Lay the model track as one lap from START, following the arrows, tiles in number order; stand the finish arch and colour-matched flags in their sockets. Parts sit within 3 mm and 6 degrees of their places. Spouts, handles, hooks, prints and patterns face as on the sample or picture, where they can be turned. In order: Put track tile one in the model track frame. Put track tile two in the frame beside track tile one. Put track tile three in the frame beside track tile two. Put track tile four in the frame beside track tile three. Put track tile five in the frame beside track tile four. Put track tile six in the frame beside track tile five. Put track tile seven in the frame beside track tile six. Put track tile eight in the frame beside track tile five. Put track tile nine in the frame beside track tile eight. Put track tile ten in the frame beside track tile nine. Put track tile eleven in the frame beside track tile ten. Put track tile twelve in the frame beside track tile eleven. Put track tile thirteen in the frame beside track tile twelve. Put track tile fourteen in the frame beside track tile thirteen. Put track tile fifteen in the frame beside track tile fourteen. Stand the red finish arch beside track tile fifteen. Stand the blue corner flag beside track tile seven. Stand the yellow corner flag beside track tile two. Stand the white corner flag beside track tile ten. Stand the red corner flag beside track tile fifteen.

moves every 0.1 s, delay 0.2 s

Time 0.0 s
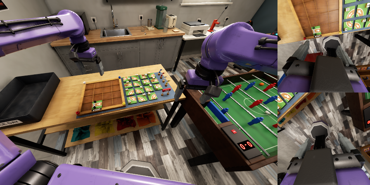C548 R550579308500600500599500488094e611531251 L435579354500600500599500488094e400525277 E507548

hold
B500500504
B500500514
B500500529
L498500500 B500500544
L497500499 B500500556
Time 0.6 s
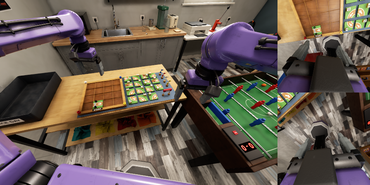C548 R550579308500600500599500488094e611531250 L434579354500600500599500488094e401525278 E507548

R497500500 B500500567
R498500500 L498500499 B500500575
B500500581
R499499500 B500500582
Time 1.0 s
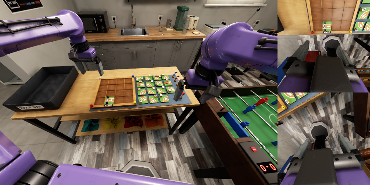C548 R550579308500600500599500488094e612531248 L434579354500600500599500488094e402525279 E507548

B500500582
B500500578
B500500572
B500500563
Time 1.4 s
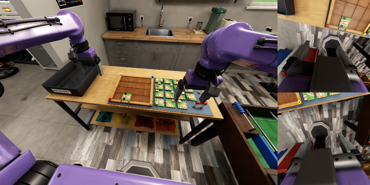C548 R550579308500600500599500488094e612531248 L434579354500600500599500488094e402525279 E507548

B500500551
B500500538
R502500500 L502499500 B500500523
B501500512
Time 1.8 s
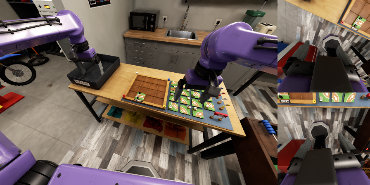C548 R550579308500600500599500488094e612531249 L434579354500600500599500488094e401525278 E507548

R503500499 L503500501 B506500512
L502500501 B513500524
R500501501 L500501502 B522501542
L497502503 B530502558
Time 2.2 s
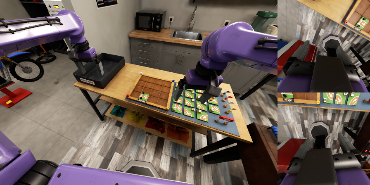C548 R550579308500600500599500488094e611531250 L434579354500600500599500488094e400525278 E507548

B536502569
R497500503 B540503574
L499500499 B541503577
L500499498 B540503576
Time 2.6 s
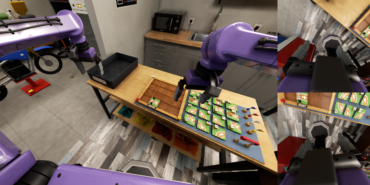C548 R550579308500600500599500488094e612531246 L434579354500600500599500488094e402525277 E507548

B536502568
B530502558
B523501545
L501499498 B515501529
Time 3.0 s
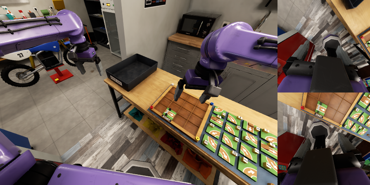C548 R550579308500600500599500488094e611531247 L434579353500600500599500488094e401525276 E507548

L502498498 B507500512
R503500497 L503498499
hold
R502500498 L501499499
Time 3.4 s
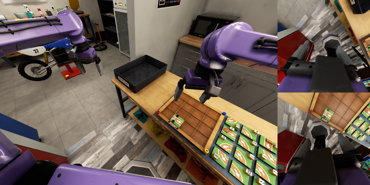C548 R550579308500600500599500488094e611531250 L434580354500600500599500488094e400525276 E507548

hold
hold
hold
hold
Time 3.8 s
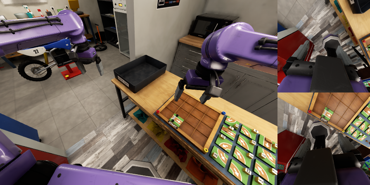C548 R550579308500600500599500488094e611531251 L434579354500600500599500488094e401525277 E507548

hold
E491501
E467503
E433506
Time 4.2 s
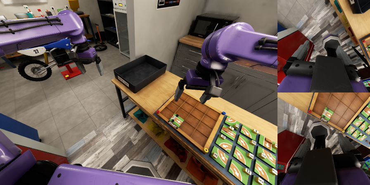C548 R550579308500600500599500488094e611531251 L434579354500600500599500488094e400525277 E507548

E397509
E370512
E357513
E361512
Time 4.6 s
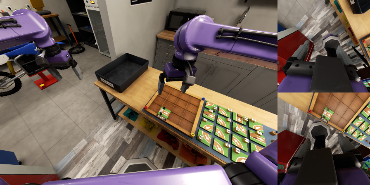C550 R528579319500600500599500514094e602530279 L404579333500600500599500514094e391525250 E492549

E380511
E413508
hold
hold
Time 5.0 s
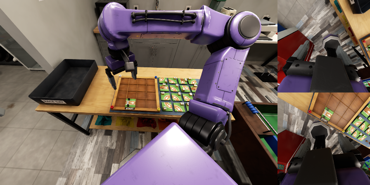C552 R477578322500600500577500564094e560529327 L364578270500600500577500564094e396523192 E461552

hold
hold
hold
hold
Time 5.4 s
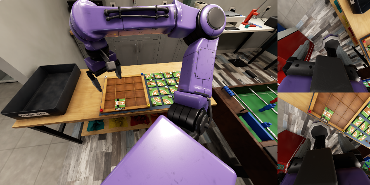C553 R466577319500600500569500573094e548529334 L360578253500600500569500573094e401523180 E454553

hold
R500498500 L500498500
R500492500e500492500 L500492500e500492500
R500483500e500483500 L500483500e500483500
R500474500e500475500 L500474500e500475500
R501471500e500471500 L500471500e500471500
R501473500e500472501 L501473500e500472500
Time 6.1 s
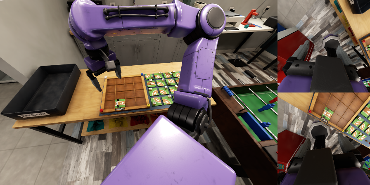C553 R465577319500600500569500573094e548529333 L360577253500600500569500573094e401523180 E453553

R500481500e500479501 L500481500e500479500
hold
hold
L500499500
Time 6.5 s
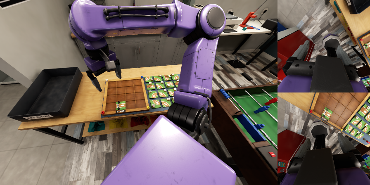C553 R465577319500600500569500573094e548529334 L360577253500600500569500573094e401523180 E453553

hold
hold
hold
R501501501499500500500
R501504503498500499500
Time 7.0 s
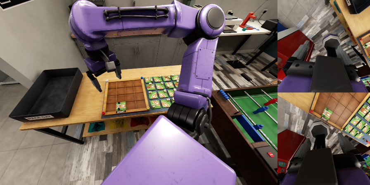C553 R465577319500600500569500573094e548529334 L360578253500600500569500573094e401523180 E453553

R501509506496501498500e500501500
R502514510493502497500e500500500
R503520515490502496500e500499499
R505525519487503495500e500500500
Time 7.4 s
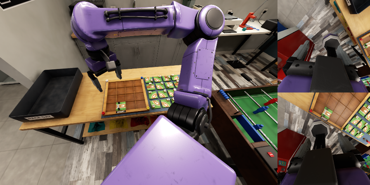C553 R466579320501600498569501573094e548530334 L360578253500600500569500573094e401523180 E453553

R507531525486504495500e500501501
R510535530484506496500e501502501
R513539535483508497500e502502502
R518542541483510499500e503503501
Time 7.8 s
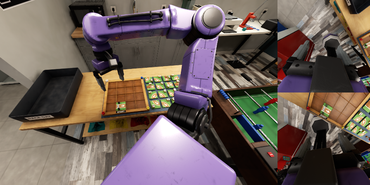C553 R467587326506599484571507570094e548529334 L360577253500600500569500573094e401523180 E453553

R523545547484512500500e504503501
R530548553486514502500e505503501
R538550558488515503500e505502501
R547551562491517505500e506501500
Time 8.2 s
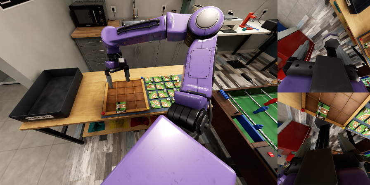C553 R472600338505594465578518559094e549530335 L360577253500600500569500573094e401523180 E453553

R557551565495518505500e507501499
R568549568500519505500e508501499
R580545568504519503500e509501498
R591540567508518502500e509500497
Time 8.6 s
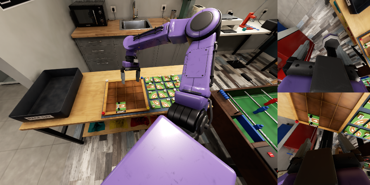C553 R487616357493589456586528542094e550531335 L360578253500600500569500573094e401523180 E453553

R601535563511517500500e509499497
R608528558514516498500e509498496
R613521552515514495500e509498496
R615513544516512493500e508498496
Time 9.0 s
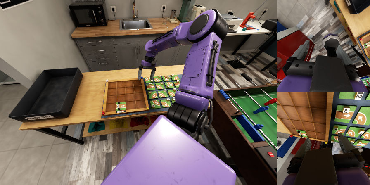C553 R514628378482592464592528526094e553532334 L360577253500600500569500573094e401523180 E453553

R613506536516510491500e507497496
R608499528515508490500e506497495
R600494521514507489500e505497495
R591490515512505489500e505497496
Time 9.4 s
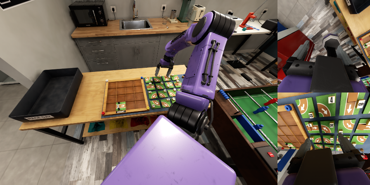C553 R549633392484597482597519517094e556532333 L360578253500600500569500573094e401523180 E453553

R578489510510504489500e504497496
R563489506508503490500e503497497
R547491503506502492500e501498498
R530493501504501495500e500498498
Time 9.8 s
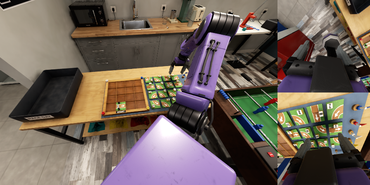C553 R577630397494600495599506513094e559531332 L360578253500600500569500573094e401523180 E453553

R516496501
hold
R502499500
hold
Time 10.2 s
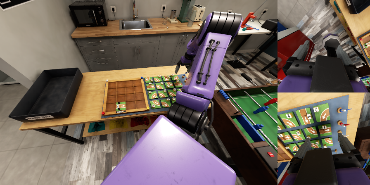C553 R587628398499600500599501512094e559531331 L360578253500600500569500573094e401523180 E453553

hold
hold
R500498500500500500460
R500497500500500500460e494499501
R500496500500500500460e492498502
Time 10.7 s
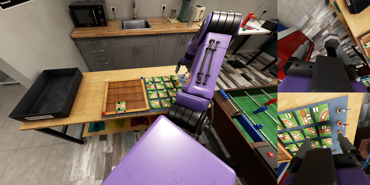C553 R587628398500600500599500512089e559531331 L360577253500600500569500573094e401523180 E453553

Re490499503
R500502500
R500510500e492505506
R500521500e493510510
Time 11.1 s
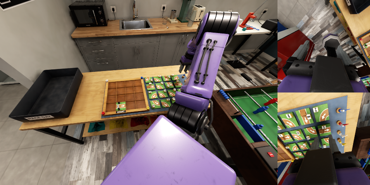C553 R587627398500600500599500512034e557530332 L360578253500600500569500573094e401523180 E453553

R500530500
R500537500
R500540500
R500538500
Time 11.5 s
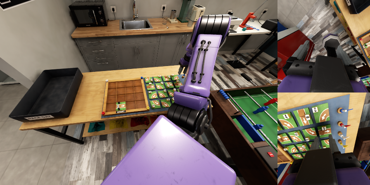C553 R587633398500600500599500512034e555533335 L360578253500600500569500573094e401523180 E453553

R500534500501500499500
R500524499
R500515500
hold
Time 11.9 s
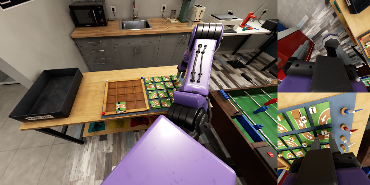C553 R587645398500600500599500512034e557539338 L360578253500600500569500573094e401523180 E453553

R500503500
hold
hold
hold
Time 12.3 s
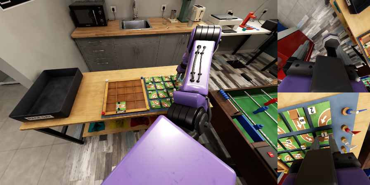C553 R587648398501600500599499512034e557541339 L360578253500600500569500573094e401523180 E453553

R500501503
R500502505500500501500
R501505507
R501510507499500501500
R501517505
R500522504
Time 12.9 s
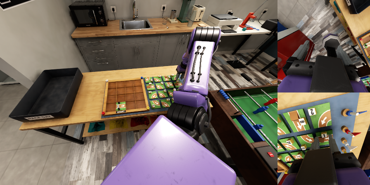C553 R588649399500600500599500512034e558542340 L360578253500600500569500573094e401523180 E453553

R500523501
R500520500
R500514500
R500508500
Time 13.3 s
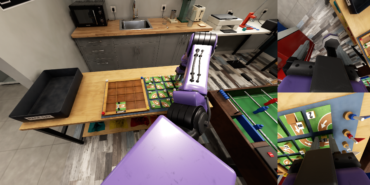C553 R588654401500600499599501512034e559547342 L360578253500600500569500573094e401523180 E453553

hold
hold
hold
R500500500500500500479
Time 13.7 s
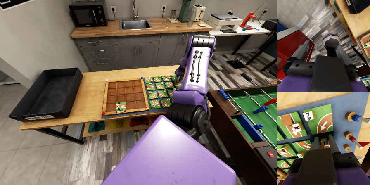C553 R588658401500600499599500512034e560550342 L360578253500600500569500573094e401523180 E453553

hold
hold
hold
hold
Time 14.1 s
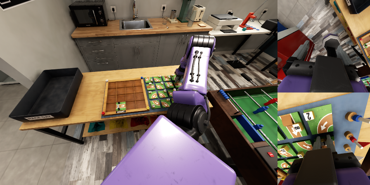C553 R588658401500600499599500512021e560550342 L360578253500600500569500573094e401523180 E453553

hold
R500496499
R498490499
R492479495
R483469491
R467468482
R450473474
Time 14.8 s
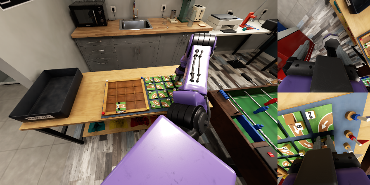C553 R586655400500600500599500512021e559548342 L360577253500600500569500573094e401523180 E453553

R434484465
R425492460
R419497456
R417499455
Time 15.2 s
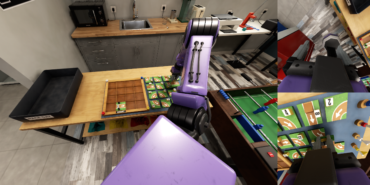C553 R572647392500600500599500512021e550535338 L360578253500600500569500573094e401523180 E453553

R416500454
R415500454
R415501454
R415501454
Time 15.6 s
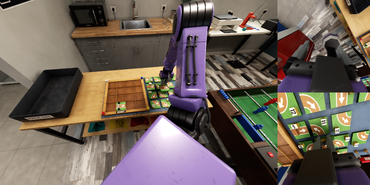C553 R546646379500600500599500512021e536525331 L360578253500600500569500573094e401523180 E453553

R415501454500499500500
R415501454e447493468
R415500455e447496465
R416500455e449499463
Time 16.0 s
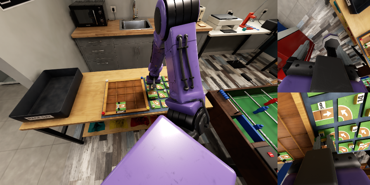C553 R520647365500600500599500512021e521520323 L360578253500600500569500573094e401523180 E453553

R421501457
R428501460
R443502468
R458502478
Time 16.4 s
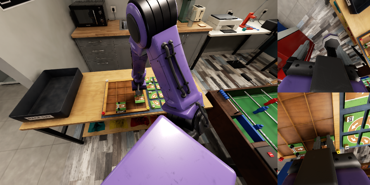C553 R495646352501600501599499513021e505519312 L360578253500600500569500573094e401523180 E453553

R475504487
R487506494
R494506498
R498505499
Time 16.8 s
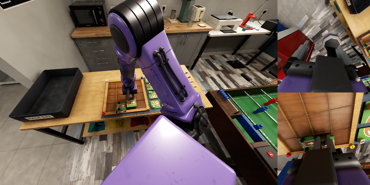C553 R482647345501600501599499513021e497520304 L360578253500600500569500573094e401523180 E453553

hold
hold
hold
hold
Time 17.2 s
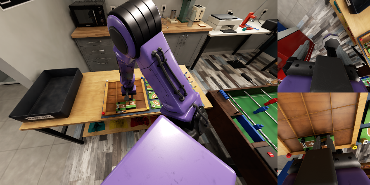C553 R481649344500600500599500513021e496521305 L360578253500600500569500573094e401523180 E453553

hold
R501503500
R501507500499501500500
R501512500
R500514500
R500514500
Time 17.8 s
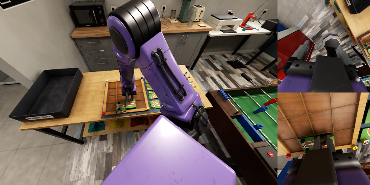C553 R482650344500600500599500512021e495521306 L360578253500600500569500573094e401523180 E453553

R500512500
R500509500
R500506500500500500510
R500503500500500500508
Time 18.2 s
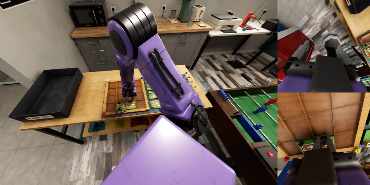C553 R482654344500600499599500512021e494524309 L360578253500600500569500573094e401523180 E453553

hold
hold
hold
R500499500
R500497500
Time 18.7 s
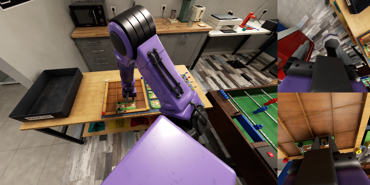C553 R482655344500600499599500512031e494525310 L360578253500600500569500573094e401523180 E453553

R500494500
R501489500
R501479500
R502471501
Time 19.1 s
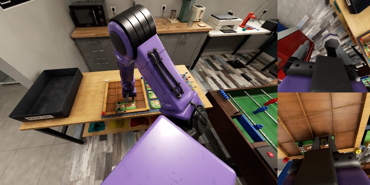C553 R482655344500600499599500512029e494525309 L360578253500600500569500573094e401523180 E453553

R507472505
R516478511501500500504
R532488523
R546494535502500500500
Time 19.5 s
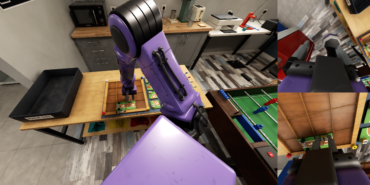C553 R482647345500600500599500512029e497520305 L360578253500600500569500573094e401523180 E453553

R561499546502500500500
R570500553503499500500e537503537
R576500556503500500500e541505538
R578500557503500500500e543508537
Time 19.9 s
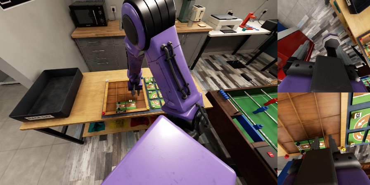C553 R494644354500600501599500512033e504518310 L360578253500600500569500573094e401523180 E453553

R578500557503500500500e545511536
R579501558503500500500e546514534
R579501558503500500500
R579501558504500499500
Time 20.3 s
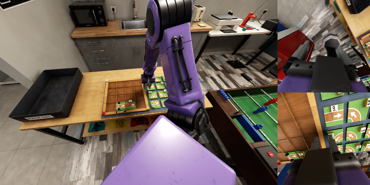C553 R517644371499600504599501512033e517520322 L360578253500600500569500573094e401523180 E453553

R579500558504500499500
R579500558504500499500
R579499558504500500500
R578500558
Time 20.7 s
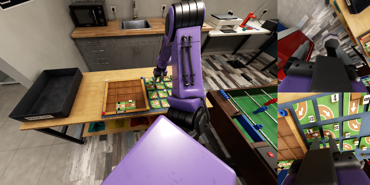C553 R541644389499600507599501512033e532526332 L360577253500600500569500573094e401523180 E453553

R574500555503500500500
R568501550503500500500
R554505540
R539510529503500499500
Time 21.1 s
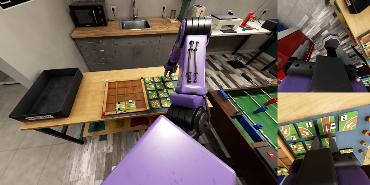C553 R564645407498600509599501513033e547537339 L360577253500600500569500573094e401523180 E453553

R523515518
R511518510
R504517505
R501513502
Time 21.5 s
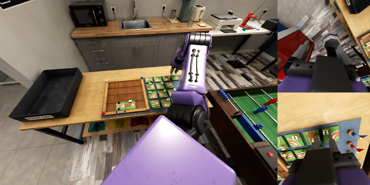C553 R579647417498599511599500513033e555549343 L360577253500600500569500573094e401523180 E453553

hold
hold
hold
hold
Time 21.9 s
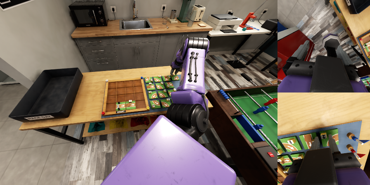C553 R580652418499599512599500513033e556553344 L360578253500600500569500573094e401523180 E453553

hold
R500504500
R500509499
R500514499500500501500
R500515500
R500513500
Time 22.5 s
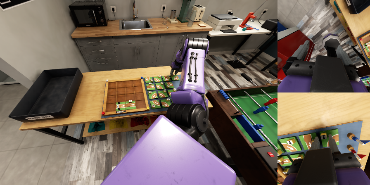C553 R580653418499599512599500513033e557554345 L360578253500600500569500573094e401523180 E453553

R500509500
hold
hold
hold
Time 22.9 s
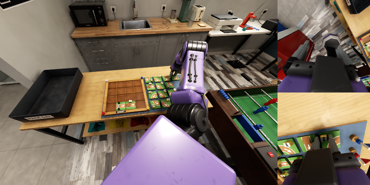C553 R580657418498599512599501513033e557557345 L360577253500600500569500573094e401523180 E453553

R500500500500500500480
hold
hold
hold
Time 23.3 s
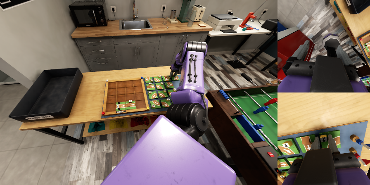C553 R580658418498599512599501513021e557557345 L360578253500600500569500573094e401523180 E453553

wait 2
R500496500
R500491500
R498479498500498500500
R496470495500495500500
R489469487500486500500
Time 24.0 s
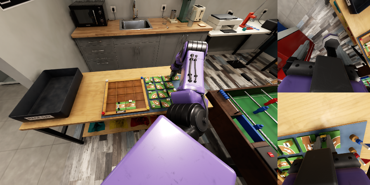C553 R580656418498599512599501513021e557556345 L360577253500600500569500573094e401523180 E453553

R480474477500475499500
R468484463499461499500
R458492452499449500500
R451497444499440500500
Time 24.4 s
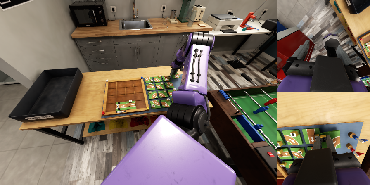C553 R576648414496599512596500528021e557547342 L360578253500600500569500573094e401523180 E453553

R447499439499435500500e502464475
R445499438500433500500e491466478
R445499437500432500500e483469481
R444500436499431500500e482472482
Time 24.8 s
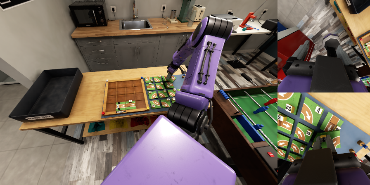C553 R562646398491599508561500579021e558534335 L360577253500600500569500573094e401523180 E453553

R444500436499431500500e485476483
R444500436499431500500e483479484
R445500436499431501500e483481485
R445500436499431501500e483484487
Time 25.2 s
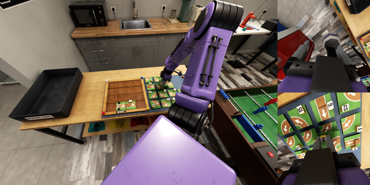C553 R545646378489599500493500600021e553525329 L360578253500600500569500573094e401523180 E453553

R444500436499432500500e483486488
R444500437499432500500e481488490
R445500437499433500500e477490492
R449500441499437501500e475492493
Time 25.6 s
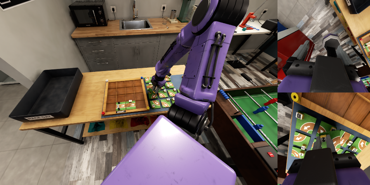C553 R528646358492599492428500569021e548519324 L360578253500600500569500573094e401523180 E453553

R455501447499443501500e474494495
R465502459500456501500e478497497
R475504471500469501500e482500500
R485508484500482501500
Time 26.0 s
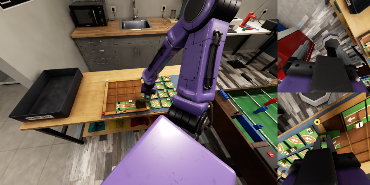C553 R512646341499599488400501509021e540516322 L360578253500600500569500573094e401523180 E453553

R493510492
R497510497
R499508500
R499505500500500500500
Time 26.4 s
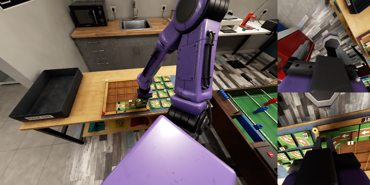C553 R507649335501599488401500488021e534517322 L360578253500600500569500573094e401523180 E453553

R500502500
hold
hold
hold
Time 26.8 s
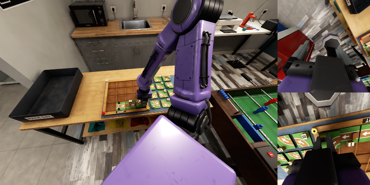C553 R507650335501599488401500487021e533518324 L360578253500600500569500573094e401523180 E453553

R501503500
R501507500
R501511500
R500512500
R500510500
R500508500500500500510
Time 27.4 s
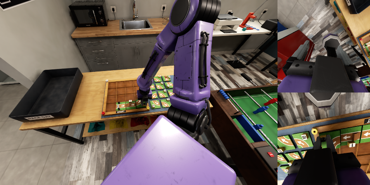C553 R507652335502599488401500487021e532519325 L360578253500600500569500573094e401523180 E453553

R500504500500500500508
hold
hold
R500501500
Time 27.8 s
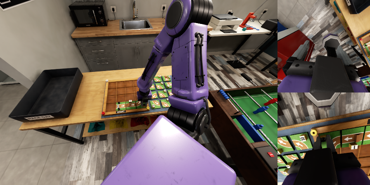C553 R507655335502599488401500487021e530521327 L360578253500600500569500573094e401523180 E453553

hold
hold
R500499500
R500498500
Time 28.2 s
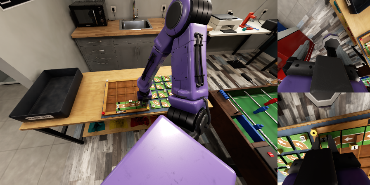C553 R507655335502599488401500487029e530521327 L360578253500600500569500573094e401523180 E453553

R500494500
R500490500
R500481500
R501473500500501500500
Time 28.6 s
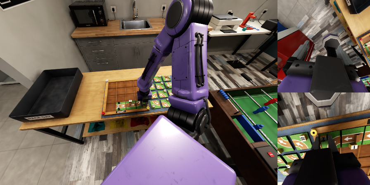C553 R507654335502599488401500487029e530521326 L360578253500600500569500573094e401523180 E453553

R507473503501504500500
R516478508501509500504
R532487518502518500500
R548494527504527500500
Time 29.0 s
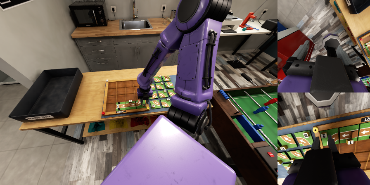C553 R508647335501599488401500489029e535516322 L360578253500600500569500573094e401523180 E453553

R565498534505536499500
R577500538506542498500e522498492
R584500538507546497500e513499495
R587500537507548496500e506500499
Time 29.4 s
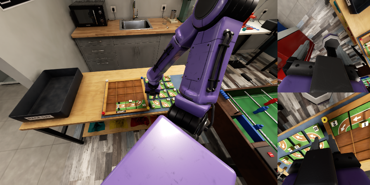C553 R523644343498600492402500517033e544514318 L360578253500600500569500573094e401523180 E453553

R587500534507548495500e504503503
R587500531506549494500e502506508
R587500528506549493500
R587500524505548492500
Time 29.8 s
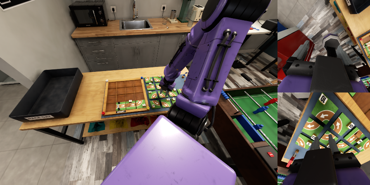C553 R548644355499600499422500563033e549514317 L360578253500600500569500573094e401523180 E453553

R581500520504545492500
R572501515503540493500
R555506510502531494500
R539511506501522495500
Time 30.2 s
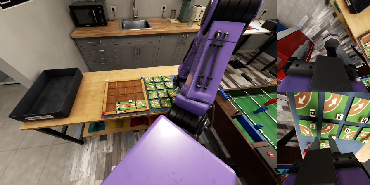C553 R574645362507600502463500593033e551517321 L360577253500600500569500573094e401523180 E453553

R523517503501513497500
R512519502
R504516501
R501511501
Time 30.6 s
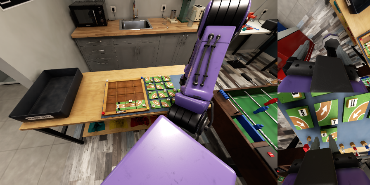C553 R586648364511599501486500599033e553522326 L360577253500600500569500573094e401523180 E453553

R500506500
hold
hold
hold
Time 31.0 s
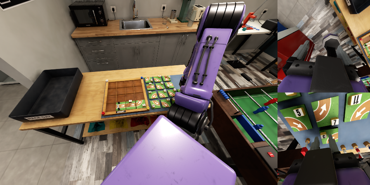C553 R587652364512599502487500599033e554525328 L360577253500600500569500573094e401523180 E453553

hold
R500504500
R500509500499500500500
R500514500
R500516500
R500514500
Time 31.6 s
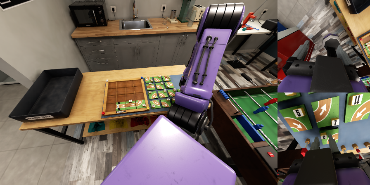C553 R587653364512599502487500599033e555526329 L360577253500600500569500573094e401523180 E453553

R500509500
hold
R500502499
hold
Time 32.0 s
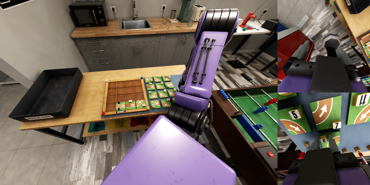C553 R587657364512599501487501599033e556529331 L360577253500600500569500573094e401523180 E453553

R500501500500499500480
R500500500
hold
hold
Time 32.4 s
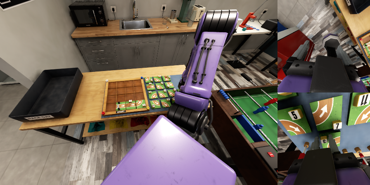C553 R587658364512599501487500599028e556529332 L360577253500600500569500573094e401523180 E453553

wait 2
R499495500500501500500
R498489500500502500500
R493477500500507500500
R486468499500515500500
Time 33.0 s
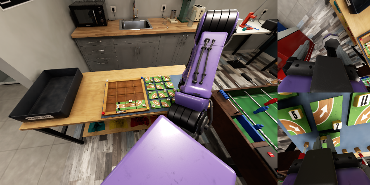C553 R587657364512599501487500599021e556529331 L360577253500600500569500573094e401523180 E453553

R473465500500529500500e457479491
R460470499500543500500
R448480500500555500500
R441490500500563500500
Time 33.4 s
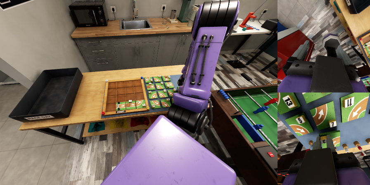C553 R582648364512599499505500600021e550524328 L360577253500600500569500573094e401523180 E453553

R437497500500568500500
R435500499500570500500
R434501498500571501500e445510496
R433501498500571501500
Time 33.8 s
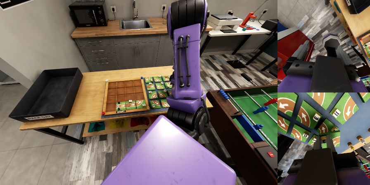C553 R565644364510599492565499576021e530522328 L360578253500600500569500573094e401523180 E453553

R433501499500571501500
R433500499500571501500
R434500499500571501500
R435500499500571501500e465504481
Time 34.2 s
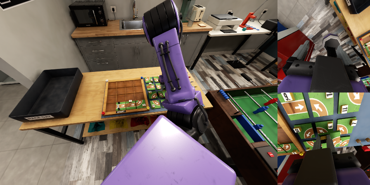C553 R544645363502599488600499510021e514525326 L360578253500600500569500573094e401523180 E453553

R435500499500571501500
R435500500500571500500
R438500499500567501500
R443500500500562501500e473503475
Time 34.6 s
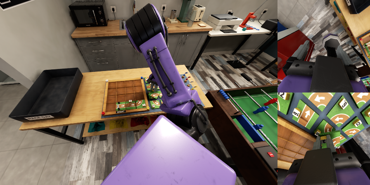C553 R524645363493599491579500439021e502527321 L360578253500600500569500573094e401523180 E453553

R455503500500549501500
R467506500500536501500
R480511500500522501500
R490514500
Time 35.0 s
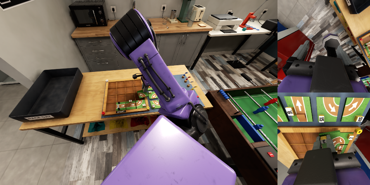C553 R507645363489599497527500404021e494528313 L360578253500600500569500573094e401523180 E453553

R497514500500505500500
R500511500
hold
hold
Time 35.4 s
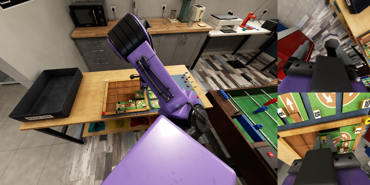C553 R503649363488599498513500401021e491530313 L360577253500600500569500573094e401523180 E453553

hold
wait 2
R500503500
R501507500
R501510500500500501500
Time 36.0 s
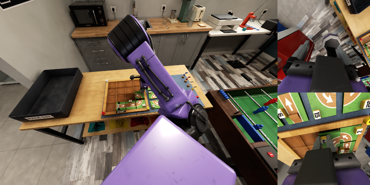C553 R503650363488599498512500401021e491531314 L360577253500600500569500573094e401523180 E453553

R501512500
R500510500
R500508500500500500510
R500504500500500500508
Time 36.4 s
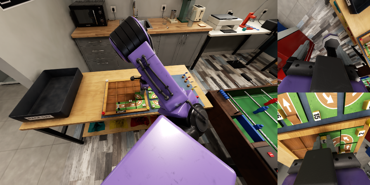C553 R504653363488599498512500401021e492532316 L360578253500600500569500573094e401523180 E453553

R500502500
R500500500
R500498500
R500495500
R500491500e497497493
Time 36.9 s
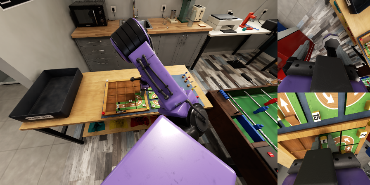C553 R504655363487599498512500401029e492533318 L360578253500600500569500573094e401523180 E453553

R500484500
R501478501500499500500
R504479505500495500500
R510484511500490499504
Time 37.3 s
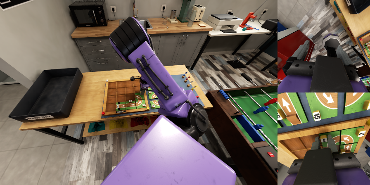C553 R504653363487599498512500401029e491532316 L360577253500600500569500573094e401523180 E453553

R520492523501480498500
R530497536501469497500e513511526
R542500550502457497500e520518538
R551500559502449496500e526523544
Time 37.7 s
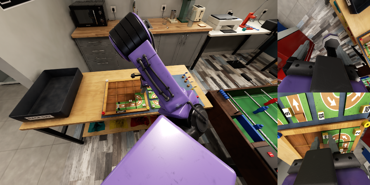C553 R506647366488599497521500402033e493530315 L360577253500600500569500573094e401523181 E453553

R556500565503443496500e533525546
R559500567503441496500e538526545
R559500568504440497500e543528543
R559500567505441498500e546529539
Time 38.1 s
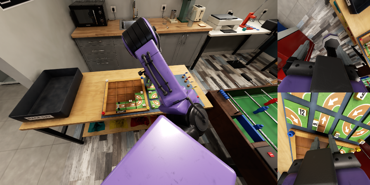C553 R519647382494600495565500424033e500535327 L360577253500600500569500573094e401523180 E453553

R554500563505446499500
R548501555505452499500
R536503542504463499500
R525507529503474500500
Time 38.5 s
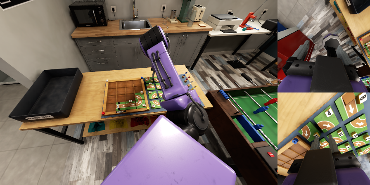C553 R537647403499600496597500477033e514544340 L360577253500600500569500573094e401523180 E453553

R513511517502485500500
R505514508
R501513503
R500510501
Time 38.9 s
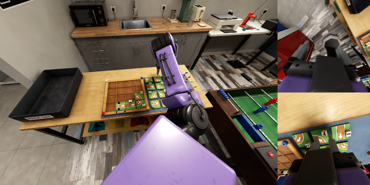C553 R547648414500600499599500511033e524551346 L360577253500600500569500573094e401523180 E453553

hold
hold
hold
hold
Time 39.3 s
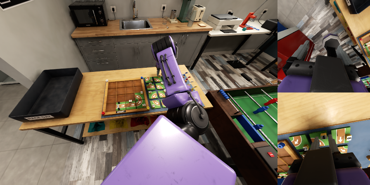C553 R547652415500600499599500514033e525554347 L360577253500600500569500573094e401523180 E453553

hold
R500504500500501500500
R500509500
R500514500
R500516500
R500514500
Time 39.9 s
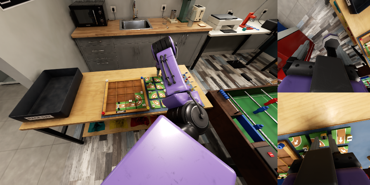C553 R547653415500600500599500513033e525555347 L360577253500600500569500573094e401523180 E453553

R500509500
hold
R500502500
hold
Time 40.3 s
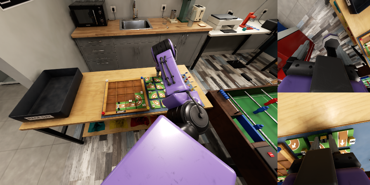C553 R547657415500600500599500513033e525558348 L360577253500600500569500573094e401523180 E453553

R500501500500500500480
R500500500
hold
hold
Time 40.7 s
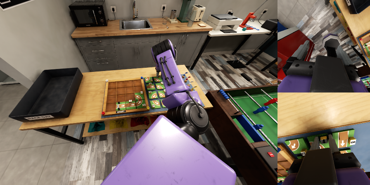C553 R547658415500600500599500513033e525558348 L360577253500600500569500573094e401523180 E453553

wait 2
R500495500
R499489499500499500500
R495477495500493500500
R488467489500485500500e487468487
R476464479500471500500e481458481
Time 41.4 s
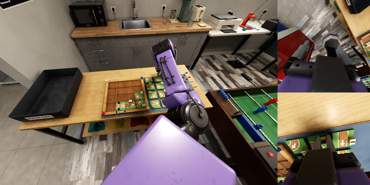C553 R547657415500600500599500513021e525557348 L360577253500600500569500573094e401523180 E453553

R466469468500458500500e477454476
R455480458500445500500e477455473
R449489453500437500500e479458471
R446496449499432500500e482462470
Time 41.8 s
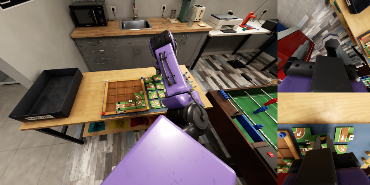C553 R542648410500600500593500536021e521546343 L360577253500600500569500573094e401523180 E453553

R444499448499430500500
R444500448499429500500
R444500448500429500500
R444499448500429500500
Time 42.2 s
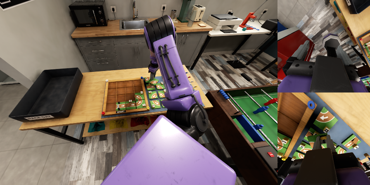C553 R526645395500600500549500587021e515534334 L360577253500600500569500573094e401523180 E453553

R444499448500429500500e493478475
R444499448500429500500
R444500448500429500500
R444500448499429500500
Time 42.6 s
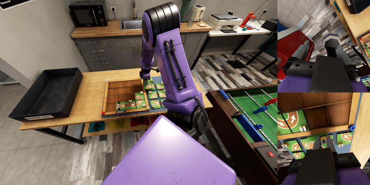C553 R508645379500600501475499597021e513525326 L360577253500600500569500573094e401523180 E453553

R444500449499430500500
R447499452499434500500e492493486
R452500456500439501500e492495488
R462502464500452501500
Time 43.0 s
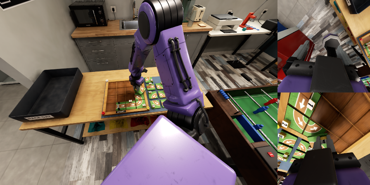C553 R491645363500600501415500552021e510521320 L360577253500600500569500573094e401523180 E453553

R472506474500465501500
R483511485499479501500
R492515493
R497514497
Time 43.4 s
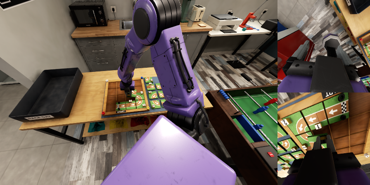C553 R478645351500600501400500497021e508520316 L360578253500600500569500573094e401523180 E453553

R499511500500499500500
hold
hold
hold
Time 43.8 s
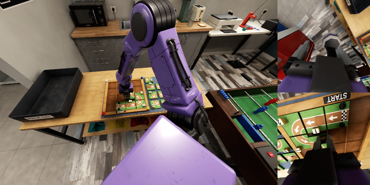C553 R476650349499600500401499487021e506522318 L360577253500600500569500573094e401523180 E453553

hold
R501500500
hold
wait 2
R501503500
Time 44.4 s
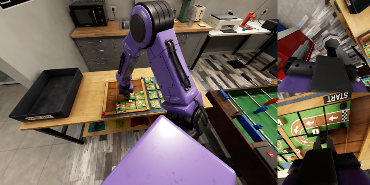C553 R476650349500600500401500487021e505523319 L360577253500600500569500573094e401523180 E453553

R502507499
R502511499
R501512499
R500511500
R500508500501500500510
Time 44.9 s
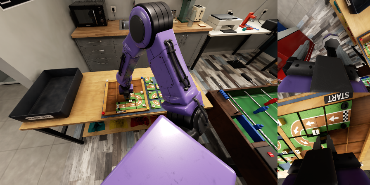C553 R476652349500600500401500487021e505524319 L360577253500600500569500573094e401523180 E453553

R500505500501500500508
hold
R500499500
R500498500
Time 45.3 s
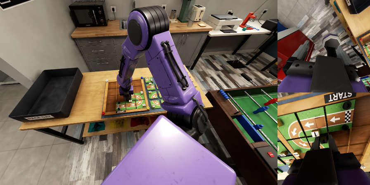C553 R476655349500600500401500487030e503526320 L360577253500600500569500573094e401523180 E453553

R500494500
R501489500
R501479500
R503472501
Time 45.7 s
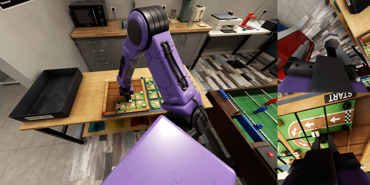C553 R476655349500600501401500487029e503525320 L360577253500600500569500573094e401523180 E453553

R508472504500504500500
R518479508499510500504
R536489514499519500500
R553495519499528500500e522492503
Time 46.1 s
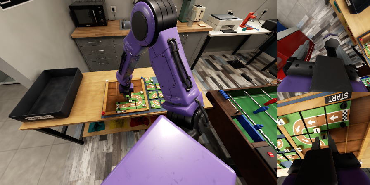C553 R477647349499600501401500488029e507521317 L360578253500600500569500573094e401523180 E453553

R570499522500536500500
R581500521500542500500
R587500516500545499500
R591500511500546499500
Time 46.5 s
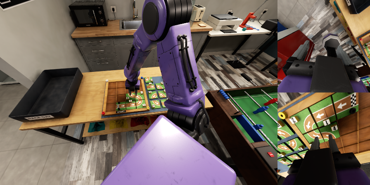C553 R490645354499600500401499513033e515518318 L360578253500600500569500573094e401523180 E453553

R593500504500547499500
R595500498500547499500
R596500491500547499500e539495498
R597500485500546499500e539497497
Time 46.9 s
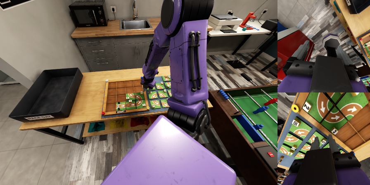C553 R517645359499600500418499558033e526516320 L360578253500600500569500573094e401523180 E453553

R593501480500544499500e538498496
R586501478500540499500e536500496
R569506479499532499500
R551510483499524499500
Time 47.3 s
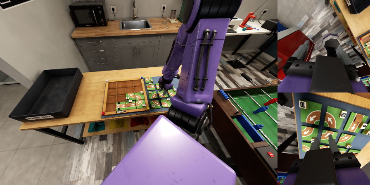C553 R547645356499600500456499590033e539514319 L360578253500600500569500573094e401523180 E453553

R531516489500514499500
R516519495500507499500
R506518498
R502513500
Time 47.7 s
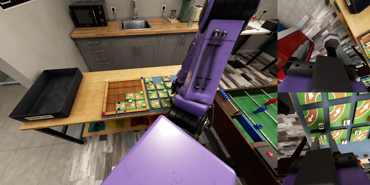C553 R565647350499600500485500599033e549516320 L360578253500600500569500573094e401523180 E453553

R501507500
hold
hold
hold
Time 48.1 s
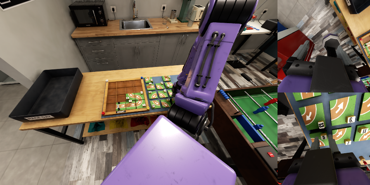C553 R567652349500600500487500599033e552519323 L360578253500600500569500573094e401523180 E453553

hold
R500505500
R499509500500501500500
R499514500
R499516500
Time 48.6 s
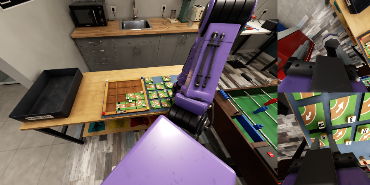C553 R567653350500600500487500599033e552519323 L360578253500600500569500573094e401523180 E453553

R500514500
R500510499
hold
hold
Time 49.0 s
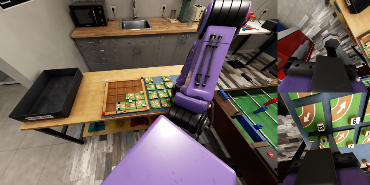C553 R567657349500600500488500599033e553523326 L360578253500600500569500573094e401523180 E453553

hold
R500500500500500500480
hold
hold
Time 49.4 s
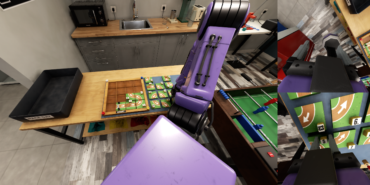C553 R567658349500600500488500599031e554523327 L360578253500600500569500573094e401523180 E453553

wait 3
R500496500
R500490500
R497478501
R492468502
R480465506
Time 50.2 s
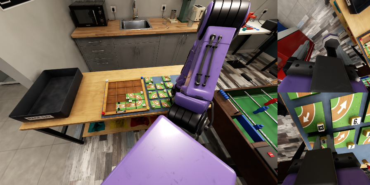C553 R567657349500600500488500599021e554523326 L360578253500600500569500573094e401523180 E453553

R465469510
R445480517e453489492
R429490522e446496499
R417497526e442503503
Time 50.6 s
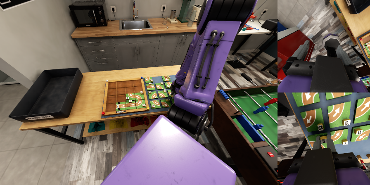C553 R562648351500600500488500599022e547516320 L360578253500600500569500573094e401523180 E453553

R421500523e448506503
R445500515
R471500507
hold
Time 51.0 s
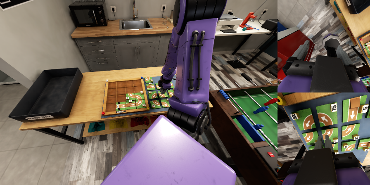C553 R540645358501600500488500599013e529516320 L360577253500600500569500573094e401523180 E453553

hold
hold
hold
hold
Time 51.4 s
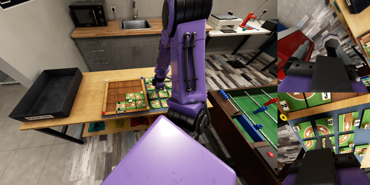C553 R532645360500600500488500599013e525516320 L360577253500600500569500573094e401523180 E453553

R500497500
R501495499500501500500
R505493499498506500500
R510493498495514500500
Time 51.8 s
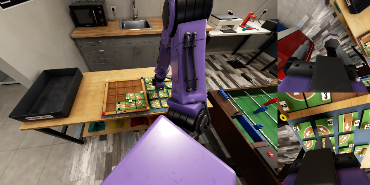C553 R533645360500600500488500599013e525516320 L360578253500600500569500573094e401523180 E453553

R519494496491528500500
R528497494487540501516
R537499492483553504500
R544500491481561508500e529515523
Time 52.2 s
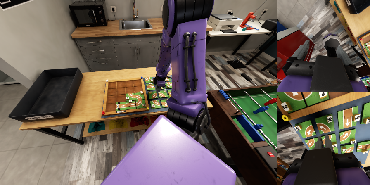C553 R535643359500600496499504600013e525516320 L360577253500600500569500573094e401523180 E453553

R547500490481566512500
R548500490483567515500
R545500490486563516500e556514513
R541500490489557516500e547514510
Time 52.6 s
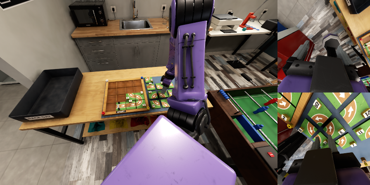C553 R547642357486597481555524580029e532520325 L360577253500600500569500573094e401523180 E453553

R532502492493545513500e531514510
R522505495496533510500e519514510
R512509498498519506500e511512509
R506512499
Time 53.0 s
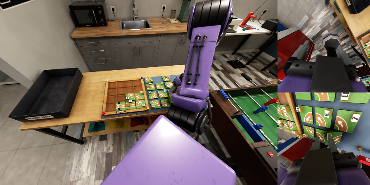C553 R560642354458590486585544529029e547524329 L360577253500600500569500573094e401523180 E453553

R502511499500504501500
R501508500
hold
R500502500
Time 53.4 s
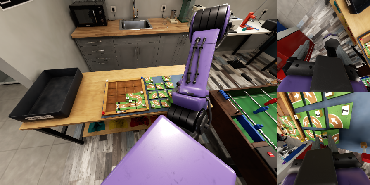C553 R563645353452587492586549513029e551528332 L360578253500600500569500573094e401523180 E453553

hold
hold
hold
R498504499500499499500
R496508499500498499500
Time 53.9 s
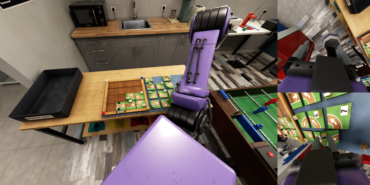C553 R563647353452587493586549513029e551528332 L360577253500600500569500573094e401523180 E453553

R494512498500498498500
R493514499
R494512499500499499500
hold
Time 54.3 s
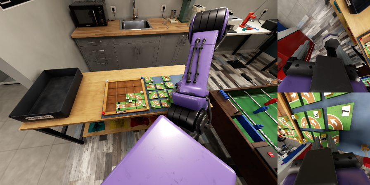C553 R562649353453588492587548514029e551529333 L360577253500600500569500573094e401523180 E453553

R498504499
hold
hold
R500500500500500500481
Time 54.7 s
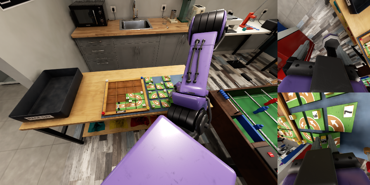C553 R561652353453588492587547515029e551530334 L360577253500600500569500573094e401523180 E453553

hold
hold
hold
hold
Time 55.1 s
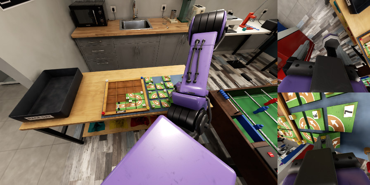C553 R561652353453588492587547515017e552531334 L360577253500600500569500573094e401523180 E453553

R500500500500500500493
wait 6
R500496500
R499491500
R499481500
R497474500
R489476503500500498500
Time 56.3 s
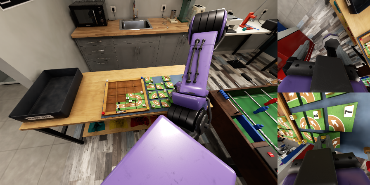C553 R561650353453588492587547515017e551530334 L360577253500600500569500573094e401523180 E453553

R476482506500500497500e473484490
R457491512501500494500e461486491
R440496518502501491500e450487490
R425499521502501488500e440488487
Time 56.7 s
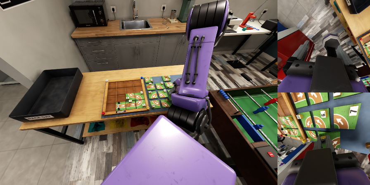C553 R557644354455589492588545515017e546525330 L360577253500600500569500573094e401523180 E453553

R416499524502501487500e432491484
R412499524502501486500e427497481
R410499525502501486500e425504478
R409500525503501486500e424511474
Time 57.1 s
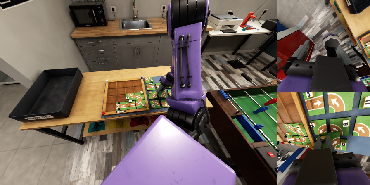C553 R535643361467594494593534515017e529521327 L360577253500600500569500573094e401523180 E453553

R408500526503501486500e425519472
R408500525503501487500e428526471
R409500525502501487500e434533473
R413501523502501488500e445535478
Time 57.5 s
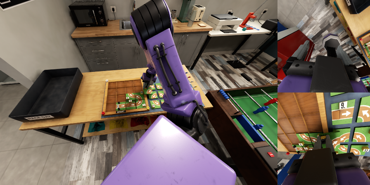C553 R507643369482598497597518514017e505523319 L360577253500600500569500573094e401523180 E453553

R421502521502501489500e461532487
R438506516502501491500e475527495
R456511512501501494500e484524501
R475516507
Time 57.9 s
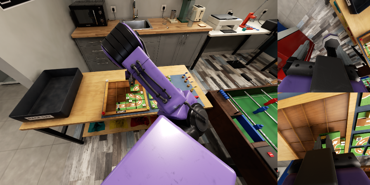C553 R481644376496600499599505513017e487534312 L360578253500600500569500573094e402523180 E453553

R488519505
R496516502
R500512501501500500500
hold
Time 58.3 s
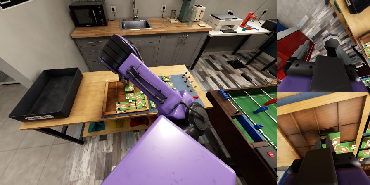C553 R472648378500600499599501513017e483541313 L360577253500600500569500573094e401523180 E453553

hold
R500500500
hold
hold
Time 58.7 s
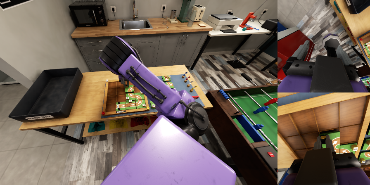C553 R472650378500600500599500513017e482542314 L360577253500600500569500573094e401523180 E453553

hold
R501502500499500499500
R501505501
R502508501
R501510501
R501509500
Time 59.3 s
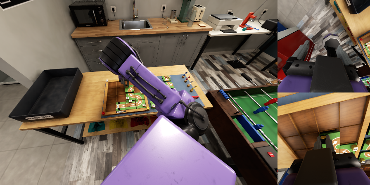C553 R472651378500600500599500513017e482543314 L360577253500600500569500573094e401523180 E453553

R500508500
R500505500
R500504500500500500510
R500502500500500500508
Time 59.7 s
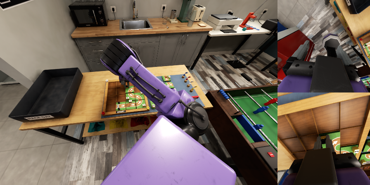C553 R472654378501600499599500513017e482545315 L360577253500600500569500573094e401523180 E453553

hold
hold
hold
R500499499
R500498500
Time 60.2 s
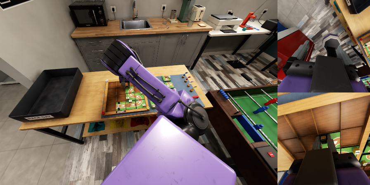C553 R472655378500600499599500513025e482545316 L360577253500600500569500573094e401523180 E453553

R500494500
R500488500
R501477500
R503468499500499500500
R510468499500494500500
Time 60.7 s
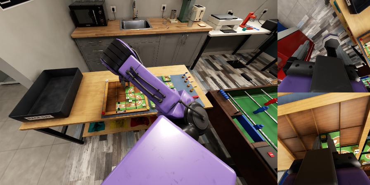C553 R472653378501600499599500513025e482544315 L360577253500600500569500573094e401523180 E453553

R522474497500488500508e510478493
R542485496500477500500e516477500
R562493494500466500500e525475507
R579498493500457500500e536471514
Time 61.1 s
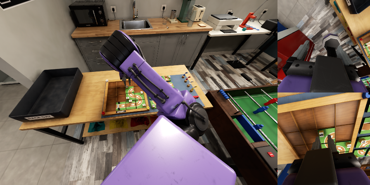C553 R476644378500600500598500520033e484538313 L360577253500600500569500573094e401523180 E453553

R590500491500450500500e547470519
R595500490500447500500e555471522
R597500489500445500500
R597500489500445499500
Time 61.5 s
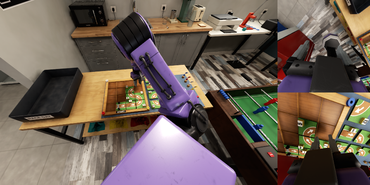C553 R499643376500600500580500560033e494530316 L360578253500600500569500573094e401523180 E453553

R597500489500445499500
R593501490500448499500
R586503490499452499500
R569509492499461499500
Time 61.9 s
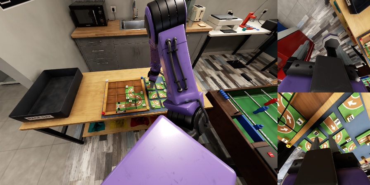C553 R529642373500600501533500594033e514521322 L360578253500600500569500573094e401523180 E453553

R551516494500471499500
R531522497500482499500
R517524499e514515515
R507520500e505513513
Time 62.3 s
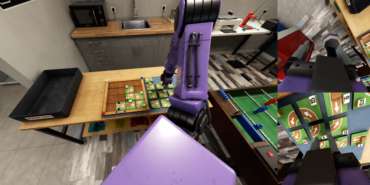C553 R550646371500600500493500600033e535520326 L360577253500600500569500573094e401523180 E453553

R502514500e501509509
R500508500e500505505
R500503500e500502502
Re500501501
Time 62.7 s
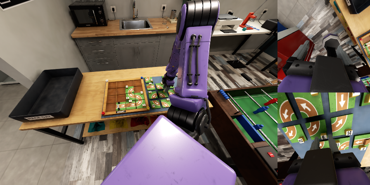C553 R553652370500600500487500599033e539524330 L360577253500600500569500573094e401523180 E453553

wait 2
R500505500
R500509500
R500514500
R501516500
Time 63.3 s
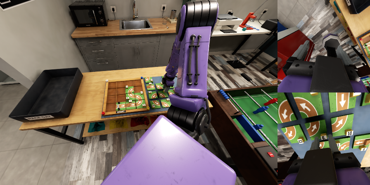C553 R553652370500600500488500599033e539525331 L360578253500600500569500573094e401523180 E453553

R501514500
R500510500
hold
hold
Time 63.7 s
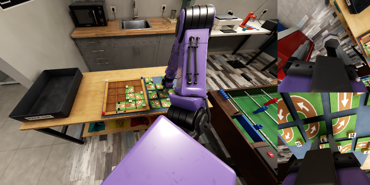C553 R553657370500600500488500599033e540528333 L360578253500600500569500573094e401523180 E453553

R500500500
R500500500500500501480
hold
hold
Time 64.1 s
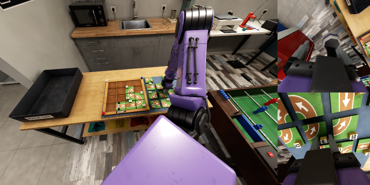C553 R553658370500600500488500599033e540529334 L360578253500600500569500573094e401523180 E453553

hold
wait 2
R500496500
R499490500500501500500
R493478500500506500500
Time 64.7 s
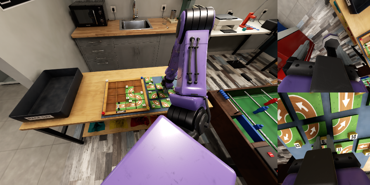C553 R553658370500600500488500599021e541529334 L360578253500600500569500573094e401523180 E453553

R484468500500514500500
R468465501500528500500e458480479
R453469501500541500500
R439480501500553500500
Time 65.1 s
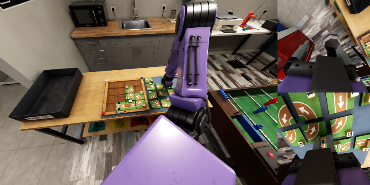C553 R550652370499600500495500600021e538525331 L360577253500600500569500573094e401523180 E453553

R429489502500562500500
R424497501499566500500
R423500501499568501500
R427501501500565501500e437518477
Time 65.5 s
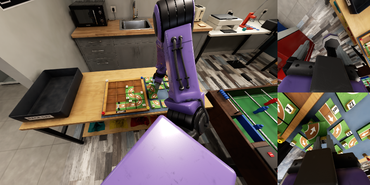C553 R533645371500600501549499587021e520521325 L360577253500600500569500573094e401523180 E453553

R433501501500560501500e447518477
R447503500500547501500e459517482
R461507500500534501500
R478512500500520501500
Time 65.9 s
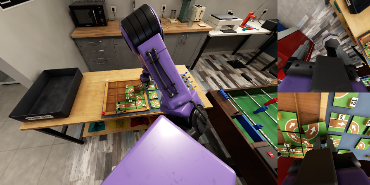C553 R510645371501600500593499536021e499526318 L360577253500600500569500573094e401523180 E453553

R490515501500511501500
R497513501
R500510501
hold
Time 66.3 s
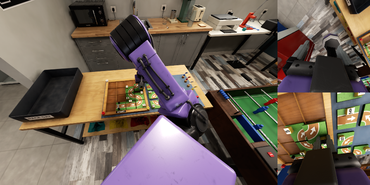C553 R503649371500600500599500513021e492531316 L360578253500600500569500573094e401523180 E453553

hold
hold
R500500500
hold
hold
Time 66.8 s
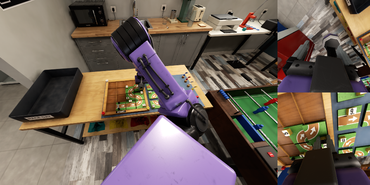C553 R502651372499600500599500513021e492532317 L360578253500600500569500573094e401523180 E453553

R500503500
R501507500
R501510500500499500500
R501512500
R500510500
R500507500500500500510
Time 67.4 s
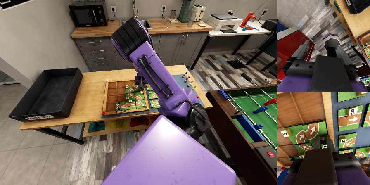C553 R503652372500600500599500513021e493533318 L360578253500600500569500573094e401523180 E453553

R500504500500500500508
hold
hold
hold
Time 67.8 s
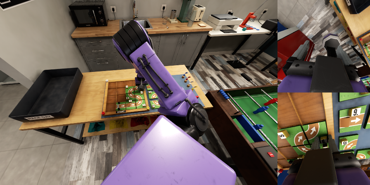C553 R503655372500600500599500513029e493535320 L360578253500600500569500573094e401523180 E453553

R500499500
R500498500
R500494500
R500490500
R501481500
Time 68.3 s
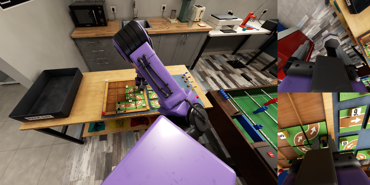C553 R503655372500600500599500513029e493535320 L360578253500600500569500573094e401523180 E453553

R502473500
R508473500e503486487
R516478499
R534488500
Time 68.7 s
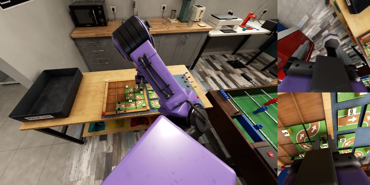C553 R503649372500600500599500513029e493532318 L360578253500600500569500573094e401523180 E453553

R551494501
R570499501
R581500501e539492524
R589500499e544495526
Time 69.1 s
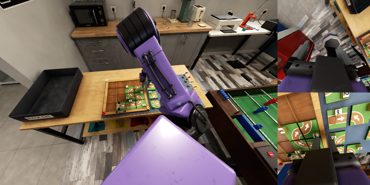C553 R513644372499600500599501513029e497528317 L360577253500600500569500573094e402523180 E453553

R592500499
R592500499
R591500500
R586501500
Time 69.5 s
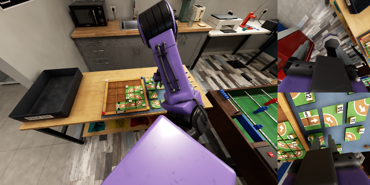C553 R540644372499600500599501513029e510526325 L360577253500600500569500573094e401523180 E453553

R577502500
R560506500e533511515
R542511500e524512514
R524516500
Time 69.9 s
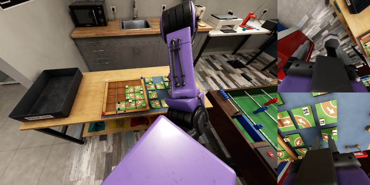C553 R566645372499600500599501513029e527526332 L360577253500600500569500573094e401523180 E453553

R512519500
R505517500
R501512500
R500506500
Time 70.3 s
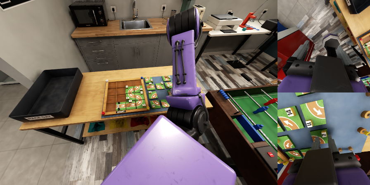C553 R575650372499600500599501513029e534531336 L360578253500600500569500573094e401523180 E453553

hold
hold
hold
hold
R500505500500501499500
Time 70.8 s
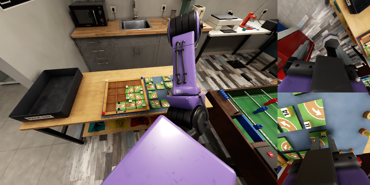C553 R575652372500600500599500513029e535532337 L360578253500600500569500573094e401523180 E453553

R500509500
R500514500
R500515500
R500513500
R501510500
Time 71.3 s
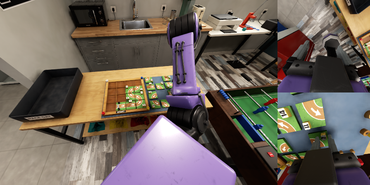C553 R575655372500600500599500513029e535534338 L360578253500600500569500573094e401523180 E453553

hold
hold
hold
R499500500500500500481
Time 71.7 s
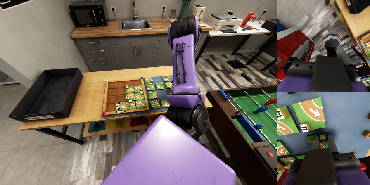C553 R575658372500600500599500513029e537536339 L360578253500600500569500573094e401523180 E453553

hold
hold
hold
hold
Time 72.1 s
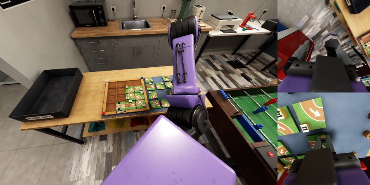C553 R575658372501600500599499513017e537536340 L360578253500600500569500573094e401523180 E453553

R500500500500500500493
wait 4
R500495500
R498489500
R491478503
R480469507
R461469514
R443475521e456491486
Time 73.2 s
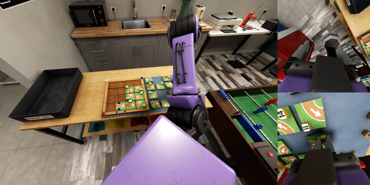C553 R574656372501600500599500512017e535534338 L360578253500600500569500573094e401523180 E453553

R426486526e450499489
R416493531e448507490
R411498532e449512491
R409500533e452516491
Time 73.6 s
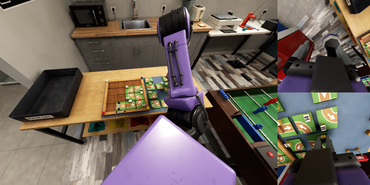C553 R560647378501600500599499512017e523530334 L360577253500600500569500573094e401523180 E453553

R408500533e456519492
R408500533e460522493
R412500531e465524495
R419501529e471524497
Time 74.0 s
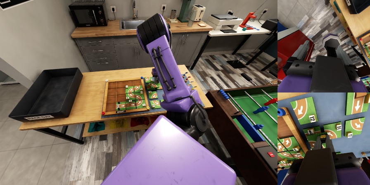C553 R532646388501600500599499512017e508534331 L360577253500600500569500573094e401523180 E453553

R435502523501500501500e479522499
R452503517
R472507510
R486509505
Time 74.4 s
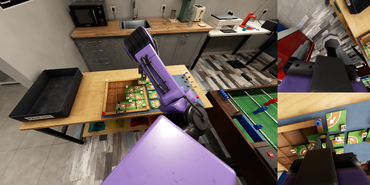C553 R506647397501600500599499513017e498542330 L360577253500600500569500573094e401523180 E453553

R495510502
R499508501
hold
hold
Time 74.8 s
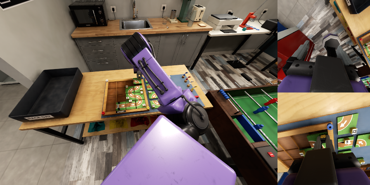C553 R499649399501600500599499512017e496546331 L360577253500600500569500573094e401523180 E453553

hold
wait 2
R501504500
R501508500499499500500
R501511500
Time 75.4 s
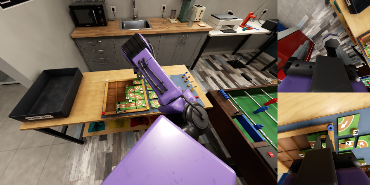C553 R499650400500600500599500512017e496546331 L360577253500600500569500573094e401523180 E453553

R501512500
R500510500
R500508500500500500510
R500505500500500500508
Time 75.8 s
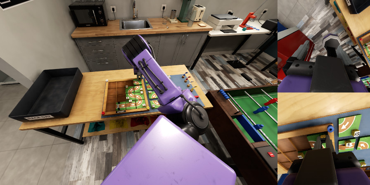C553 R499653400500600500599500513017e496548332 L360577253500600500569500573094e401523180 E453553

hold
R500500500
R500498500
R500494500
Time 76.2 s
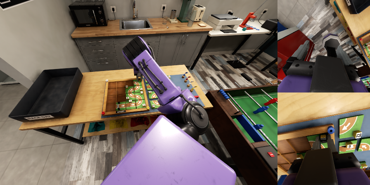C553 R499655400500600499599500513025e496550333 L360577253500600500569500573094e401523180 E453553

R500490500
R500480500
R502471500501499500500
R508469501501495500500
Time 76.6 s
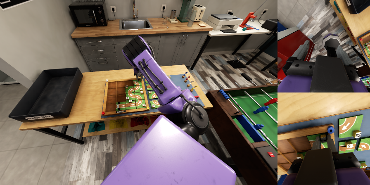C553 R499654400500600500599500513025e496549333 L360577253500600500569500573094e401523180 E453553

R517474502502490500508
R534484506504479501500e517482501
R551492509507469503500e530481508
R569497513509457504500
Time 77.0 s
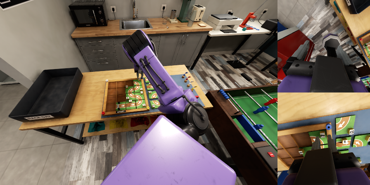C553 R501645400500600501599500517033e498543331 L360577253500600500569500573094e401523180 E453553

R581499515510450506500
R588500515510445507500
R590500515509442509500
R591501515508442510500e603511518
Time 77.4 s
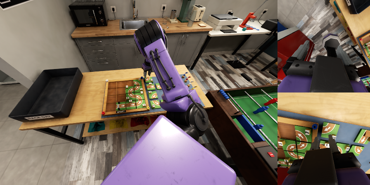C553 R519643404495600508585500553033e510537334 L360577253500600500569500573094e402523180 E453553

R589501515506442511500e599527514
R584502514504446511500e587542512
R575504512503452511500e573553509
R560508509502463508500
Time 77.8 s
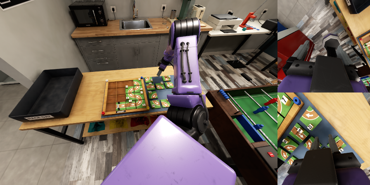C553 R546643409479597508539501592033e541538341 L360577253500600500569500573094e401523180 E453553

R543513506501474506500
R526517503501485503500
R513518501
R505516500
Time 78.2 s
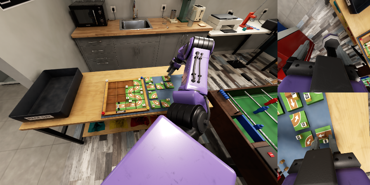C553 R567645412467594497493500600033e561554343 L360577253500600500569500573094e401523180 E453553

R501511500
hold
R500503501
hold
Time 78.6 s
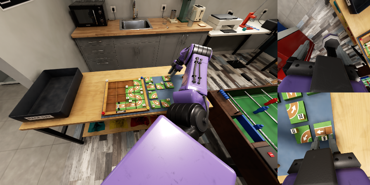C553 R570650412466594496487500599033e564561344 L360577253500600500569500573094e401523180 E453553

hold
hold
R499504500
R499509500
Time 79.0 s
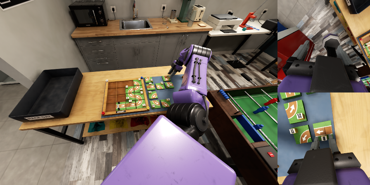C553 R570651413466594496487500599033e564562344 L360577253500600500569500573094e401523180 E453553

R499515500
R500517500
R500514500
R500510500
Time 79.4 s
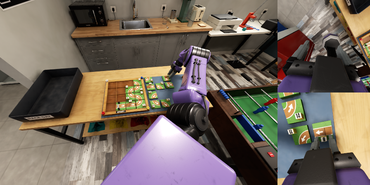C553 R570654413466594496487500599033e564563345 L360577253500600500569500573094e401523180 E453553

hold
R500502499499501500500
hold
R500500500500500500480
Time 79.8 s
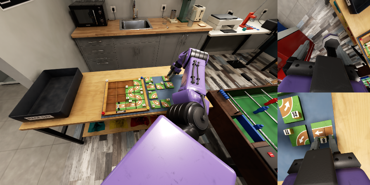C553 R570657413466594496487500599033e564566345 L360577253500600500569500573094e401523180 E453553

R500500500500500500500
hold
hold
hold
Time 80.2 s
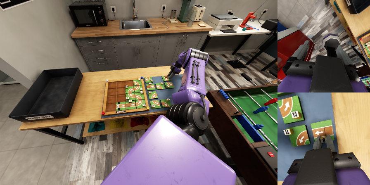C553 R570657413466594496488500599021e564567345 L360577253500600500569500573094e401523180 E453553

hold
R500496500
R498491500
R492480498500503500500
R483470496500507500500
R467465491500515500500
R452466486500523500500
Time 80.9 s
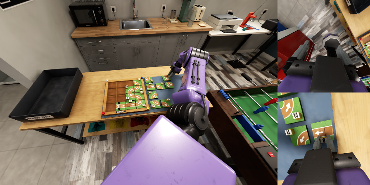C553 R569655413466594496488500599021e563564345 L360577253500600500569500573094e401523180 E453553

R436476481500531500500e461433485
R426486478500537500500e453439484
R419494475499540500500e446449483
R415498474499541500500e444457482
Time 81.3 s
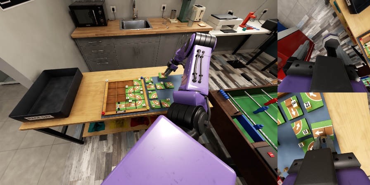C553 R557645410466594503509500600021e557546341 L360577253500600500569500573094e401523180 E453553

R414500474499541500500e440466481
R413500474500541500500e435473479
R413501474500542500500e428480476
R414501474500542500500e418488471
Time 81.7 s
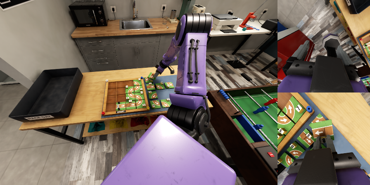C553 R531644403470594517550500587021e540531336 L360577253500600500569500573094e401523180 E453553

R414500475500542501500e407498463
R416501475500540501500
R421501476500537501500
R429502479500533500500
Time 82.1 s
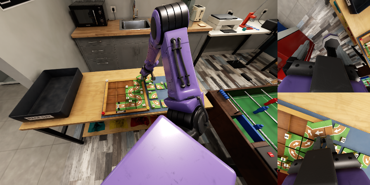C553 R504644395481594529583499556021e516526328 L360577253500600500569500573094e401523180 E453553

R445505483500525500500
R461508488500518501500e461522472
R478512494500510501500e484514492
R491514498e498507505
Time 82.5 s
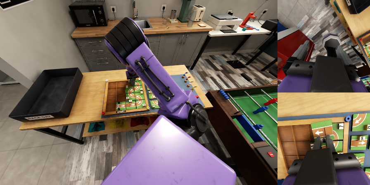C553 R482644388493594534598499522021e487533311 L360578253500600500569500573094e402523180 E453553

R497513500e503504509
R500510500e505501509
Re504500506
hold
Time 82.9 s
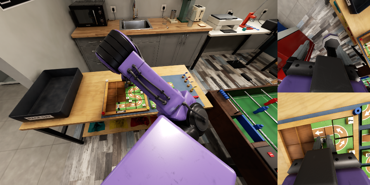C553 R476648387496594534599500513021e483537309 L360577253500600500569500573094e401523180 E453553

hold
hold
hold
R500503500
R501507499
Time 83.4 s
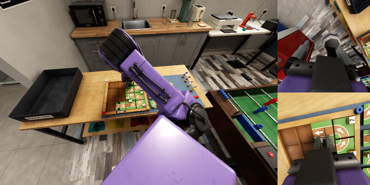C553 R476649387495594534599500513021e484536311 L360577253500600500569500573094e401523180 E453553

R501510499
R501511499
R500509500
R500508500500501500510
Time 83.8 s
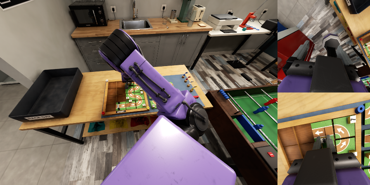C553 R476651386496594534599500513021e484537312 L360577253500600500569500573094e401523180 E453553

R500504500500500500508
hold
R500500500500500500500
hold
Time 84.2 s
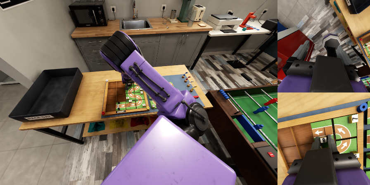C553 R476654386496594534599500513029e484539313 L360577253500600500569500573094e401523180 E453553

hold
R500498500
R500494500
R500489500
R500480500
R502474500
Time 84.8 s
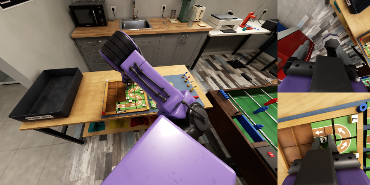C553 R476653386496594534599500513029e484538313 L360577253500600500569500573094e401523180 E453553

R509475501499500500500
R520482502497500500504
R538490505495500499500
R556496507492500499500
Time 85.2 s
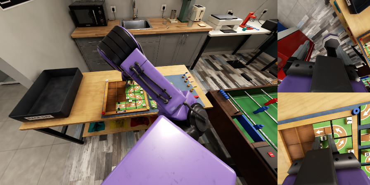C553 R477646387496594534599500513029e485535310 L360577253500600500569500573094e401523180 E453553

R574499510490500498500
R584500510488500499500e543492537
R586501511488500498500
R581502510489500499500
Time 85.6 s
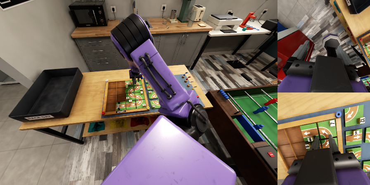C553 R494644389497596526599500513033e493530316 L360577253500600500569500573094e401523180 E453553

R564506507491500498500
R547511505493500499500
R527516503
R513519501
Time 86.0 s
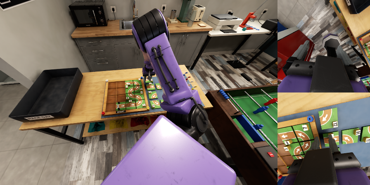C553 R518645392498599515599500513033e506530326 L360577253500600500569500573094e401523180 E453553

R505517501
R501513500
hold
hold
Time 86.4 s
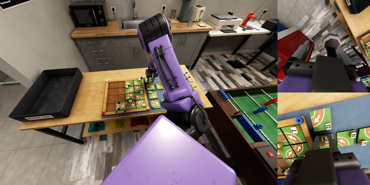C553 R523651393498599512599500513033e510533331 L360577253500600500569500573094e401523180 E453553

hold
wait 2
R501504500
R501509500
R501514500
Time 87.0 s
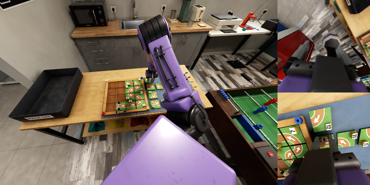C553 R523652393498599512599500513033e510534332 L360577253500600500569500573094e401523180 E453553

R501516500
R500513500
R500509500
hold
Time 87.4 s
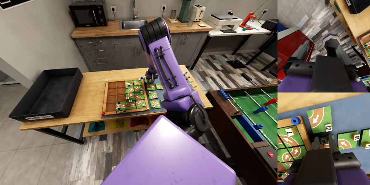C553 R523656393498599512599500513033e510536334 L360577253500600500569500573094e401523180 E453553

R500502500
hold
R500500500500501500480
hold
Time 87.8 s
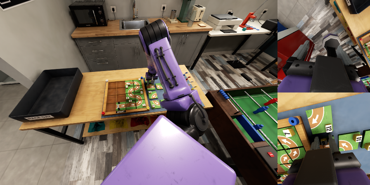C553 R523658393498599512599500513033e511538335 L360577253500600500569500573094e401523180 E453553

hold
R500500500500500500500
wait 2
R500495500
R499489500500498500500
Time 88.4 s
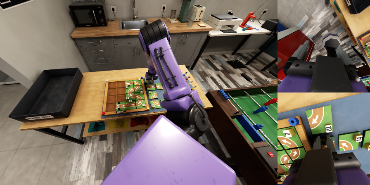C553 R523658393498599512599500512021e511538335 L360577253500600500569500573094e401523180 E453553

R495477499500493500500
R489467498500485500500e496480483
R478465496500471500500
R469470494500458499500
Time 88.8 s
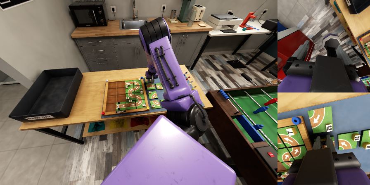C553 R523654392498599512599500516021e511536334 L360577253500600500569500573094e401523180 E453553

R460481493500445499500
R454490493500437500500
R451496493499432500500
R449499492499430500500e508501505
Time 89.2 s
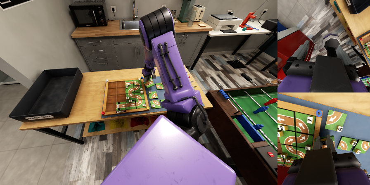C553 R513645391494599510582499557021e511529329 L360577253500600500569500573094e401523180 E453553

R449500492500429500500e504505507
R448500491500429501500e501508508
R449500491500430501500
R449499491500430501500
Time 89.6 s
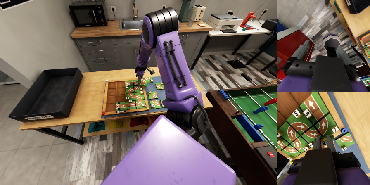C553 R497645388489599503521500598021e514529330 L360577253500600500569500573094e401523180 E453553

R449500492500430500500
R449499492500430500500
R449500492500430500500e487521509
R449499492500430501500e484522507
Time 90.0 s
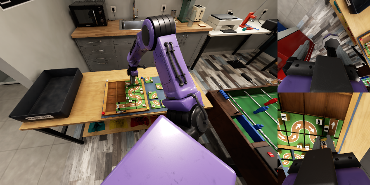C553 R481645386490599494448500585021e513533333 L360578253500600500569500573094e401523180 E453553

R452500492500434501500
R456500493500439501500
R465503494500452501500
R475506496500465500500
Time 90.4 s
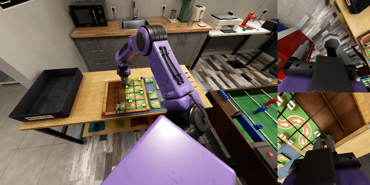C553 R466645383497599488404500528021e509539335 L360578253500600500569500573094e401523180 E453553

R485511497500479500500
R493514498
R497514499
R499510500
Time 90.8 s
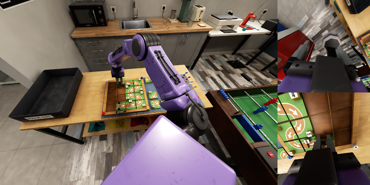C553 R458647382502599488401500489021e504545336 L360577253500600500569500573094e401523180 E453553

R500506500
hold
hold
hold
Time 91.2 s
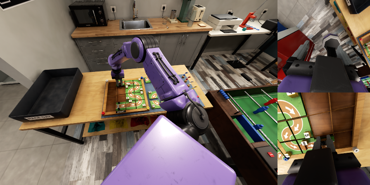C553 R457650382502599488401500487021e503548337 L360577253500600500569500573094e401523180 E453553

hold
R500503501
R501507501
R501511500
R501512500
R500511500
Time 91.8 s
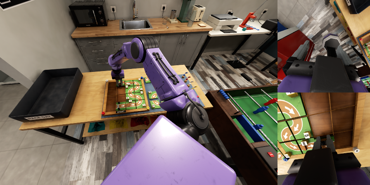C553 R458651382502599488401500487021e503549337 L360577253500600500569500573094e401523180 E453553

R500508500500500501510
R500505500500500501508
hold
hold
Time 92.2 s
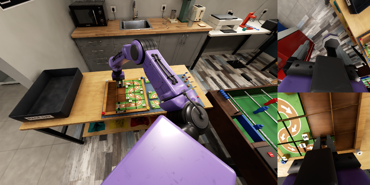C553 R458654382502599488401500487031e502551338 L360577253500600500569500573094e401523180 E453553

R500500500
R500499500
R500498500
R500495500
R500491500
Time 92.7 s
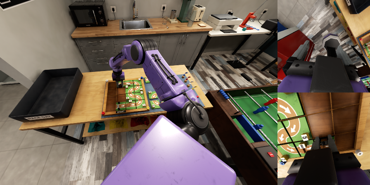C553 R458655382501599488401500487029e503551338 L360577253500600500569500573094e401523180 E453553

R500482500
R501476499
R505476496
R513482491
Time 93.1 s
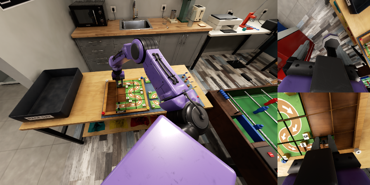C553 R458652382501599488401500487029e503550338 L360577253500600500569500573094e401523180 E453553

R526490482499500499500
R539495473498500499500e522468492
R553498463497500499500e530463490
R564499455496500499500e536461488
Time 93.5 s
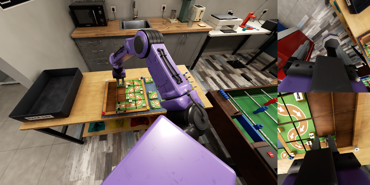C553 R462646379501599488401500488029e507543336 L360578253500600500569500573094e401523180 E453553

R571499450496500499500e542462487
R574500447495500499500e544464485
R574500446e544468484
R574500446495500499500e543472482
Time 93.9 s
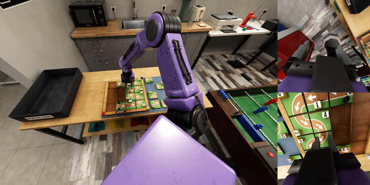C553 R481646366502599485401500488029e517531333 L360577253500600500569500573094e401523180 E453553

R574500446495500499500e542475481
R573500447495500499500e540479480
R568500451496499499500e536482480
R560501457496499499500e530486482
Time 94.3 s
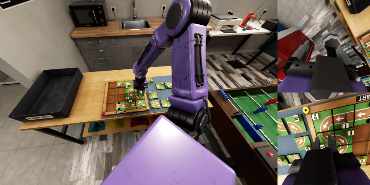C553 R504646349502598480401500488029e530522328 L360577253500600500569500573094e401523180 E453553

R546504467
R532508477
R518512488
R509514495
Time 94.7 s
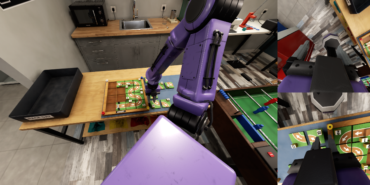C553 R522646337502597477401499487029e541517322 L360577253500600500569500573094e401523180 E453553

R504513498
R501510500
hold
hold
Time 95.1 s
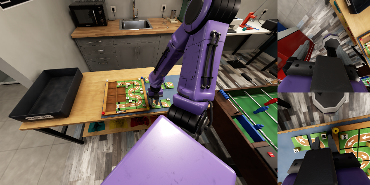C553 R525650334503597476401500487029e542518324 L360577253500600500569500573094e401523180 E453553

hold
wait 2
R500504500
R500509499500501500500
R500514499
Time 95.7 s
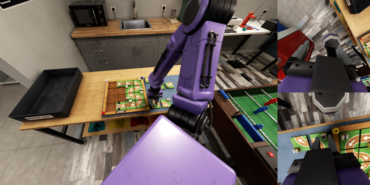C553 R525651334503597476401500487029e541519325 L360577253500600500569500573094e401523180 E453553

R500516500
R500513500
R500509500
hold
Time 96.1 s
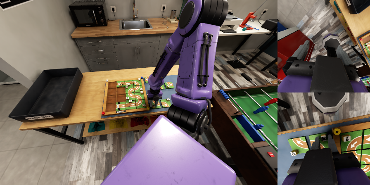C553 R525655334503597476401500488029e540521328 L360577253500600500569500573094e401523180 E453553

hold
hold
R500500500500500500481
hold
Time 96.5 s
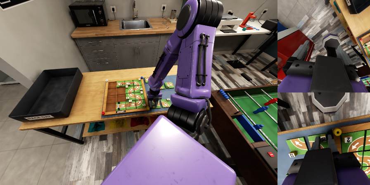C553 R525657334503597476401500488029e539523329 L360577253500600500569500573094e401523180 E453553

hold
hold
R500500500499500500493
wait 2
R501500500500500500500
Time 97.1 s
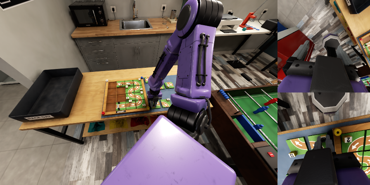C553 R525657334503597476401500488017e539523329 L360577253500600500569500573094e401523180 E453553

hold
hold
R500500500
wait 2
R499496500
R498490501500501500500
R492477505500504500500
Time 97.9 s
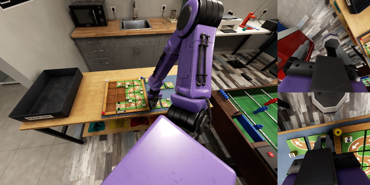C553 R525657334503597476401500488017e540523329 L360577253500600500569500573094e401523180 E453553

R483466511500508500500
R466461521500516500500
R450464531500524500500
R435475541500531500500e476500501
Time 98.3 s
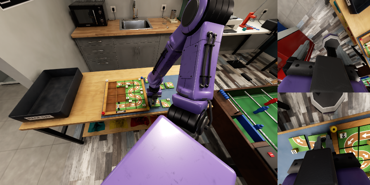C553 R522650336502597476400500493017e541520326 L360577253500600500569500573094e401523180 E453553

R425486547500536500500e465509511
R420495550500538501500e457517517
R417499551500540501500
R417500551500540501500
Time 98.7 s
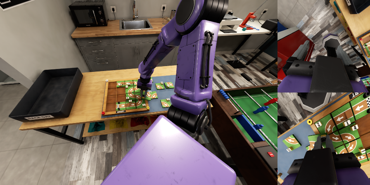C553 R503642348495597477403501525017e535518324 L360577253500600500569500573094e401523180 E453553

R417500552501541501500
R417500552501541501500
R417501552501541501500e448534507
R417501552501540501500e446539505
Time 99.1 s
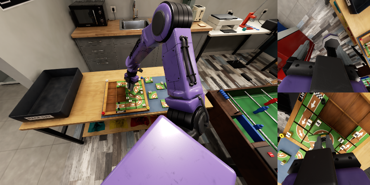C553 R478642364486597481422501563017e521525329 L360577253500600500569500573094e401523180 E453553

R418501552501540501500e447545503
R422501549501538501500
R428502545501535501500
R442506536501528501500
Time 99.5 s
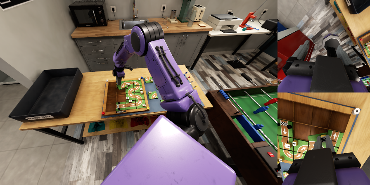C553 R453642380479597489455501589017e504537331 L360577253500600500569500573094e401523180 E453553

R458511526501521501500
R476517516
R488520509501507500500
R496519504
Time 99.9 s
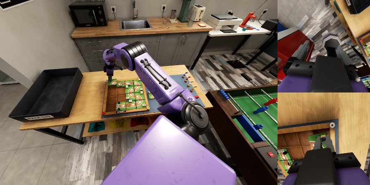C553 R435644391476597495484501599017e493553332 L360577253500600500569500573094e401523180 E453553

R500514502501501500500
hold
hold
hold
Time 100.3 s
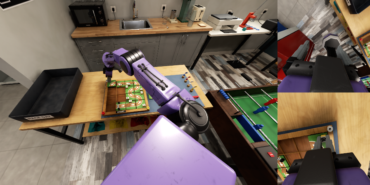C553 R432649392476597497487500599017e491560333 L360577253500600500569500573094e401523180 E453553

R500500500
hold
R500500500
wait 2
R500503500
R500507500
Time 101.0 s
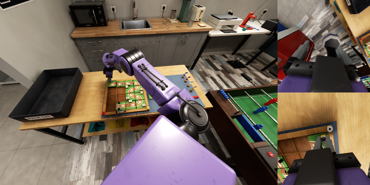C553 R433650392476597497487499599017e491560333 L360577253500600500569500573094e401523180 E453553

R500510500
R500511500
R500510500
R500507500500500500510
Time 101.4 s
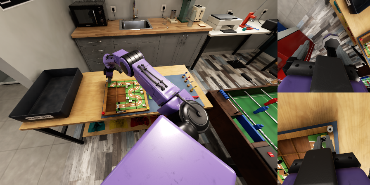C553 R433652392476597497487499599017e491562333 L360577253500600500569500573094e401523180 E453553

R500504500500500500508
hold
hold
hold
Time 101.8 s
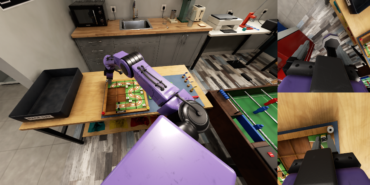C553 R432654392476597497487500599025e491564333 L360577253500600500569500573094e401523180 E453553

hold
R500498500
R500494500
R501489500
R503480500
R508474499
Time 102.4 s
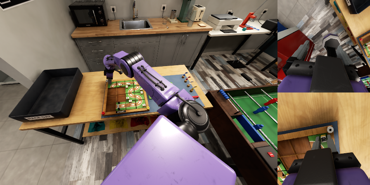C553 R432653392476597497487500599025e491564333 L360577253500600500569500573094e401523180 E453553

R522475499500500499500
R538482497500500498508
R559490496500500497500e521456497
R575495494500500496500
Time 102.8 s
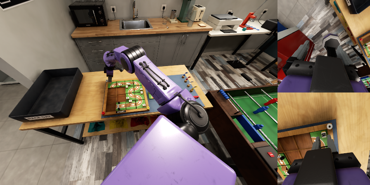C553 R436646392476597498487499599025e492557333 L360577253500600500569500573094e401523180 E453553

R588498494500500495500
R593499493500500494500
R596500492500500494500
R596500492500500494500
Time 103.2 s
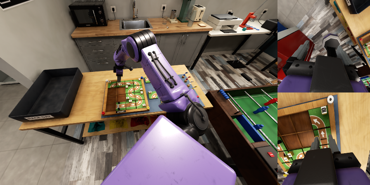C553 R458644391480598498487499599033e500543332 L360577253500600500569500573094e401523180 E453553

R597501492500500494500e539474499
R597501493500500494500e539478499
R597500493500500494500e538482499
R597500493500500494500e539485499
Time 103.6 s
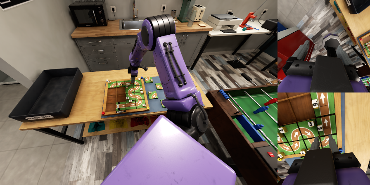C553 R488644389486599499487499599033e513532332 L360577253500600500569500573094e401523180 E453553

R597500493500500494500e540488499
R597500493501500494500e540491499
R597500493501500494500e540493499
R596500493501500494500e539496499
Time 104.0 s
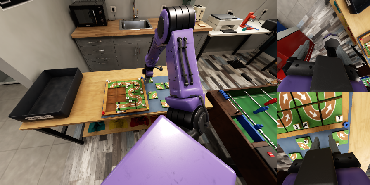C553 R517645387491600499488500599033e525527332 L360577253500600500569500573094e401523180 E453553

R592500493500500494500e536499499
R584502494500500495500e533502500
R567506496500500496500
R550511497
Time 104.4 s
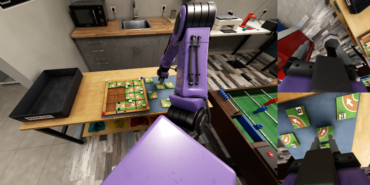C553 R546645385496600500487500599033e538525332 L360578253500600500569500573094e401523180 E453553

R530516499500500497500
R516519499
R506517500
R501513500
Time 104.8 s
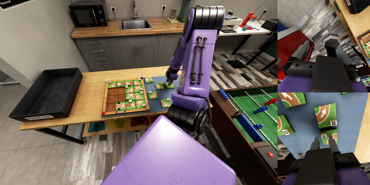C553 R562648384499600500487500599033e546528333 L360577253500600500569500573094e401523180 E453553

hold
R500503500
hold
hold
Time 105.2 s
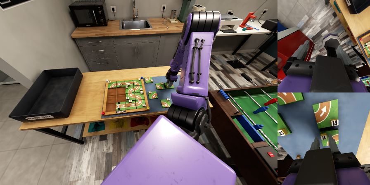C553 R562652384500600500487501599033e547531335 L360577253500600500569500573094e401523180 E453553

hold
R500504500
R500509500
R501514500
R501515500
R500513500
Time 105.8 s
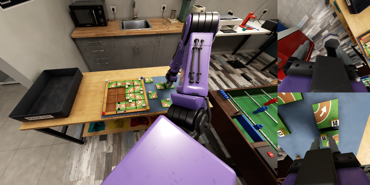C553 R563654384500600500488500599033e547531336 L360578253500600500569500573094e401523180 E453553

R500509500
R500505500501499500500
hold
hold
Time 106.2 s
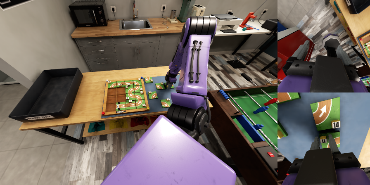C553 R563658384500600500488500599033e548534337 L360577253500600500569500573094e401523180 E453553

R500500500500500500480
hold
hold
hold
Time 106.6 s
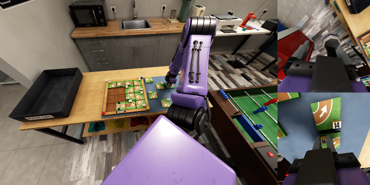C553 R563658384500600500487500599021e548534338 L360577253500600500569500573094e401523180 E453553

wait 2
R500496499
R500490499
R497478499
R492467499
R479464497
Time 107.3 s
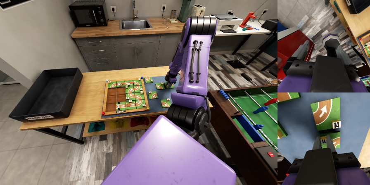C553 R563657384500600500487500599021e548534337 L360577253500600500569500573094e401523180 E453553

R463469494
R443480490
R427490488
R415497486e449491489
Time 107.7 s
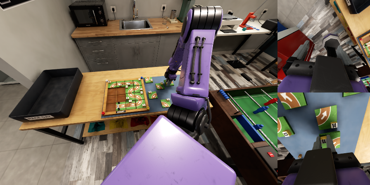C553 R558647383500600501487500599021e544527332 L360577253500600500569500573094e401523180 E453553

R409499485e445495488
R406500484e444498486
R406500484e445501485
R406501484e446504483
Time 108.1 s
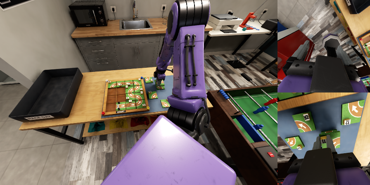C553 R534645379501600500487500599021e529523329 L360577253500600500569500573094e401523180 E453553

R405500484e447507482
R405500484e449510480
R405500484e450513479
R405500484
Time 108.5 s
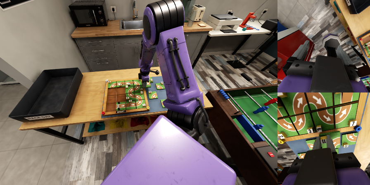C553 R505645375501600500487500599021e512523323 L360577253500600500569500573094e401523180 E453553

R405500484
R405500485
R406500485
R411500486
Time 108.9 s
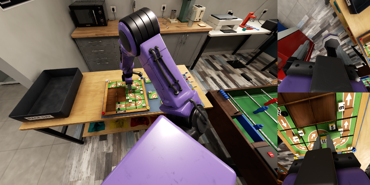C553 R476645370501600500487500599021e496528317 L360577253500600500569500573094e401523180 E453553

R419501486
R436503489
R454506492
R473511496
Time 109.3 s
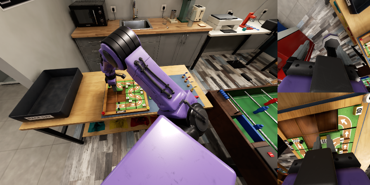C553 R448645365501600500487500599021e485537312 L360577253500600500569500573094e401523180 E453553

R487514499
R495513500e499509506
R499510501
R500506500
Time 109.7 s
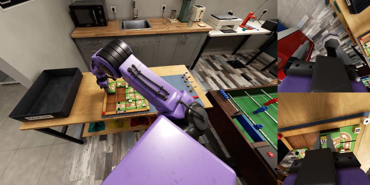C553 R436648363501600500487500599021e480543312 L360577253500600500569500573094e401523180 E453553

hold
hold
hold
hold
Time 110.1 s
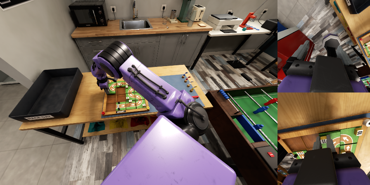C553 R435651363500600500487500599021e480545313 L360577253500600500569500573094e401523180 E453553

R501502500
R502504501500501500500
R502508501
R501509501
R501509500
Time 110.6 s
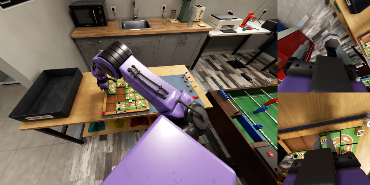C553 R436651363500600500487500599021e480545313 L360577253500600500569500573094e401523180 E453553

R500508500
hold
R500503500500500500510
R500502500500500500508
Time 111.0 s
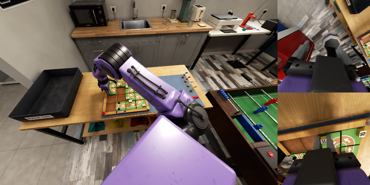C553 R436654363500600500488500599021e480547314 L360577253500600500569500573094e401523180 E453553

hold
hold
hold
R500499499
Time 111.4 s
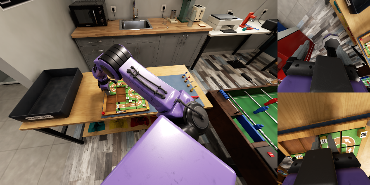C553 R436655363501600500488500599029e480548314 L360577253500600500569500573094e401523180 E453553

R500498499
R500495500
R500490500
R500483500
R502477500
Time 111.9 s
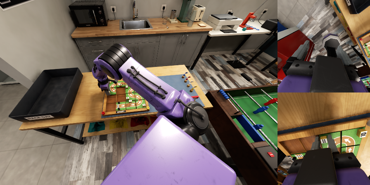C553 R436654363501600500488500599029e480547314 L360577253500600500569500573094e401523180 E453553

R507479502500503500500
R515485506500507500500
R530493512500515500500
R546497519500522500500
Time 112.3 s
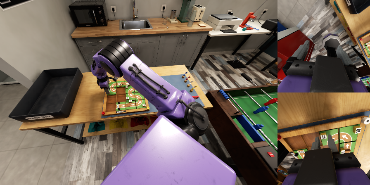C553 R437648363500600500489500599029e481543313 L360577253500600500569500573094e401523180 E453553

R563499525500531500500
R575499530500536500500e521484513
R582500532500540500500e523486515
R584500533500541500500e524489518
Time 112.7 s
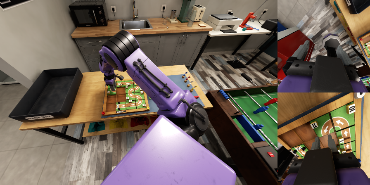C553 R451647369500600500513500599029e485539315 L360577253500600500569500573094e401523180 E453553

R585500534500542500500e526492521
R585500534500542500500
R586500534500542500500
R586500533500542500500
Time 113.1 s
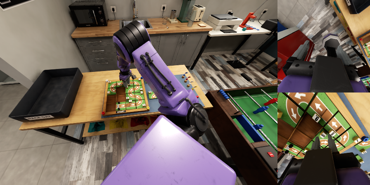C553 R476647380500600500554500584029e493535320 L360577253500600500569500573094e401523180 E453553

R585500533500541499500
R584500532500541499500
R578500531500538499500e527511523
R569500527500534500500e525512521
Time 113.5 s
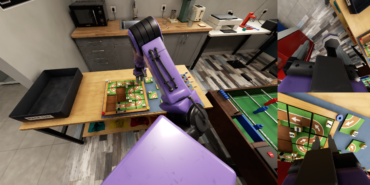C553 R503647390500600500585500552029e503534328 L360578253500600500569500573094e401523180 E453553

R553503521500526500500
R537507514500518500500
R521512508501510499500
R510514504501505499500
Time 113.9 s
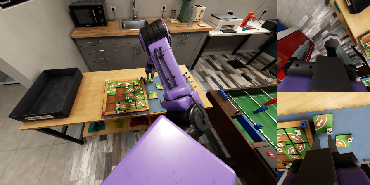C553 R523647398499600499598501519029e511537335 L360577253500600500569500573094e401523180 E453553

R504513501
R501509500
R500505500
hold
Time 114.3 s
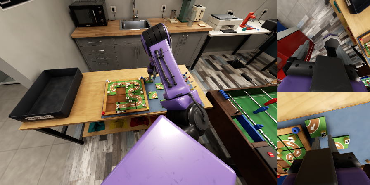C553 R527651400500600500599500512029e513541338 L360577253500600500569500573094e401523180 E453553

R500501500
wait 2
R500504500
R500509500
R500514500
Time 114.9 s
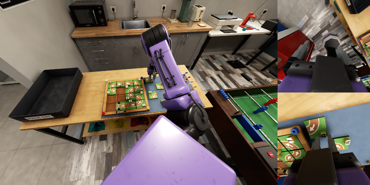C553 R527652400500600500599500512029e513542338 L360577253500600500569500573094e401523180 E453553

R500516500
R500514500
R500510500
R500505500500500501500
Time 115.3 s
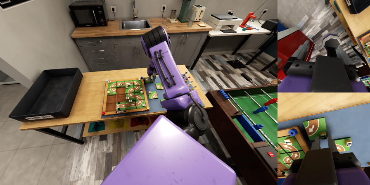C553 R527655400500600500599500512029e513544340 L360577253500600500569500573094e401523180 E453553

hold
hold
R500500500500500500481
hold
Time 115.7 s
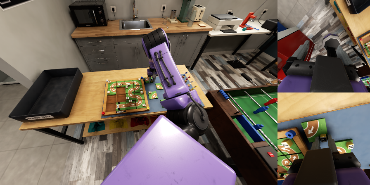C553 R527658400500600500599500512029e514545341 L360577253500600500569500573094e401523180 E453553

hold
hold
R500500500500500500493
hold
hold
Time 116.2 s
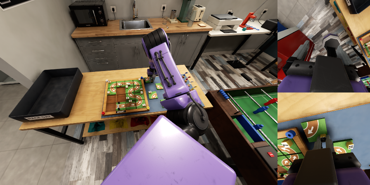C553 R527658400500600500599500512017e514545341 L360577253500600500569500573094e401523180 E453553

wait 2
R500495500
R500489499
R500476499500499500500
R498465498500498500500
R491460496500493500500
R479463493500485500500e490476481
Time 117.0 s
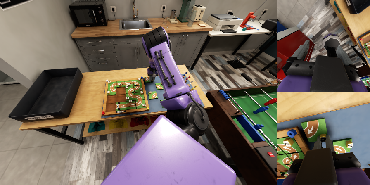C553 R527656400500600500599500513017e514544339 L360577253500600500569500573094e401523180 E453553

R461475486499471500500
R442486480499458500500
R425495473500447500500
R415498469500439500500
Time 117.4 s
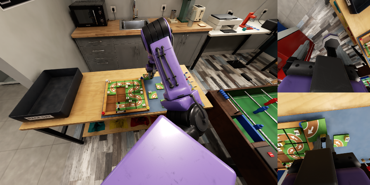C553 R522644398500600500597500525017e512536334 L360577253500600500569500573094e401523180 E453553

R410499467500435500500e473492477
R409499466500434500500e473497479
R412500468500437500500e474501482
R419502470500442501500e478504486
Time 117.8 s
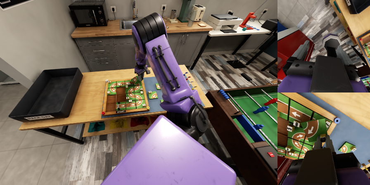C553 R498643390500600500565500576017e505532327 L360577253500600500569500573094e401523180 E453553

R435505476500453501500
R452510482500465501500
R472516490500479501500
R486520495
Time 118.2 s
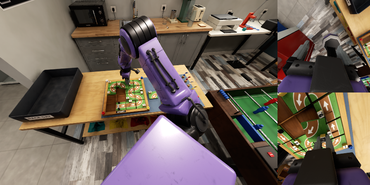C553 R473643380500600500506500600017e497533322 L360577253500600500569500573094e401523180 E453553

R495518498
R499513499500499500500
R500507500
hold
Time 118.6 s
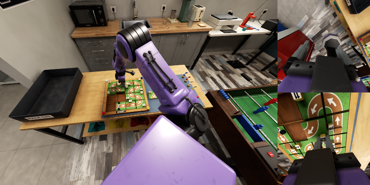C553 R465649377500600500487500599017e494536323 L360577253500600500569500573094e401523180 E453553

hold
hold
hold
R501503500
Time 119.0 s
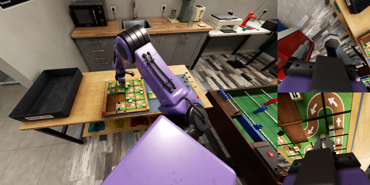C553 R465650377500600500487500599017e494538324 L360577253500600500569500573094e401523180 E453553

R501507500
R501510500
R501512500
R500510500
R500508500500500500510
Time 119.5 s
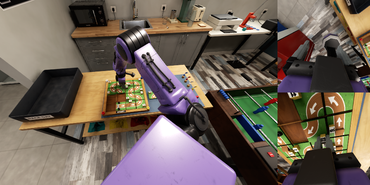C553 R466653377500600500487500599017e493539324 L360577253500600500569500573094e401523180 E453553

R500504500500500500508
hold
hold
hold
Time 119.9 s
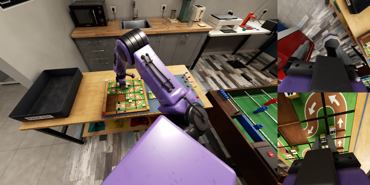C553 R466655377500600500487500599025e493540325 L360577253500600500569500573094e401523180 E453553

hold
R500498500
R500494500
R500489500
R501481500
R503476499500501500500
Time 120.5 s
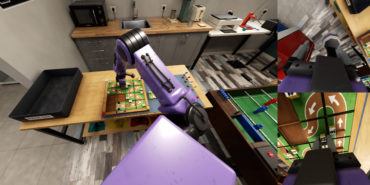C553 R466654377500600500487500599025e493540325 L360577253500600500569500573094e401523180 E453553

R510477497500505500500
R520484493500510499508
R538492487500519498500
R556497481500528497500e510478487
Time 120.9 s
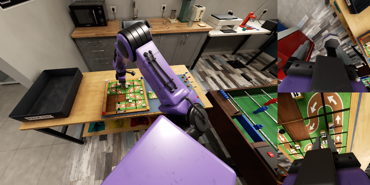C553 R467648377500600500489500599029e495536323 L360577253500600500569500573094e401523180 E453553

R574499476499536497500e514475487
R585499472499542497500
R591499470499545497500
R593500469498546496500
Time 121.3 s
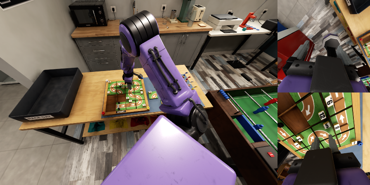C553 R484646372503600500518500598033e498529319 L360577253500600500569500573094e401523180 E453553

R593500469498546496500
R592501469497546497500e528488504
R592500469497546497500
R592500469496546498500
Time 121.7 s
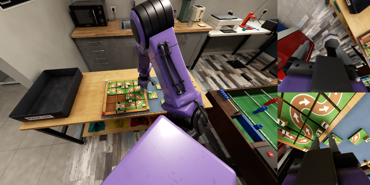C553 R512646363505600496563500578033e506522318 L360578253500600500569500573094e401523180 E453553

R588500470497544498500
R581501473497540498500
R565504478497532498500
R548507484498524498500
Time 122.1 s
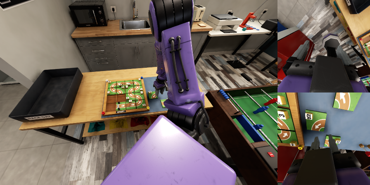C553 R540646353503600491592501540033e517519321 L360577253500600500569500573094e401523180 E453553

R529511491498515499500
R515514496
R507514499
R502511500
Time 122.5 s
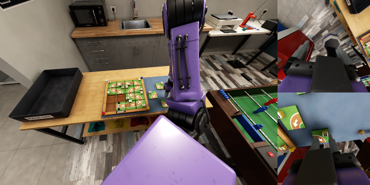C553 R555648348501599488599500514033e526520325 L360577253500600500569500573094e401523180 E453553

hold
hold
hold
hold
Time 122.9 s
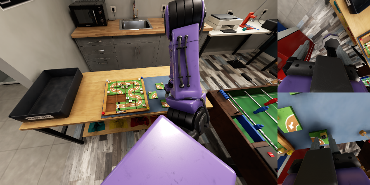C553 R556652348501599488599500513033e528522328 L360577253500600500569500573094e401523180 E453553

hold
R501505499
R501509499
R500514499
R500516500
R500513501
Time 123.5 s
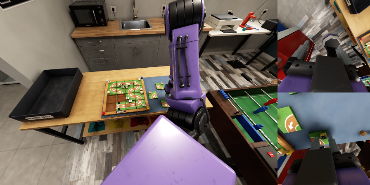C553 R556653348501599488599500513033e529523329 L360577253500600500569500573094e401523180 E453553

R500509500
hold
R500502499
hold
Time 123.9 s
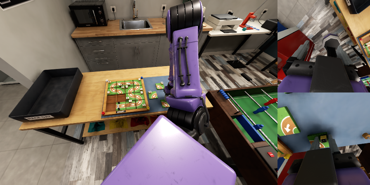C553 R556657348501599488599500513033e531526331 L360577253500600500569500573094e401523180 E453553

R500500500500501500480
hold
hold
R500500500
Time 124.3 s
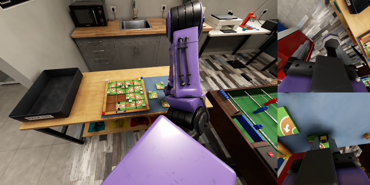C553 R556658348501599488599500513021e531526332 L360577253500600500569500573094e401523180 E453553

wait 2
R500496500e495498498
R498490500e491494494
R491478502500504500500e481487485
R480468504500509500500e472482476
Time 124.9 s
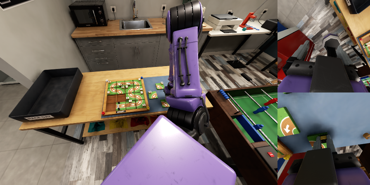C553 R556657348501599488599500512021e531526332 L360577253500600500569500573094e401523180 E453553

R461465507500519500500e459482470
R442469508500527500500
R424480510500536500500
R413490510500542500500
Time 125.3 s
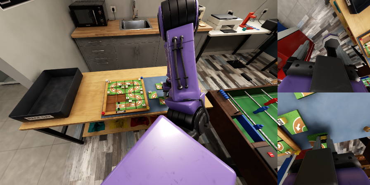C553 R549648349500599488600500501021e523521326 L360577253500600500569500573094e401523180 E453553

R407497508500546500500
R405500506500547501500
R405500501500548501500e456510469
R405500498500548502500
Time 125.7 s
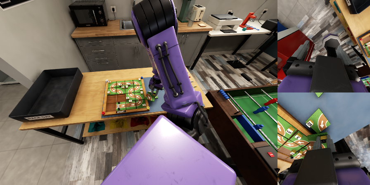C553 R523644352496599489591499458021e507520316 L360577253500600500569500573094e401523180 E453553

R406500495500548501500e471505471
R408501492500547501500e484501478
R414501490500544501500e492499484
R423501489500540502500e495499488
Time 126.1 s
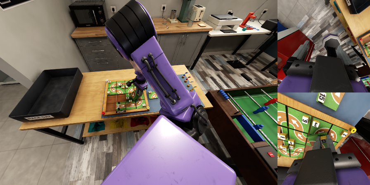C553 R495645352492599493559499419021e493523306 L360577253500600500569500573094e401523180 E453553

R440502490500532502500e496501494
R456505492500524502500e497503500
R474510495500514501500e499505508
R487515498e500506513
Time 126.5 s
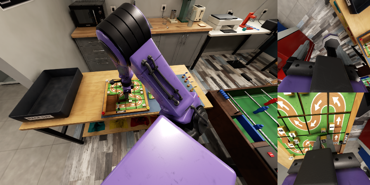C553 R472645349489599497522499402021e490523301 L360577253500600500569500573094e401523180 E453553

R495514500
R499511500
hold
R500502500
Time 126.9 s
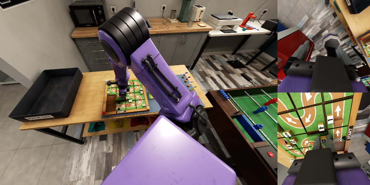C553 R467649348488599498513499401021e490525304 L360577253500600500569500573094e401523180 E453553

hold
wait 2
R500503500
R501507500
R500510500
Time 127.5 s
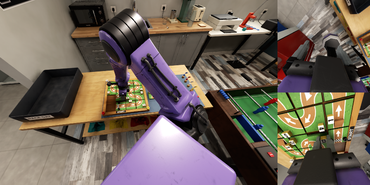C553 R467650348488599498513499401021e490526305 L360578253500600500569500573094e401523180 E453553

R500511500
R500509500
R501507500500500501510
R500504500500500501508
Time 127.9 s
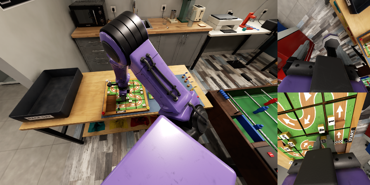C553 R467653348488599498513500401021e489527307 L360578253500600500569500573094e401523180 E453553

hold
R500500500
R500498500
R500494500
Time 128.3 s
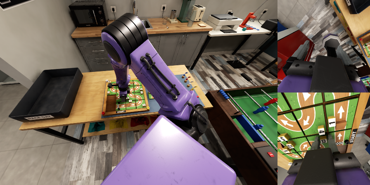C553 R467655348487599498513500401031e490528309 L360578253500600500569500573094e401523180 E453553

R501490500
R501483500
R503478501
R509480505500500499500
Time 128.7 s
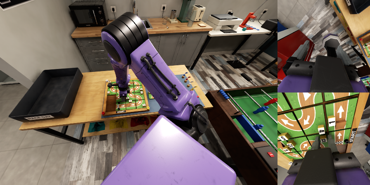C553 R467653348487599498513500401029e490527308 L360578253500600500569500573094e401523180 E453553

R518486510500500499504
R535494519500500498500
R552498528500500498500
R568500537501501497500
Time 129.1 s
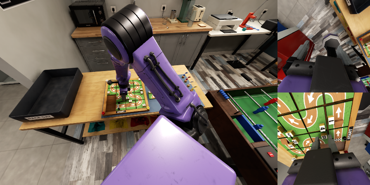C553 R469647349488599498513500401033e492524305 L360578253500600500569500573094e401523180 E453553

R578500542501501497500
R584500544501500496500
R586500544500500496500
R587500545501500495500
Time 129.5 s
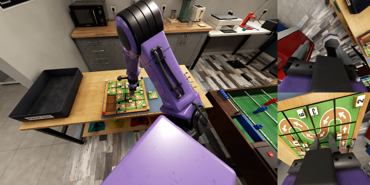C553 R487647359490599499513500401033e499523313 L360578253500600500569500573094e401523180 E453553

R587500545501500495500e531512532
R587500546501500495500
R586500545501500496500
R582500543501500496500
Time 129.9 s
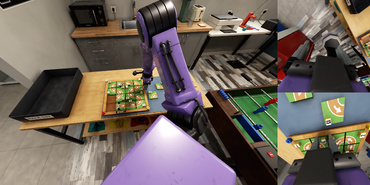C553 R513647373494600499513500401033e511524324 L360578253500600500569500573094e401523180 E453553

R575501540501500496500
R561503532
R544506524501500497500
R526510514
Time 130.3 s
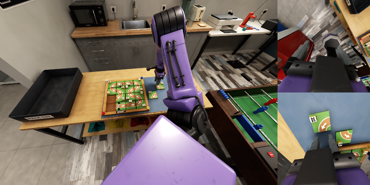C553 R539647386497600499513500401033e521530333 L360577253500600500569500573094e401523180 E453553

R513514508
R505513503
R501510501
R500506500
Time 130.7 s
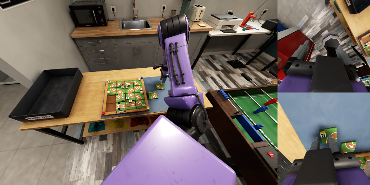C553 R550649392500600500513500401033e527535338 L360577253500600500569500573094e401523180 E453553

hold
hold
hold
hold
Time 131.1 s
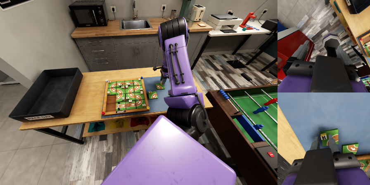C553 R550652393500600500513500401033e527536339 L360577253500600500569500573094e401523180 E453553

R500504500
R500509500
R500514500
R500516500
R500514500
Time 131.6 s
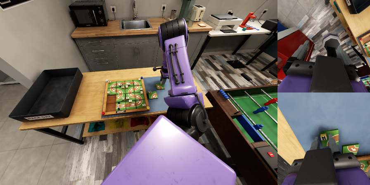C553 R550654393500600500513500401033e528537340 L360577253500600500569500573094e401523180 E453553

R500510500
hold
R500502500
hold
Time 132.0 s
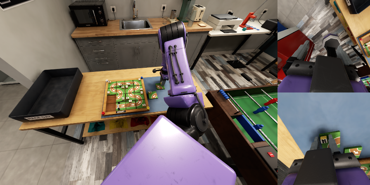C553 R550658393500600500513500401033e528540341 L360577253500600500569500573094e401523180 E453553

R500500500500500500480
hold
hold
hold
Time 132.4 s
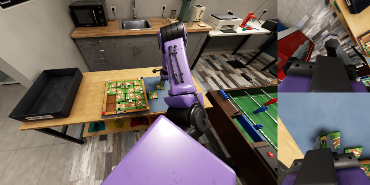C553 R550658393500600500513500401021e528540342 L360577253500600500569500573094e401523180 E453553

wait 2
R500496500
R498490499499499500500
R492478497500497500500
R482468494500493500500
R464464488500486500500
R447468482499479500500
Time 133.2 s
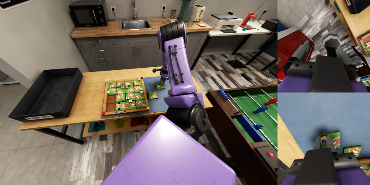C553 R550656392500600500513500401021e528539340 L360577253500600500569500573094e401523180 E453553

R430479476499472500500
R419489473499468500500
R414496471500466500500
R411499470500465500500
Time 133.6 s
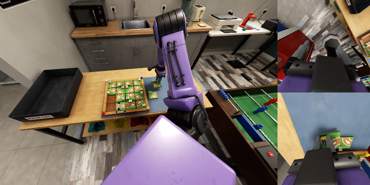C553 R536646388500600500531500405021e520530333 L360577253500600500569500573094e401523180 E453553

R411500469500464500500
R410500469499464501500e463499475
R410500469499464501500
R410500469499464501500
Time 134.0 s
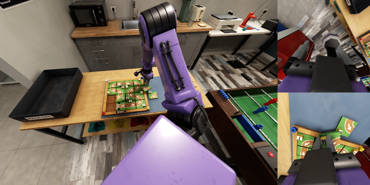C553 R509645379501600500564500423021e509526324 L360577253500600500569500573094e401523180 E453553

R410500470500464501500
R410500469500465500500
R410500469500465500500
R411500470500465500500
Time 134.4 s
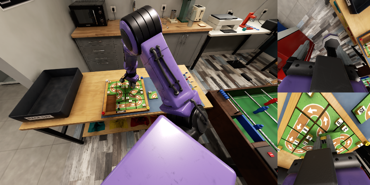C553 R481645370501600500588500453021e498527317 L360577253500600500569500573094e401523180 E453553

R416500471499467501500
R424501474499470501500
R441503480499476501500
R458507486500483501500
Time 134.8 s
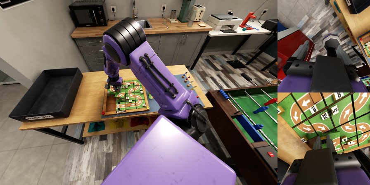C553 R454645360501600500599499489021e488532311 L360577253500600500569500573094e401523180 E453553

R476511492500490501500
R488514496
R496513499
R499510500
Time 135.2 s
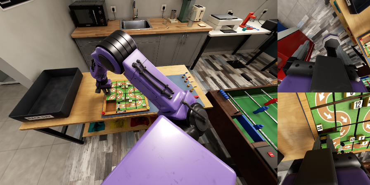C553 R438647355501600500599499511021e483537309 L360577253500600500569500573094e401523180 E453553

hold
hold
hold
hold
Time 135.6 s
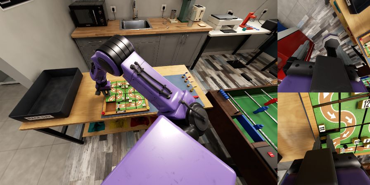C553 R437650354500600500599500513021e482540310 L360577253500600500569500573094e401523180 E453553

hold
R501504501
R501508501
R501511501
R501512500500501500500
R500510500
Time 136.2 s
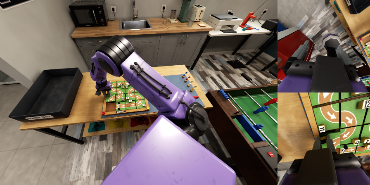C553 R437651355500600500599500513021e481540311 L360577253500600500569500573094e401523180 E453553

R500508500500500500510
R500505500500500500508
hold
hold
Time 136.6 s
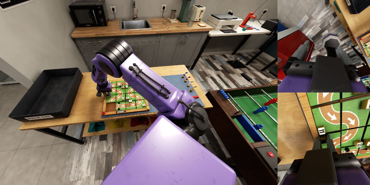C553 R437654355500600500599500512031e481542311 L360577253500600500569500573094e401523180 E453553

hold
R500499500
R500498500
R500494500
R500490500
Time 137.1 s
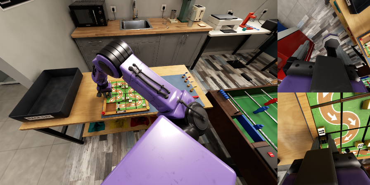C553 R437655355500600500599500512029e480543312 L360577253500600500569500573094e401523180 E453553

R501479500
R502471500
R508467501
R516471501500500500504
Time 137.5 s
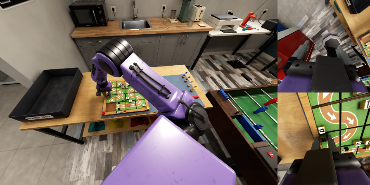C553 R437652355500600500599500512029e481541311 L360577253500600500569500573094e401523180 E453553

R533481503
R550490506
R568497509
R580499510
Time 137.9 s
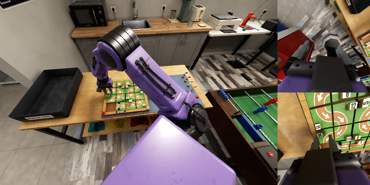C553 R443643355500600500599500512033e485534309 L360577253500600500569500573094e401523180 E453553

R587500510
R590500510
R591500510
R591500510
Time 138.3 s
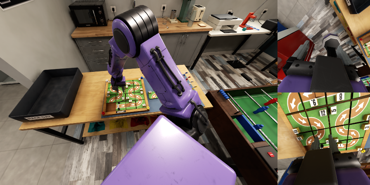C553 R466643359499600500599501512033e496525312 L360577253500600500569500573094e401523180 E453553

R591500511
R590500511
R585502510
R576504508
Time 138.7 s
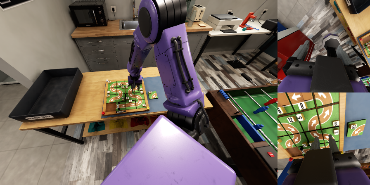C553 R495642362499600500599501512033e511519317 L360577253500600500569500573094e401523180 E453553

R559510506
R541516505
R523522504
R511524503
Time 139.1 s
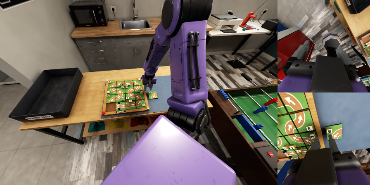C553 R517644364499600500599501512033e525517321 L360577253500600500569500573094e401523180 E453553

R504520501
R501513500
R501506500
hold
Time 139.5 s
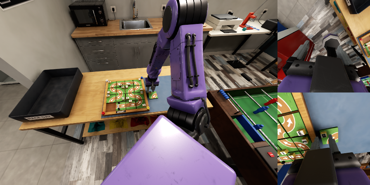C553 R521651365500600500599500512033e528521327 L360577253500600500569500573094e401523180 E453553

hold
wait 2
R500505500
R500509500500499500500
R500514500
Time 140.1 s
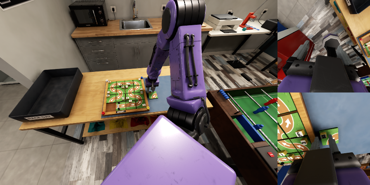C553 R521652365500600500599500512033e527522328 L360577253500600500569500573094e401523180 E453553

R500515501
R500513500
R500509500
hold
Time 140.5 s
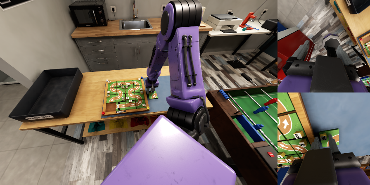C553 R521655365500600500599500513033e527525330 L360577253500600500569500573094e401523180 E453553

R500502500
hold
R500500500500500500480
hold
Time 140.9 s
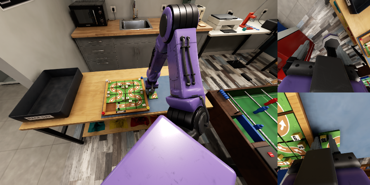C553 R521658365500600500599500513033e527526331 L360577253500600500569500573094e401523180 E453553

hold
hold
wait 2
R500496500
R498490499500499500500
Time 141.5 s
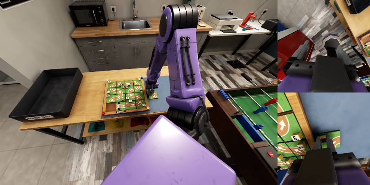C553 R521658365500600500599500513021e527526332 L360577253500600500569500573094e401523180 E453553

R492478496500496500500
R483466491500491500500
R467459483500482500500
R451458475500472500500
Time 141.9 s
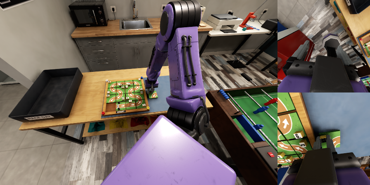C553 R520654365500600500599500515021e527524330 L360577253500600500569500573094e401523180 E453553

R436468467500463500500
R426480463500458500500
R419491460500454500500
R417497458499453500500
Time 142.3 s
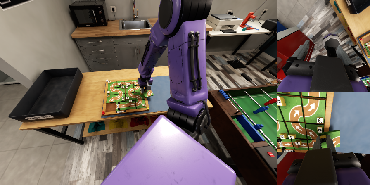C553 R505642358500600500590500543021e523516319 L360577253500600500569500573094e401523180 E453553

R415499457499452500500
R415500457499452501500
R415500457499452501500
R416501457499453501500
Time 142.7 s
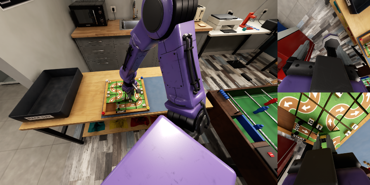C553 R480641345501600500559499581021e513515312 L360577253500600500569500573094e401523180 E453553

R420502460499456501500
R428504464500460501500
R443510471500468501500
R459516479500477501500
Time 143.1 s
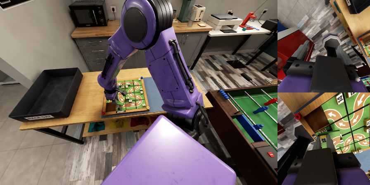C553 R455641332501600500513500599021e502519310 L360577253500600500569500573094e401523180 E453553

R476522488499487501500
R488524494
R496520498
R499514500
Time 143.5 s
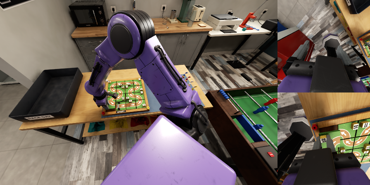C553 R442646326501600500488500599021e494525310 L360577253500600500569500573094e401523180 E453553

hold
R500503500
hold
hold
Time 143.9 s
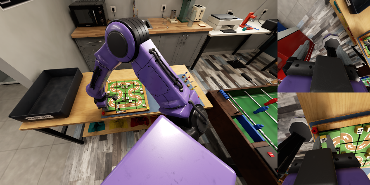C553 R442650325500600500488500599021e491529311 L360577253500600500569500573094e401523180 E453553

hold
R500503500
R500507500
R500510500
R500511500501499500500
R500510500
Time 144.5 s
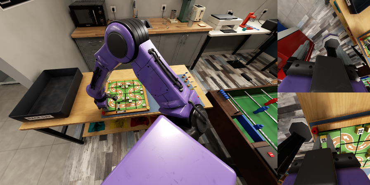C553 R442651325500600500488500599021e490529311 L360577253500600500569500573094e401523180 E453553

R500508500500500500510
R500505500500500500508
hold
R501500500
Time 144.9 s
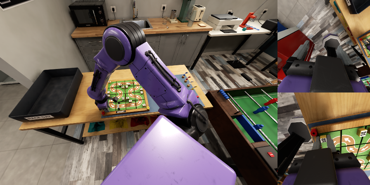C553 R441654325500600500487500599031e489531311 L360577253500600500569500573094e401523180 E453553

R501498500
R501494500
R500488500
R500477500
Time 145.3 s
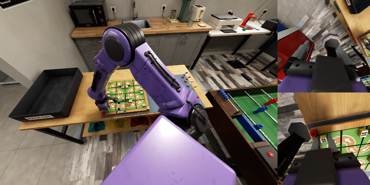C553 R442655325500600500487500599029e488532312 L360577253500600500569500573094e401523180 E453553

R502466501500501500500
R508461505500505500500
R517463511500511499496
R534474522500521499500
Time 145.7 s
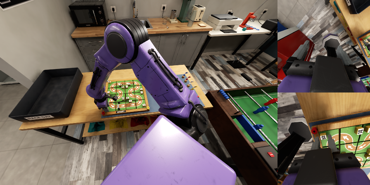C553 R442649325500600500487500599029e491528311 L360577253500600500569500573094e401523180 E453553

R551485531500531498500
R567494539499540498500
R577498542499547498500
R583499541499550498500
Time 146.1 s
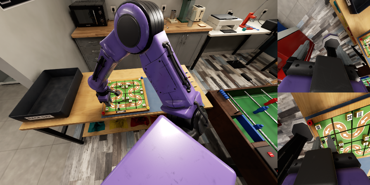C553 R450640331501600500505500600025e499521310 L360577253500600500569500573094e401523181 E453553

R586500539499552497500
R588500534499552497500
R589500531498552497500
R590500527498552498500
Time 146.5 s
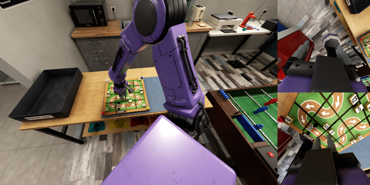C553 R474639344502600498553500585025e510516312 L360577253500600500569500573094e401523180 E453553

R591500524498552498500
R592500519498552498500
R592500515498552499500
R593500511498552499500
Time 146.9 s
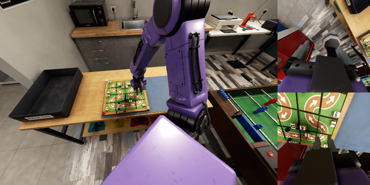C553 R501639353502600494590501544025e521514315 L360577253500600500569500573094e401523180 E453553

R593500507498552499500
R595500503498552499500
R596500499498552499500e524504508
R597500495498552500500e514508512
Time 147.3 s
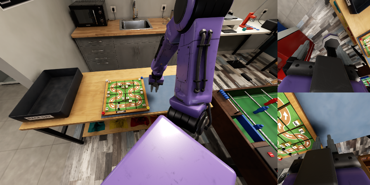C553 R530639357498600492599501489025e533513317 L360577253500600500569500573094e401523180 E453553

R597500491498552500500e508512517
R598499487498552500500e512517521
R598498485499551500500e517520524
R595499482499549500500e525522522
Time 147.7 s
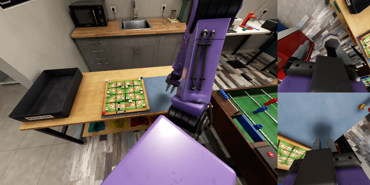C553 R559640356492599491578500438025e540515320 L360577253500600500569500573094e401523180 E453553

R587499480500544500500e525524522
R570500483500535500500e524522517
R551500486500525500500
R530502492500515500500
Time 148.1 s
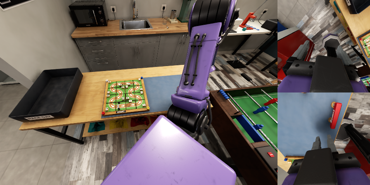C553 R588639351487599495535500407025e547522327 L360577253500600500569500573094e401523180 E453553

R515504495
R506505498500503499500
R502505500
hold
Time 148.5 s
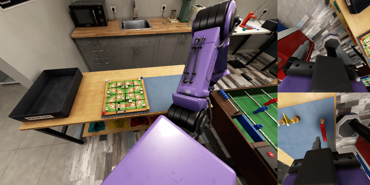C553 R601640347486599498514500401025e552526330 L360577253500600500569500573094e401523180 E453553

hold
hold
hold
hold
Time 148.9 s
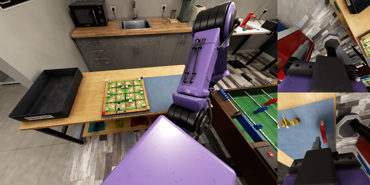C553 R601641347486599498513500401025e553527330 L360577253500600500569500573094e401523180 E453553

R500506500
R500512499500501500500
R500518499
R500520500
R500517500
R499513500
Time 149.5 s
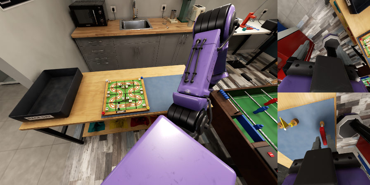C553 R601645347486599498512500401025e554528331 L360577253500600500569500573094e401523180 E453553

hold
hold
hold
R500500500500500501483
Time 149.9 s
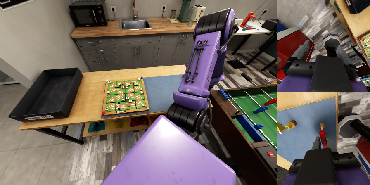C553 R601649347486599498512500401025e556530332 L360577253500600500569500573094e401523180 E453553

hold
hold
R500500500500500500500
R500500500500500500494
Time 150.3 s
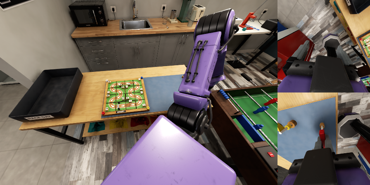C553 R601649347486599498512500401013e557530332 L360577253500600500569500573094e401523180 E453553

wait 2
R501495500
R500489500
R500477500
R498467500500498500500
R491464502500492500500
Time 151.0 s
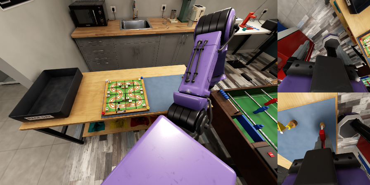C553 R601647347486599498512500401013e556530332 L360577253500600500569500573094e401523180 E453553

R482469505500484500500
R467480510500469500500
R453490513500456500500e467486493
R440496515500443500500
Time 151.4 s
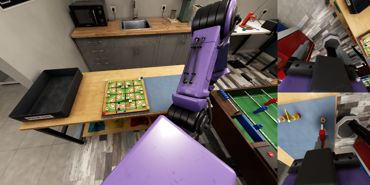C553 R598637348486599497521500402013e551524329 L360577253500600500569500573094e401523180 E453553

R432499516500436500500
R428499514500431500500
R426500512499430500500
R426499509499429500500
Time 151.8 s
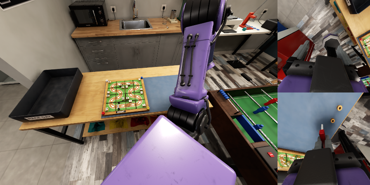C553 R580636353491599490572500431013e540520326 L360577253500600500569500573094e401523180 E453553

R426500507499429501500
R427500505500429501500e468490478
R427500503500429501500
R427500499500430501500
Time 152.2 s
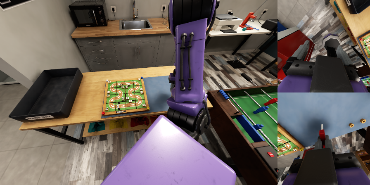C553 R557635356501599486600499500013e528516321 L360578253500600500569500573094e401523180 E453553

R426499497500430501500
R426499494500430501500
R426499492500429501500
R427500490500429500500
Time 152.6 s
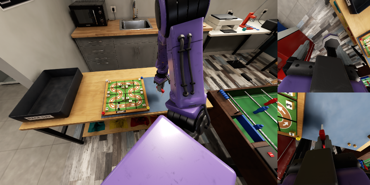C553 R535635356510599490572500569013e519514314 L360577253500600500569500573094e401523180 E453553

R427500487500429501500
R427500484500430501500e487497483
R426500482500430501500
R426500480500430501500
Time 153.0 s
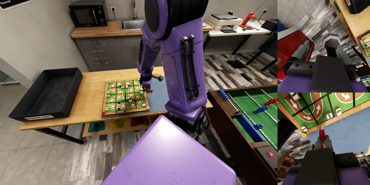C553 R512635352515599500504500600013e514512307 L360577253500600500569500573094e401523180 E453553

R426500478500429501500
R426499475499429501500
R427499472499430501500
R431499472499434501500
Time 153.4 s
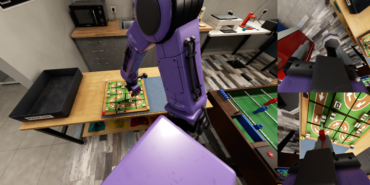C553 R489636346511599510433500575013e510511303 L360578253500600500569500573094e401523180 E453553

R437500472499439501500
R449501477500451501500
R462503482500464501500
R477506490500479501500
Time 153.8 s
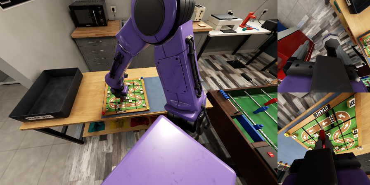C553 R468636337502599514401501513013e508512304 L360578253500600500569500573094e401523180 E453553

R489510495
R496510499499496501500
R499508500
hold
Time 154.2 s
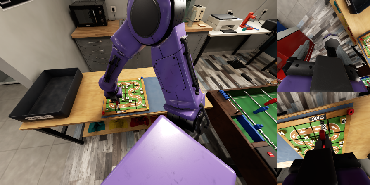C553 R460638334498599514401500488013e506515306 L360578253500600500569500573094e401523180 E453553

hold
hold
hold
hold
R501500500
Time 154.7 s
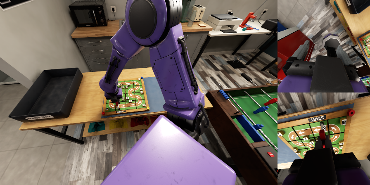C553 R460639334498599513401499487013e505516307 L360578253500600500569500573094e401523180 E453553

hold
R501501500
R501503500500500499500
R501505500
R500506501
R500507500
R500507500500499500500
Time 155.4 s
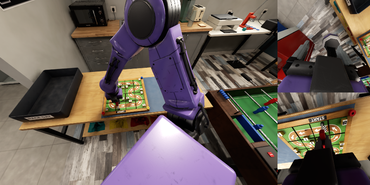C553 R461640334499599513401500487013e505516307 L360577253500600500569500573094e401523180 E453553

R500507500500498500500
R500506500500497500500
R500505500500497500500
hold
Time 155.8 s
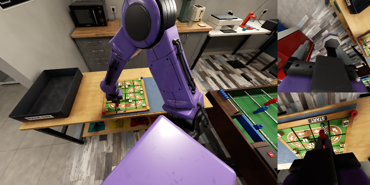C553 R461642334499599513401500486013e503517308 L360577253500600500569500573094e401523180 E453553

hold
hold
R501502500500499500510
R501502500500499500508
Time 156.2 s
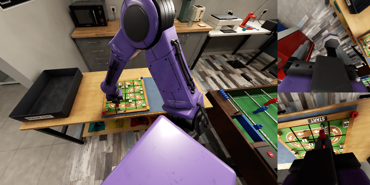C553 R460643334498599513401500484013e502518308 L360577253500600500569500573094e401523180 E453553

hold
R500500500
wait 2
R500499500
R500499500
R500497500
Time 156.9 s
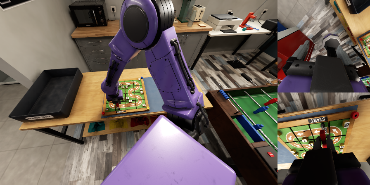C553 R461644334498599513401500483021e502518308 L360577253500600500569500573094e401523180 E453553

R500493500
R500487500
R500479500e513489493
R501477500500501500500e515488493
R503480502e514490494
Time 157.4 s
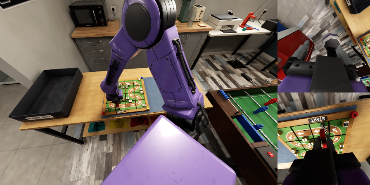C553 R461642334498599514401500483021e504517308 L360578253500600500569500573094e401523180 E453553

R510488506500503500503
R521495515500507500500
R536498526501512500500
R553500537501517500500
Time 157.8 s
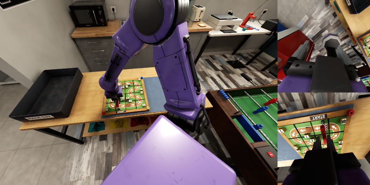C553 R461636334498599514401500484024e508514306 L360578253500600500569500573094e401523180 E453553

R566500545502521500500
R576500550502523500500
R580500552502525500500
R582500552502526499500
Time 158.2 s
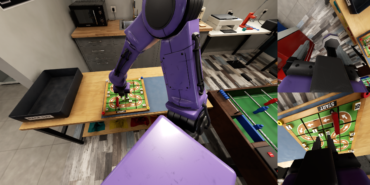C553 R475635344500599515400500499024e515512309 L360578253500600500569500573094e401523180 E453553

R582500551502526499500
R582500551502526498500
R583500550502526498500
R583500549502526498500e528509516
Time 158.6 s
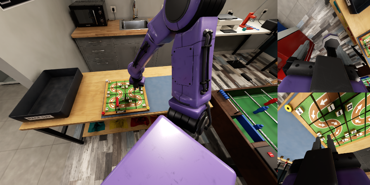C553 R499635360504599516403499526024e526512313 L360577253500600500569500573094e401523180 E453553

R584499548502526498500e528511517
R583499548502526498500e527513518
R583499547502526498500e528516520
R583500546502526498500e527519521
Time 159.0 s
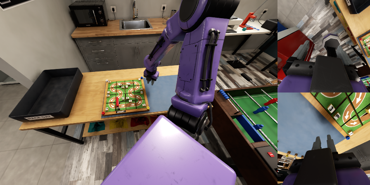C553 R524635375509598515414500551024e536514319 L360577253500600500569500573094e401523180 E453553

R584500545502526498500
R584500544502526498500
R585499543502526498500
R585499542501526497500
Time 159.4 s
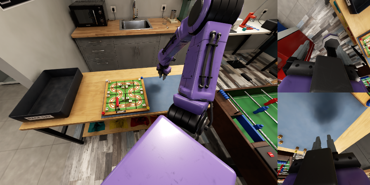C553 R549635389514598513432500573024e546520325 L360577253500600500569500573094e401523180 E453553

R584499541501526497500
R584499540501526497500
R581499538502525498500
R576499535502523498500
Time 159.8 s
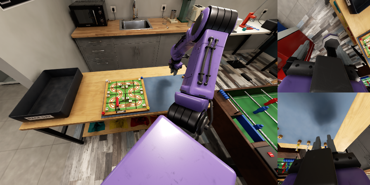C553 R575635402519598509454501589024e554529332 L360577253500600500569500573094e401523180 E453553

R565501529501520498500
R550503522501515498500
R533507514501510498500
R519511508
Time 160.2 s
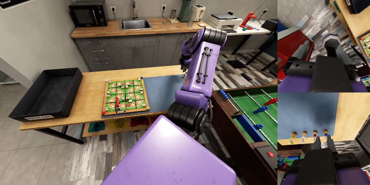C553 R599636413522597505478500598024e563545339 L360577253500600500569500573094e401523180 E453553

R508513504501503499500
R503512502
R501508501
hold
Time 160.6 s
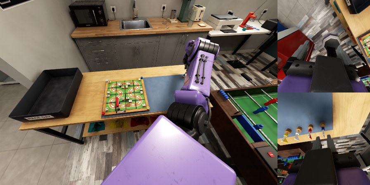C553 R607638417524597503487500599024e566556342 L360577253500600500569500573094e401523180 E453553

hold
hold
hold
hold
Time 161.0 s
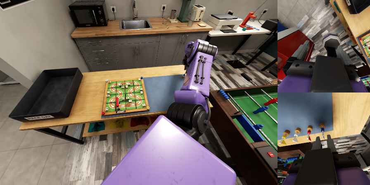C553 R608641417524597503487500599024e566557342 L360577253500600500569500573094e401523180 E453553

R500507499
R499515499
R499525498
R499531499
R500531500
R501527500
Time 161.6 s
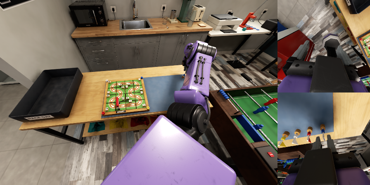C553 R607644417524597503487500599024e566559343 L360577253500600500569500573094e401523180 E453553

R501519500
R500511500
hold
hold
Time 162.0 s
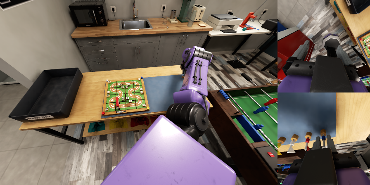C553 R607653417524597503487500599024e566565344 L360577253500600500569500573094e401523180 E453553

hold
R500500500500500501483
hold
hold
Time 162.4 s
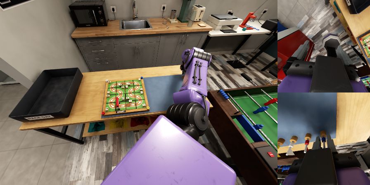C553 R607654417524597503487500599024e566566344 L360577253500600500569500573094e401523180 E453553

hold
hold
hold
hold
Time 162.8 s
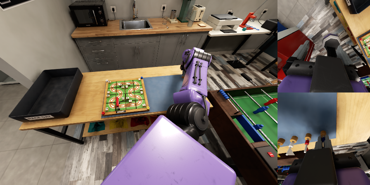C553 R607654417523597503487500599012e567567344 L360577253500600500569500573094e401523180 E453553

R500496500
R500490500
R500478500
R499469499
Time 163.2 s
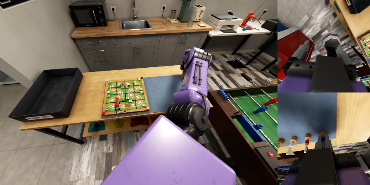C553 R607654417523597503487500599012e567567344 L360577253500600500569500573094e401523180 E453553

R493467499
R485471498500500499500
R468481497
R450490496
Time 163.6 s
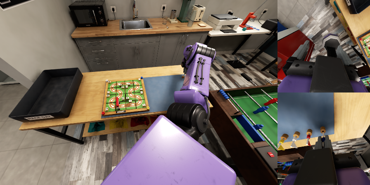C553 R606645417523597503487499599012e566560343 L360577253500600500569500573094e401523180 E453553

R431496494
R418499492500500499500
R410499492
R407500491
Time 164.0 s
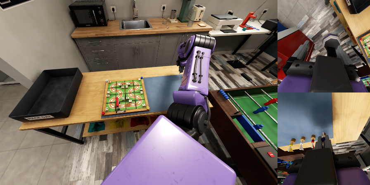C553 R591642416525597503487500599012e559550342 L360577253500600500569500573094e401523180 E453553

R406500491
R406501491499500500500
R406501492
R406500492500500499500
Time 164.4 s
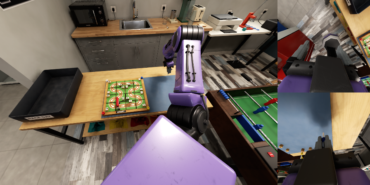C553 R563642413526597504487499599012e544542342 L360577253500600500569500573094e401523180 E453553

R406500492
R407500492
R412501492
R420501492499500500500
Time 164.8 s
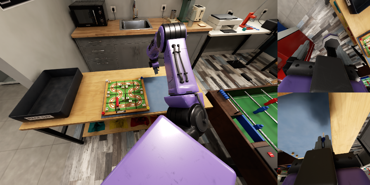C553 R534642411527596504487500599012e527540341 L360577253500600500569500573094e401523180 E453553

R438501494
R456501496
R475503498500500500500
R487505499
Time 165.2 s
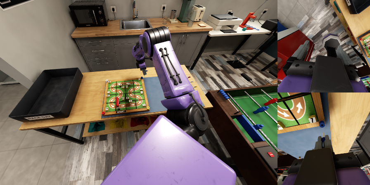C553 R510642409527596503488500599012e514543339 L360578253500600500569500573094e401523180 E453553

R495506499
R499505500
hold
hold
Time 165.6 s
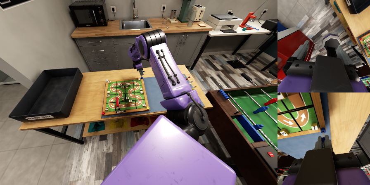C553 R505644408527596503488500599012e511545339 L360577253500600500569500573094e401523180 E453553

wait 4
R501500500
R501501500501500501500
R501502500
R501503500
R500505500500500500500
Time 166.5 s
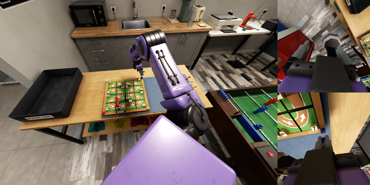C553 R505644408527596503487500599012e511545339 L360577253500600500569500573094e401523180 E453553

R500506499
R500507500
R500507500
R501507500
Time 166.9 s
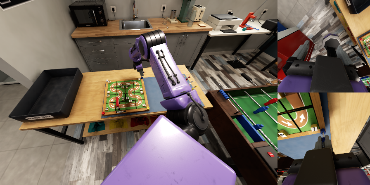C553 R505645408527596504487499599012e511546339 L360577253500600500569500573094e401523180 E453553

R502507500
R502506500
hold
hold
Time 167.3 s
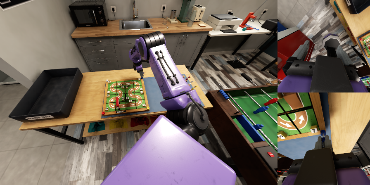C553 R505648408527596504487500599012e510547340 L360577253500600500569500573094e401523180 E453553

hold
R502501500
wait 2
R502501500500500499510
R502501500500500499508
hold
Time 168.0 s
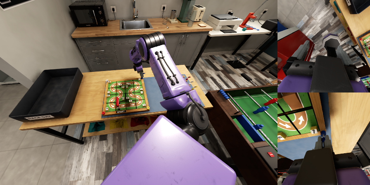C553 R506648408526596504487499599012e511547340 L360578253500600500569500573094e401523180 E453553

R500499500500500500500
hold
hold
hold
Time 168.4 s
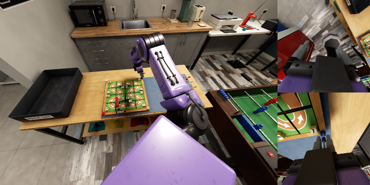C553 R506649408527596504487500599020e510547340 L360577253500600500569500573094e401523180 E453553

hold
R500499500
R500495500
R500489500
R500478500
R501467499
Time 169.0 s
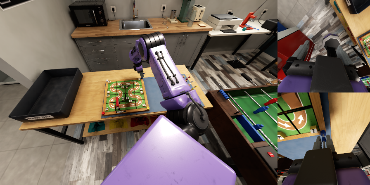C553 R506648408527596504487500599020e510547340 L360577253500600500569500573094e401523180 E453553

R507460498
R515458495500501499504
R531466490500502499500
R547476485500503498500e518469486
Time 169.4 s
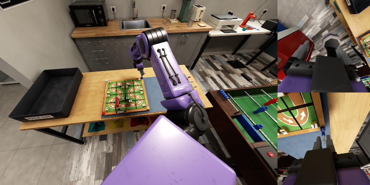C553 R506640408527596504487499599020e512542338 L360577253500600500569500573094e401523180 E453553

R564487479500504498500e524470486
R576494475499504498500e527472487
R583498473499504498500e532475488
R586500472499505497500e533479489
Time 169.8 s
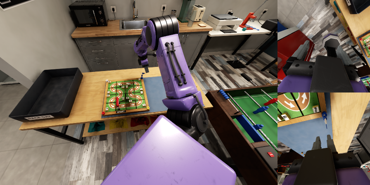C553 R518631405528596504490499599024e518532334 L360578253500600500569500573094e401523180 E453553

R587500471500505497500
R587500471500505497500
R587500471500505497500
R587500471499505497500
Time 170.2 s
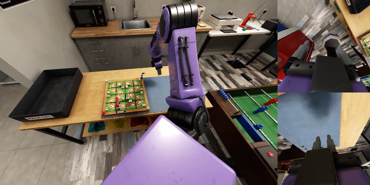C553 R544631396530595502495500600024e528525330 L360577253500600500569500573094e401523180 E453553

R587500471499505497500
R587500471499505497500
R587500471499505496500e528500497
R586500472499505496500e521504501
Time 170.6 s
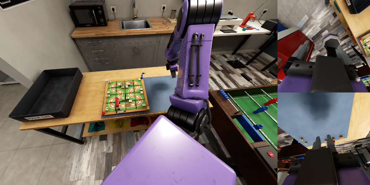C553 R571630388533594500500500600024e539521328 L360577253500600500569500573094e401523180 E453553

R580501474500504497500e517507504
R571503477500504497500e515510506
R555509482e512513510
R539515488500502498500
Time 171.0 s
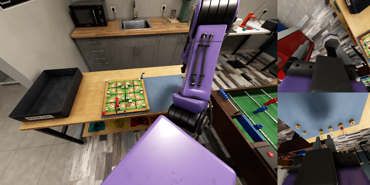C553 R598631379535593497505501600024e548522327 L360577253500600500569500573094e401523180 E453553

R522521493
R510523497
R503519499
R501513500
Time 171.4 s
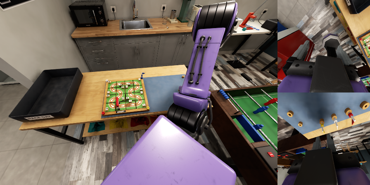C553 R612635374537593496508501600024e552526330 L360577253500600500569500573094e401523180 E453553

hold
hold
hold
hold
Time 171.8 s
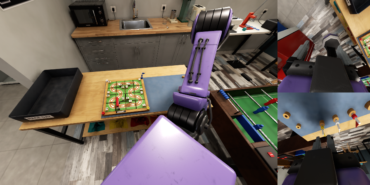C553 R613640374537593496508501600024e553529332 L360577253500600500569500573094e401523180 E453553

hold
R499507499
R499515499
R499525499500501499500
R499531500
R499532500
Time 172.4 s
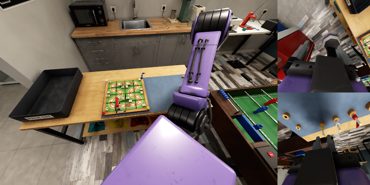C553 R613641374537593496508501600024e553530333 L360577253500600500569500573094e401523180 E453553

R500528499500500500500
R500519500
R500511499
hold
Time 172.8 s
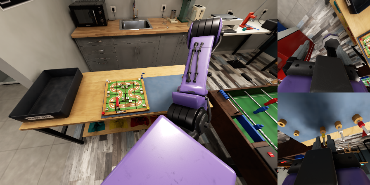C553 R613651374538592496509501600024e554536337 L360577253500600500569500573094e401523180 E453553

hold
hold
R500500500500500500483
hold
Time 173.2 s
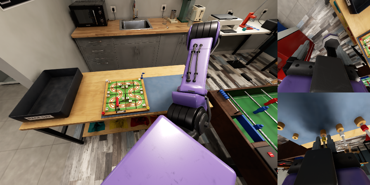C553 R613654374538592496508501600024e554538338 L360577253500600500569500573094e401523180 E453553

hold
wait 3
R500496500
R500491500
R500480500
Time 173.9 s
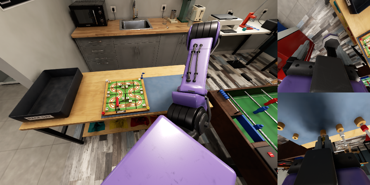C553 R613654374538592496508501600012e554538338 L360577253500600500569500573094e401523180 E453553

R500470500
R496467500
R490470499
R476480497
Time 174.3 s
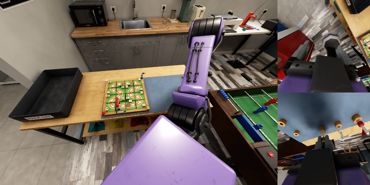C553 R613648374538592496508501600012e554535336 L360577253500600500569500573094e401523180 E453553

R462489495
R446496492
R434499488500500499500
R426500483
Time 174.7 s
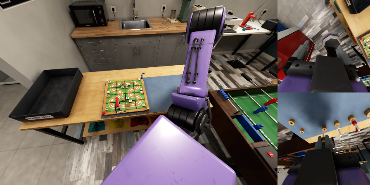C553 R605641373538592496508500600012e548529333 L360577253500600500569500573094e401523180 E453553

R422500479
R420500474
R420501470
R419501465499500500500
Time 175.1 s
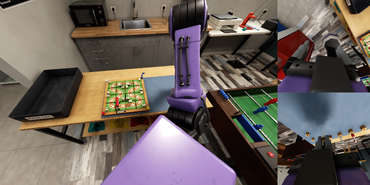C553 R583641368539592497508500600012e532524330 L360577253500600500569500573094e401523180 E453553

R419501461
R418500457e444492457
R418500453500500500500e448493451
R418500449e452494444
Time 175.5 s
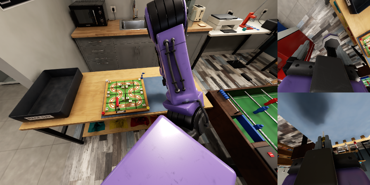C553 R558641357540592497508500600012e514521322 L360577253500600500569500573094e401523180 E453553

R419500446500500500500
R426500445e473494445
R434500449e488491456
R449501459e500491473
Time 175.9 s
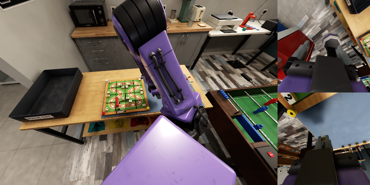C553 R533641342541591498508499600012e498519305 L360578253500600500569500573094e401523180 E453553

R464502471e507493488
R479504484e507496500
R489505493e505500506
R495505498e502501508
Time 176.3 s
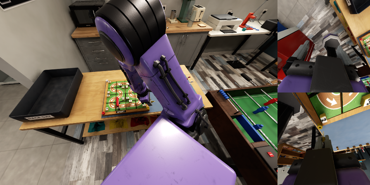C553 R518642329541591497508499600012e495517293 L360578253500600500569500573094e401523181 E453553

R498504499e500502506
R499502500500500500500e500501504
Re500501502
R500500500
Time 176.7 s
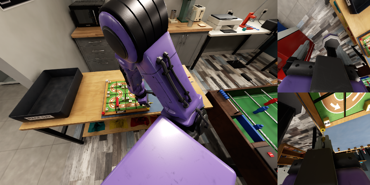C553 R516643328540591497508500600012e496517295 L360578253500600500569500573094e401523180 E453553

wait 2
R500501500
R500502500499500500500
R500504500
R500506500
R500507500
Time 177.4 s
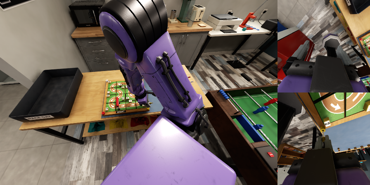C553 R516644328540591497508500600012e496517295 L360578253500600500569500573094e401523180 E453553

R500507500
R500507500
R501507500
R502507500
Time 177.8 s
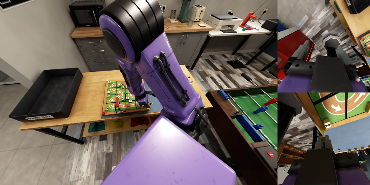C553 R515646328540591496508501600012e495518297 L360578253500600500569500573094e401523180 E453553

R502506500
R502504500
hold
hold
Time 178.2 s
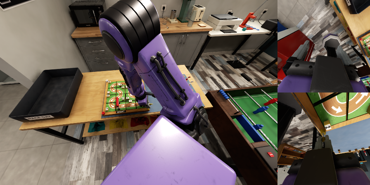C553 R516648328540591496508501600012e494520299 L360578253500600500569500573094e401523180 E453553

hold
R502501500500500499510
R502501500500500499508
R501500500
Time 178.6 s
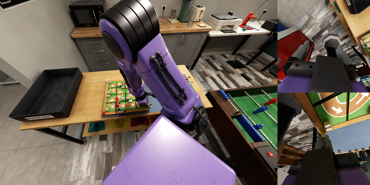C553 R516648328540592496508501600016e494520299 L360578253500600500569500573094e401523180 E453553

hold
hold
hold
hold
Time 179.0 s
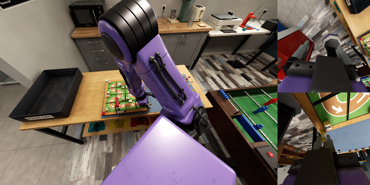C553 R516648328541591496508501600020e493520299 L360578253500600500569500573094e401523180 E453553

R500499500
R500497500
R500493500
R500484500
R500473500
R501465501500501500500
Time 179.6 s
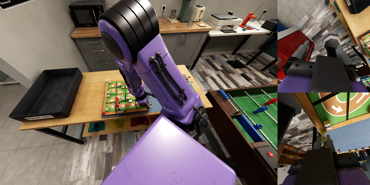C553 R516648328541591496508501600020e494520299 L360578253500600500569500573094e401523180 E453553

R503462501500502500500
R510468505500509500504
R520479512500518500500
R533490521500531501500
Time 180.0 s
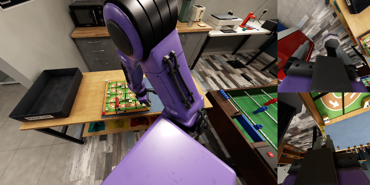C553 R516638328541591496509500600020e499514292 L360578253500600500569500573094e401523180 E453553

R546497531500545502500
R558500538501556502500
R567500542501563501500
R572500544502566500500
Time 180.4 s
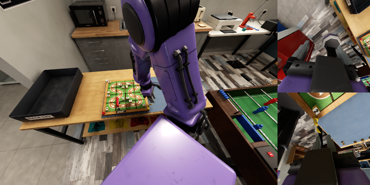C553 R524633334537592486534501594024e506511297 L360578253500600500569500573094e401523181 E453553

R573500544502568500500
R573500545503568499500
R573501545503569499500
R574501545503568498500
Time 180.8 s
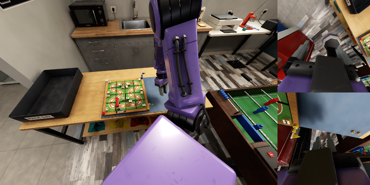C553 R544633347518593467586501551024e518515316 L360578253500600500569500573094e401523180 E453553

R574501545502569498500
R573500545502568498500
R573500545502569498500
R572500546502568498500
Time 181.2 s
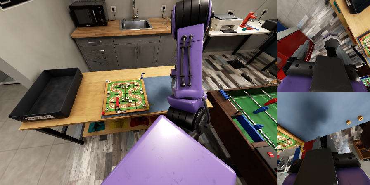C553 R566633361493593465598500480024e536524330 L360578253500600500569500573094e401523180 E453553

R572501545502568497500
R569501544502566497500
R564501541501561497500
R553504535501552498500
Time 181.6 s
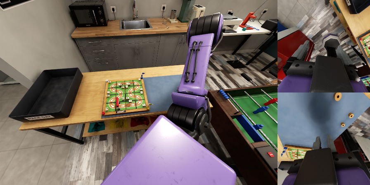C553 R588633375473594479559499419024e554535336 L360578253500600500569500573094e401523180 E453553

R540509526501539498500
R525514517501525499500
R513518510501514499500
R505518505
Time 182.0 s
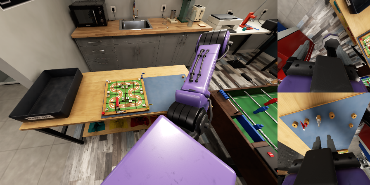C553 R606634386468595497504498400024e567545337 L360577253500600500569500573094e401523180 E453553

R502515502
R501509501
hold
hold
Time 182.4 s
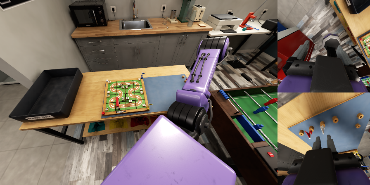C553 R610639388469595501492499400024e571550337 L360578253500600500569500573094e401523180 E453553

hold
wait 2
R500507500
R500515499
R500525499
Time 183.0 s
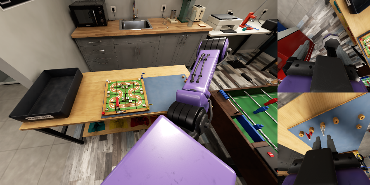C553 R610640388469595502492499400024e571551338 L360578253500600500569500573094e401523180 E453553

R500531499
R500532500
R500528500
R500519500
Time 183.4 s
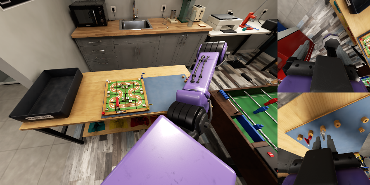C553 R610648388469595501492499400024e572554338 L360578253500600500569500573094e401523180 E453553

R500511499
R500505500
R500502500
hold
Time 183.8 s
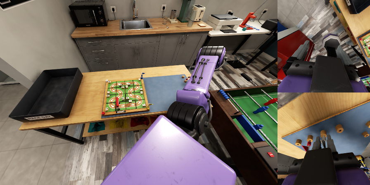C553 R610654388469595502492499400024e574558338 L360578253500600500569500573094e401523180 E453553

R500500500500500500483
hold
hold
hold
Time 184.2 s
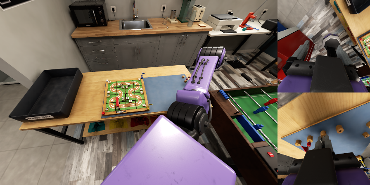C553 R610654388469595502492499400012e574559338 L360578253500600500569500573094e401523180 E453553

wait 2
R500496500
R500490500
R500479500
R499469500e489481500
R494467500e485478501
R486471501
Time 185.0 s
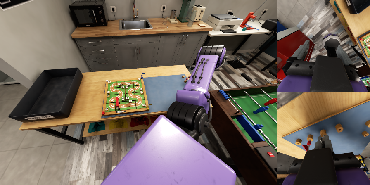C553 R610652388469595502492499400012e573557338 L360578253500600500569500573094e401523180 E453553

R470481502500500500500
R453490503
R434496503
R420499504
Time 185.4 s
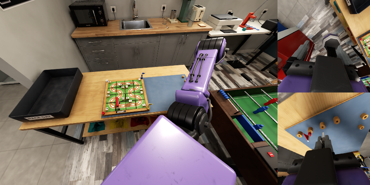C553 R607643389469595502492499400012e568550339 L360577253500600500569500573094e401523180 E453553

R412499504500500499500
R408499504e445473498
R407500504e445477496
R407500504e447482495
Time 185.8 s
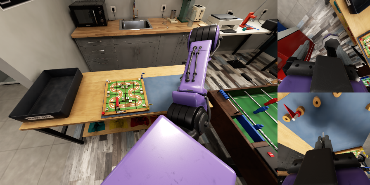C553 R585642390470595502492500400012e555540339 L360577253500600500569500573094e401523180 E453553

R407500504
R407500504
R407500504
R407500504500500500500
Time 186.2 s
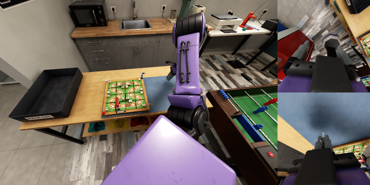C553 R556642391471596502492500400012e538533338 L360577253500600500569500573094e401523180 E453553

R408500504e451499489
R407499505
R407500505
R407500505500500500500
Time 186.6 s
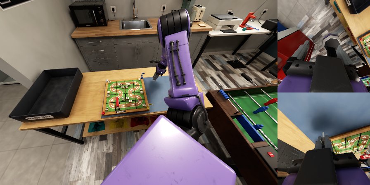C553 R527642393471596502492500400012e523531335 L360577253500600500569500573094e401523180 E453553

R407500505
R407500504
R407500504e457520488
R407500504500499500500
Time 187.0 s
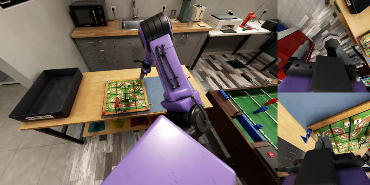C553 R498642394472596502492500400012e509533331 L360577253500600500569500573094e401523180 E453553

R407500504
R407500505
R407500505501500500500
R409499505
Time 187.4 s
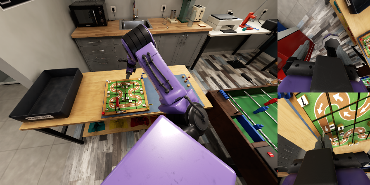C553 R469642396472596502492499400012e496540328 L360578253500600500569500573094e401523180 E453553

R415499505
R423499504
R441500503
R458501503
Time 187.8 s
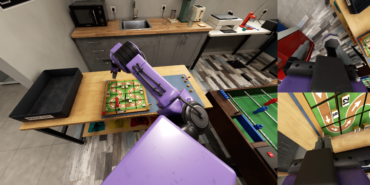C553 R441642397473596502492500400012e487553327 L360578253500600500569500573094e401523180 E453553

R477503503
R490504503500500500500
R497505502
R500504501
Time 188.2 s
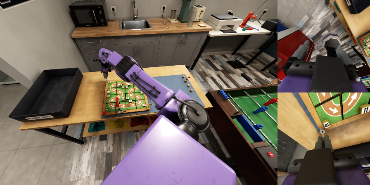C553 R425643397472596502492500400012e486568329 L360578253500600500569500573094e401523180 E453553

R500503500
hold
hold
hold
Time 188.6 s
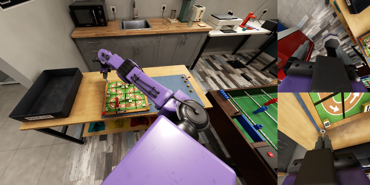C553 R424644398473596502492500400012e486571330 L360578253500600500569500573094e401523180 E453553

hold
R501500500500499500500
R501500501500497500500
R502500501500496500500
R501502501
R501503501
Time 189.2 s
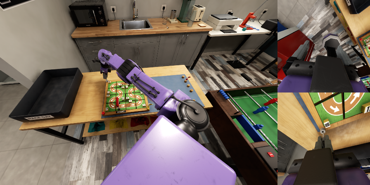C553 R424644398473596501494500400012e487571331 L360578253500600500569500573094e401523180 E453553

R500505500
R500506500
R500507500
R501507500
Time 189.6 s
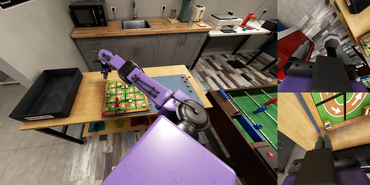C553 R424645398473596501496500400012e487573331 L360578253500600500569500573094e401523180 E453553

R501507500
R502506500
R502506500
hold
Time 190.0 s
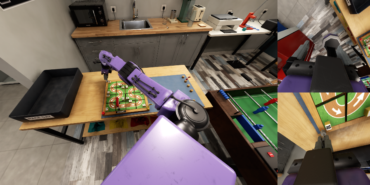C553 R424648398473596501496500400012e488575332 L360578253500600500569500573094e401523180 E453553

hold
hold
hold
R501501500500500499510
R501501500500500499508
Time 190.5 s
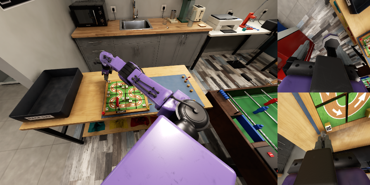C553 R425649398472596501496500400012e488575332 L360578253500600500569500573094e401523180 E453553

hold
hold
hold
hold
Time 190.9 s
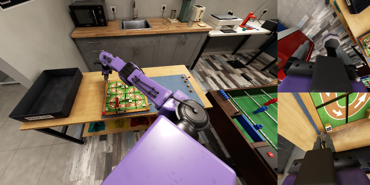C553 R425649398473596501496500400020e488576332 L360578253500600500569500573094e401523180 E453553

R500499500
hold
R500496500
R500492500
R500483500
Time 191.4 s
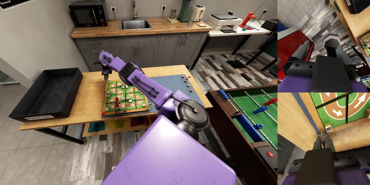C553 R425649398473596501496500400020e488576332 L360578253500600500569500573094e401523180 E453553

R501471500
R506464500
R514463499
R530470500500500499504e498452488
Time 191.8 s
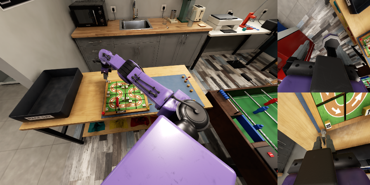C553 R425643398473596501496500400020e487572331 L360578253500600500569500573094e401523180 E453553

R550481500500500498500
R569491502500500497500
R584497502499500496500
R593499502499501496500
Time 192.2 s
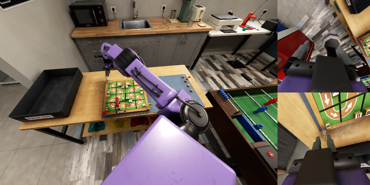C553 R434634398474597501496500400024e487558328 L360577253500600500569500573094e401523180 E453553

R597500501499501496500e522463499
R597500501499501496500
R597500501499500496500
R598500502499500496500
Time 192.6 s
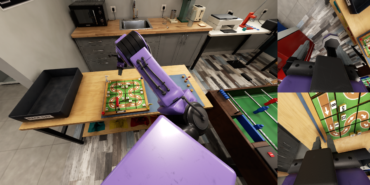C553 R462634399477597501495500400024e492543326 L360577253500600500569500573094e401523180 E453553

R598501502500500496500
R598501502500501496500
R598501502500501495500
R597500502499501495500e534494513
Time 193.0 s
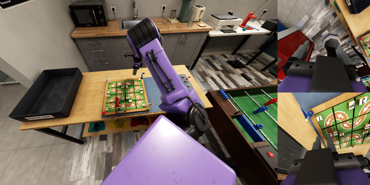C553 R492634400481598501495500400024e502535328 L360577253500600500569500573094e401523180 E453553

R597500502499500495500e534498514
R597500502499500496500e536501515
R597500502499501496500
R597500502500501496500
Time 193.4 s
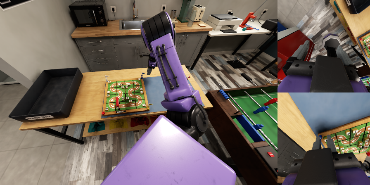C553 R522634401485599500494500400024e513532332 L360577253500600500569500573094e401523180 E453553

R597500502500501496500
R597501501500501496500
R597500501500500496500
R597500502500501495500
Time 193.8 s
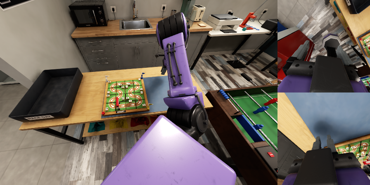C553 R552634402489599500493500400024e526534337 L360577253500600500569500573094e401523180 E453553

R597500502
R594500502500501495500
R589501502
R576503501500500496500
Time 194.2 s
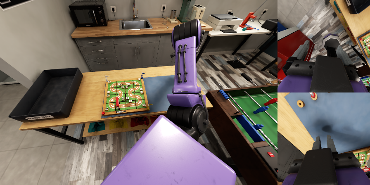C553 R582634402492600500492499400024e541539341 L360577253500600500569500573094e401523180 E453553

R558508501
R538513501
R520518501
R509519501500500499500
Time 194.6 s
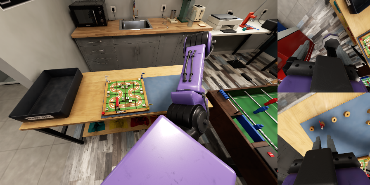C553 R605635403496600500492499400024e557548342 L360577253500600500569500573094e401523180 E453553

R503515501
R500509501
R500505500e497505503
hold
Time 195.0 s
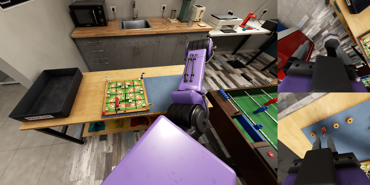C553 R609641403496600499492499400024e561553343 L360577253500600500569500573094e401523180 E453553

hold
hold
hold
R500506499
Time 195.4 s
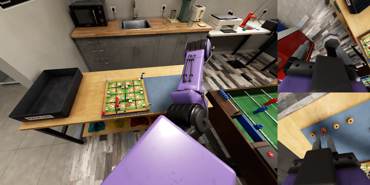C553 R609641403497600499492499400024e561555344 L360577253500600500569500573094e401523180 E453553

R500514499
R500524499
R500531499
R500531500
R500528499
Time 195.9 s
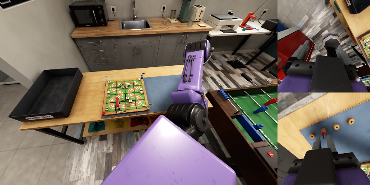C553 R609645403497600499492499400024e561556344 L360577253500600500569500573094e401523180 E453553

R500519500
R500511500
hold
hold
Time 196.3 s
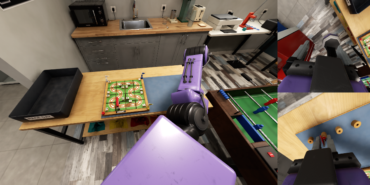C553 R609654402497600499492499400024e563562345 L360577253500600500569500573094e401523180 E453553

hold
R500500499500500500483
hold
hold
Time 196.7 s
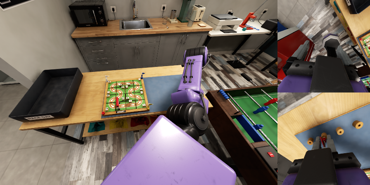C553 R609655403497600500492499400024e563562345 L360577253500600500569500573094e401523180 E453553

hold
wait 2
R500496500
R500489500
R500477500
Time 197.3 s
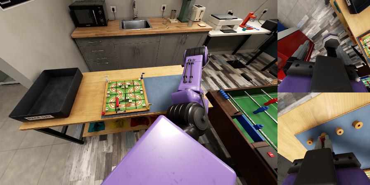C553 R609655402497600499492499400012e563562345 L360577253500600500569500573094e401523180 E453553

R499464500500499500500
R494455499500494500500
R488450498500488500500
R475448496500475500500
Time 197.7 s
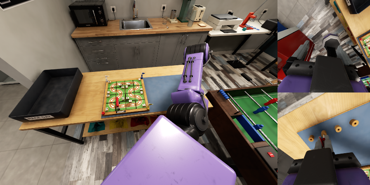C553 R608648402497600500493499400012e562559344 L360577253500600500569500573094e401523180 E453553

R462450494500463500500
R448459491500449500500
R439470488500440499500
R433483485499435499500e461459482
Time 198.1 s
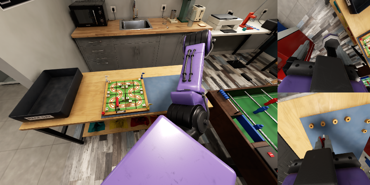C553 R601632402497600500519500402012e555546342 L360577253500600500569500573094e401523180 E453553

R431492484499432499500e464465481
R431498482499431500500e468469480
R431500482499431500500
R431500480499431501500
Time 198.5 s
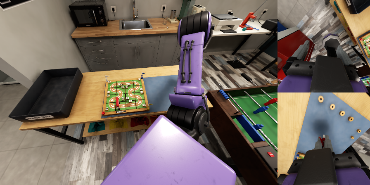C553 R581626397499600498577499436012e544532337 L360577253500600500569500573094e401523180 E453553

R432500479500431500500
R432500478500431501500
R432500477500431501500
R433500475500432501500
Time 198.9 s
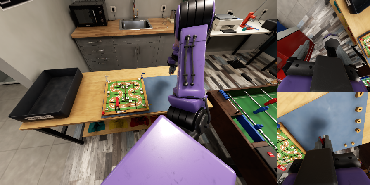C553 R560626391501600498600499505012e536523330 L360577253500600500569500573094e401523180 E453553

R433499474500432500500
R434500473500432500500
R434499472500432500500
R434500470500432501500
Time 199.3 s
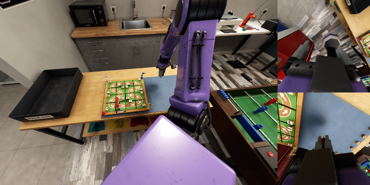C553 R539627384502600499571499571012e534517322 L360577253500600500569500573094e401523180 E453553

R434500469499432501500
R434500468499432501500
R435499467499431501500
R435500465499432501500
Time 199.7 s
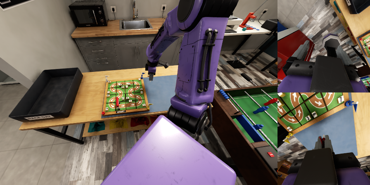C553 R518627374502600500505500600012e533513317 L360577253500600500569500573094e401523180 E453553

R435500464500432501500
R435500462500432501500e496502504
R436500461499432501500e493505507
R436500460499432501500
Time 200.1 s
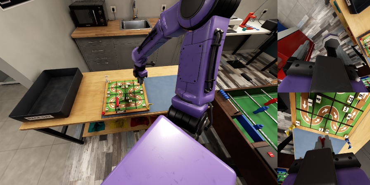C553 R498627364502600501436500577012e534512316 L360577253500600500569500573094e401523180 E453553

R436500459499432501500
R436500457499432501500
R436500456499432501500
R437500455499432500500
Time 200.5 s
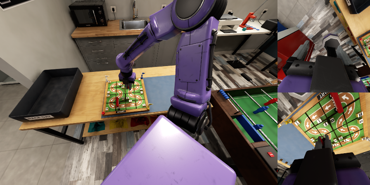C553 R478627351501600501401501514012e531514318 L360577253500600500569500573094e401523180 E453553

R437500453499432500500
R437502452499432500500
R438506451499433500500
R442514453499438500500
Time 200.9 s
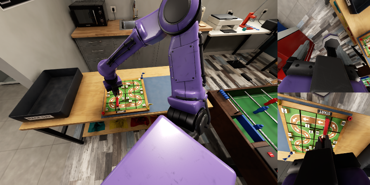C553 R458627337501600501418501443012e524519323 L360577253500600500569500573094e401523180 E453553

R448523457499444500500
R459532466499456501500
R471537475499468501500
R484538486499482501500
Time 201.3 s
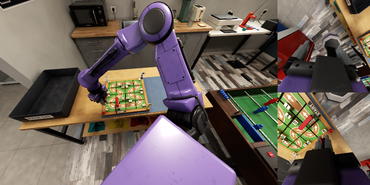C553 R441631323501600501470501404012e511527327 L360577253500600500569500573094e401523180 E453553

R493534493
R498526498
R500517500
R500508501500500500500
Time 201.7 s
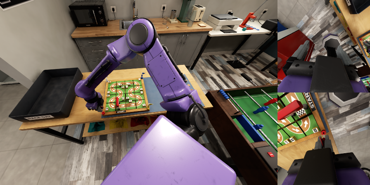C553 R435642318500600500492500400012e501535328 L360577253500600500569500573094e401523180 E453553

hold
hold
hold
hold
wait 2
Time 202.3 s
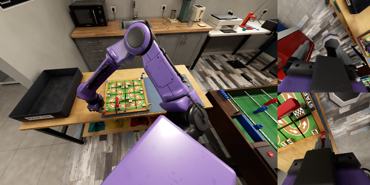C553 R435645318500600500492500400012e500537328 L360577253500600500569500573094e401523180 E453553

R500501500
R500502501
R500504501
R500505500
R500506500
R501507500
R501507500
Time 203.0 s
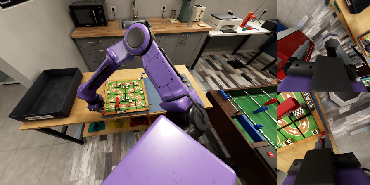C553 R435646318500600500492500400012e499538328 L360577253500600500569500573094e401523180 E453553

R502507500
R502507500
R502506500
R502504500
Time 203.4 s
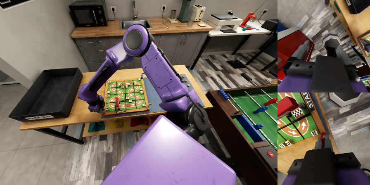C553 R435648318500600500492500400012e498539329 L360577253500600500569500573094e401523180 E453553

hold
hold
R500500500500500500500
hold
hold
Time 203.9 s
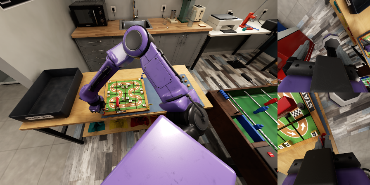C553 R435649318500600500492500400012e498539329 L360577253500600500569500573094e401523180 E453553

hold
R500500500500500500510
R501500500500500500508
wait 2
R501500500500500499500
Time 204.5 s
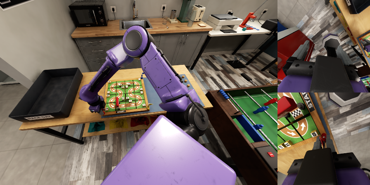C553 R435649318500600500492500400020e498539329 L360577253500600500569500573094e401523180 E453553

hold
R501500500
R501496500
R501491500
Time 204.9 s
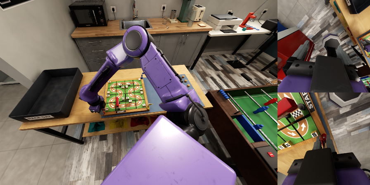C553 R435649318500600500492500400020e498539329 L360577253500600500569500573094e401523180 E453553

R500479500
R500467500
R499456498
R499450494
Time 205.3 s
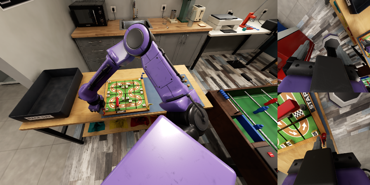C553 R436646318501600500492500400020e499538329 L360577253500600500569500573094e401523180 E453553

R496448482
R493448468500500500540
R489452455
R487458447
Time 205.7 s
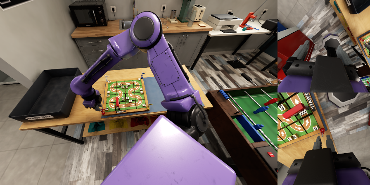C553 R435631316500600500492500400020e504531327 L360577253500600500569500573094e401523180 E453553

R488472451
R491486462
R495498477
hold
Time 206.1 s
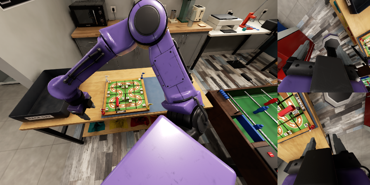C553 R431618301500600500492500400060e504524319 L360577253500600500569500573094e401523181 E453553

R499503496
hold
hold
R500500500
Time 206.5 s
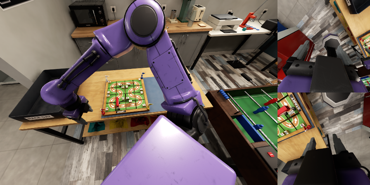C553 R430619296500600500492500400060e501523316 L360577253500600500569500573094e401523180 E453553

hold
hold
hold
hold
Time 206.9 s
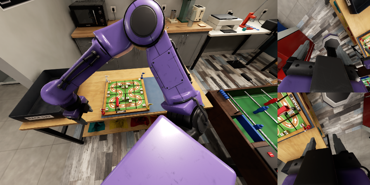C553 R430619296500600500492500400060e501524316 L360577253500600500569500573094e401523180 E453553

hold
hold
hold
hold
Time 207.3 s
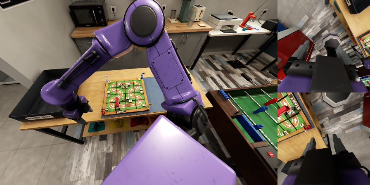C553 R430619296500600500492500400060e501524316 L360577253500600500569500573094e401523180 E453553

done
